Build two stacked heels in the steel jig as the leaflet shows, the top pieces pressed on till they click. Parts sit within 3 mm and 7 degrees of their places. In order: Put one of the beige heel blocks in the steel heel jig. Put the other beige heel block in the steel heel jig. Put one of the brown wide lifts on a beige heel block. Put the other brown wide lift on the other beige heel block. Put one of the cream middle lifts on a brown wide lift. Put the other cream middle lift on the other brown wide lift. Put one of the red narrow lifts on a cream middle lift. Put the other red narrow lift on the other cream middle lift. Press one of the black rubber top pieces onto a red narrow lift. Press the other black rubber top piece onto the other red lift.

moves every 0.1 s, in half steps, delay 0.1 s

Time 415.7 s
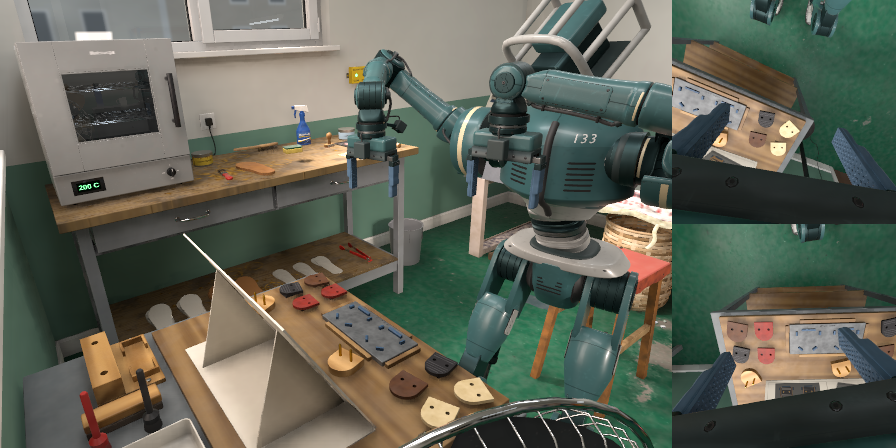C521 R522581502500600501572500430110e538515575 L578571450500600500571500430110e635531403

hold
B502498498
B506493493
B512485486
B517478479
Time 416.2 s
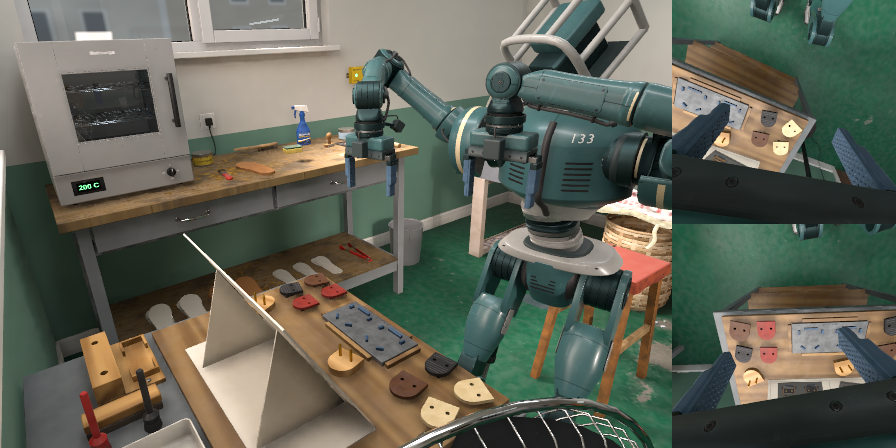C521 R520581504500600501571501429110e537515576 L576571451499600500570501429110e633531403

B521472474
B524469471
B526467469
B526466468
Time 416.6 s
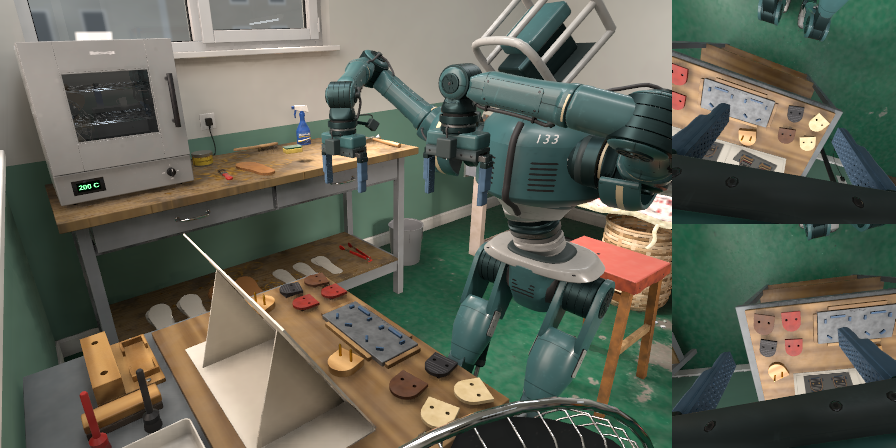C521 R504581516500600501565500424110e528515585 L555571459499600500564500423110e611531406

B525467469
B522471472
B519476477
B514482483
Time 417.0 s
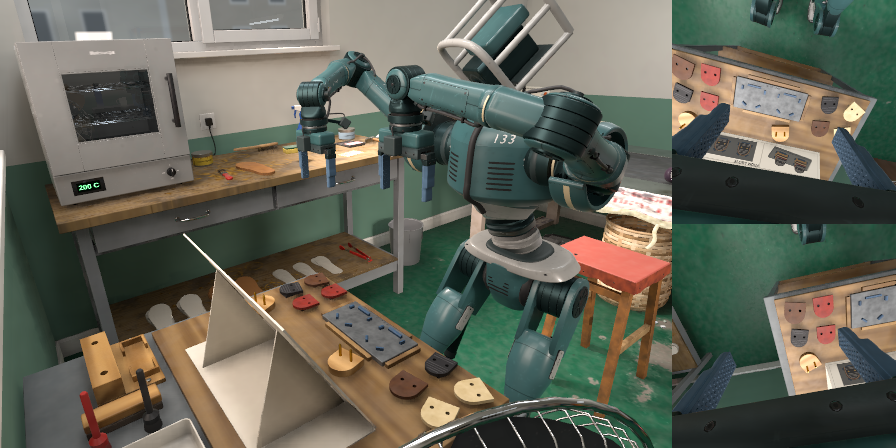C521 R487582531500600500558500418110e517515598 L533572469500600500557500418110e584531412

B509489489
hold
hold
B500500500
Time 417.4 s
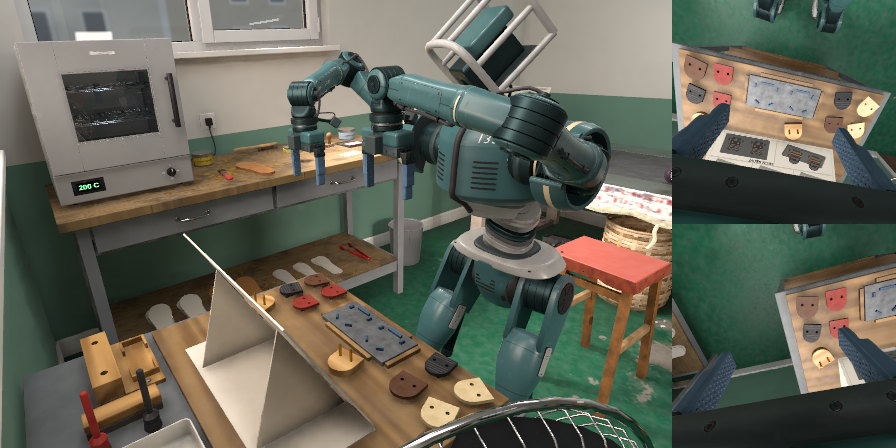C521 R483582535500600500556500417110e514516603 L527572473500600500555500416110e573531414

Re495508503
Re488520508
Re484528512
R506508508500500500462e487532519 L497510495500498500462
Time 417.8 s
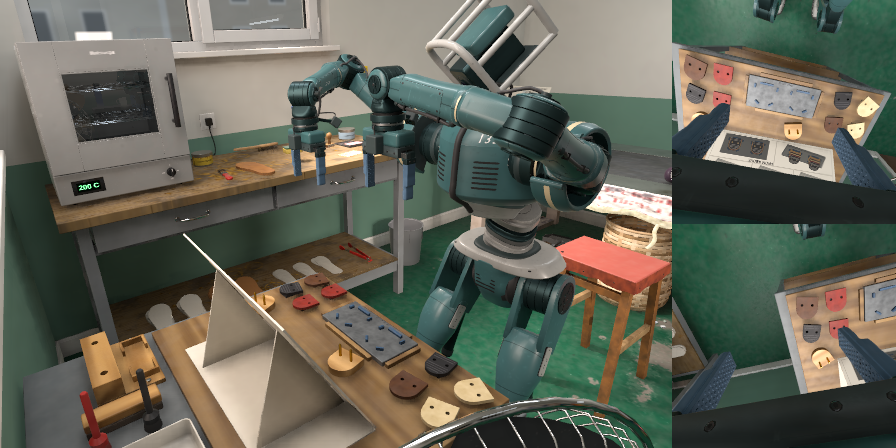C521 R483582535500600501556500417110e513517603 L527572473500600500555500416110e573531414

R516528526e498540534 L488530484500496500500
R527546543 L479552470500494500500
R536562558 L472570458500490500500
R538564557500502500500 L471572456500490500500
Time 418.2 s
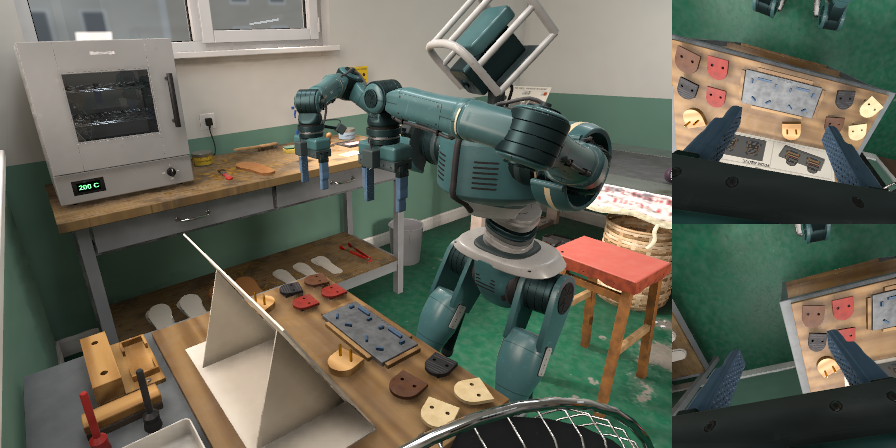C521 R487589542500600500556500417084e512527611 L524579468500600500558500418082e573534412

R529552544500504500500e515578546 L475558465500492500500
R522542534502504499500e513566533 L482546471500494500500
R522538527502504499500e518542525 L485542476500494500500
R516544521502516499500e517522517 L480548472500494500500
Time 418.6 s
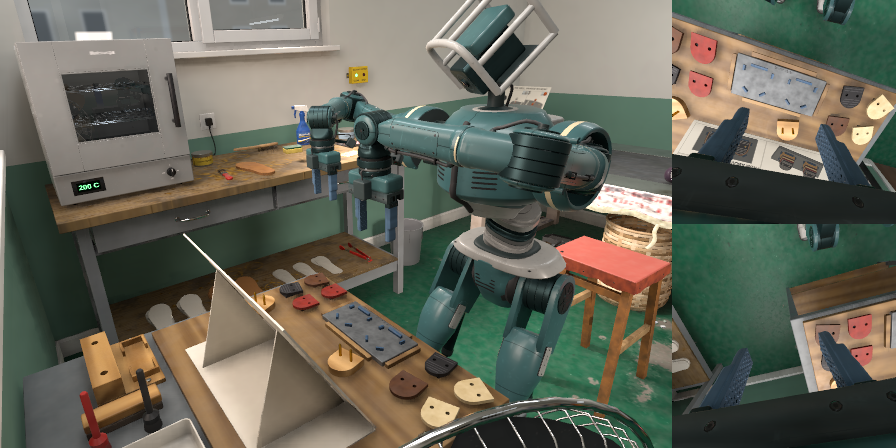C521 R493600551501600500554500416072e515545622 L519592461500600500563500422072e573542409

R504558509503546496500e495538503 L473564462500492500500
R492564493504564494500e470588492 L471572456500490500500
R484546481502560495500e460636477 L475560465500492500500
R479524474501550497500e463638464 L482544475500494500500
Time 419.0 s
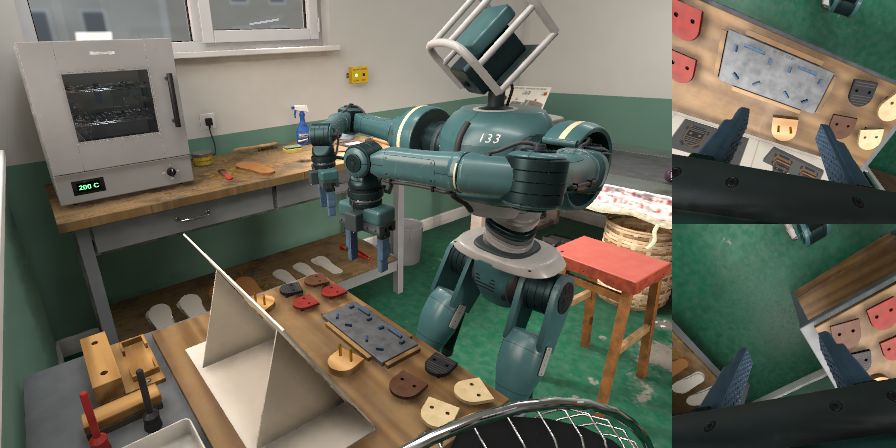C521 R493611551503600501523500403072e514556623 L514605453501600501567500426072e573549407

R480514472501544497500e466600456 L485536478500494500500
R480514467503544496500 L484538474500494500500
R469520453502560495500 L478558466500492500500
R455522437499580494500 L471572456500490500500
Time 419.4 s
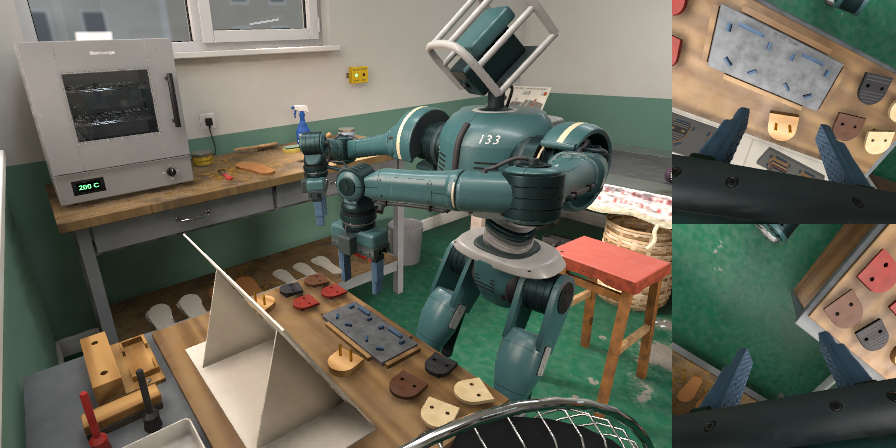C521 R489615545506600500487501401072e506580615 L510614448501600501571500429072e573554407

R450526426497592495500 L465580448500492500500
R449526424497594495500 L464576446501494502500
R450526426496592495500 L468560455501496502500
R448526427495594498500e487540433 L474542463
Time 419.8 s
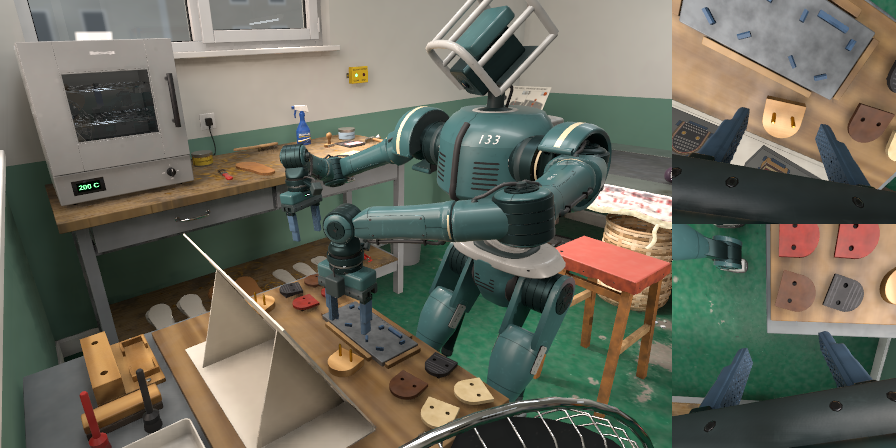C521 R478620529509599494428502431072e499593599 L502631437501600502575500434072e571563407

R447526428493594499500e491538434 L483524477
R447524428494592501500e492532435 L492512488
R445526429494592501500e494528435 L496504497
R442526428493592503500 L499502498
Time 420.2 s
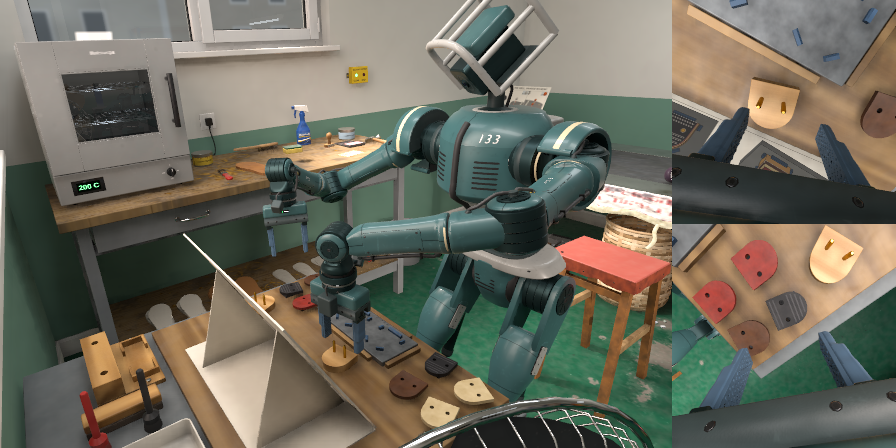C521 R466625513503599486400502492072e496601584 L499635433501600502575501434072e569567409

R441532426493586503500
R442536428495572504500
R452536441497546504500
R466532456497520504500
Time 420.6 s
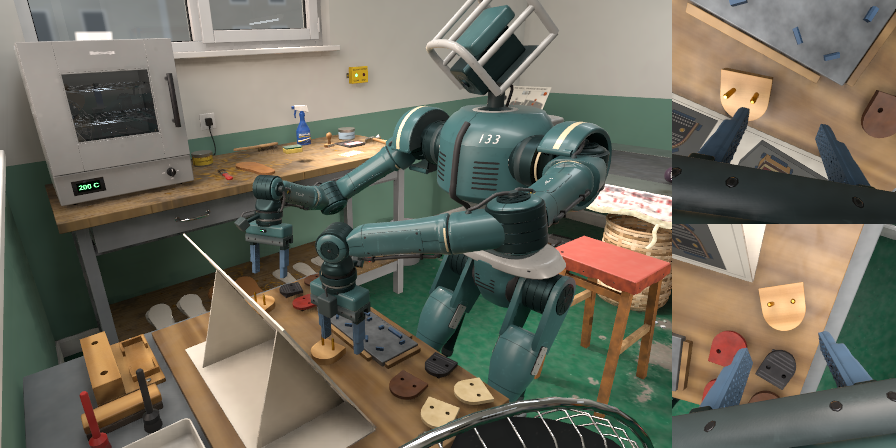C521 R454632498492598484412501548072e495605568 L499636432501600502575501434072e569567409

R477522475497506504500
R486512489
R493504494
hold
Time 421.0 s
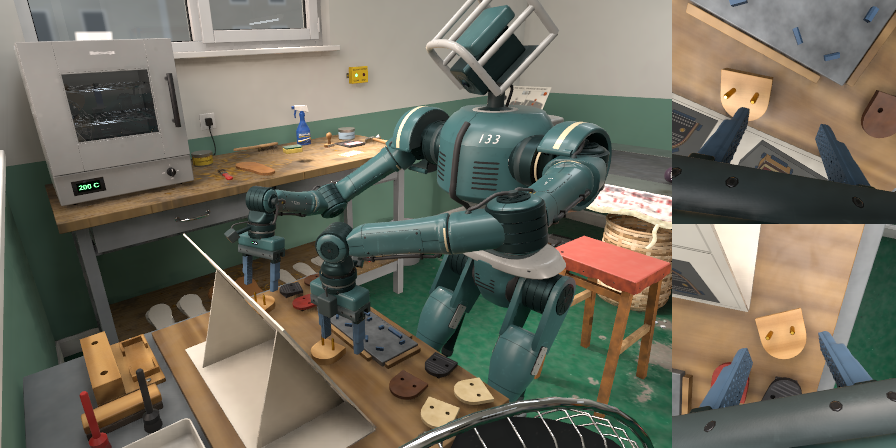C521 R450636492490598483415500552072e495605561 L499636432501600502575501434072e569567409

hold
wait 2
L482500519498496501497
L465504538
L458522548498498501500
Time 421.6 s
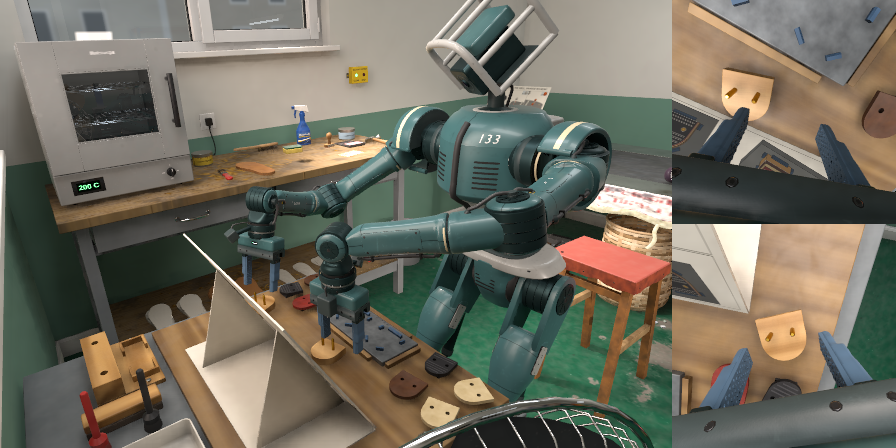C521 R450636492490598483415500552072e495605561 L498636434500600501576501435069e568567410

L463540539498498501500
L478550524
L493546508
L500534500
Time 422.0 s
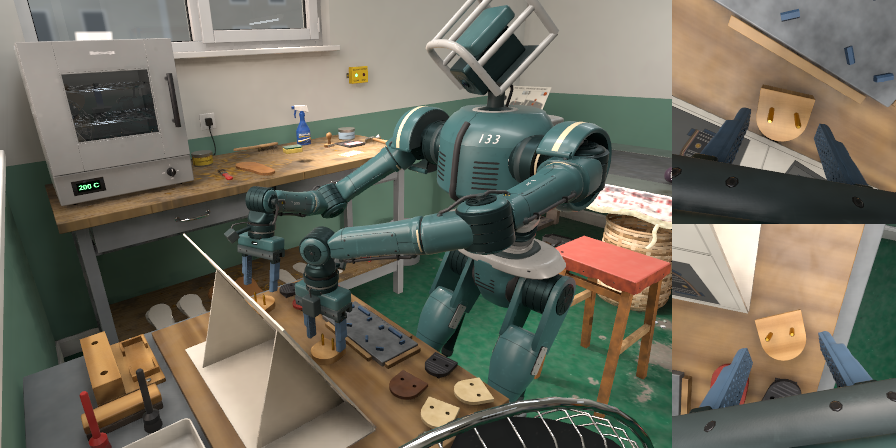C521 R450637492490598483415500552072e495605561 L491643442501600500577500436069e561572420

L500518500
L499506498
L499502498
hold
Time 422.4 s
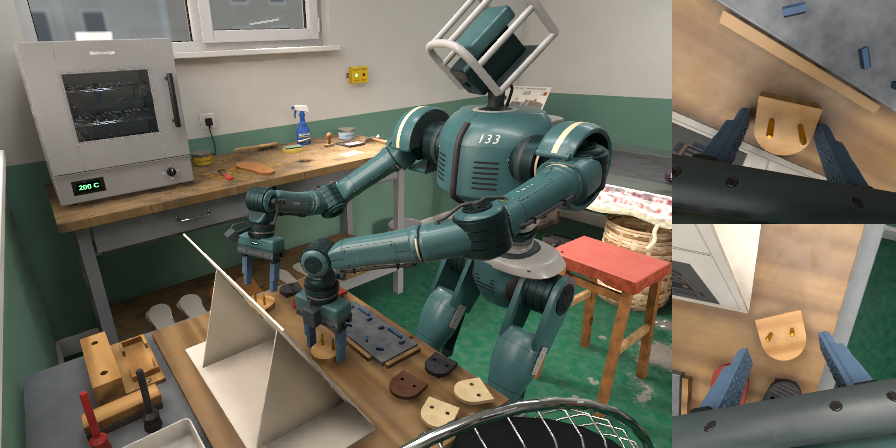C521 R450636492490598483415500552072e495605561 L491648442500600500577500436069e560574421

L500500500500500500481
L501500502
hold
hold
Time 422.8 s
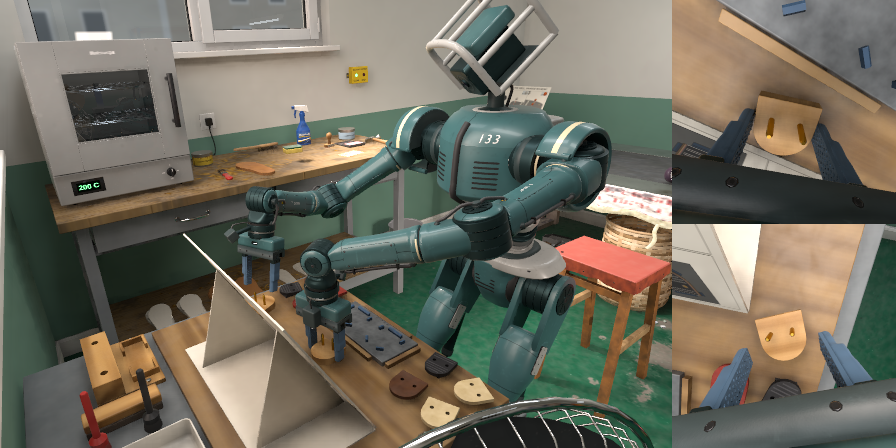C521 R450636492490598483415500552072e495605561 L491648442500600500577500436060e560574421

hold
hold
L510476502500502500500
L524454504500506500500
L553454510500516500500
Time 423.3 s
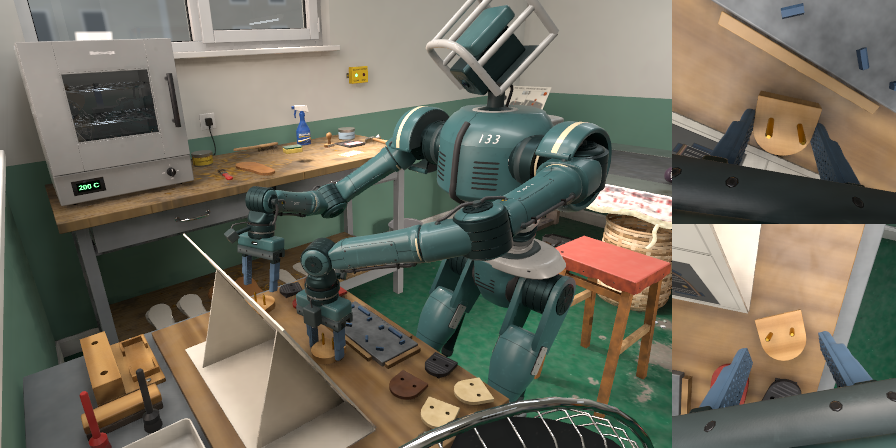C521 R450637492490598483415500552072e495605561 L491646442500600500576500435059e561573419

L584470518502526499500e546470443
L598486521504530498500e556476441
Re496496502 L597496519503528496500
L580502516501522497500
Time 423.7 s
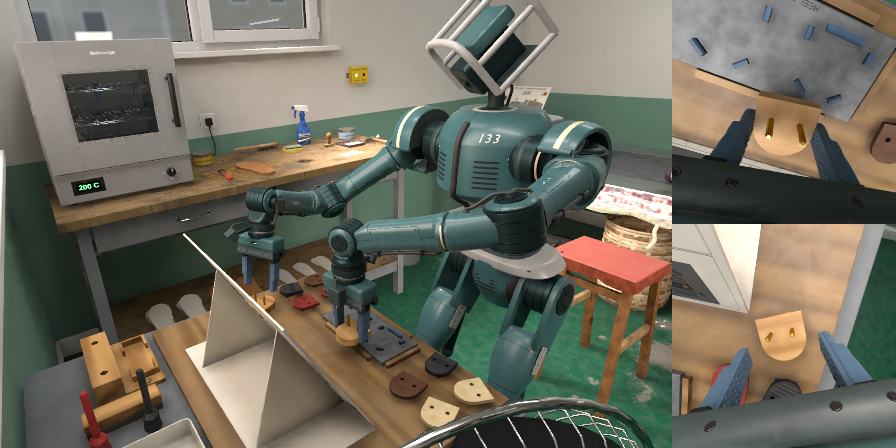C521 R450637492490598483415500552072e495605561 L507639445499600501565501424059e571567408

L557502513501514497500
L536506510
R500502500 L518504505
L507502501500500500500
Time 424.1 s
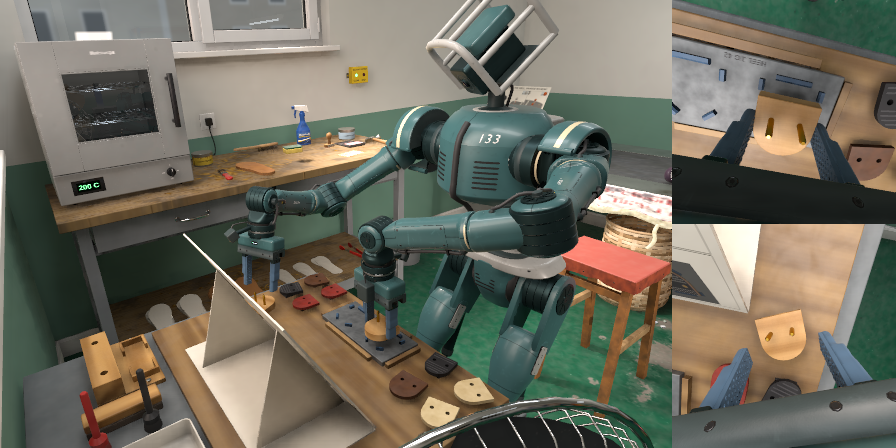C521 R450637492490598483415500552072e494605562 L520639448501600501555501417059e577565403

hold
hold
hold
R503522496 L504502503498500501500
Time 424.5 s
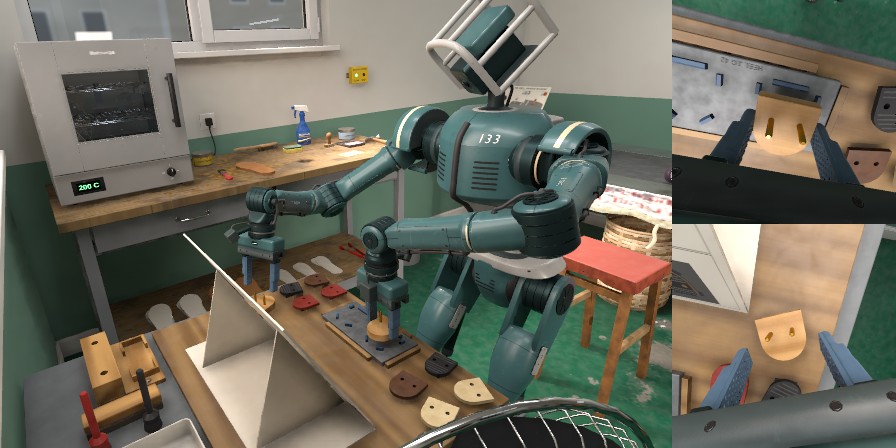C521 R450637492490598483415500552072e494605562 L521640448501600501555501417059e578565402

R505544496499500503500 L504504505497500504500
R502552495 L504512503497500504500
R497544495 L502518499
R497530493 L500518500
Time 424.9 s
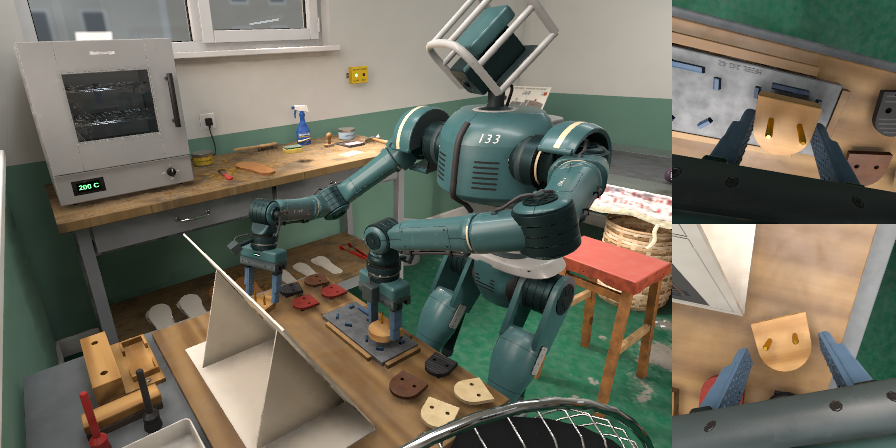C521 R450645492489598482415500552072e496607562 L522641449499600499556500417059e578566402

R498518496500500500478 L500516500
L500512500
L500508500
R500500500
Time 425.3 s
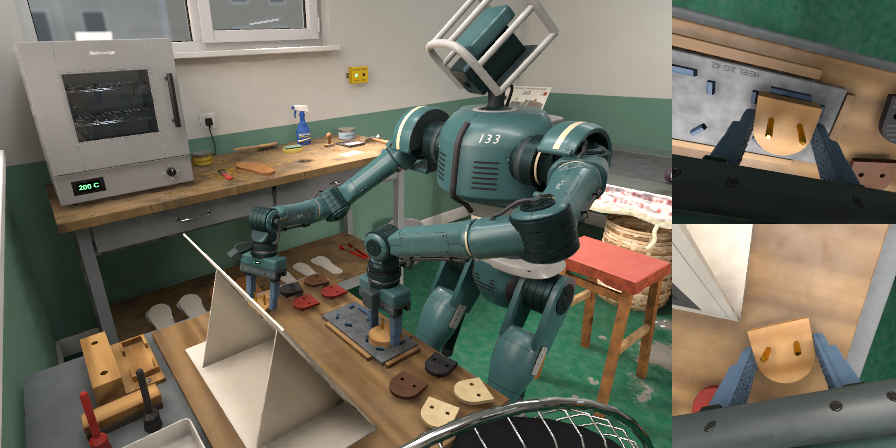C521 R450648491489598482415500552059e497608562 L521645449499600499556500417059e577568403

hold
hold
R505476497500490500500 L500502500500500500510
R517452494500476500500
R539452484500448500500
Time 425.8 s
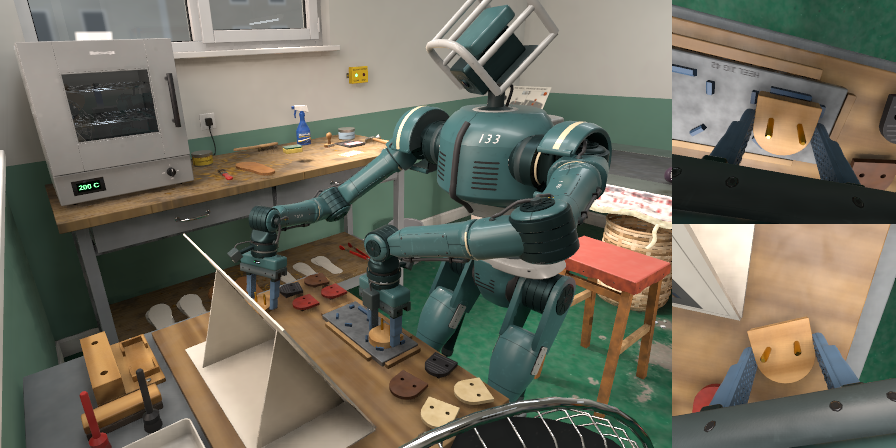C521 R451647491489598482413500550059e497608562 L521645449499600500556500417063e577568403

R558470477500420500500e496492500 L500494500
R567486473500406500500e497496495 L500472500
R568496475500406500500e497496493 L500448496
R569500477500406500500e496494486 L505436478500494500500
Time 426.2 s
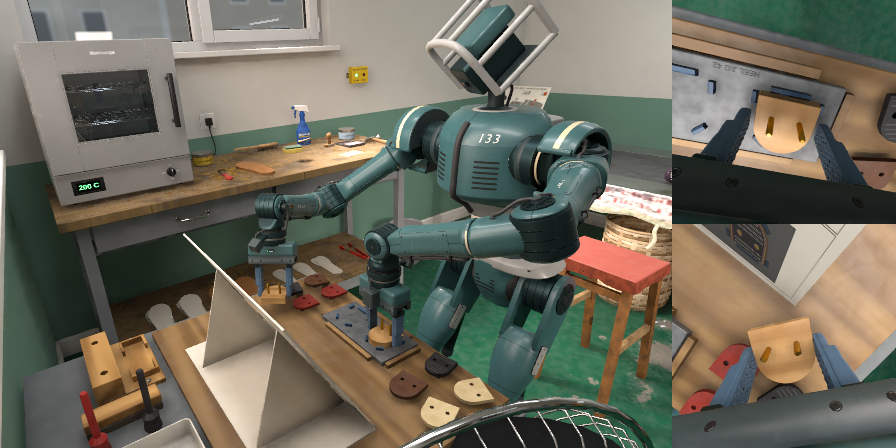C521 R462640486499598479400499500059e495605562 L521642449499600500556500417069e577567402

R569500477500404500500e495492480 L510440456500488500500
R568498475500404500500e494492474 L517466428502482499500
R567500478502406499500e495492469 L521494408502478499500
R567500478502406499500e494486468 L525512402500478500500
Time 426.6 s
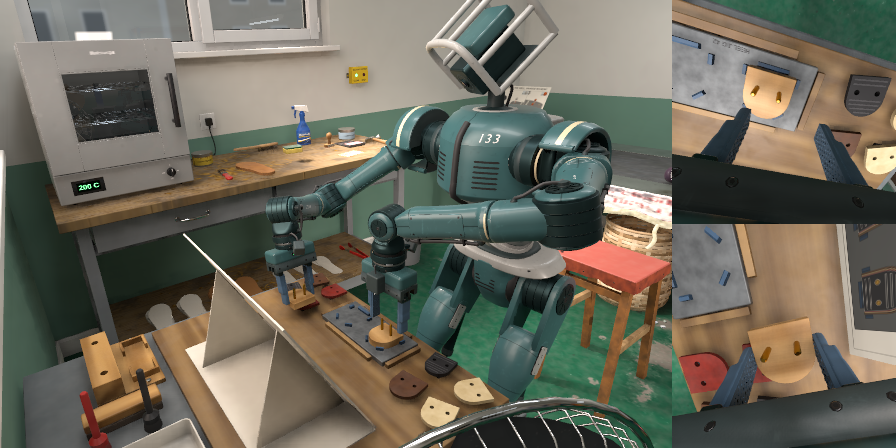C521 R476640481512598484425499434059e494604558 L524631439499600500562501422069e585561398

R566498480502404499500e487472468 L525516407500484500500
R563498479500404500500e484464466 L520516424499490498500
R561500480499406498500e489468461 L512516446
R561500480501406497500e489462457 L507512468500498500500
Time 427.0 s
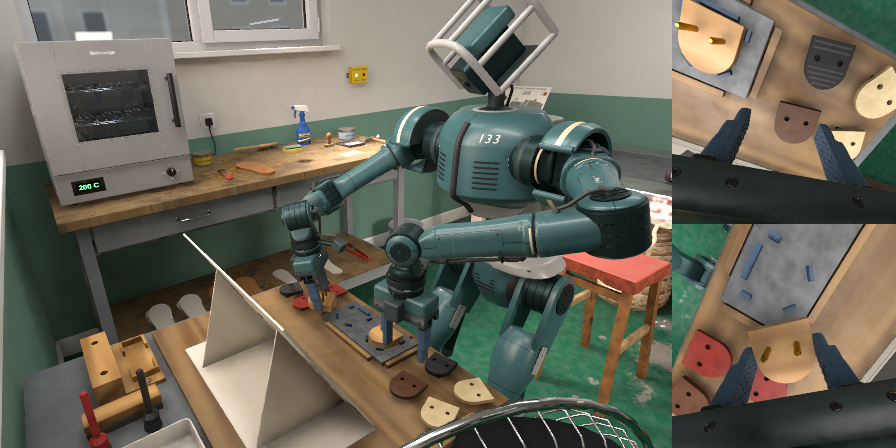C521 R491640477519598497487500401059e492599551 L529634420499600500571501430069e597562392

R560498481502410499500e494466454 L503506483
R550500483500432500500e501480460 L501502493
R540502486500456500500e503486472
R526504490500478500500e499486483
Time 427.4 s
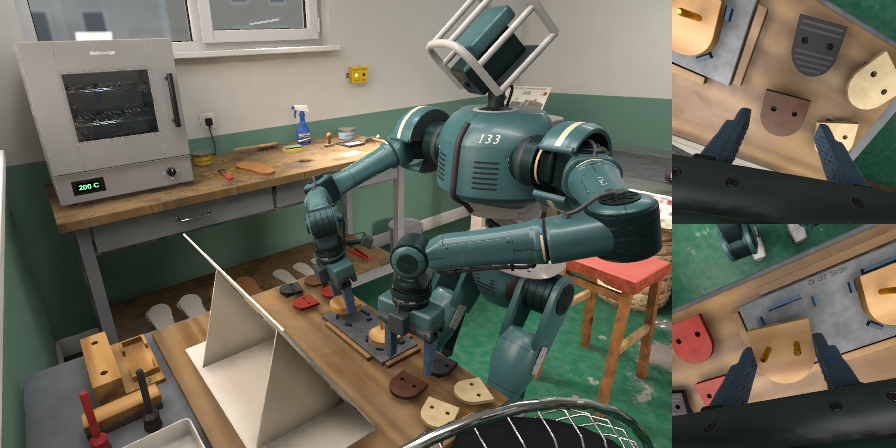C521 R503640473517598510548501412059e490592542 L529636415499600500572501431069e599563391

R517502494e498488490
R507500497
R502500499
hold
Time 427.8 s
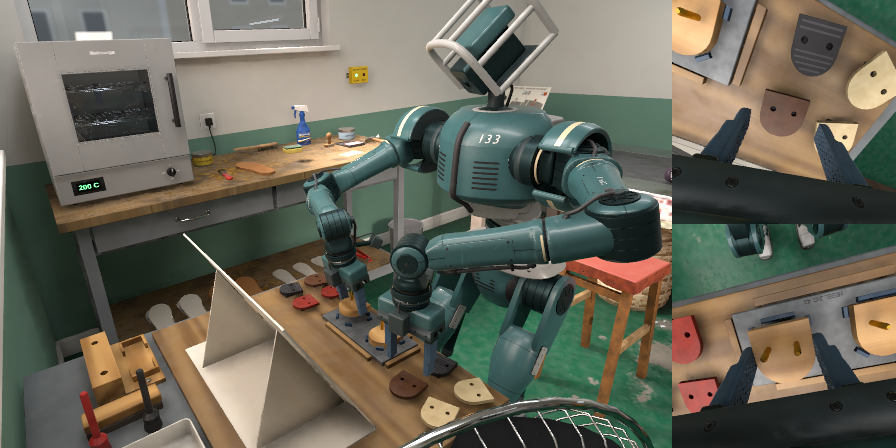C521 R507640471516598512556501417059e490590539 L529636415499600500572501431069e599563391

hold
R498512501498500501500 L497520499499504498500
R497524504 L496542497499508498500
R497524504 L497550499
R498518501 L497544499500502500500
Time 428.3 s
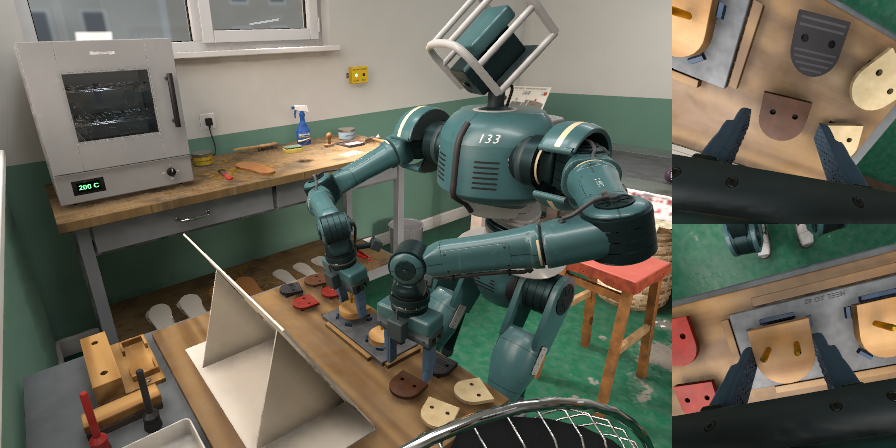C521 R507643472516598511556500417059e491591540 L529640415500600500570500429069e598565392

R500512500 L500530500
R500508500 L500518500
hold
L500502500
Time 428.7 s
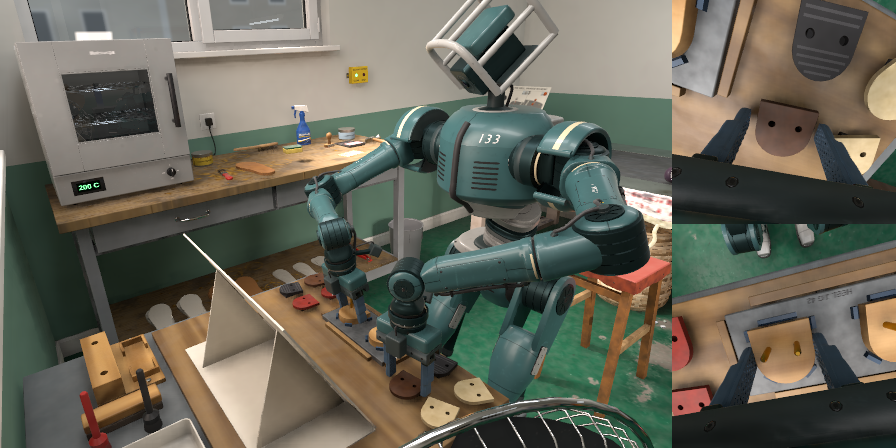C521 R507646472516598511556500417059e491592540 L529647415501600500569500428069e596568393

L499500498500500500479
hold
hold
hold
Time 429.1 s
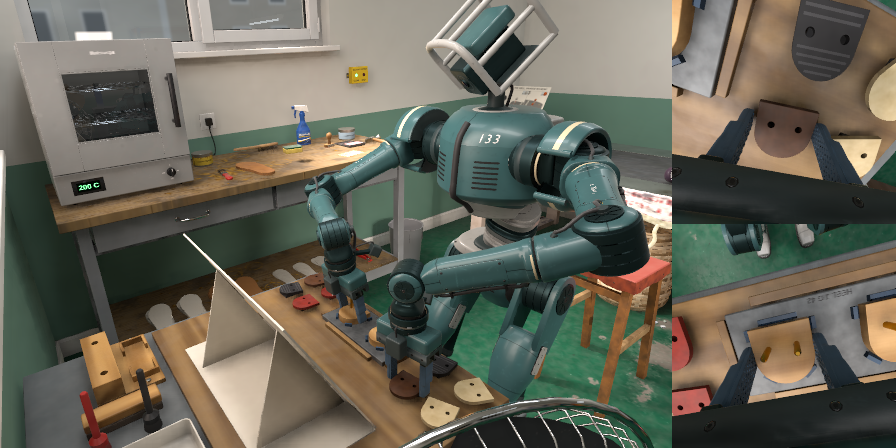C521 R507646472516598511556500417059e491592540 L529647415501600500569500428058e596568393

hold
hold
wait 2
R500502500500500500510
hold
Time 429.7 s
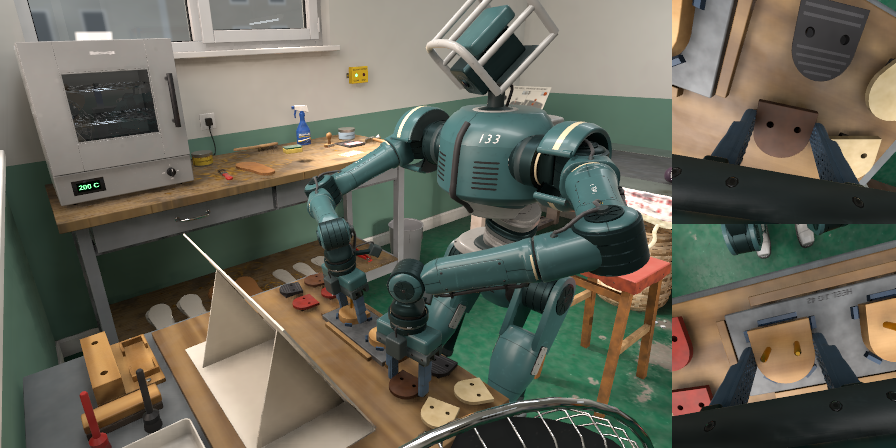C521 R507646472516598511556500417059e491592540 L529647415501600500569500428058e596568393

hold
hold
L501486502
L501460502
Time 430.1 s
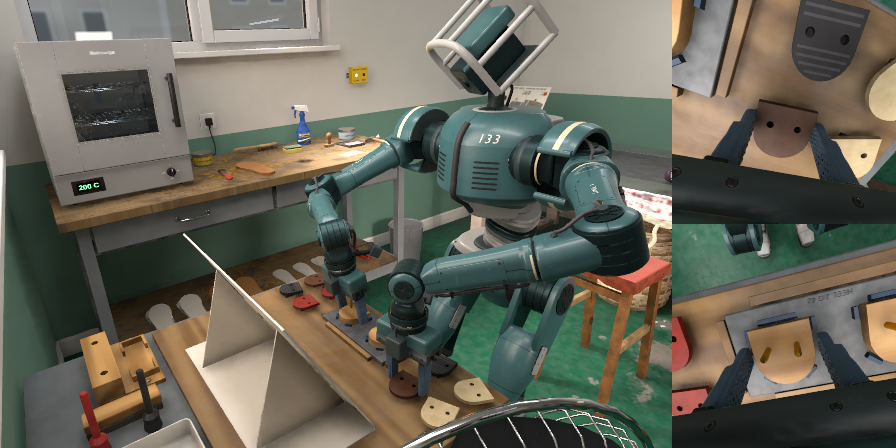C521 R507646472516598511556500417069e491592540 L529647415501600500569500428058e596568393

R500482500 L497442517500502500500
R500452500 L492436544502506499500
R492436515498502501500 L486450570500512500500
R480438542495506504500 L484472589500514500500
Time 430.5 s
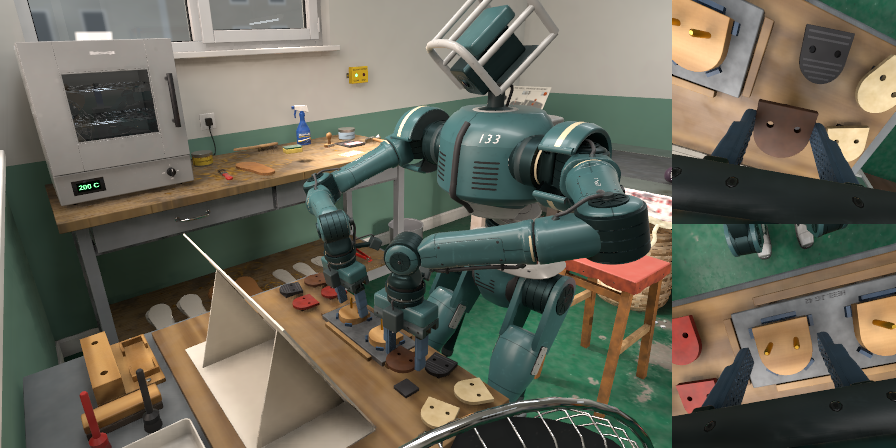C521 R507640472516598511556500417069e490591540 L528635421500600500567500426058e596564392

R469456570495512509500e471462580 L484492598500516500500
R460482589494516511500e476466604 L483498596500516500500
R455500598494518511500 L486502584502512499500
R453508603494520511500 L490502564502508499500
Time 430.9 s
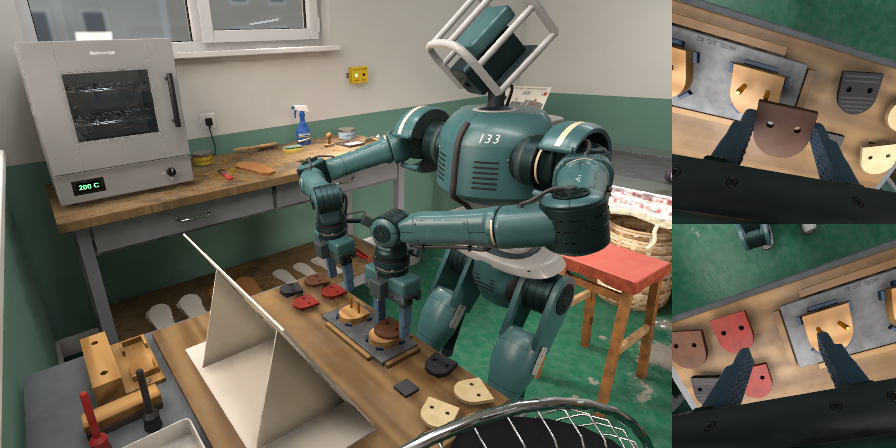C521 R500632488510599505548500412069e485584556 L524633441500600500558500419058e585562397

R452508602494518511500 L493504541
R452510602494516511500 L495504522
R459514592497512508500 L498502510
R467516575500508504500
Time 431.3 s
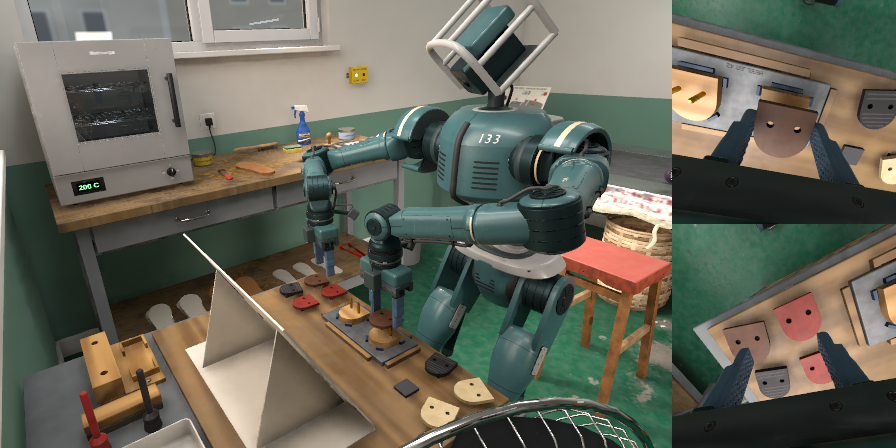C521 R490634510502600500536499407069e487581582 L523634449501600500556500417058e579563401

R476514553
R487510528 L500500500
R495506513
hold
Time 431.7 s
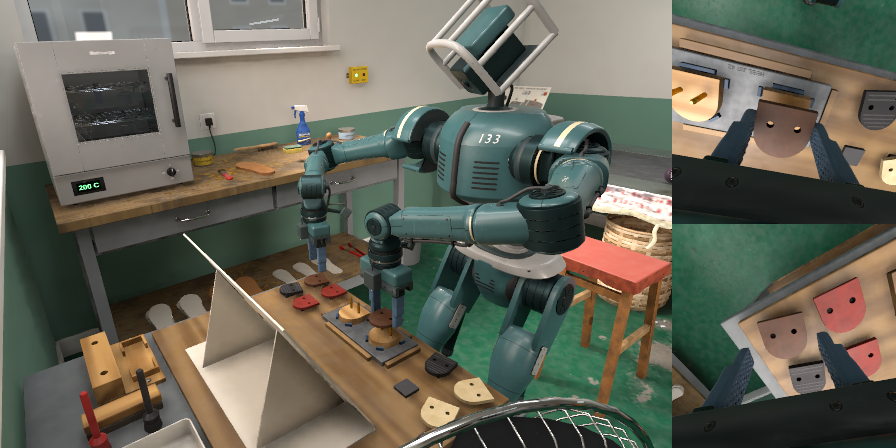C521 R485637520501600500534500406069e491579594 L523634450501600500556500417058e579563401

hold
hold
R499522498 L500504500498502501500
R498544496500498500500 L500508500
R499550498 L500514500
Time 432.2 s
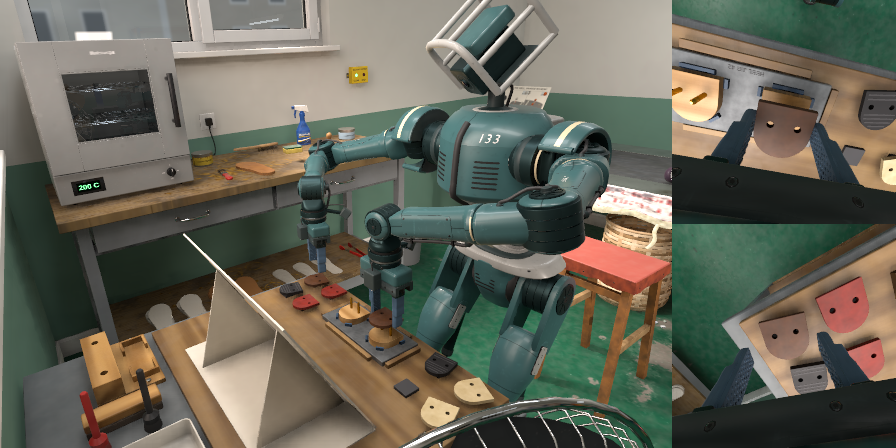C521 R485639520501600500533500406069e492579594 L523634450500600500556500417058e579563401

R500542500 L500518500
R500530500 L500528500
R500516500500500500479 L500536500
L500530500
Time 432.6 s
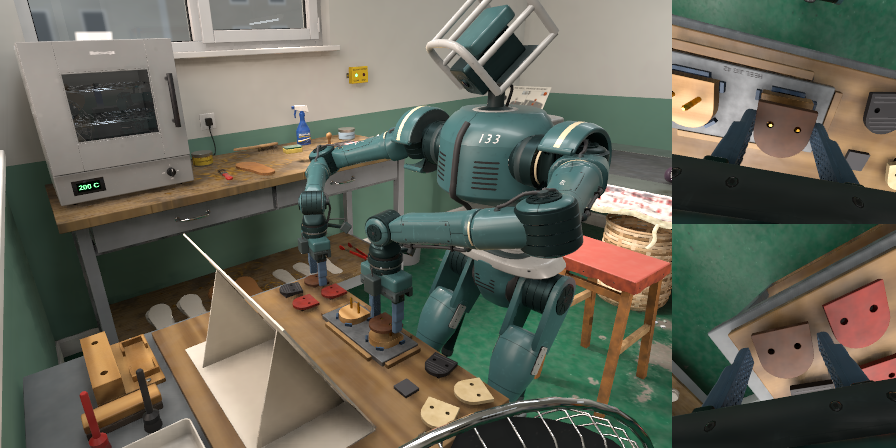C521 R485648520501600500534500406069e492583593 L523638450500600500555500417058e578566402

R500502500 L500516500
hold
hold
hold
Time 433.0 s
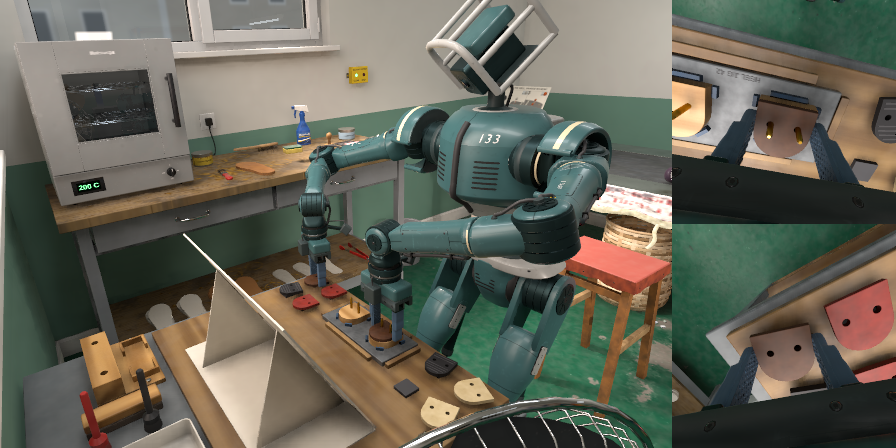C521 R485648520501600500534500406058e492583593 L523642450500600500555500417058e578568402

R501472497500500500490 L500502500500500500510
R503444492500498500500
R515432466500494500500
R530440437500490500500 L499494498
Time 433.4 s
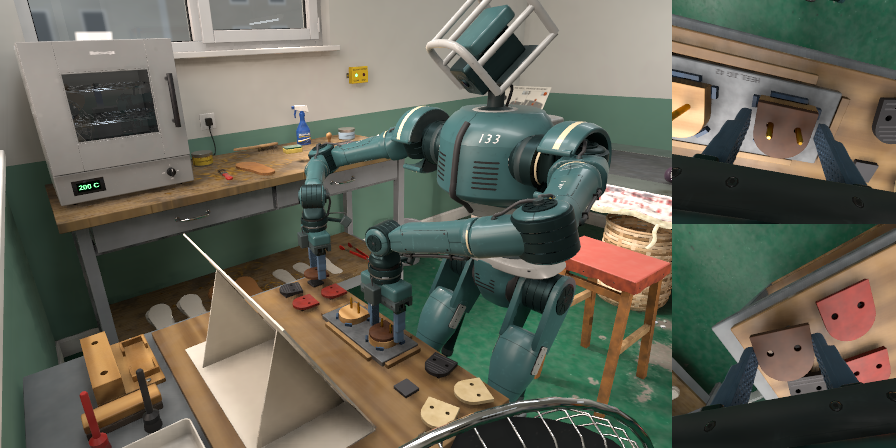C521 R486641518501600500535500406058e491581593 L523642450500600500555500417068e578568402

R542464414500486500500 L499468498
R547486403500486500500 L503444492500498500500
R547498403500486500500 L514446463500490500500e531464477
R548500400499484498500 L523460427500480500500
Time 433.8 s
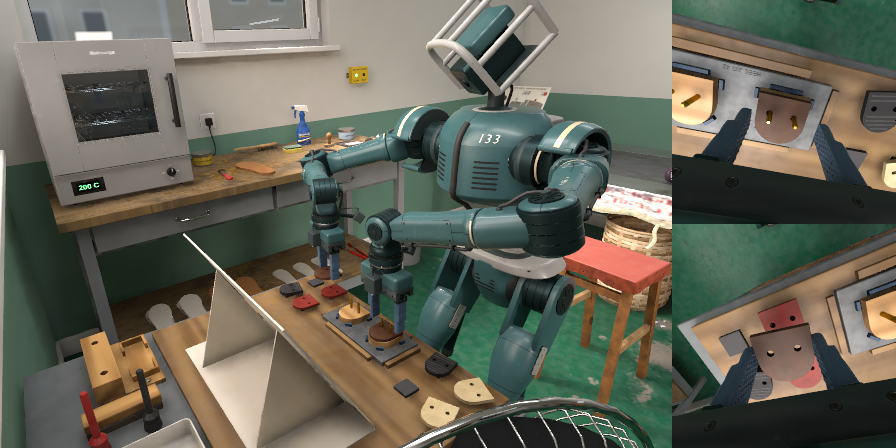C521 R493634503501600500543500410058e486583577 L523636449500600500556500417068e579565401

R548500400500484500500 L530482404500472500500
R546500406498486501500 L533498396501470502500
R539502422498488501500 L536506393500470500500
R528502443500492500500 L537506395500472500500
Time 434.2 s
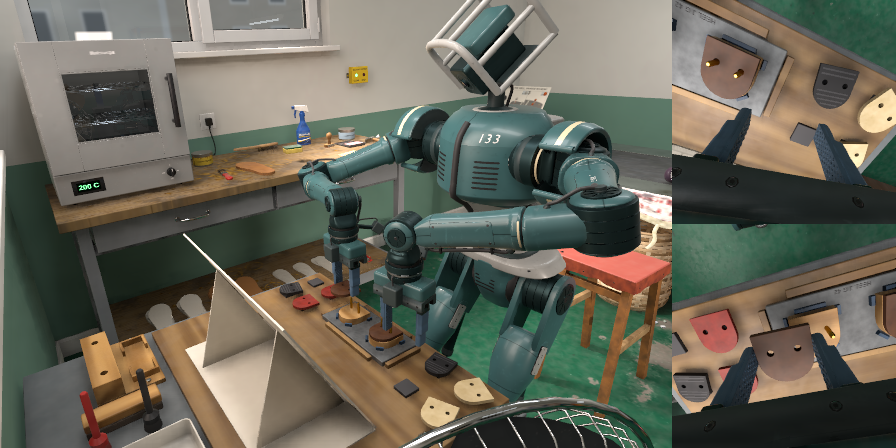C521 R505634479501600500554500416058e486586554 L530631427499600500572500431068e593561393

R517502466 L535508395500474500500
R509502482 L533510396500476500500
L528514414500484500500
L521516435500492500500e528498494
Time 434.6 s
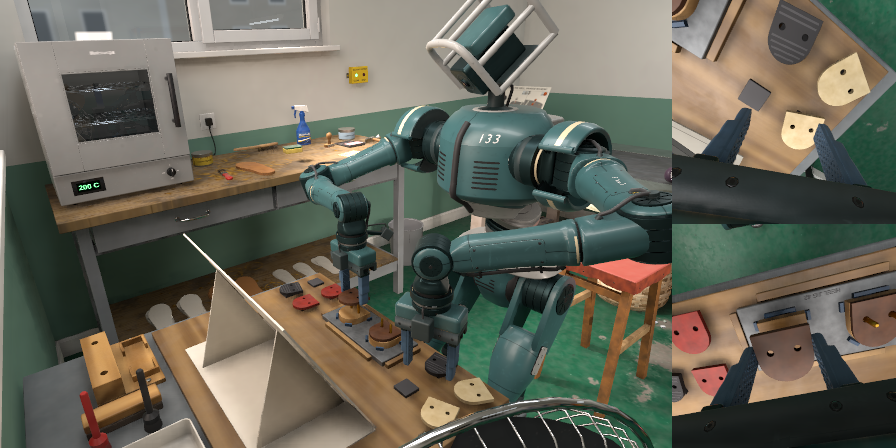C521 R508635473501600501556500417058e487586544 L537633405499600500584501445068e608562389

L513512461e513496499
R500500500 L505506478
hold
L501500497
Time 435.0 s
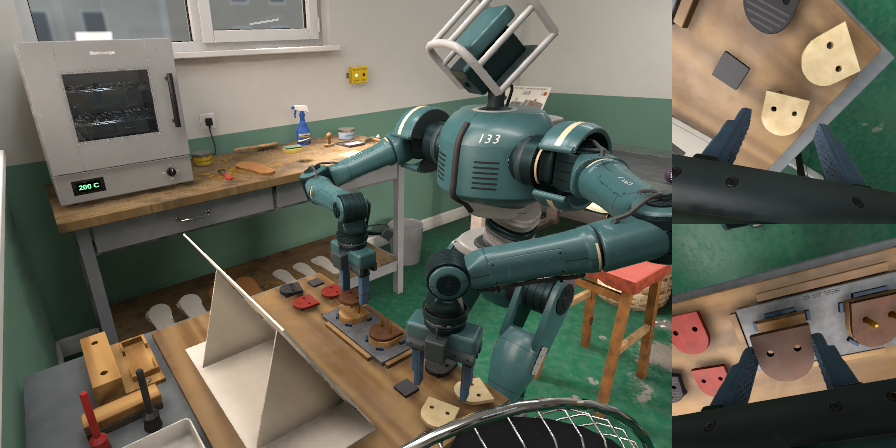C521 R508635473501600501556500417058e487586544 L540635398499600501585501447068e613562388

L500500500
hold
L500504500
R500504500 L499522498500502500500
R497508499497498499500 L498542496499504498500
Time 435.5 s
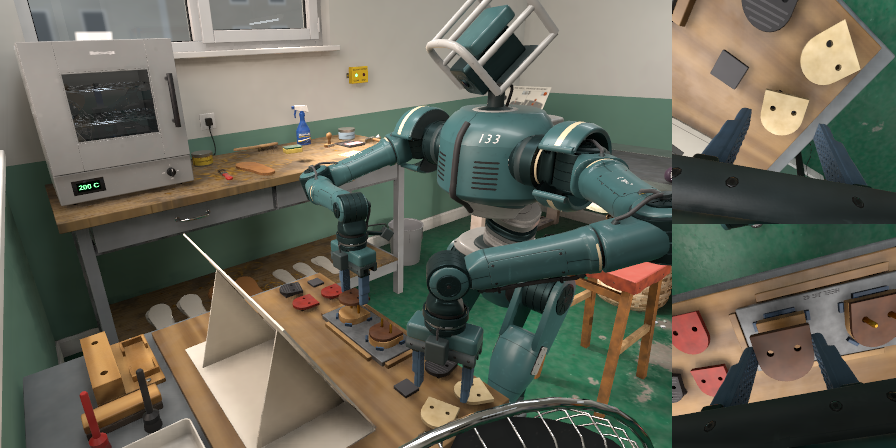C521 R508635473501600501556500417058e487586544 L540636397499600500585501447068e613563388

R497512499 L499550498
R500516500500500500500 L500546500
R500528500 L500532500
R500536500 L500518500500500500478
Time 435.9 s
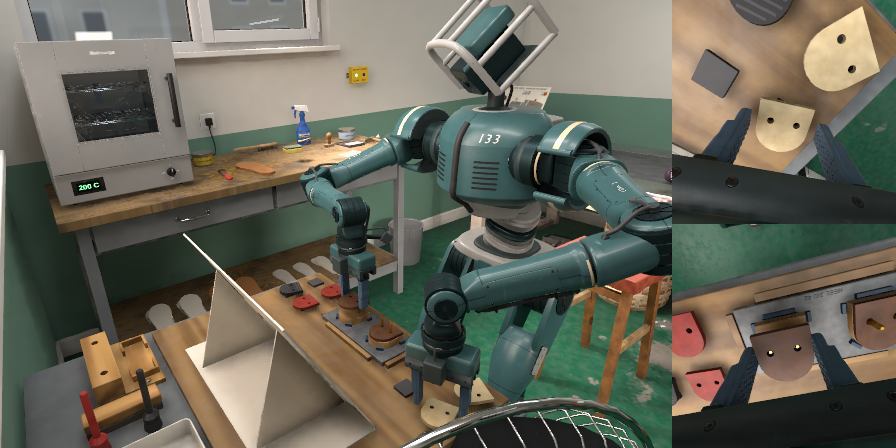C521 R508638472501600500557499417058e488587545 L540646397500600500584500446068e610567389

R500530500
R500516500
hold
L500500500
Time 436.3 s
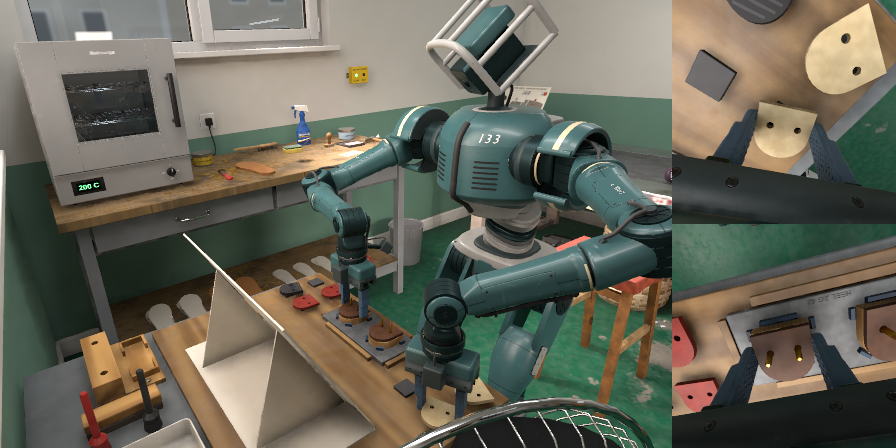C521 R508643472501600500557499418058e489590545 L539648397500600500584500446055e610568389

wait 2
R500502500500500500510 L498472501
L496446506
L488434530501506502500
R500496500 L476440558500510500500
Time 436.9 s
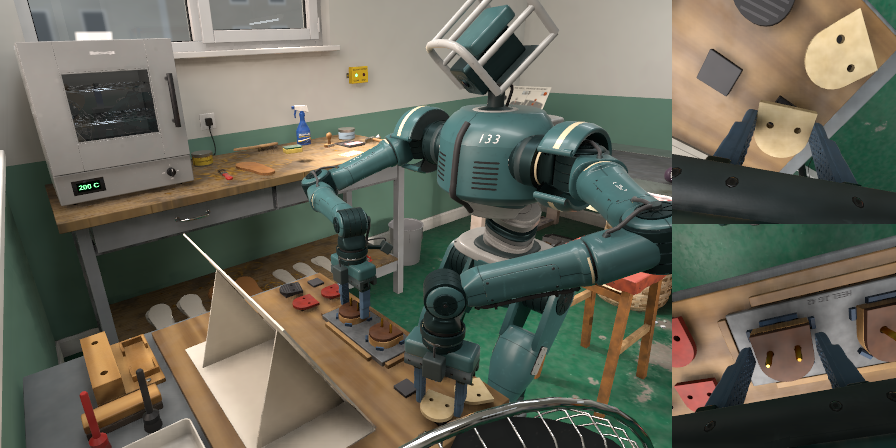C521 R508644472501600500557500418068e489590545 L539642397500600500584500446055e611565389

R500474500 L464460579500512500500
R497452504 L461484591500514500500
R476446520 L460498594500516500500e435496517
R453454537500502500500 L458500595500516500500e429496522
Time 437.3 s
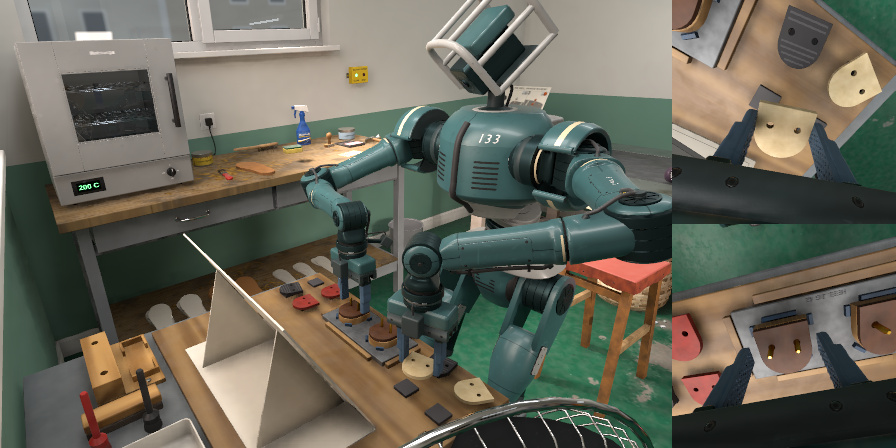C521 R508638473501600500557500418068e488587545 L533633413500600500579500438055e603563390

R433476551500504500500 L457500597500514500500e427498528
R426496559 L459500596500514500500e427502532
R421504563500504500500 L460500594500516500500e426500539
R421504563 L458500595502516499500e427502543
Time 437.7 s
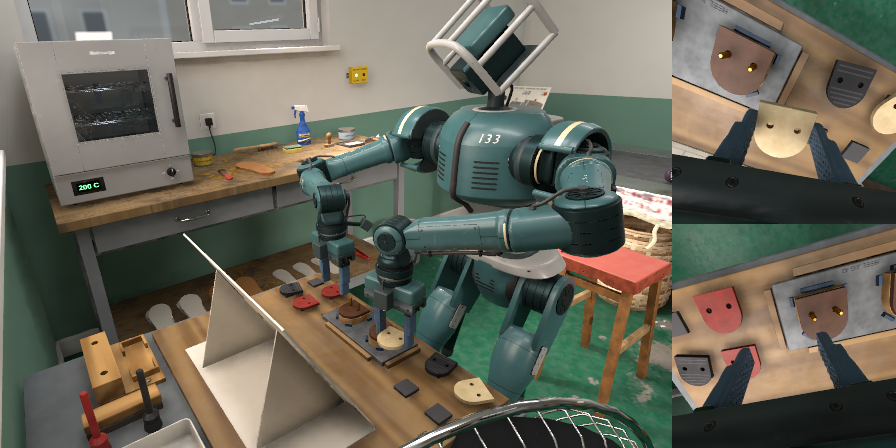C521 R495632483501600500555499417068e485583557 L524633433500600499571500430055e587562396

R422504560500504500500 L458500595501514502500e430506548
R427504556 L460500594501514502500
R442502547 L460500594500516500500
R459500535501502502500 L460500589500514500500
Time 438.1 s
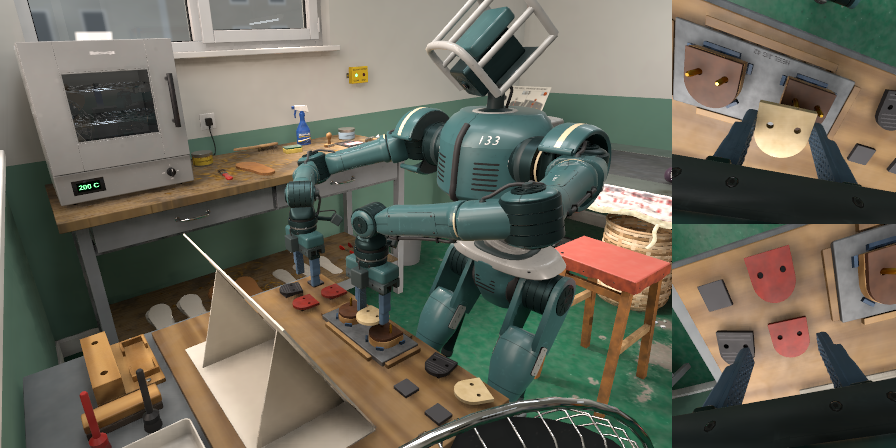C521 R478633496501600500553499415068e485581570 L515633454500600500563500422055e572563407

R476502520 L468502572501510502500
R486502509 L478504552501506502500
R495500503 L486504531
L492502515
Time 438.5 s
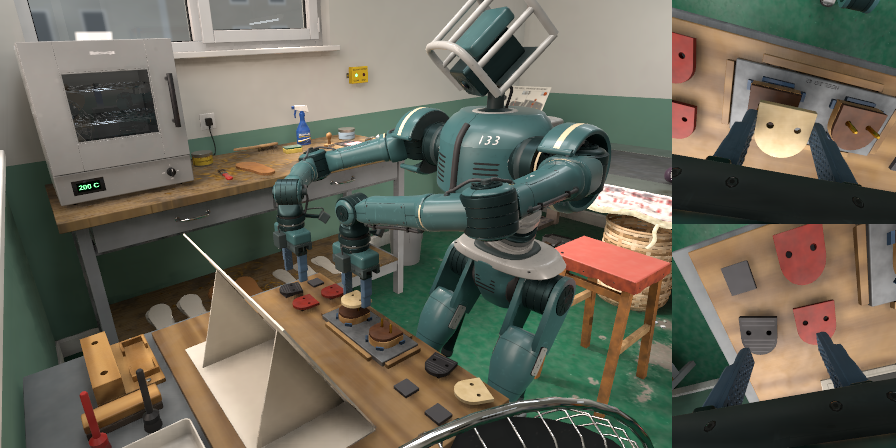C521 R472634501500600500552500415068e485581574 L508634470500600500556500417055e561565418

hold
R500500500 L501500502
hold
L500500500
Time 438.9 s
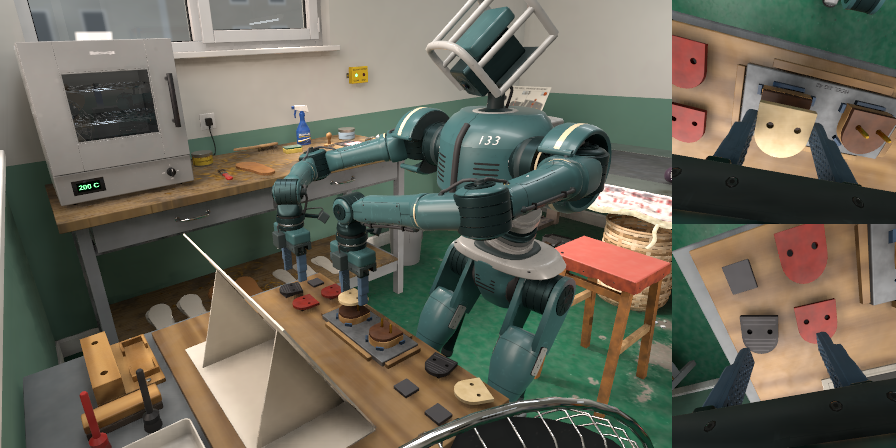C521 R472633501500600500552500415068e485580574 L507634472500600500556500417055e560565420

hold
L500504500
L501508502499502498500
L501512502
L501516502
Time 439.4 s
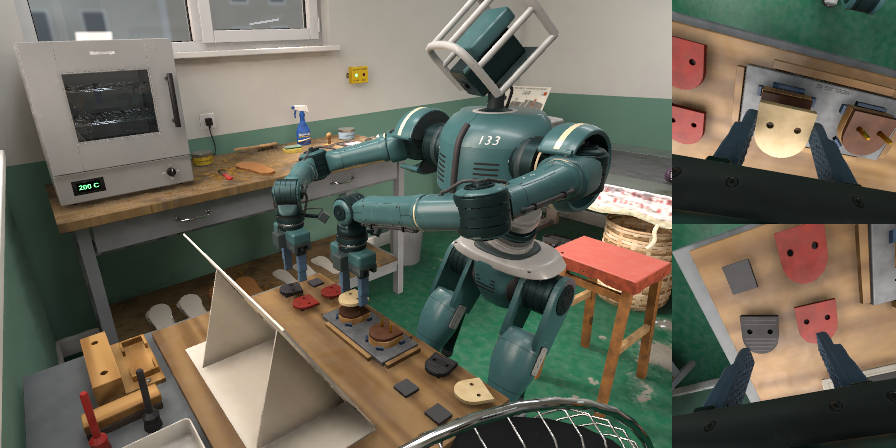C521 R472633501500600500552500415068e485580575 L507635472500600500556500417055e559565420

L500522500
L500524500
L500520500
L500512500
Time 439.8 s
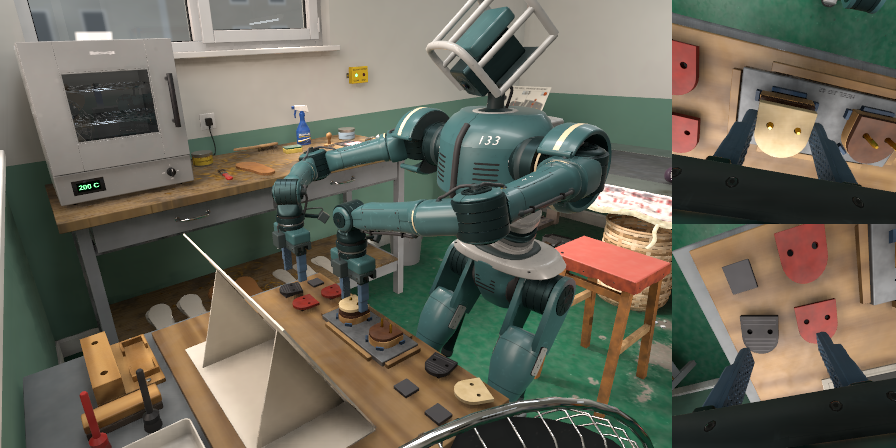C521 R472634501500600500552500415068e485580575 L507639473501600500555499417055e559568421

L502506499
hold
hold
L500502500500500500512
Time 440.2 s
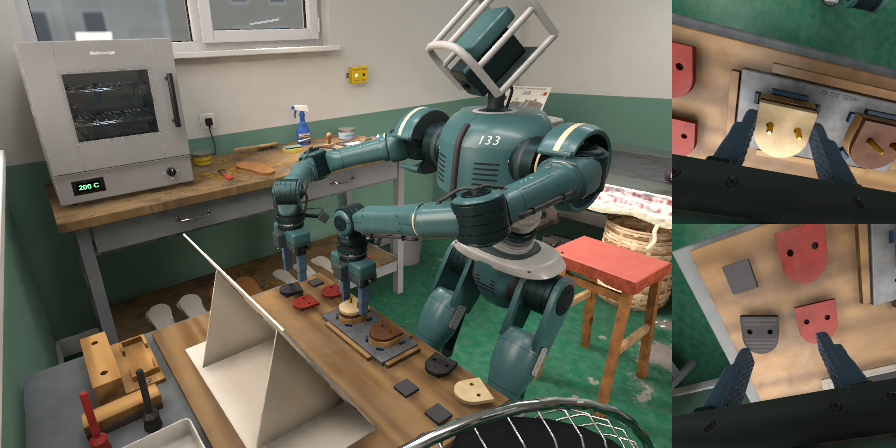C521 R472633501500600500552500415068e485580575 L507641473500600500556500417055e559569421

hold
hold
L500502500
hold
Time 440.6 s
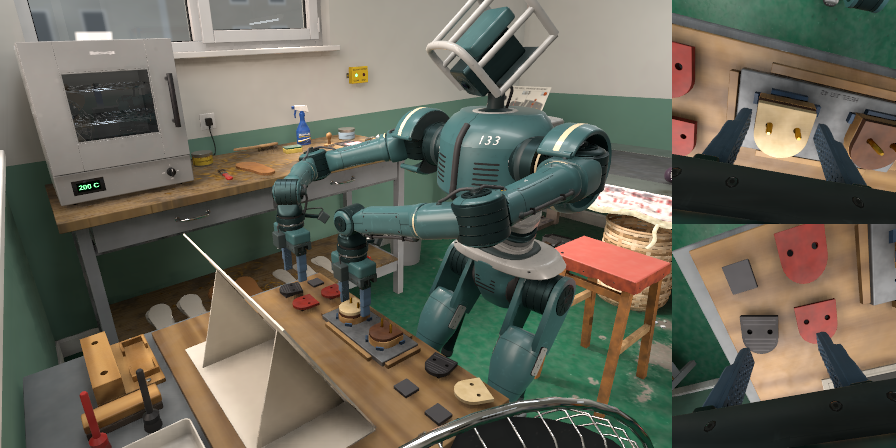C521 R472634501500600500552500415068e485580575 L507641473500600500556500417067e559569421

hold
L500494500
L501468497
R503502496500500500497 L507444490500502500500
R516506482 L531452461500508500500
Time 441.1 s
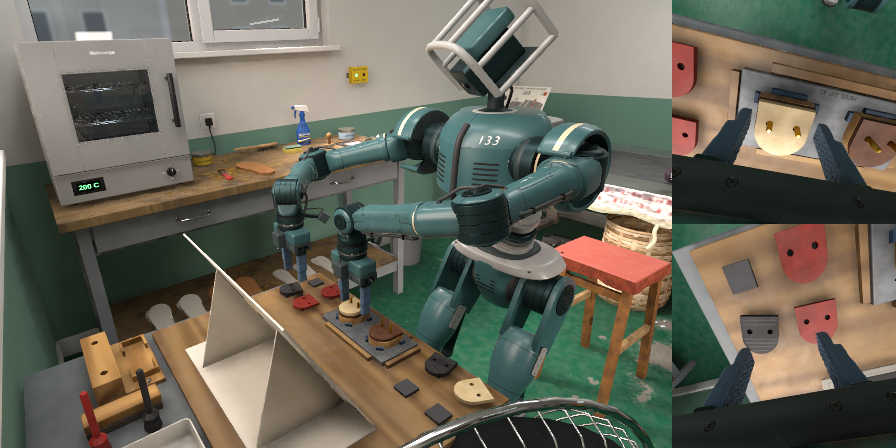C521 R472634501500600500552500415068e485580575 L507638472500600500556500417067e560567420

R527512468 L556472432502514499500
R531514463 L569490415502518499500
R527514468 L572500413500518500500
R518510481 L572504413499518498500
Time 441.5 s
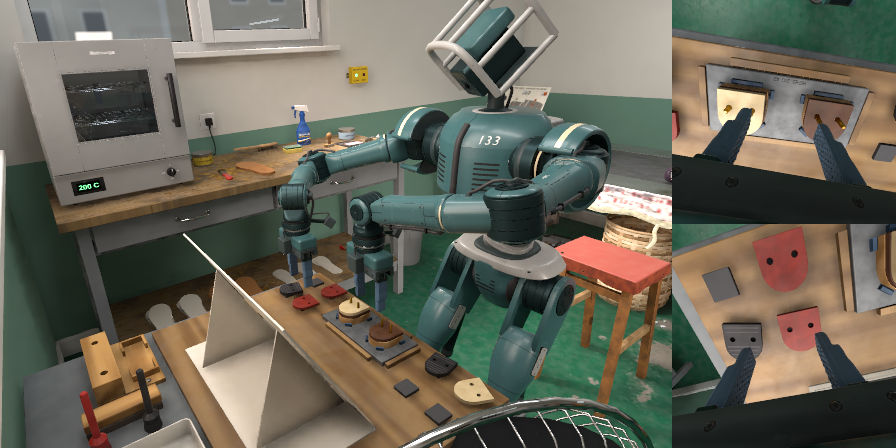C521 R476636495500600500552500415065e485582570 L517631460499600501548501412067e571563408

R510504489 L573504411499518498500e590490443
L573502411500518500500e599488447
L571502412502520499500
R500502500 L571504412501520497500
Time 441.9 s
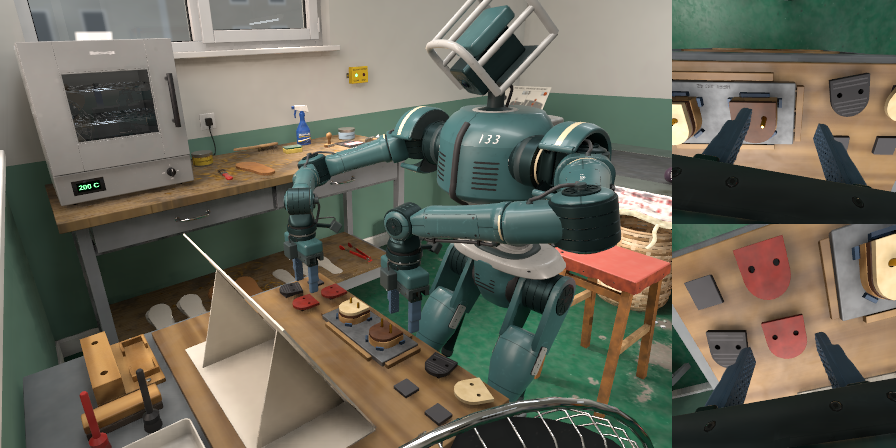C521 R479637492500600500552500415065e485583567 L533631441499600500535500406067e591561395

L573506411499518498500
L572506413500516500500
L569508415500514500500
L557514429500510500500
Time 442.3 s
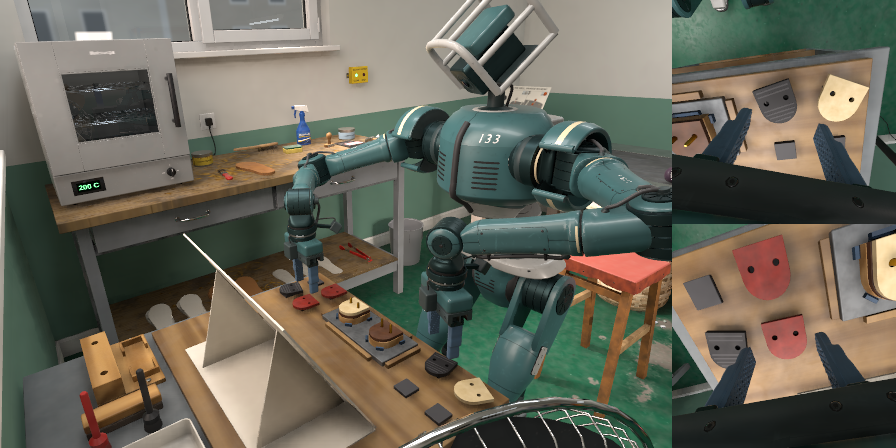C521 R479637492500600500552500415065e485583567 L548633421499600501522501402067e615561388

L545516446
L527512468499502498500
L514508482
hold
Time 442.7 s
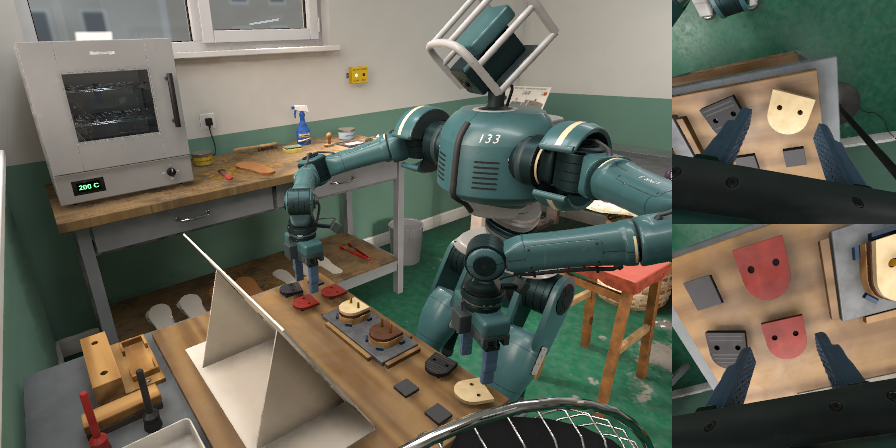C521 R479637492500600500552500415065e485583567 L558635409500600501517501401067e629562388

L501500497
hold
hold
L495522498500502500500
L494544496e484508499
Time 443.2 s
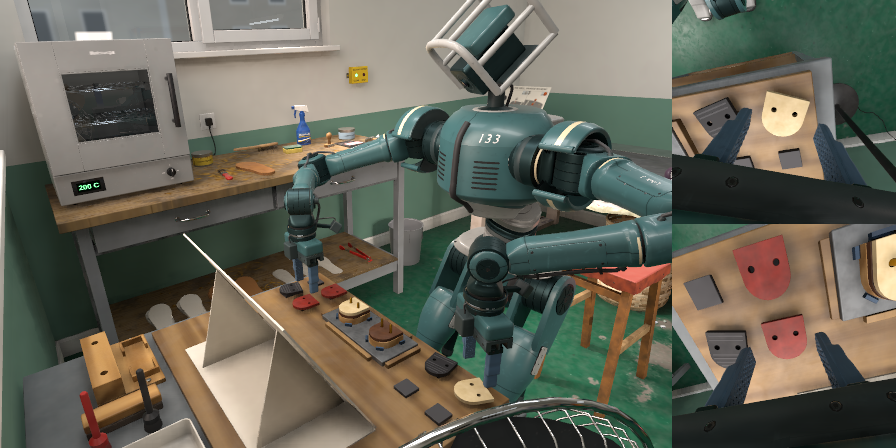C521 R479637492500600500552500415065e485583567 L559636408500600500517500401067e629563388

L496552495500502500500e482510500
L499544498
L500530500
L500518500
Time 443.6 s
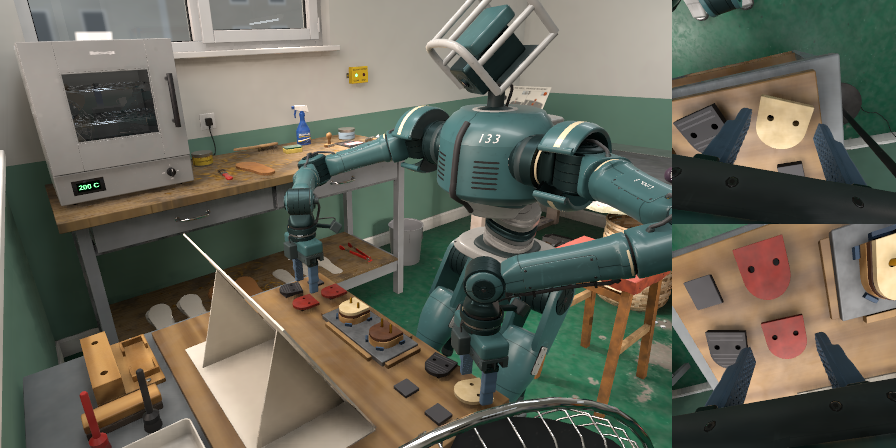C521 R479637492500600500552500415065e485583567 L558645408500600500516500401067e626565388

hold
hold
L500500500498500501478
hold
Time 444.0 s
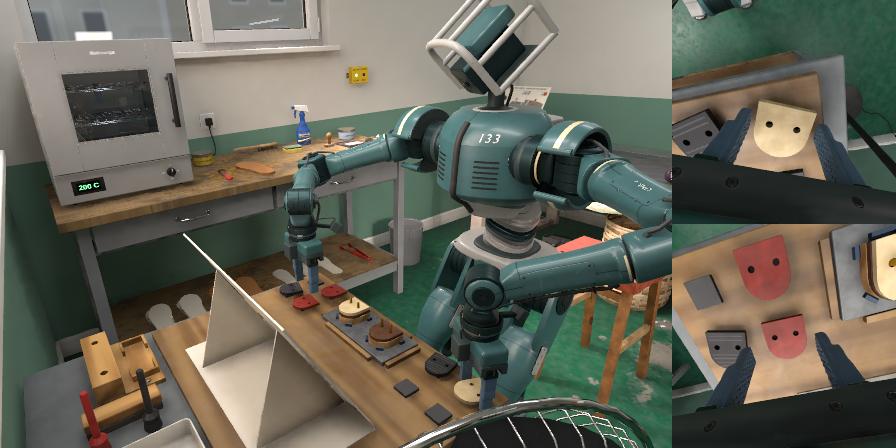C521 R479637492500600500552500415065e485583567 L558648408500600500516500401067e626566388

hold
hold
hold
hold
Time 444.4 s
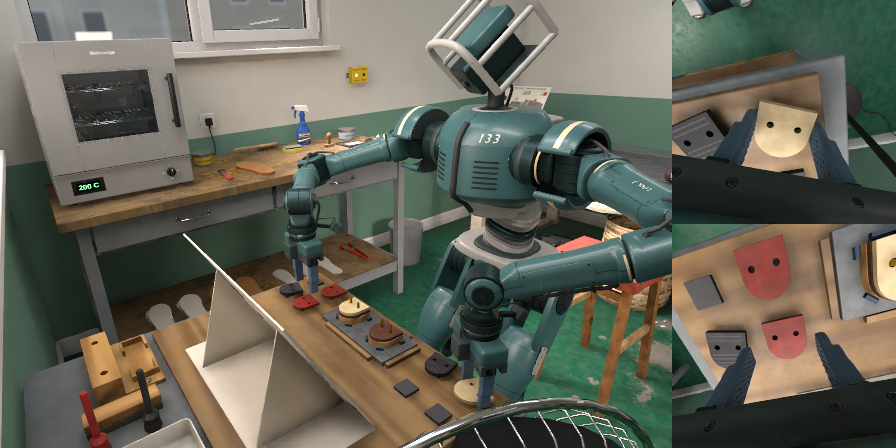C521 R479637492500600500552500415065e485583567 L558648408500600500516500401055e626566388

L498468501
L494438505500498500500
L474430530502490499500
L454444557502482499500
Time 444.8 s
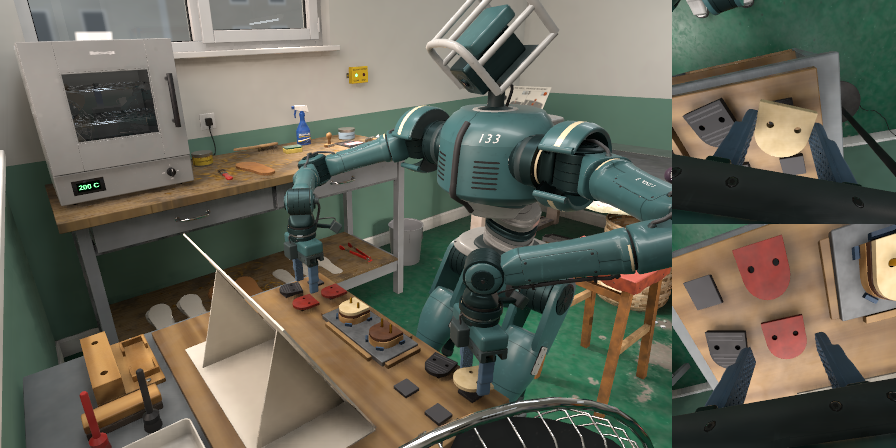C521 R479637492500600500552500415065e485583567 L557639409499600500517500402055e627564388

L436466576499476498500e410488505
L429488584500474500500e395492511
L426500587500472500500e391500518
L427502585500472500500e395506527
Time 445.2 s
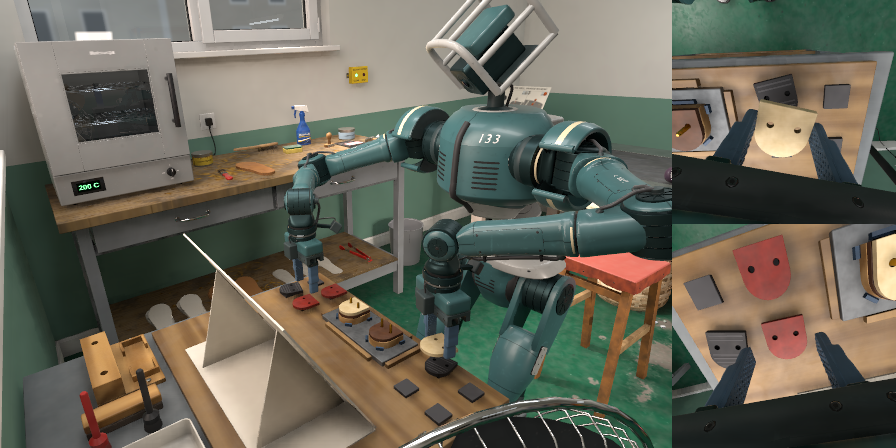C521 R479637492500600500552500415065e485583567 L543633425500600500534500406055e610561389

L428500587501472502500e399506534
L432500582501474502500e406504539
L444500568500480500500
L457502551500486500500
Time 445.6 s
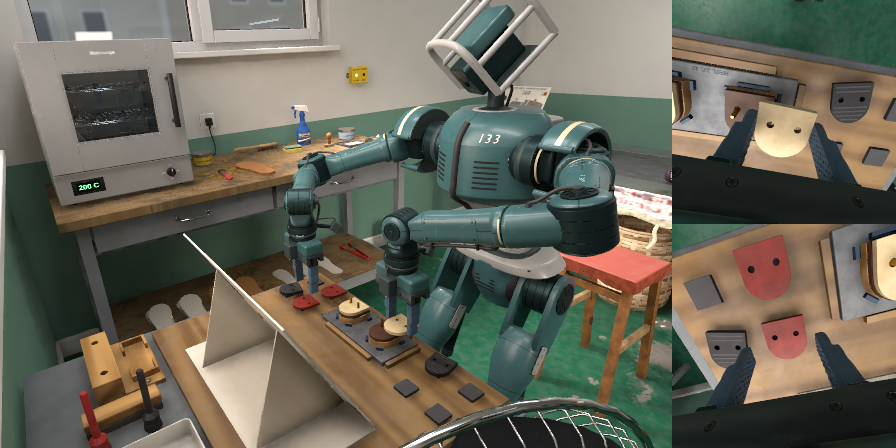C521 R479637492500600500552500415065e485583567 L528633444500600500552500415055e588562396

L474504530
L487504515501498502500
L494502505
hold
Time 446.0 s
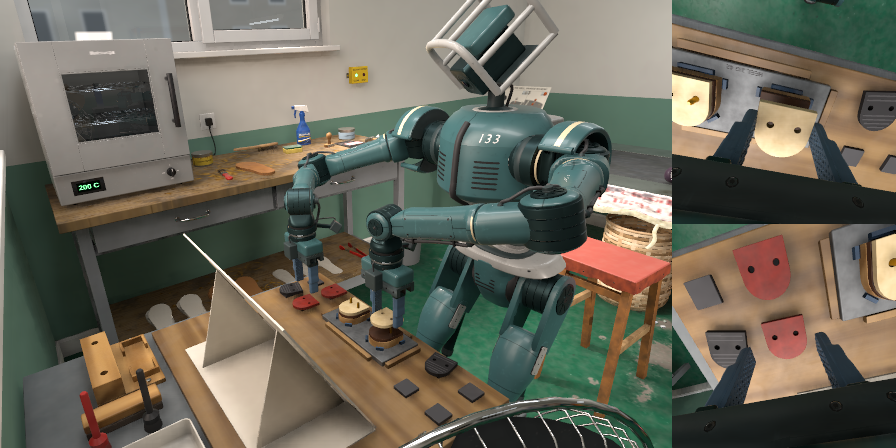C521 R479637492500600500552500415065e485583567 L523634450500600500556500417055e579563401

hold
hold
R497522499 L500504500498502501500
R496544495501502497500 L499508498
R496552497 L500512500
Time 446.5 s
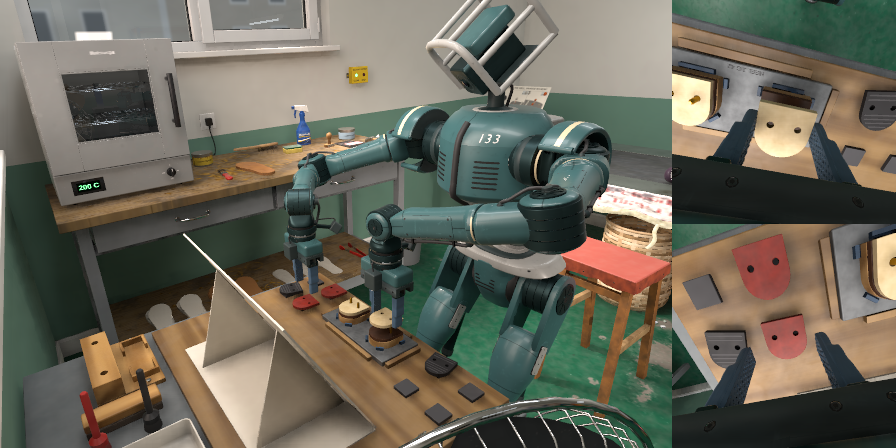C521 R479639492500600500552500415065e485583567 L523634449499600500556500417055e579563401

R499544498 L500516500
R500530500 L500522500
R500516500500500500478 L500524500
L500520500
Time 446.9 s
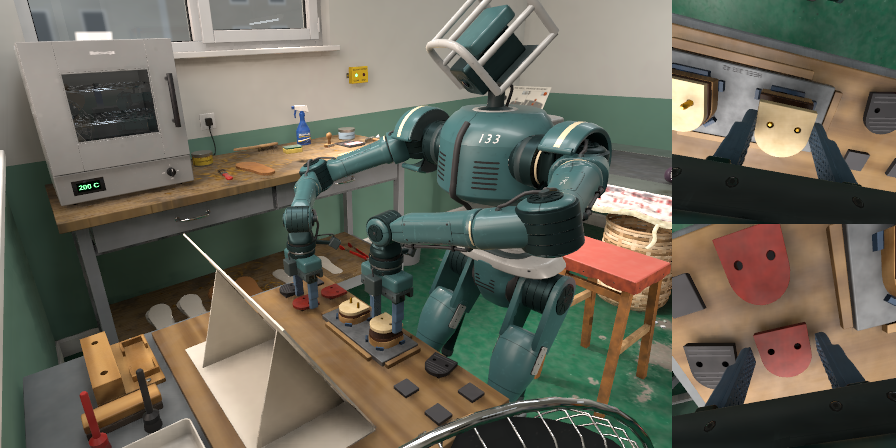C521 R479648492502600500551500414065e486587565 L523638449499600500556500417055e578565402

L500512500
hold
hold
hold
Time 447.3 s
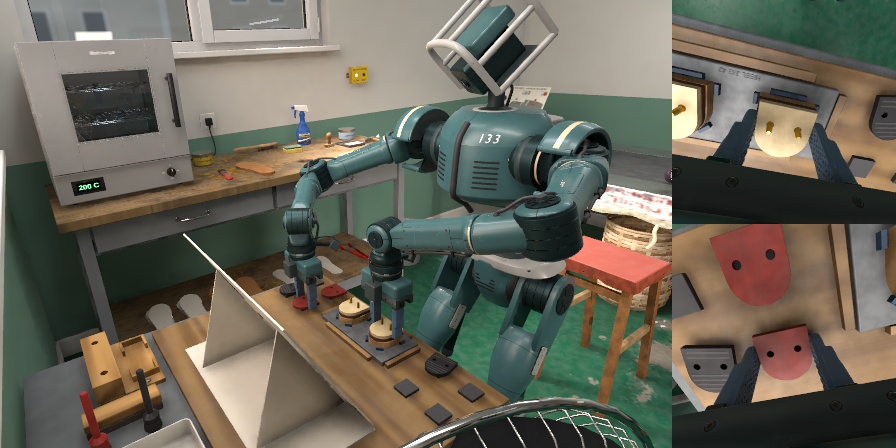C521 R479649492502600500551500414053e486587565 L523641449499600500556500417055e578567402

L500502500500500500510
hold
hold
hold
R500486500
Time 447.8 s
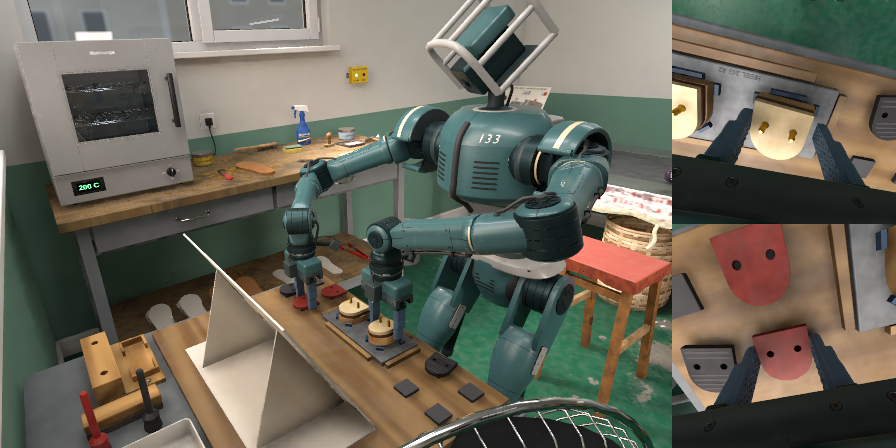C521 R479649492502600500551500414053e486587565 L523641449499600500556500417065e578567402

R501460497
R516440486 L500488500
R539436466500498500500 L501464497
R559450446 L512450483500498500500
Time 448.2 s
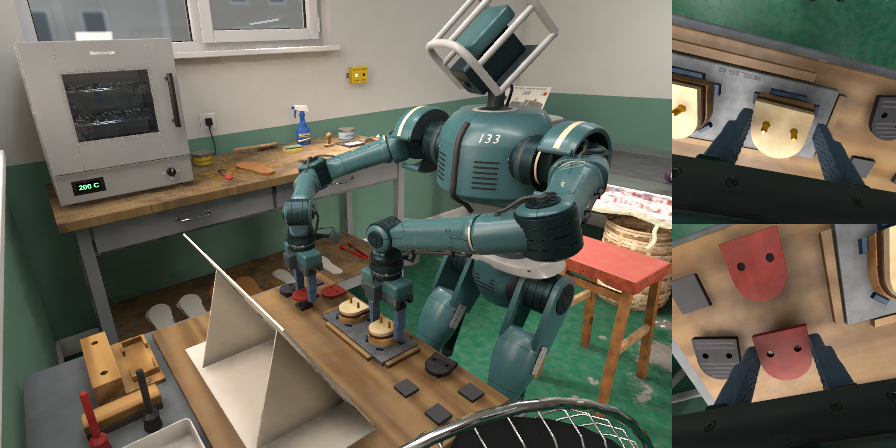C521 R479643491501600500551499414053e485585565 L523640449499600500556500417065e578566402

R571474434500498500500 L537456461500494500500
R577492429500498500500 L555474439500488500500
R579498428500496500500 L565492430500486500500
R577500429 L566500428500486500500
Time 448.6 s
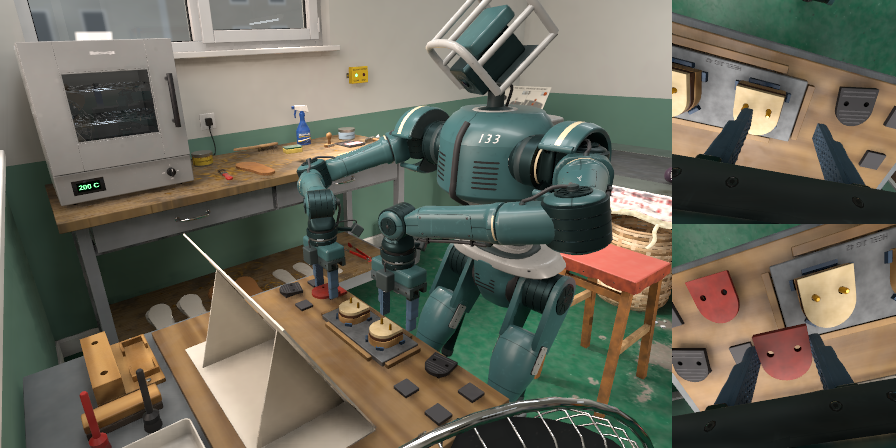C521 R494634477501600500553499415053e485584551 L530631442499600500559500420065e588562396

R579500428500498500500 L567504427502486499500
R579500428498498501500 L567504427502486499500e595496478
R577500429498496501500 L566504428500488500500e590496485
R568500437 L557502438499488498500e582498491
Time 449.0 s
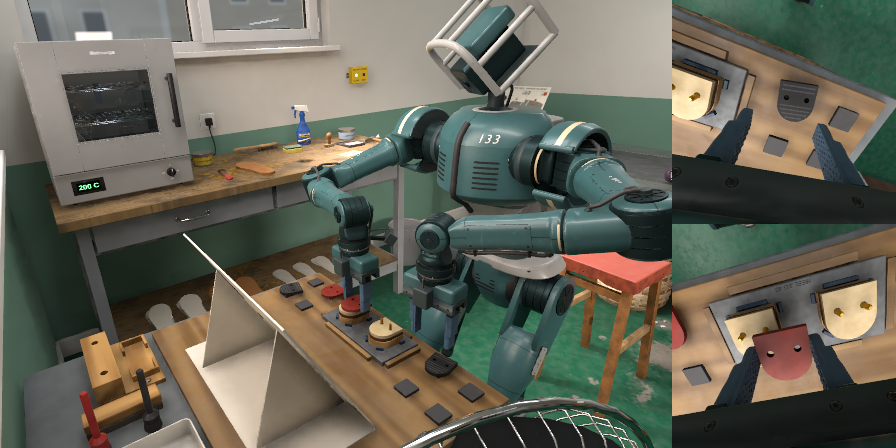C521 R511634462501600500554500416053e490585533 L544632426499600500568501426065e609561389

R552502451 L541502455499492498500e557498495
R536506468 L527504472499494498500
R520502482 L515500484
R510502493 L507500492
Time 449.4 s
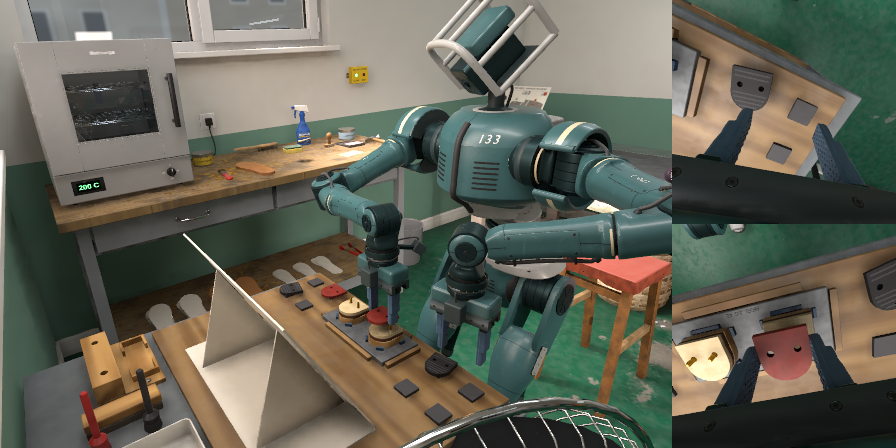C521 R522635451501600500555500417053e497585521 L553632415499600500572501431065e622561388

L501500497500500500500
hold
R500500500 L500500500
hold
R499502498
R497504499502500499500
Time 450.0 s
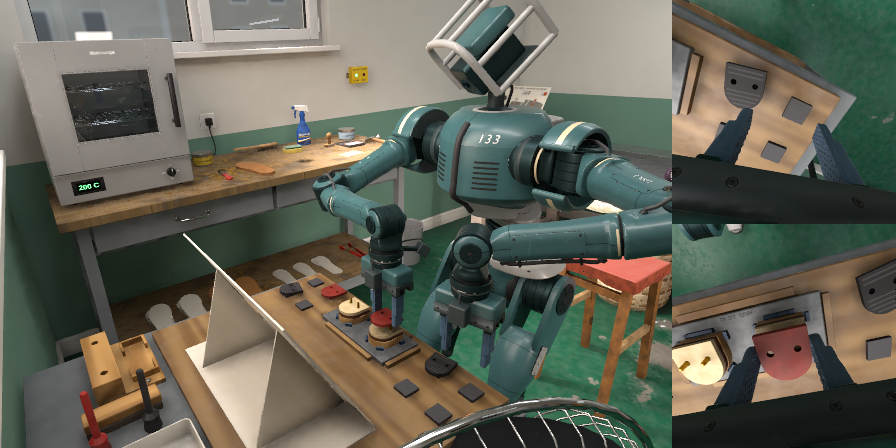C521 R524635450501600500555499417053e498586520 L554632414499600500573501431065e624561388

R497508499
R500514500
R500518500
R500518500
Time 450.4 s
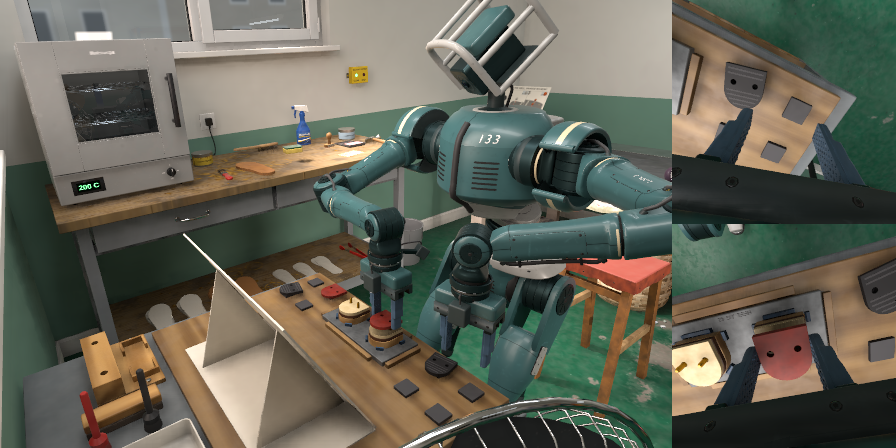C521 R523637450501600501555500417053e498586520 L554632414499600500573500431065e624561388

R500514500
R500508500
hold
hold
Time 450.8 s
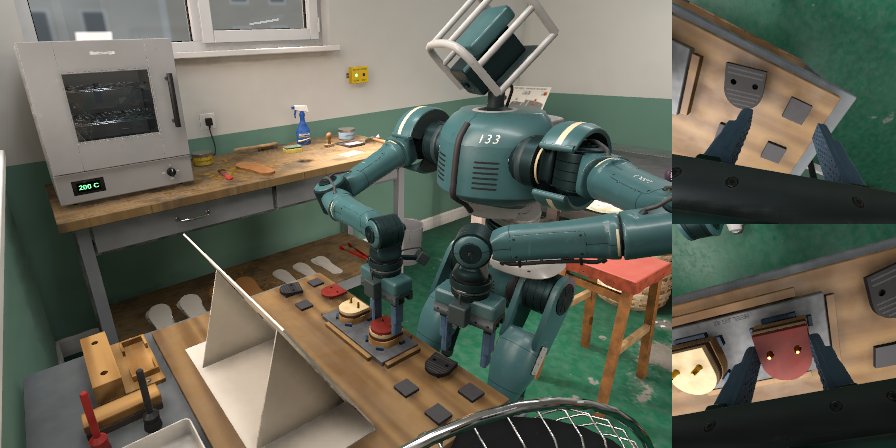C521 R523640450501600501556500417053e498587520 L554632414499600500573500431065e624561388

R500500500500500500513
hold
hold
hold
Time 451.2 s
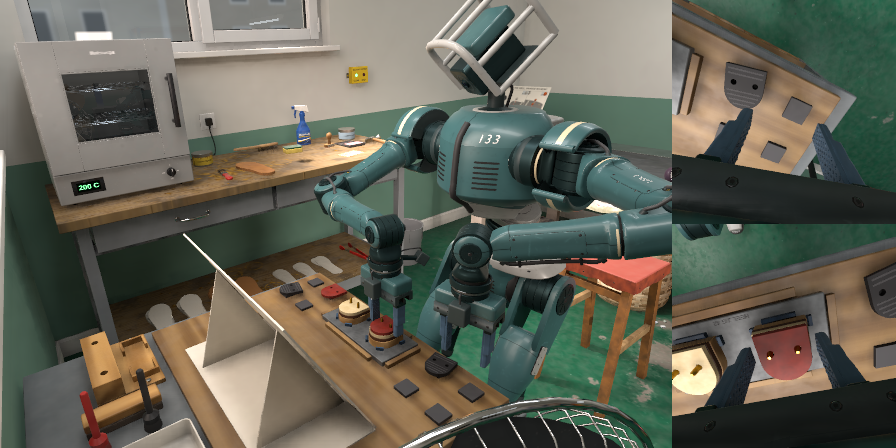C521 R523640450501600501556500417066e498587520 L554632414499600500573500431065e623561388

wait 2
R500496500
R497476504
R493456512 L497502504500500500497
R477460541 L485506525
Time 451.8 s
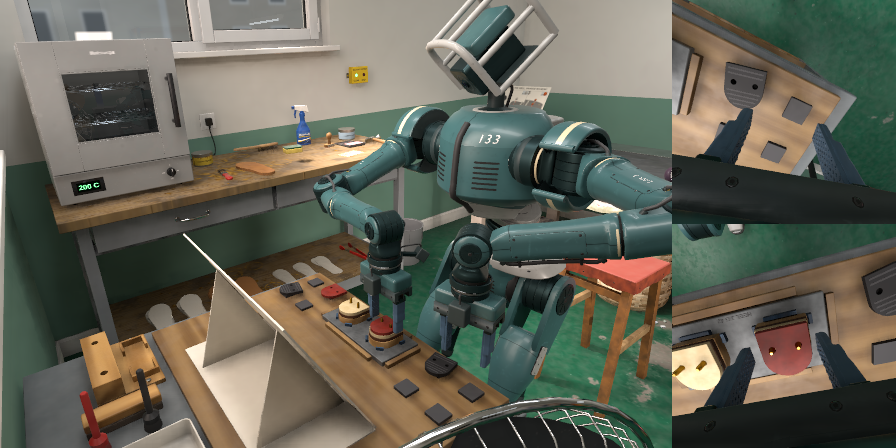C521 R523637450501600501556500417066e498587520 L554632414499600500573501431065e623561388

R463478572 L474512548
R455494587500500500500 L467514557
R454502590 L471514551
R454504590500500500500 L480510533
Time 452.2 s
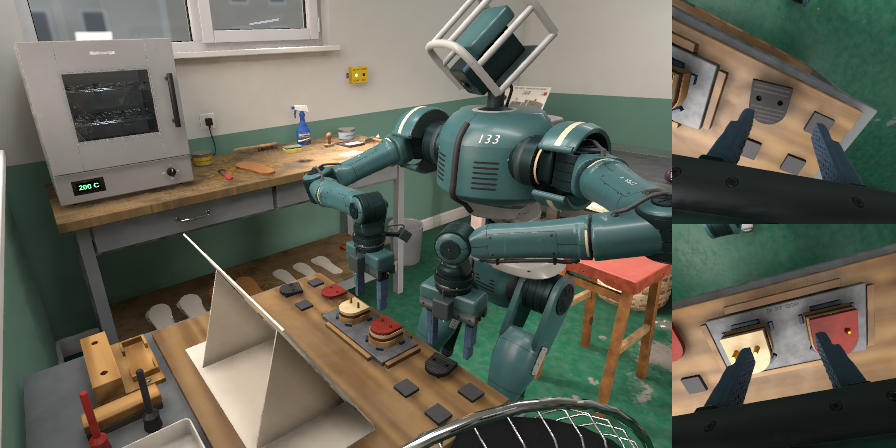C521 R515632466501600500556499417066e490584533 L549635424499600500573500431062e615562388

R454504590 L489504518
R455506589
R455506587501498502500
R453510588
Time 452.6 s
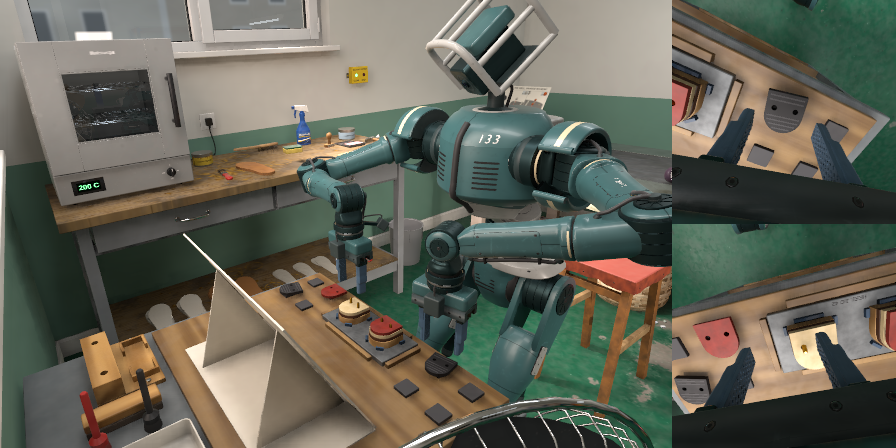C521 R506633485501600500556499417066e485584554 L547636427499600500573501431062e610563389

R456514585500500500500
R467514566
R476512549
R486510526
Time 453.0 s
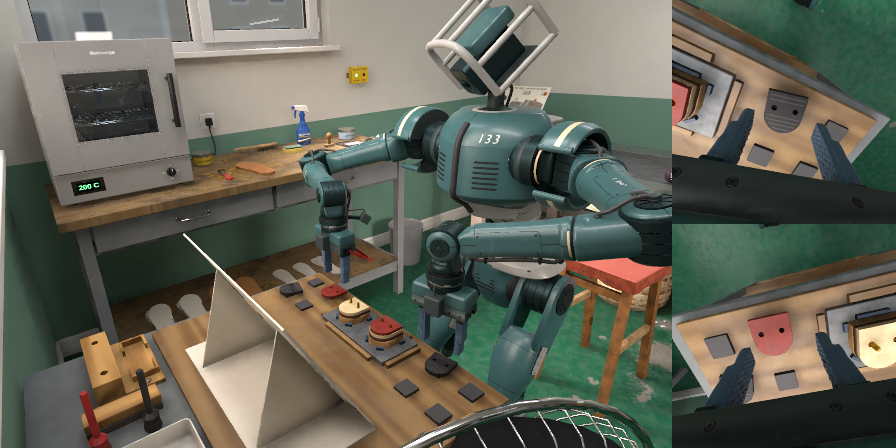C521 R498636501501600499556499417066e486582574 L547636427499600500573501431062e610563389

R492506515
hold
hold
hold
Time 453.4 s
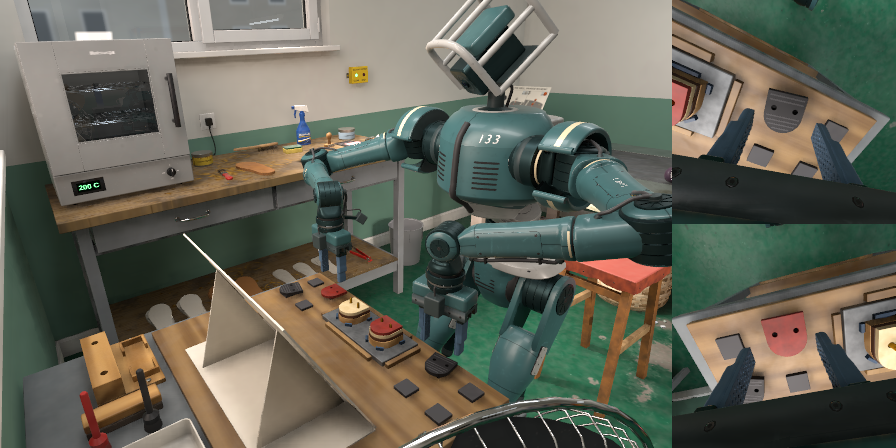C521 R496637504501600499556499417066e486582579 L547636427499600500573501431062e610563389

R502524499502502499500
R502544499
R502550499502502499500
R499544498
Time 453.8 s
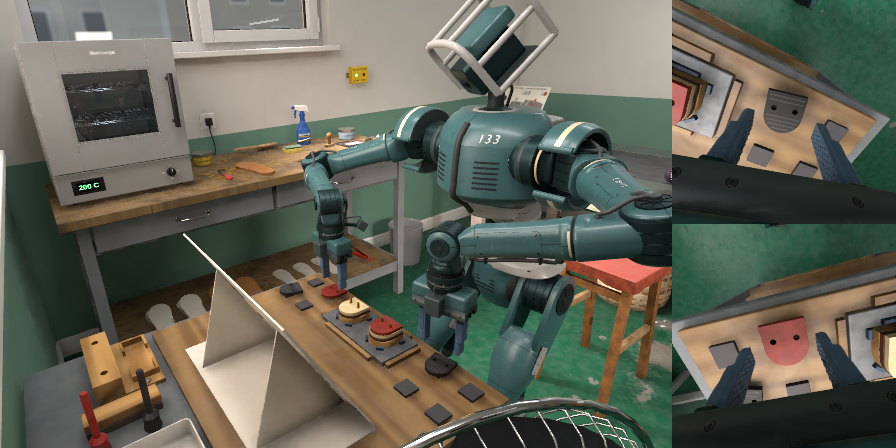C521 R496643504501600500555500417066e487584578 L547636427499600500573501431062e610563389

R500530500
R500516500
R500506500
R500502500
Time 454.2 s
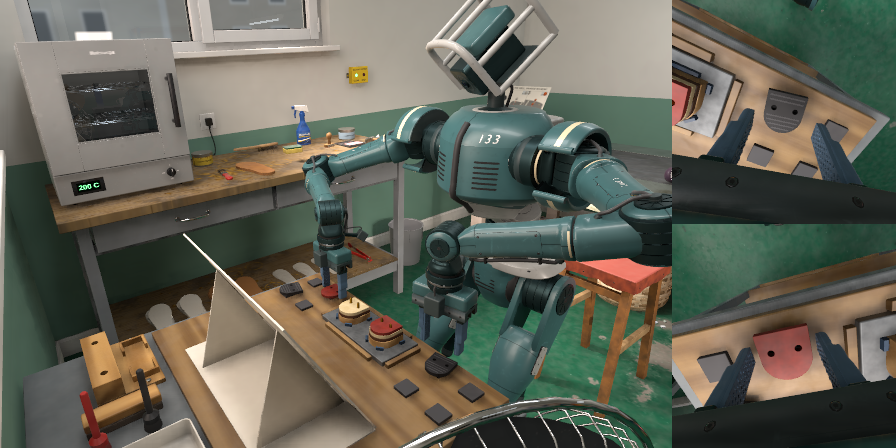C521 R496649504501600501555500416066e488587577 L547636427499600500573501431062e610563389

hold
R500500500500500500477
hold
hold
hold
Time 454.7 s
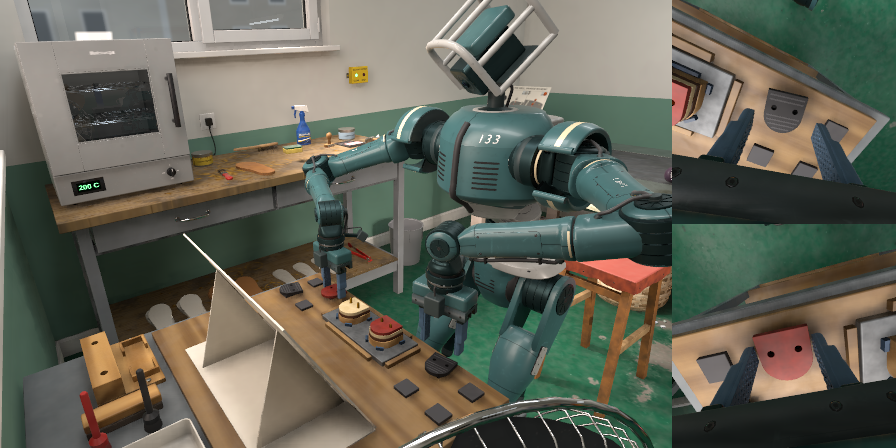C521 R496649504501600501555500416053e488587577 L547636427499600500573501431062e610563389

hold
hold
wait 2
R500476500
R502450495
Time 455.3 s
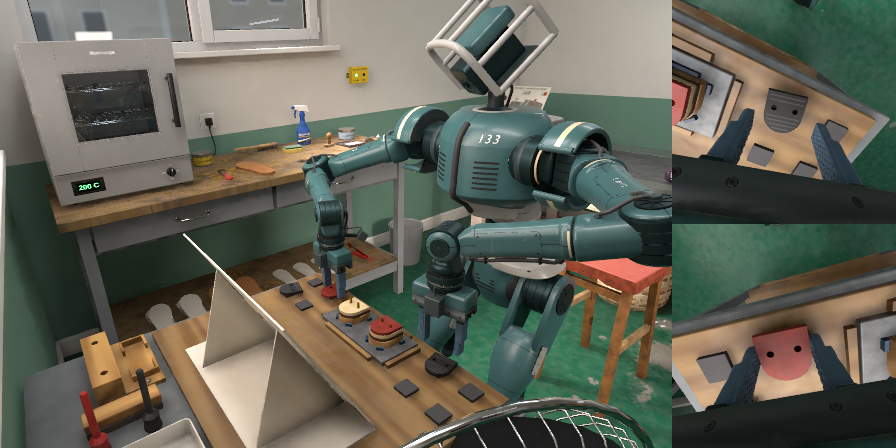C521 R496648504501600501555500416053e488587577 L547636427499600500573501431062e610563389

R510438473
R520440449
R526458428500498500500
R531480415
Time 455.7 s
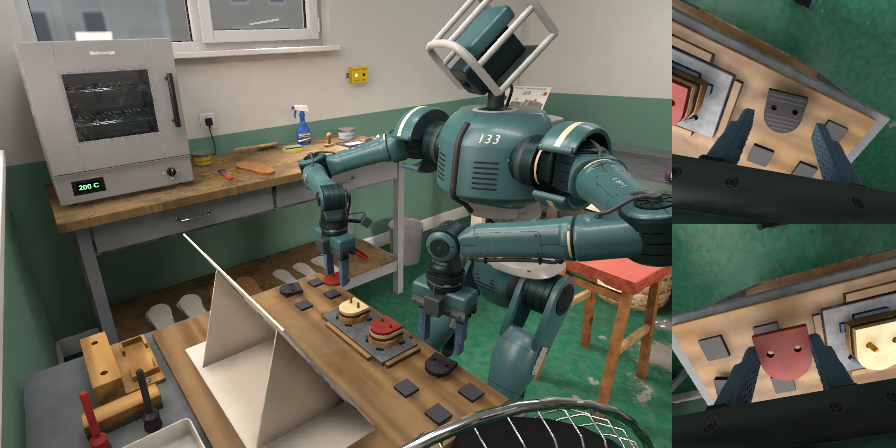C521 R499636496501600501555500417053e485583571 L547636427499600500573501431062e610563389

R533494410500498500500
R531500415
R525502435
R516504455498498501500
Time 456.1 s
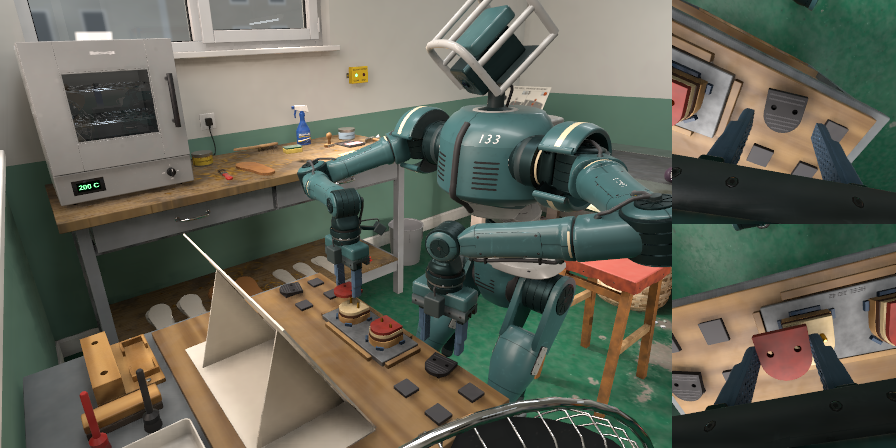C521 R506635478501600501556500417053e486584551 L547636427499600500573501431062e610563389

R509504472
R506502484
hold
hold
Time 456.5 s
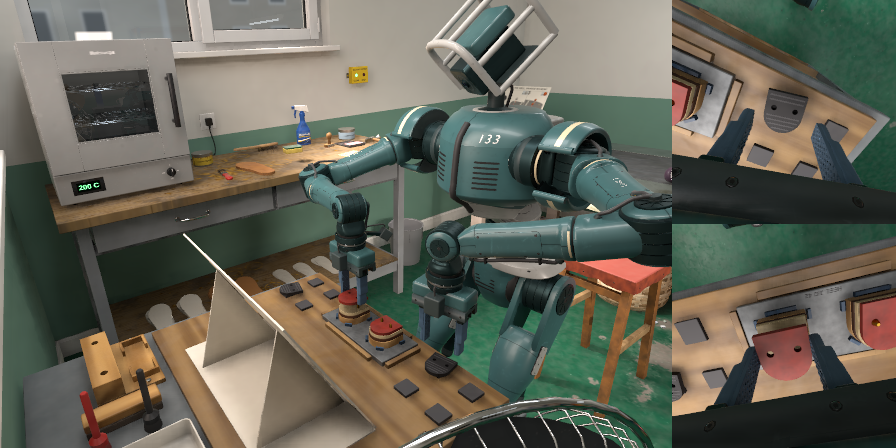C521 R507635473501600501557500418053e487585544 L547636427499600500573501431062e610563389

hold
R502504499 L500524500
R504508498501502497500 L499544498502502499500
R502512499 L501550497e490514502
R500514500 L502544499
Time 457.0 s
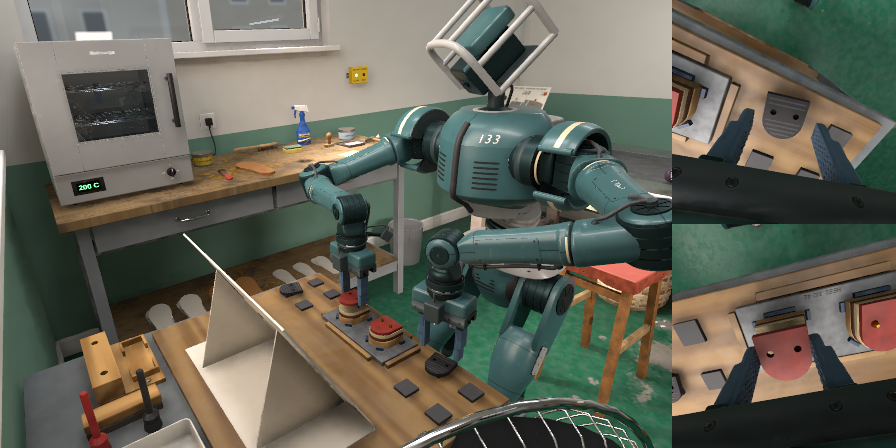C521 R508636472501600501556500417053e487585544 L547640427499600500572501431062e609565389

R501518502 L500528500498500501500
R500520500 L500516500
R500514500
hold
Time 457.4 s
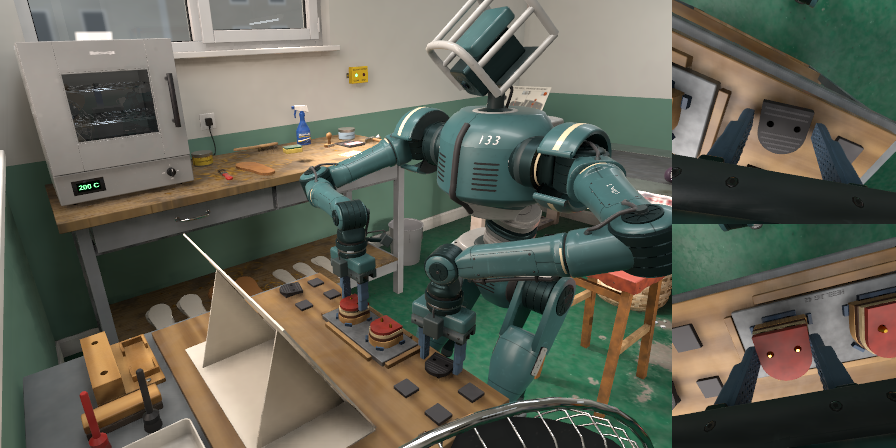C521 R508640472502600501556500417053e488587544 L547647427499600500572500431062e608567389

hold
L500500500500500500478
hold
hold
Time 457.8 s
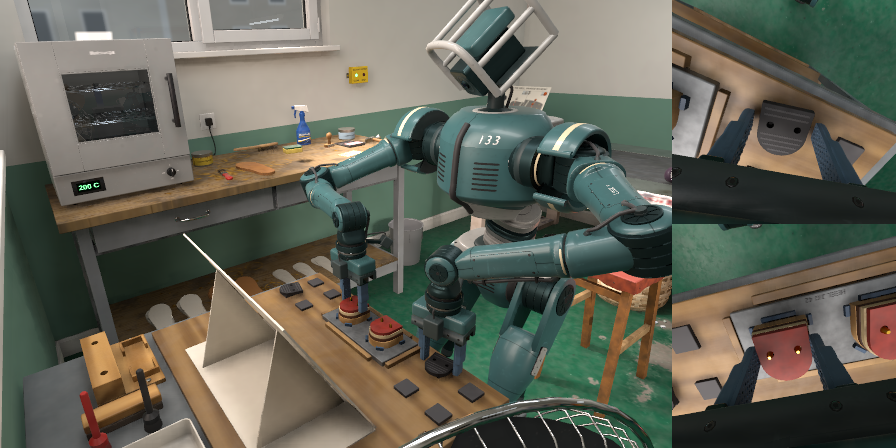C521 R508640472502600501556500417053e488587544 L547647427499600500572501431058e607568389

hold
hold
hold
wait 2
R500502500500500500510 L500476500
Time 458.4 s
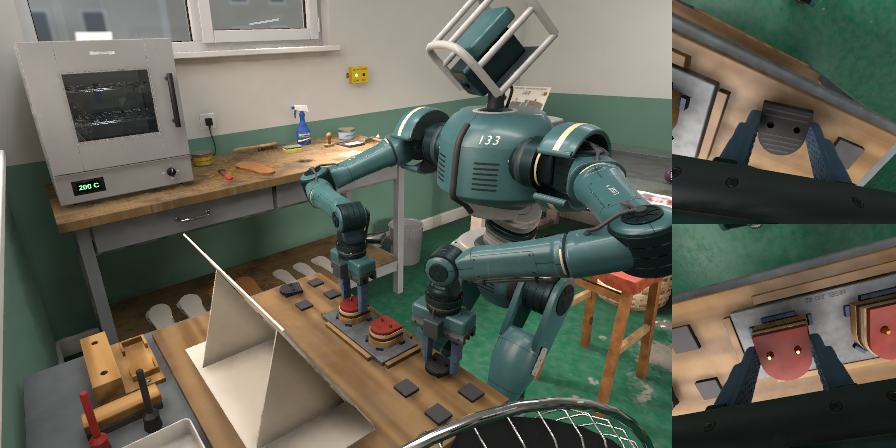C521 R508640472502600501556500417053e488587544 L547647427499600500572501431048e608568389

L495450504
L478436519500506500500
R499498503 L460438536500512500500
R495474504 L442458551499516498500
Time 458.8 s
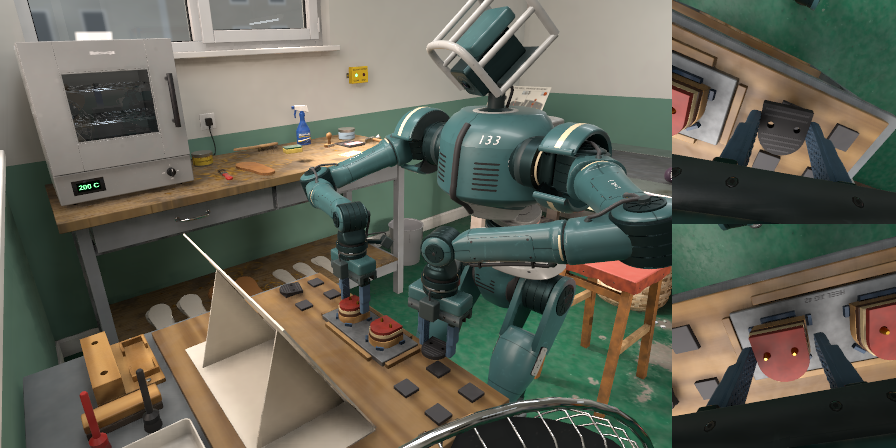C521 R508640472502600501556500417063e488587544 L544637430499600500570501429048e607564389

R487452510500502500500 L434482562499518498500
R462460533500510500500 L431496565500520500500
R438480557498516501500 L436500561501518502500
R425494570498518501500 L448500549501514502500
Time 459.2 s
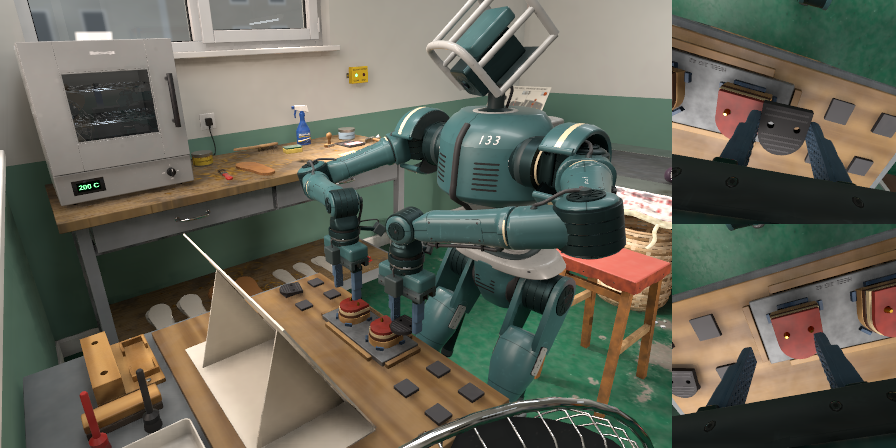C521 R502633478501600501552500415063e486584548 L530633443500600500560500420048e589563395

R423502571500518500500 L465502534e457500527
R423506571500518500500e501496579 L480504518e476496515
R422506574501518502500e506500574 L489504510500502500500
R423510571501516502500e507496567 L495502503
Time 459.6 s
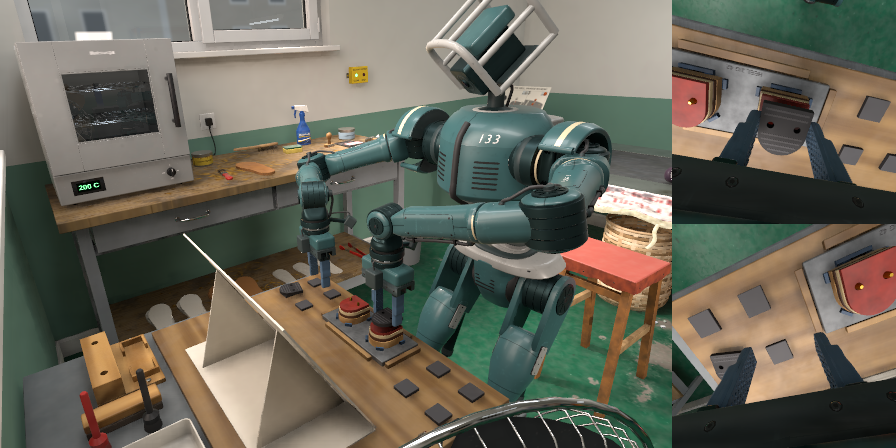C521 R486633493501600500540499408063e484582566 L523634449500600500556500417049e579563401

R426512568500514500500 L498500501500500500500
R440514557500508500500
R457514540500504500500
R474512525
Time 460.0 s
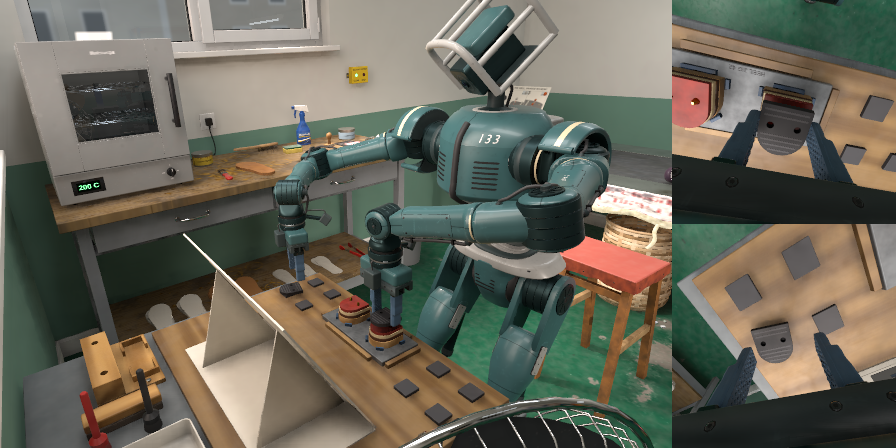C521 R472636506501600500532499405063e486581579 L523634450500600500555500417050e579563401

R486506513
R495502504501500502500
hold
hold
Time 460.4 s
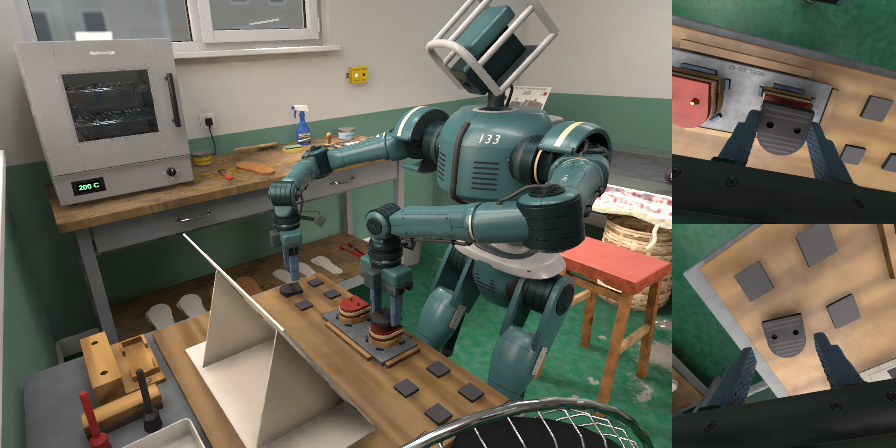C521 R469637509501600500532500405063e487581581 L523634450500600500555500417050e579563401

hold
R499522498 L500504500
R496544497 L502508499501500502500
R497550499 L500514500
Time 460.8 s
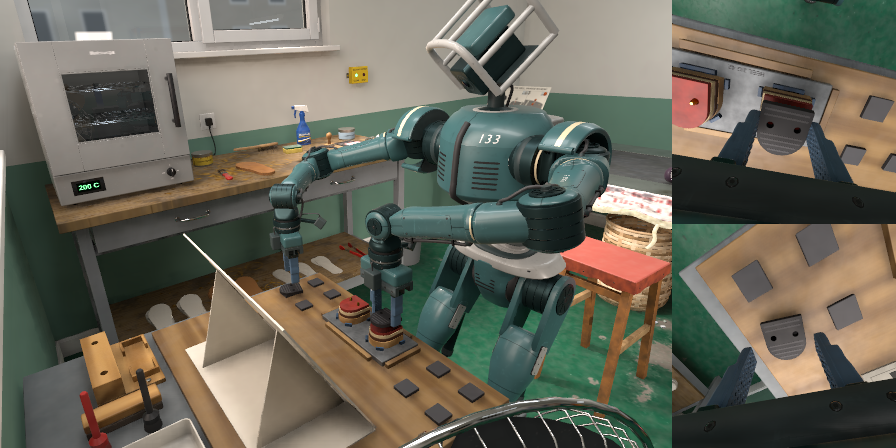C521 R469640509500600500532500405063e487581581 L523634450500600500555500417050e579563401

R499542498 L500514500
R501530497 L500514500
R502518499500500500478 L500516500
L500520500
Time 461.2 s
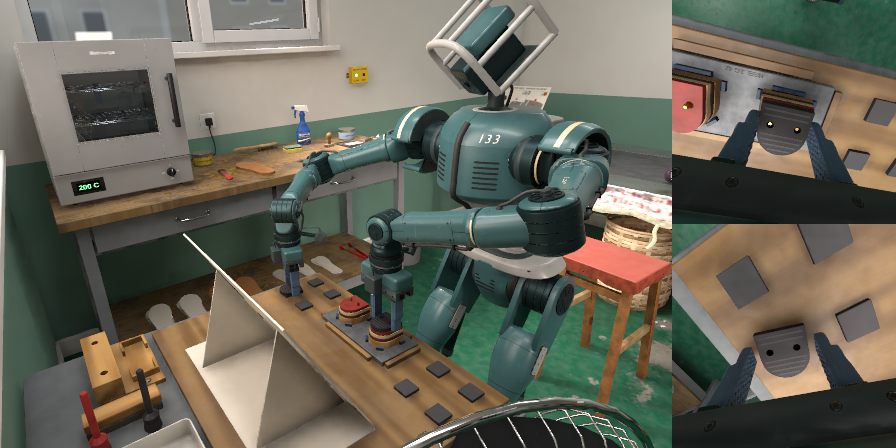C521 R469648508501600500532500405062e488585580 L523636450499600500555501417050e579564401

L500526500
L502526499
L502526499
hold
R497502499500500500491
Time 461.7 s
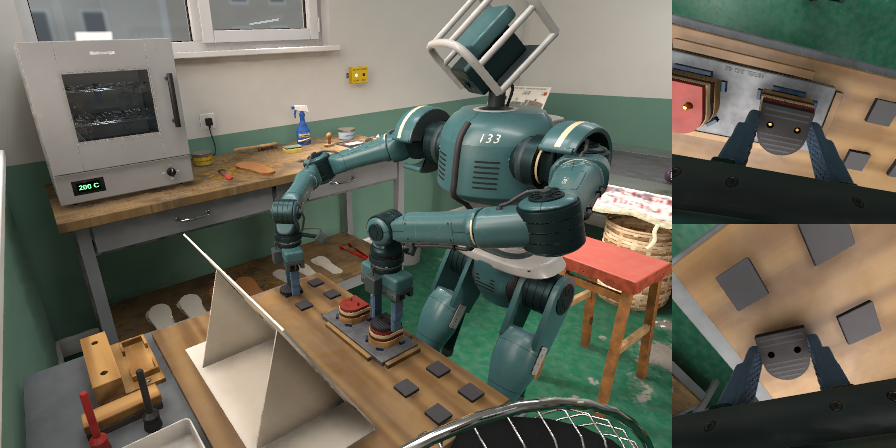C521 R469648509500600500532500405048e488585580 L523637450499600500556501417050e579565401

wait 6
R495502498
hold
hold
hold
L502514499
L502502499
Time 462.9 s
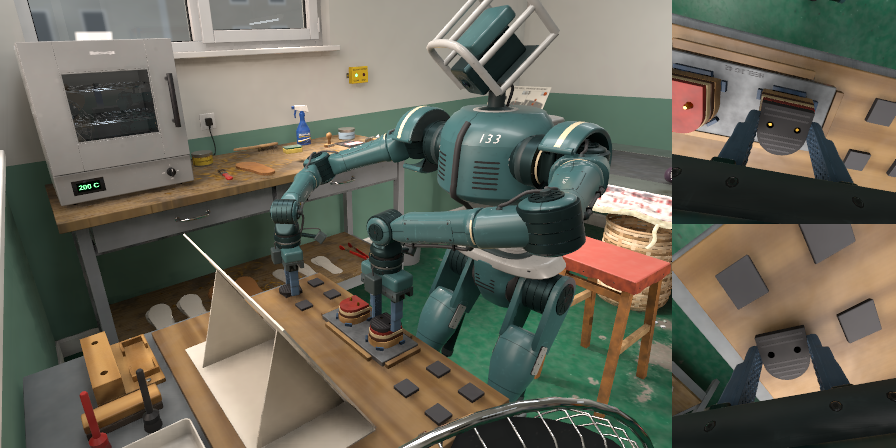C521 R468648509500600500532500405048e488585580 L523637450499600500555501417050e579565401

L502498499
L500496500
hold
hold
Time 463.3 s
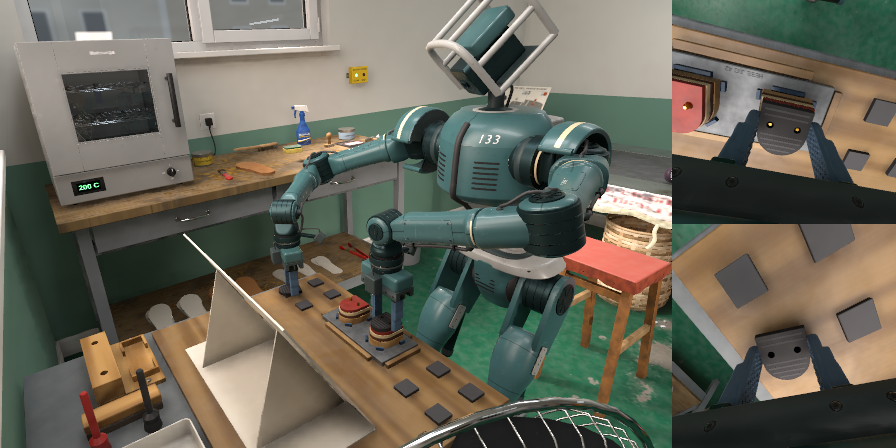C521 R468648508500600500532500405048e488585580 L523636450499600501555501417050e579565401

L500498500
hold
L500500500
L500504500
R500498500 L500506500500500500513
R502474499
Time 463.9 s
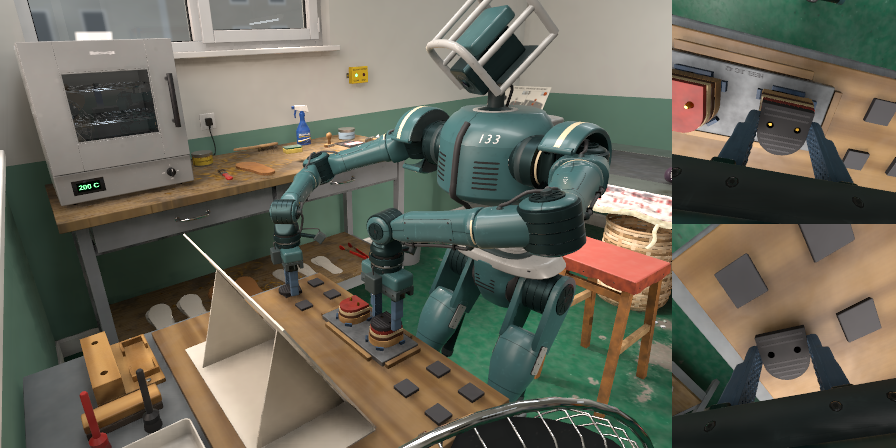C521 R468648508500600500532500405048e488585580 L523636450499600501555501417050e579564401

R506444493500498500500 L500502500
R528432474500494500500
R553442453500490500500 L500498500
R570466437502486499500 L500478500
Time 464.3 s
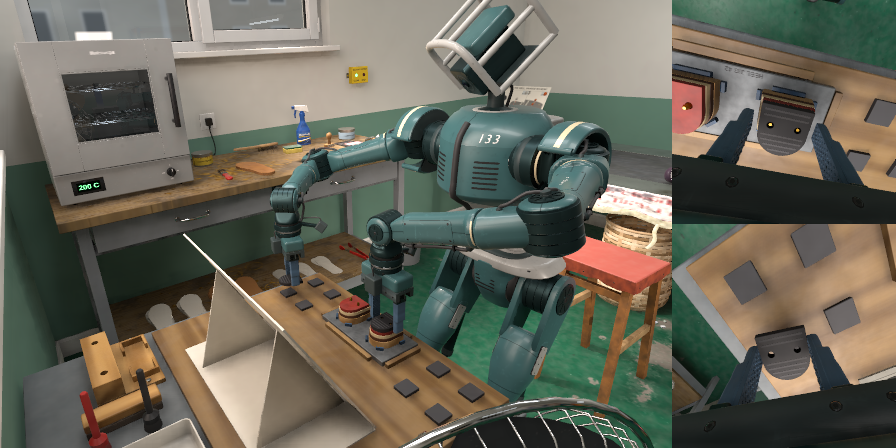C521 R471639506500600500533500406048e487582579 L523637450499600500555501417063e579565401

R579486428501482497500 L504454498
R583498426499482498500 L524442485
R582500424498482501500 L547442469
R584500424500482500500 L566450461
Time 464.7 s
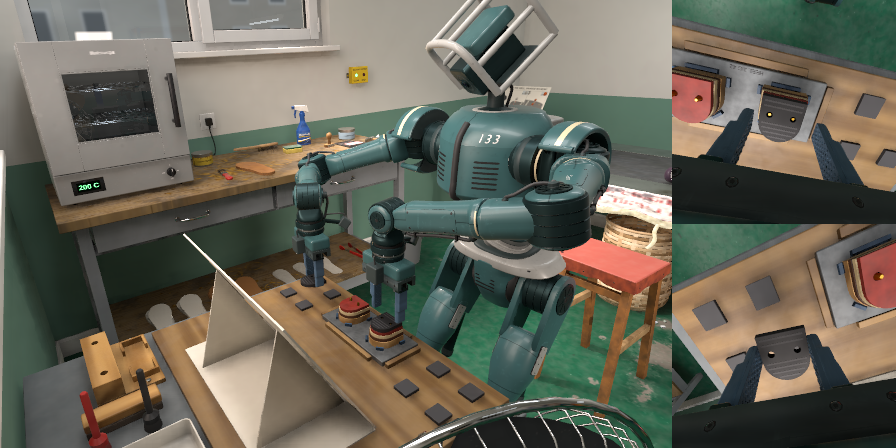C521 R487634491501600500544500410048e485583566 L525629449499600500555501417063e582561399

R579500428500484500500 L572462455499498498500
R565502441500488500500 L574466455
R549504457500492500500 L570468456
R529504473497496499500 L557476467
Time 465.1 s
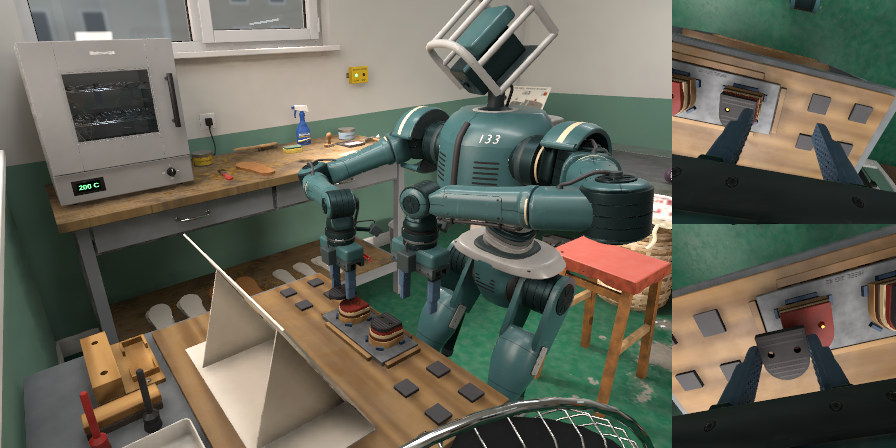C521 R503634476500600501555500416048e486585549 L540619439499600500556501417063e598556392

R516502486 L540484477
R505502496 L523492487
L510496493
L503498496
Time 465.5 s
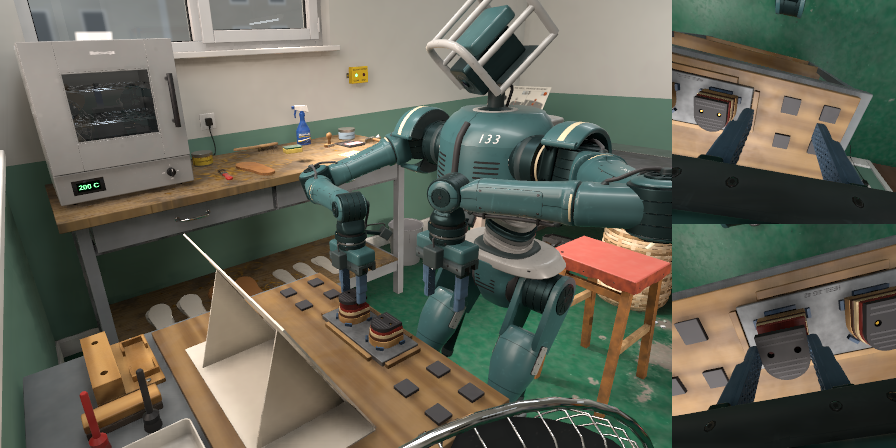C521 R507635473501600499556499417049e487586545 L549615434499600500556500417063e610555389

hold
L500500500
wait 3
R502500499
R503498501
R503498501
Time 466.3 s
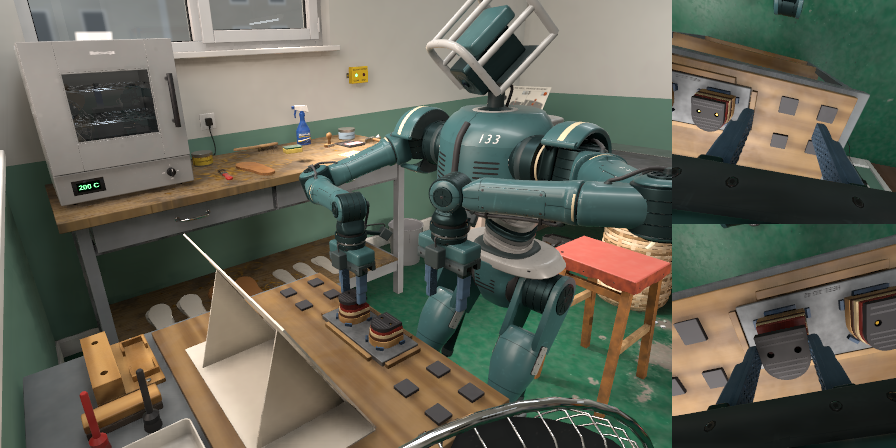C521 R507635473501600499556499417050e487586545 L550615433500600500556500417063e611555389

hold
hold
R503504501503498501500
R503506501
R503510501
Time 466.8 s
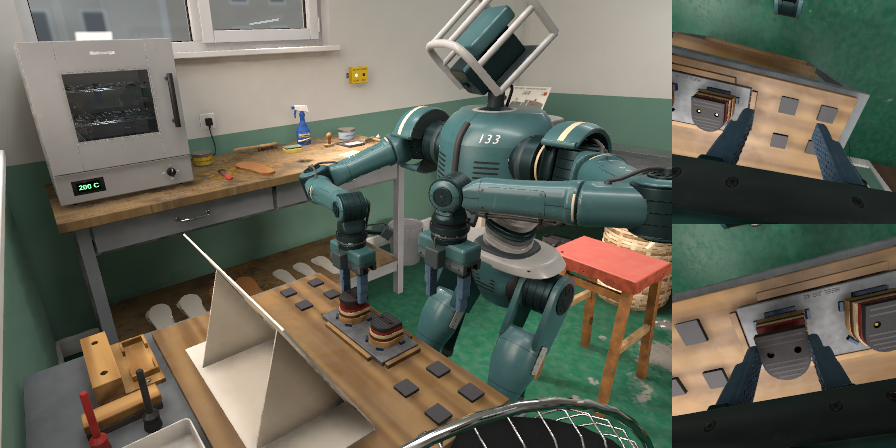C521 R508635473501600500557500418050e487586544 L550615433500600500556500417063e611555389

R503516501
R500516500
R500516500
R500518500
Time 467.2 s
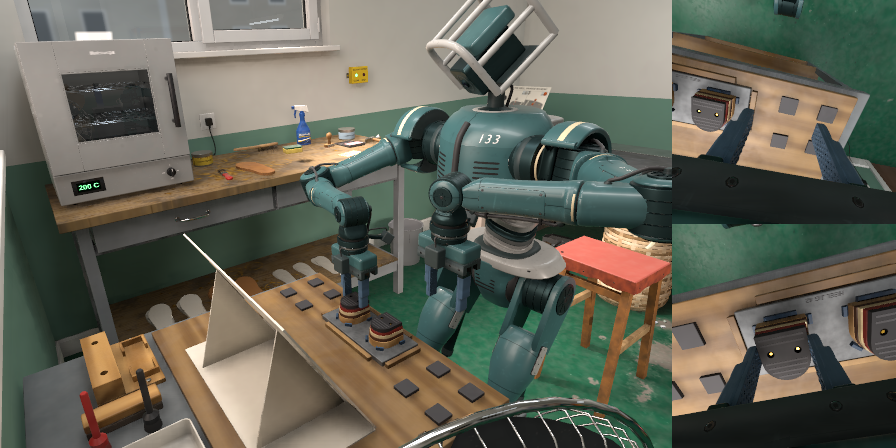C521 R508638473500600501557500418050e488587544 L550615433500600500556500417063e611555389

R500524500
R501526502
hold
hold
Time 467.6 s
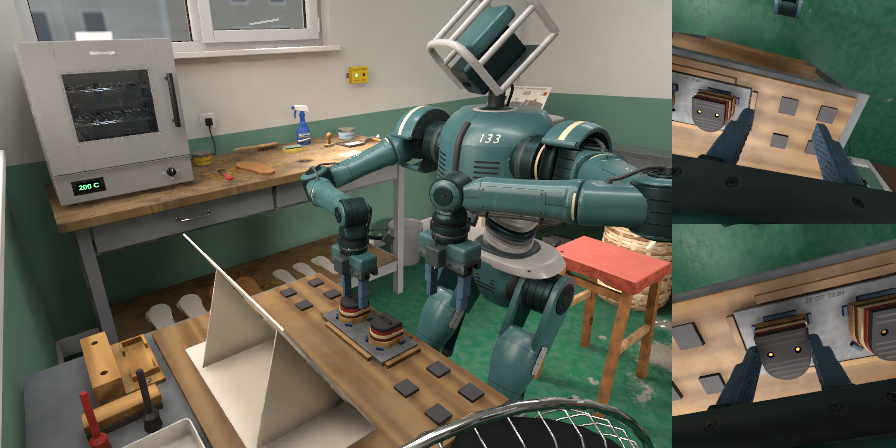C521 R508638473500600500557500418050e488587544 L550615433499600500556500417063e610555389

R500512500
R500502500
R500498500
R500496500
R500494500
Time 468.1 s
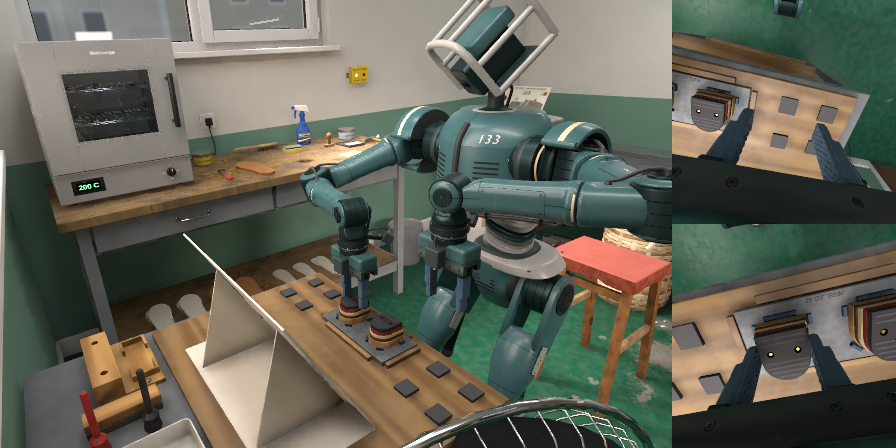C521 R508638473501600501557500418050e488587544 L550615433500600500556500417063e611555389

hold
R500498500
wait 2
R500502500
R500506500500500500521
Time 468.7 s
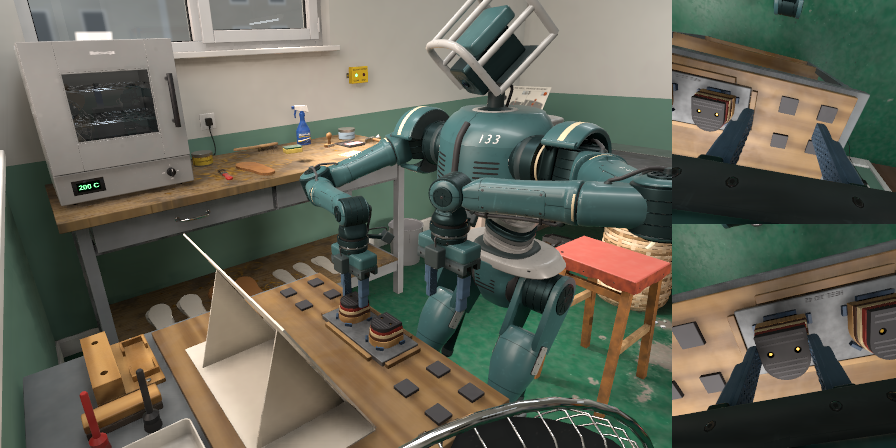C521 R508637473500600501557500418050e488587544 L550615433500600500556500417063e611555389

hold
hold
hold
R500496500
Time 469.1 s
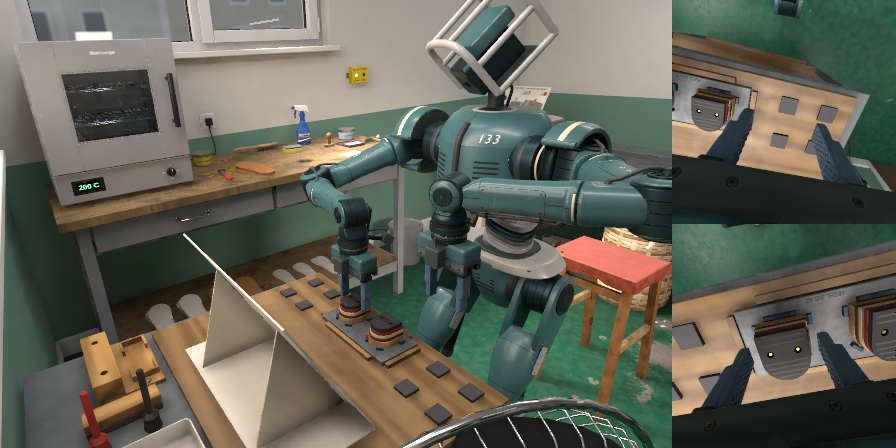C521 R508638473500600501557500418071e488587544 L550615433500600500556500417063e611555389

R501476502
R501452506
R501434526
R504428547e481456535
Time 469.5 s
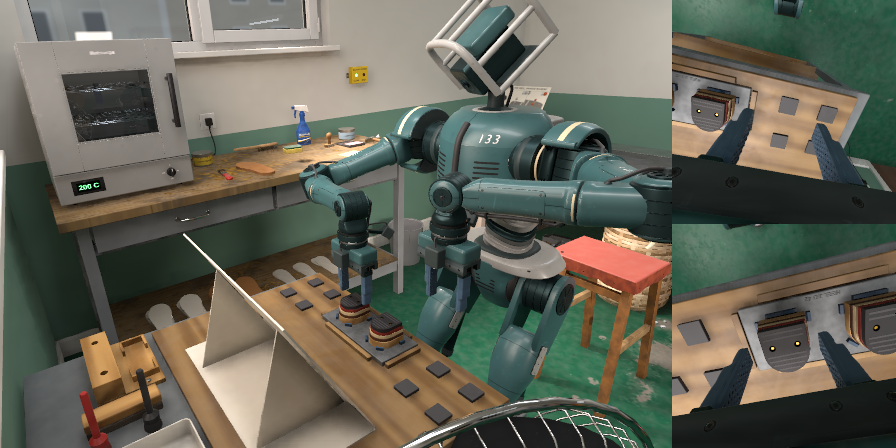C521 R508633473500600500557500418071e487585544 L550615433500600500556500417063e611555389

R506434565e479448554 Le500492500
R507444572500500500500
R506458561
R504472542e494474538
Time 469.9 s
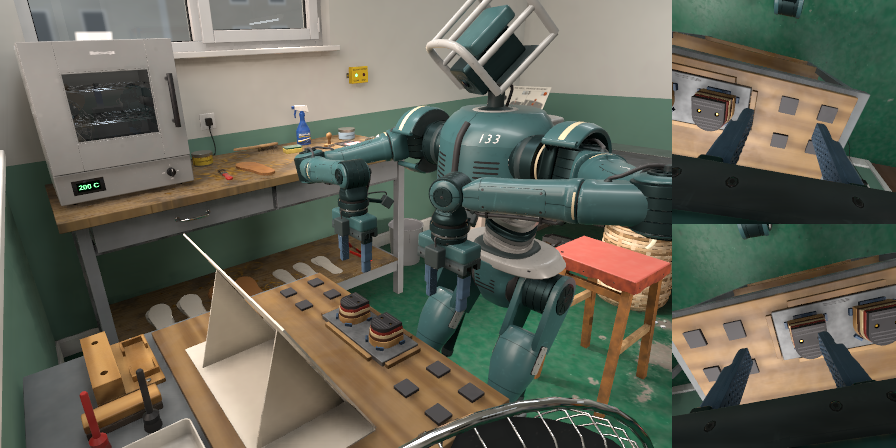C521 R510618486500600500557500418071e483575555 L549615433499600500556500417063e611554389

R502482523e495470522
R500490513e497474512
hold
hold
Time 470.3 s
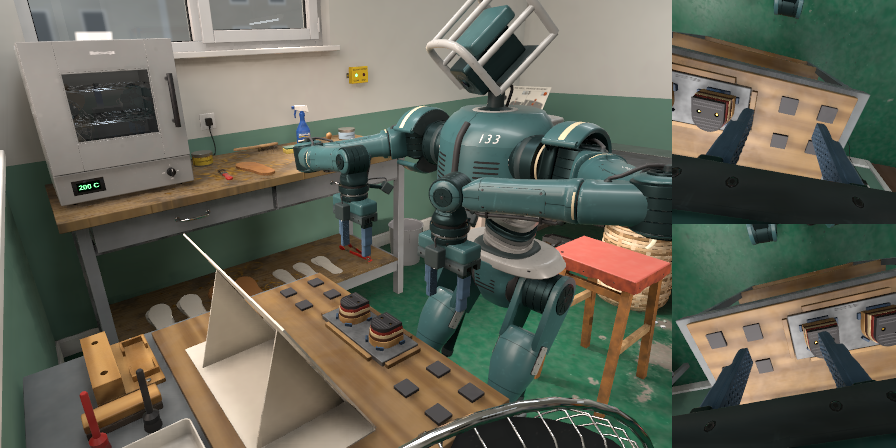C521 R510614492500600500557500418071e482570560 L550615433500600500556500417063e611554389

R500500500
hold
hold
hold
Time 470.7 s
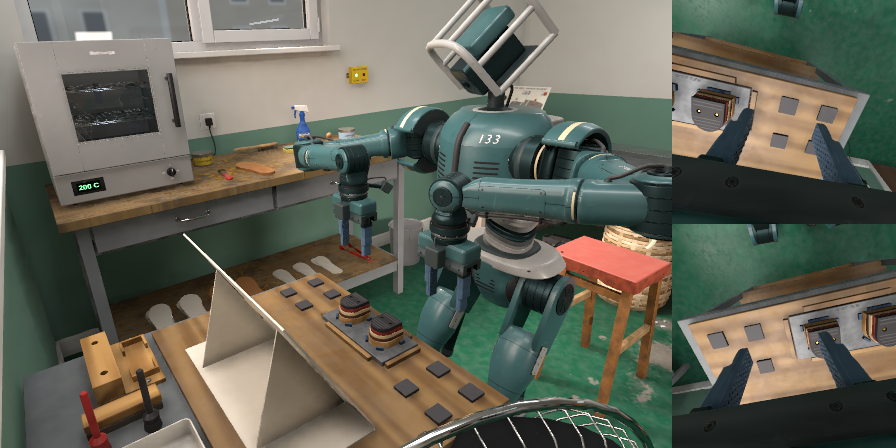C521 R510614492500600500557500418071e482570561 L550615433500600500556500417063e611554389

hold
hold
hold
hold
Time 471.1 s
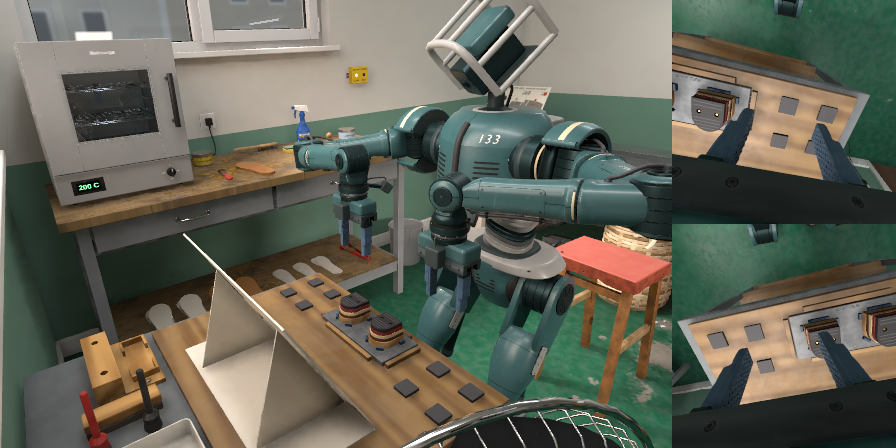C521 R510614492500600500557500418071e482570561 L550615433500600500556500417063e611554389

done
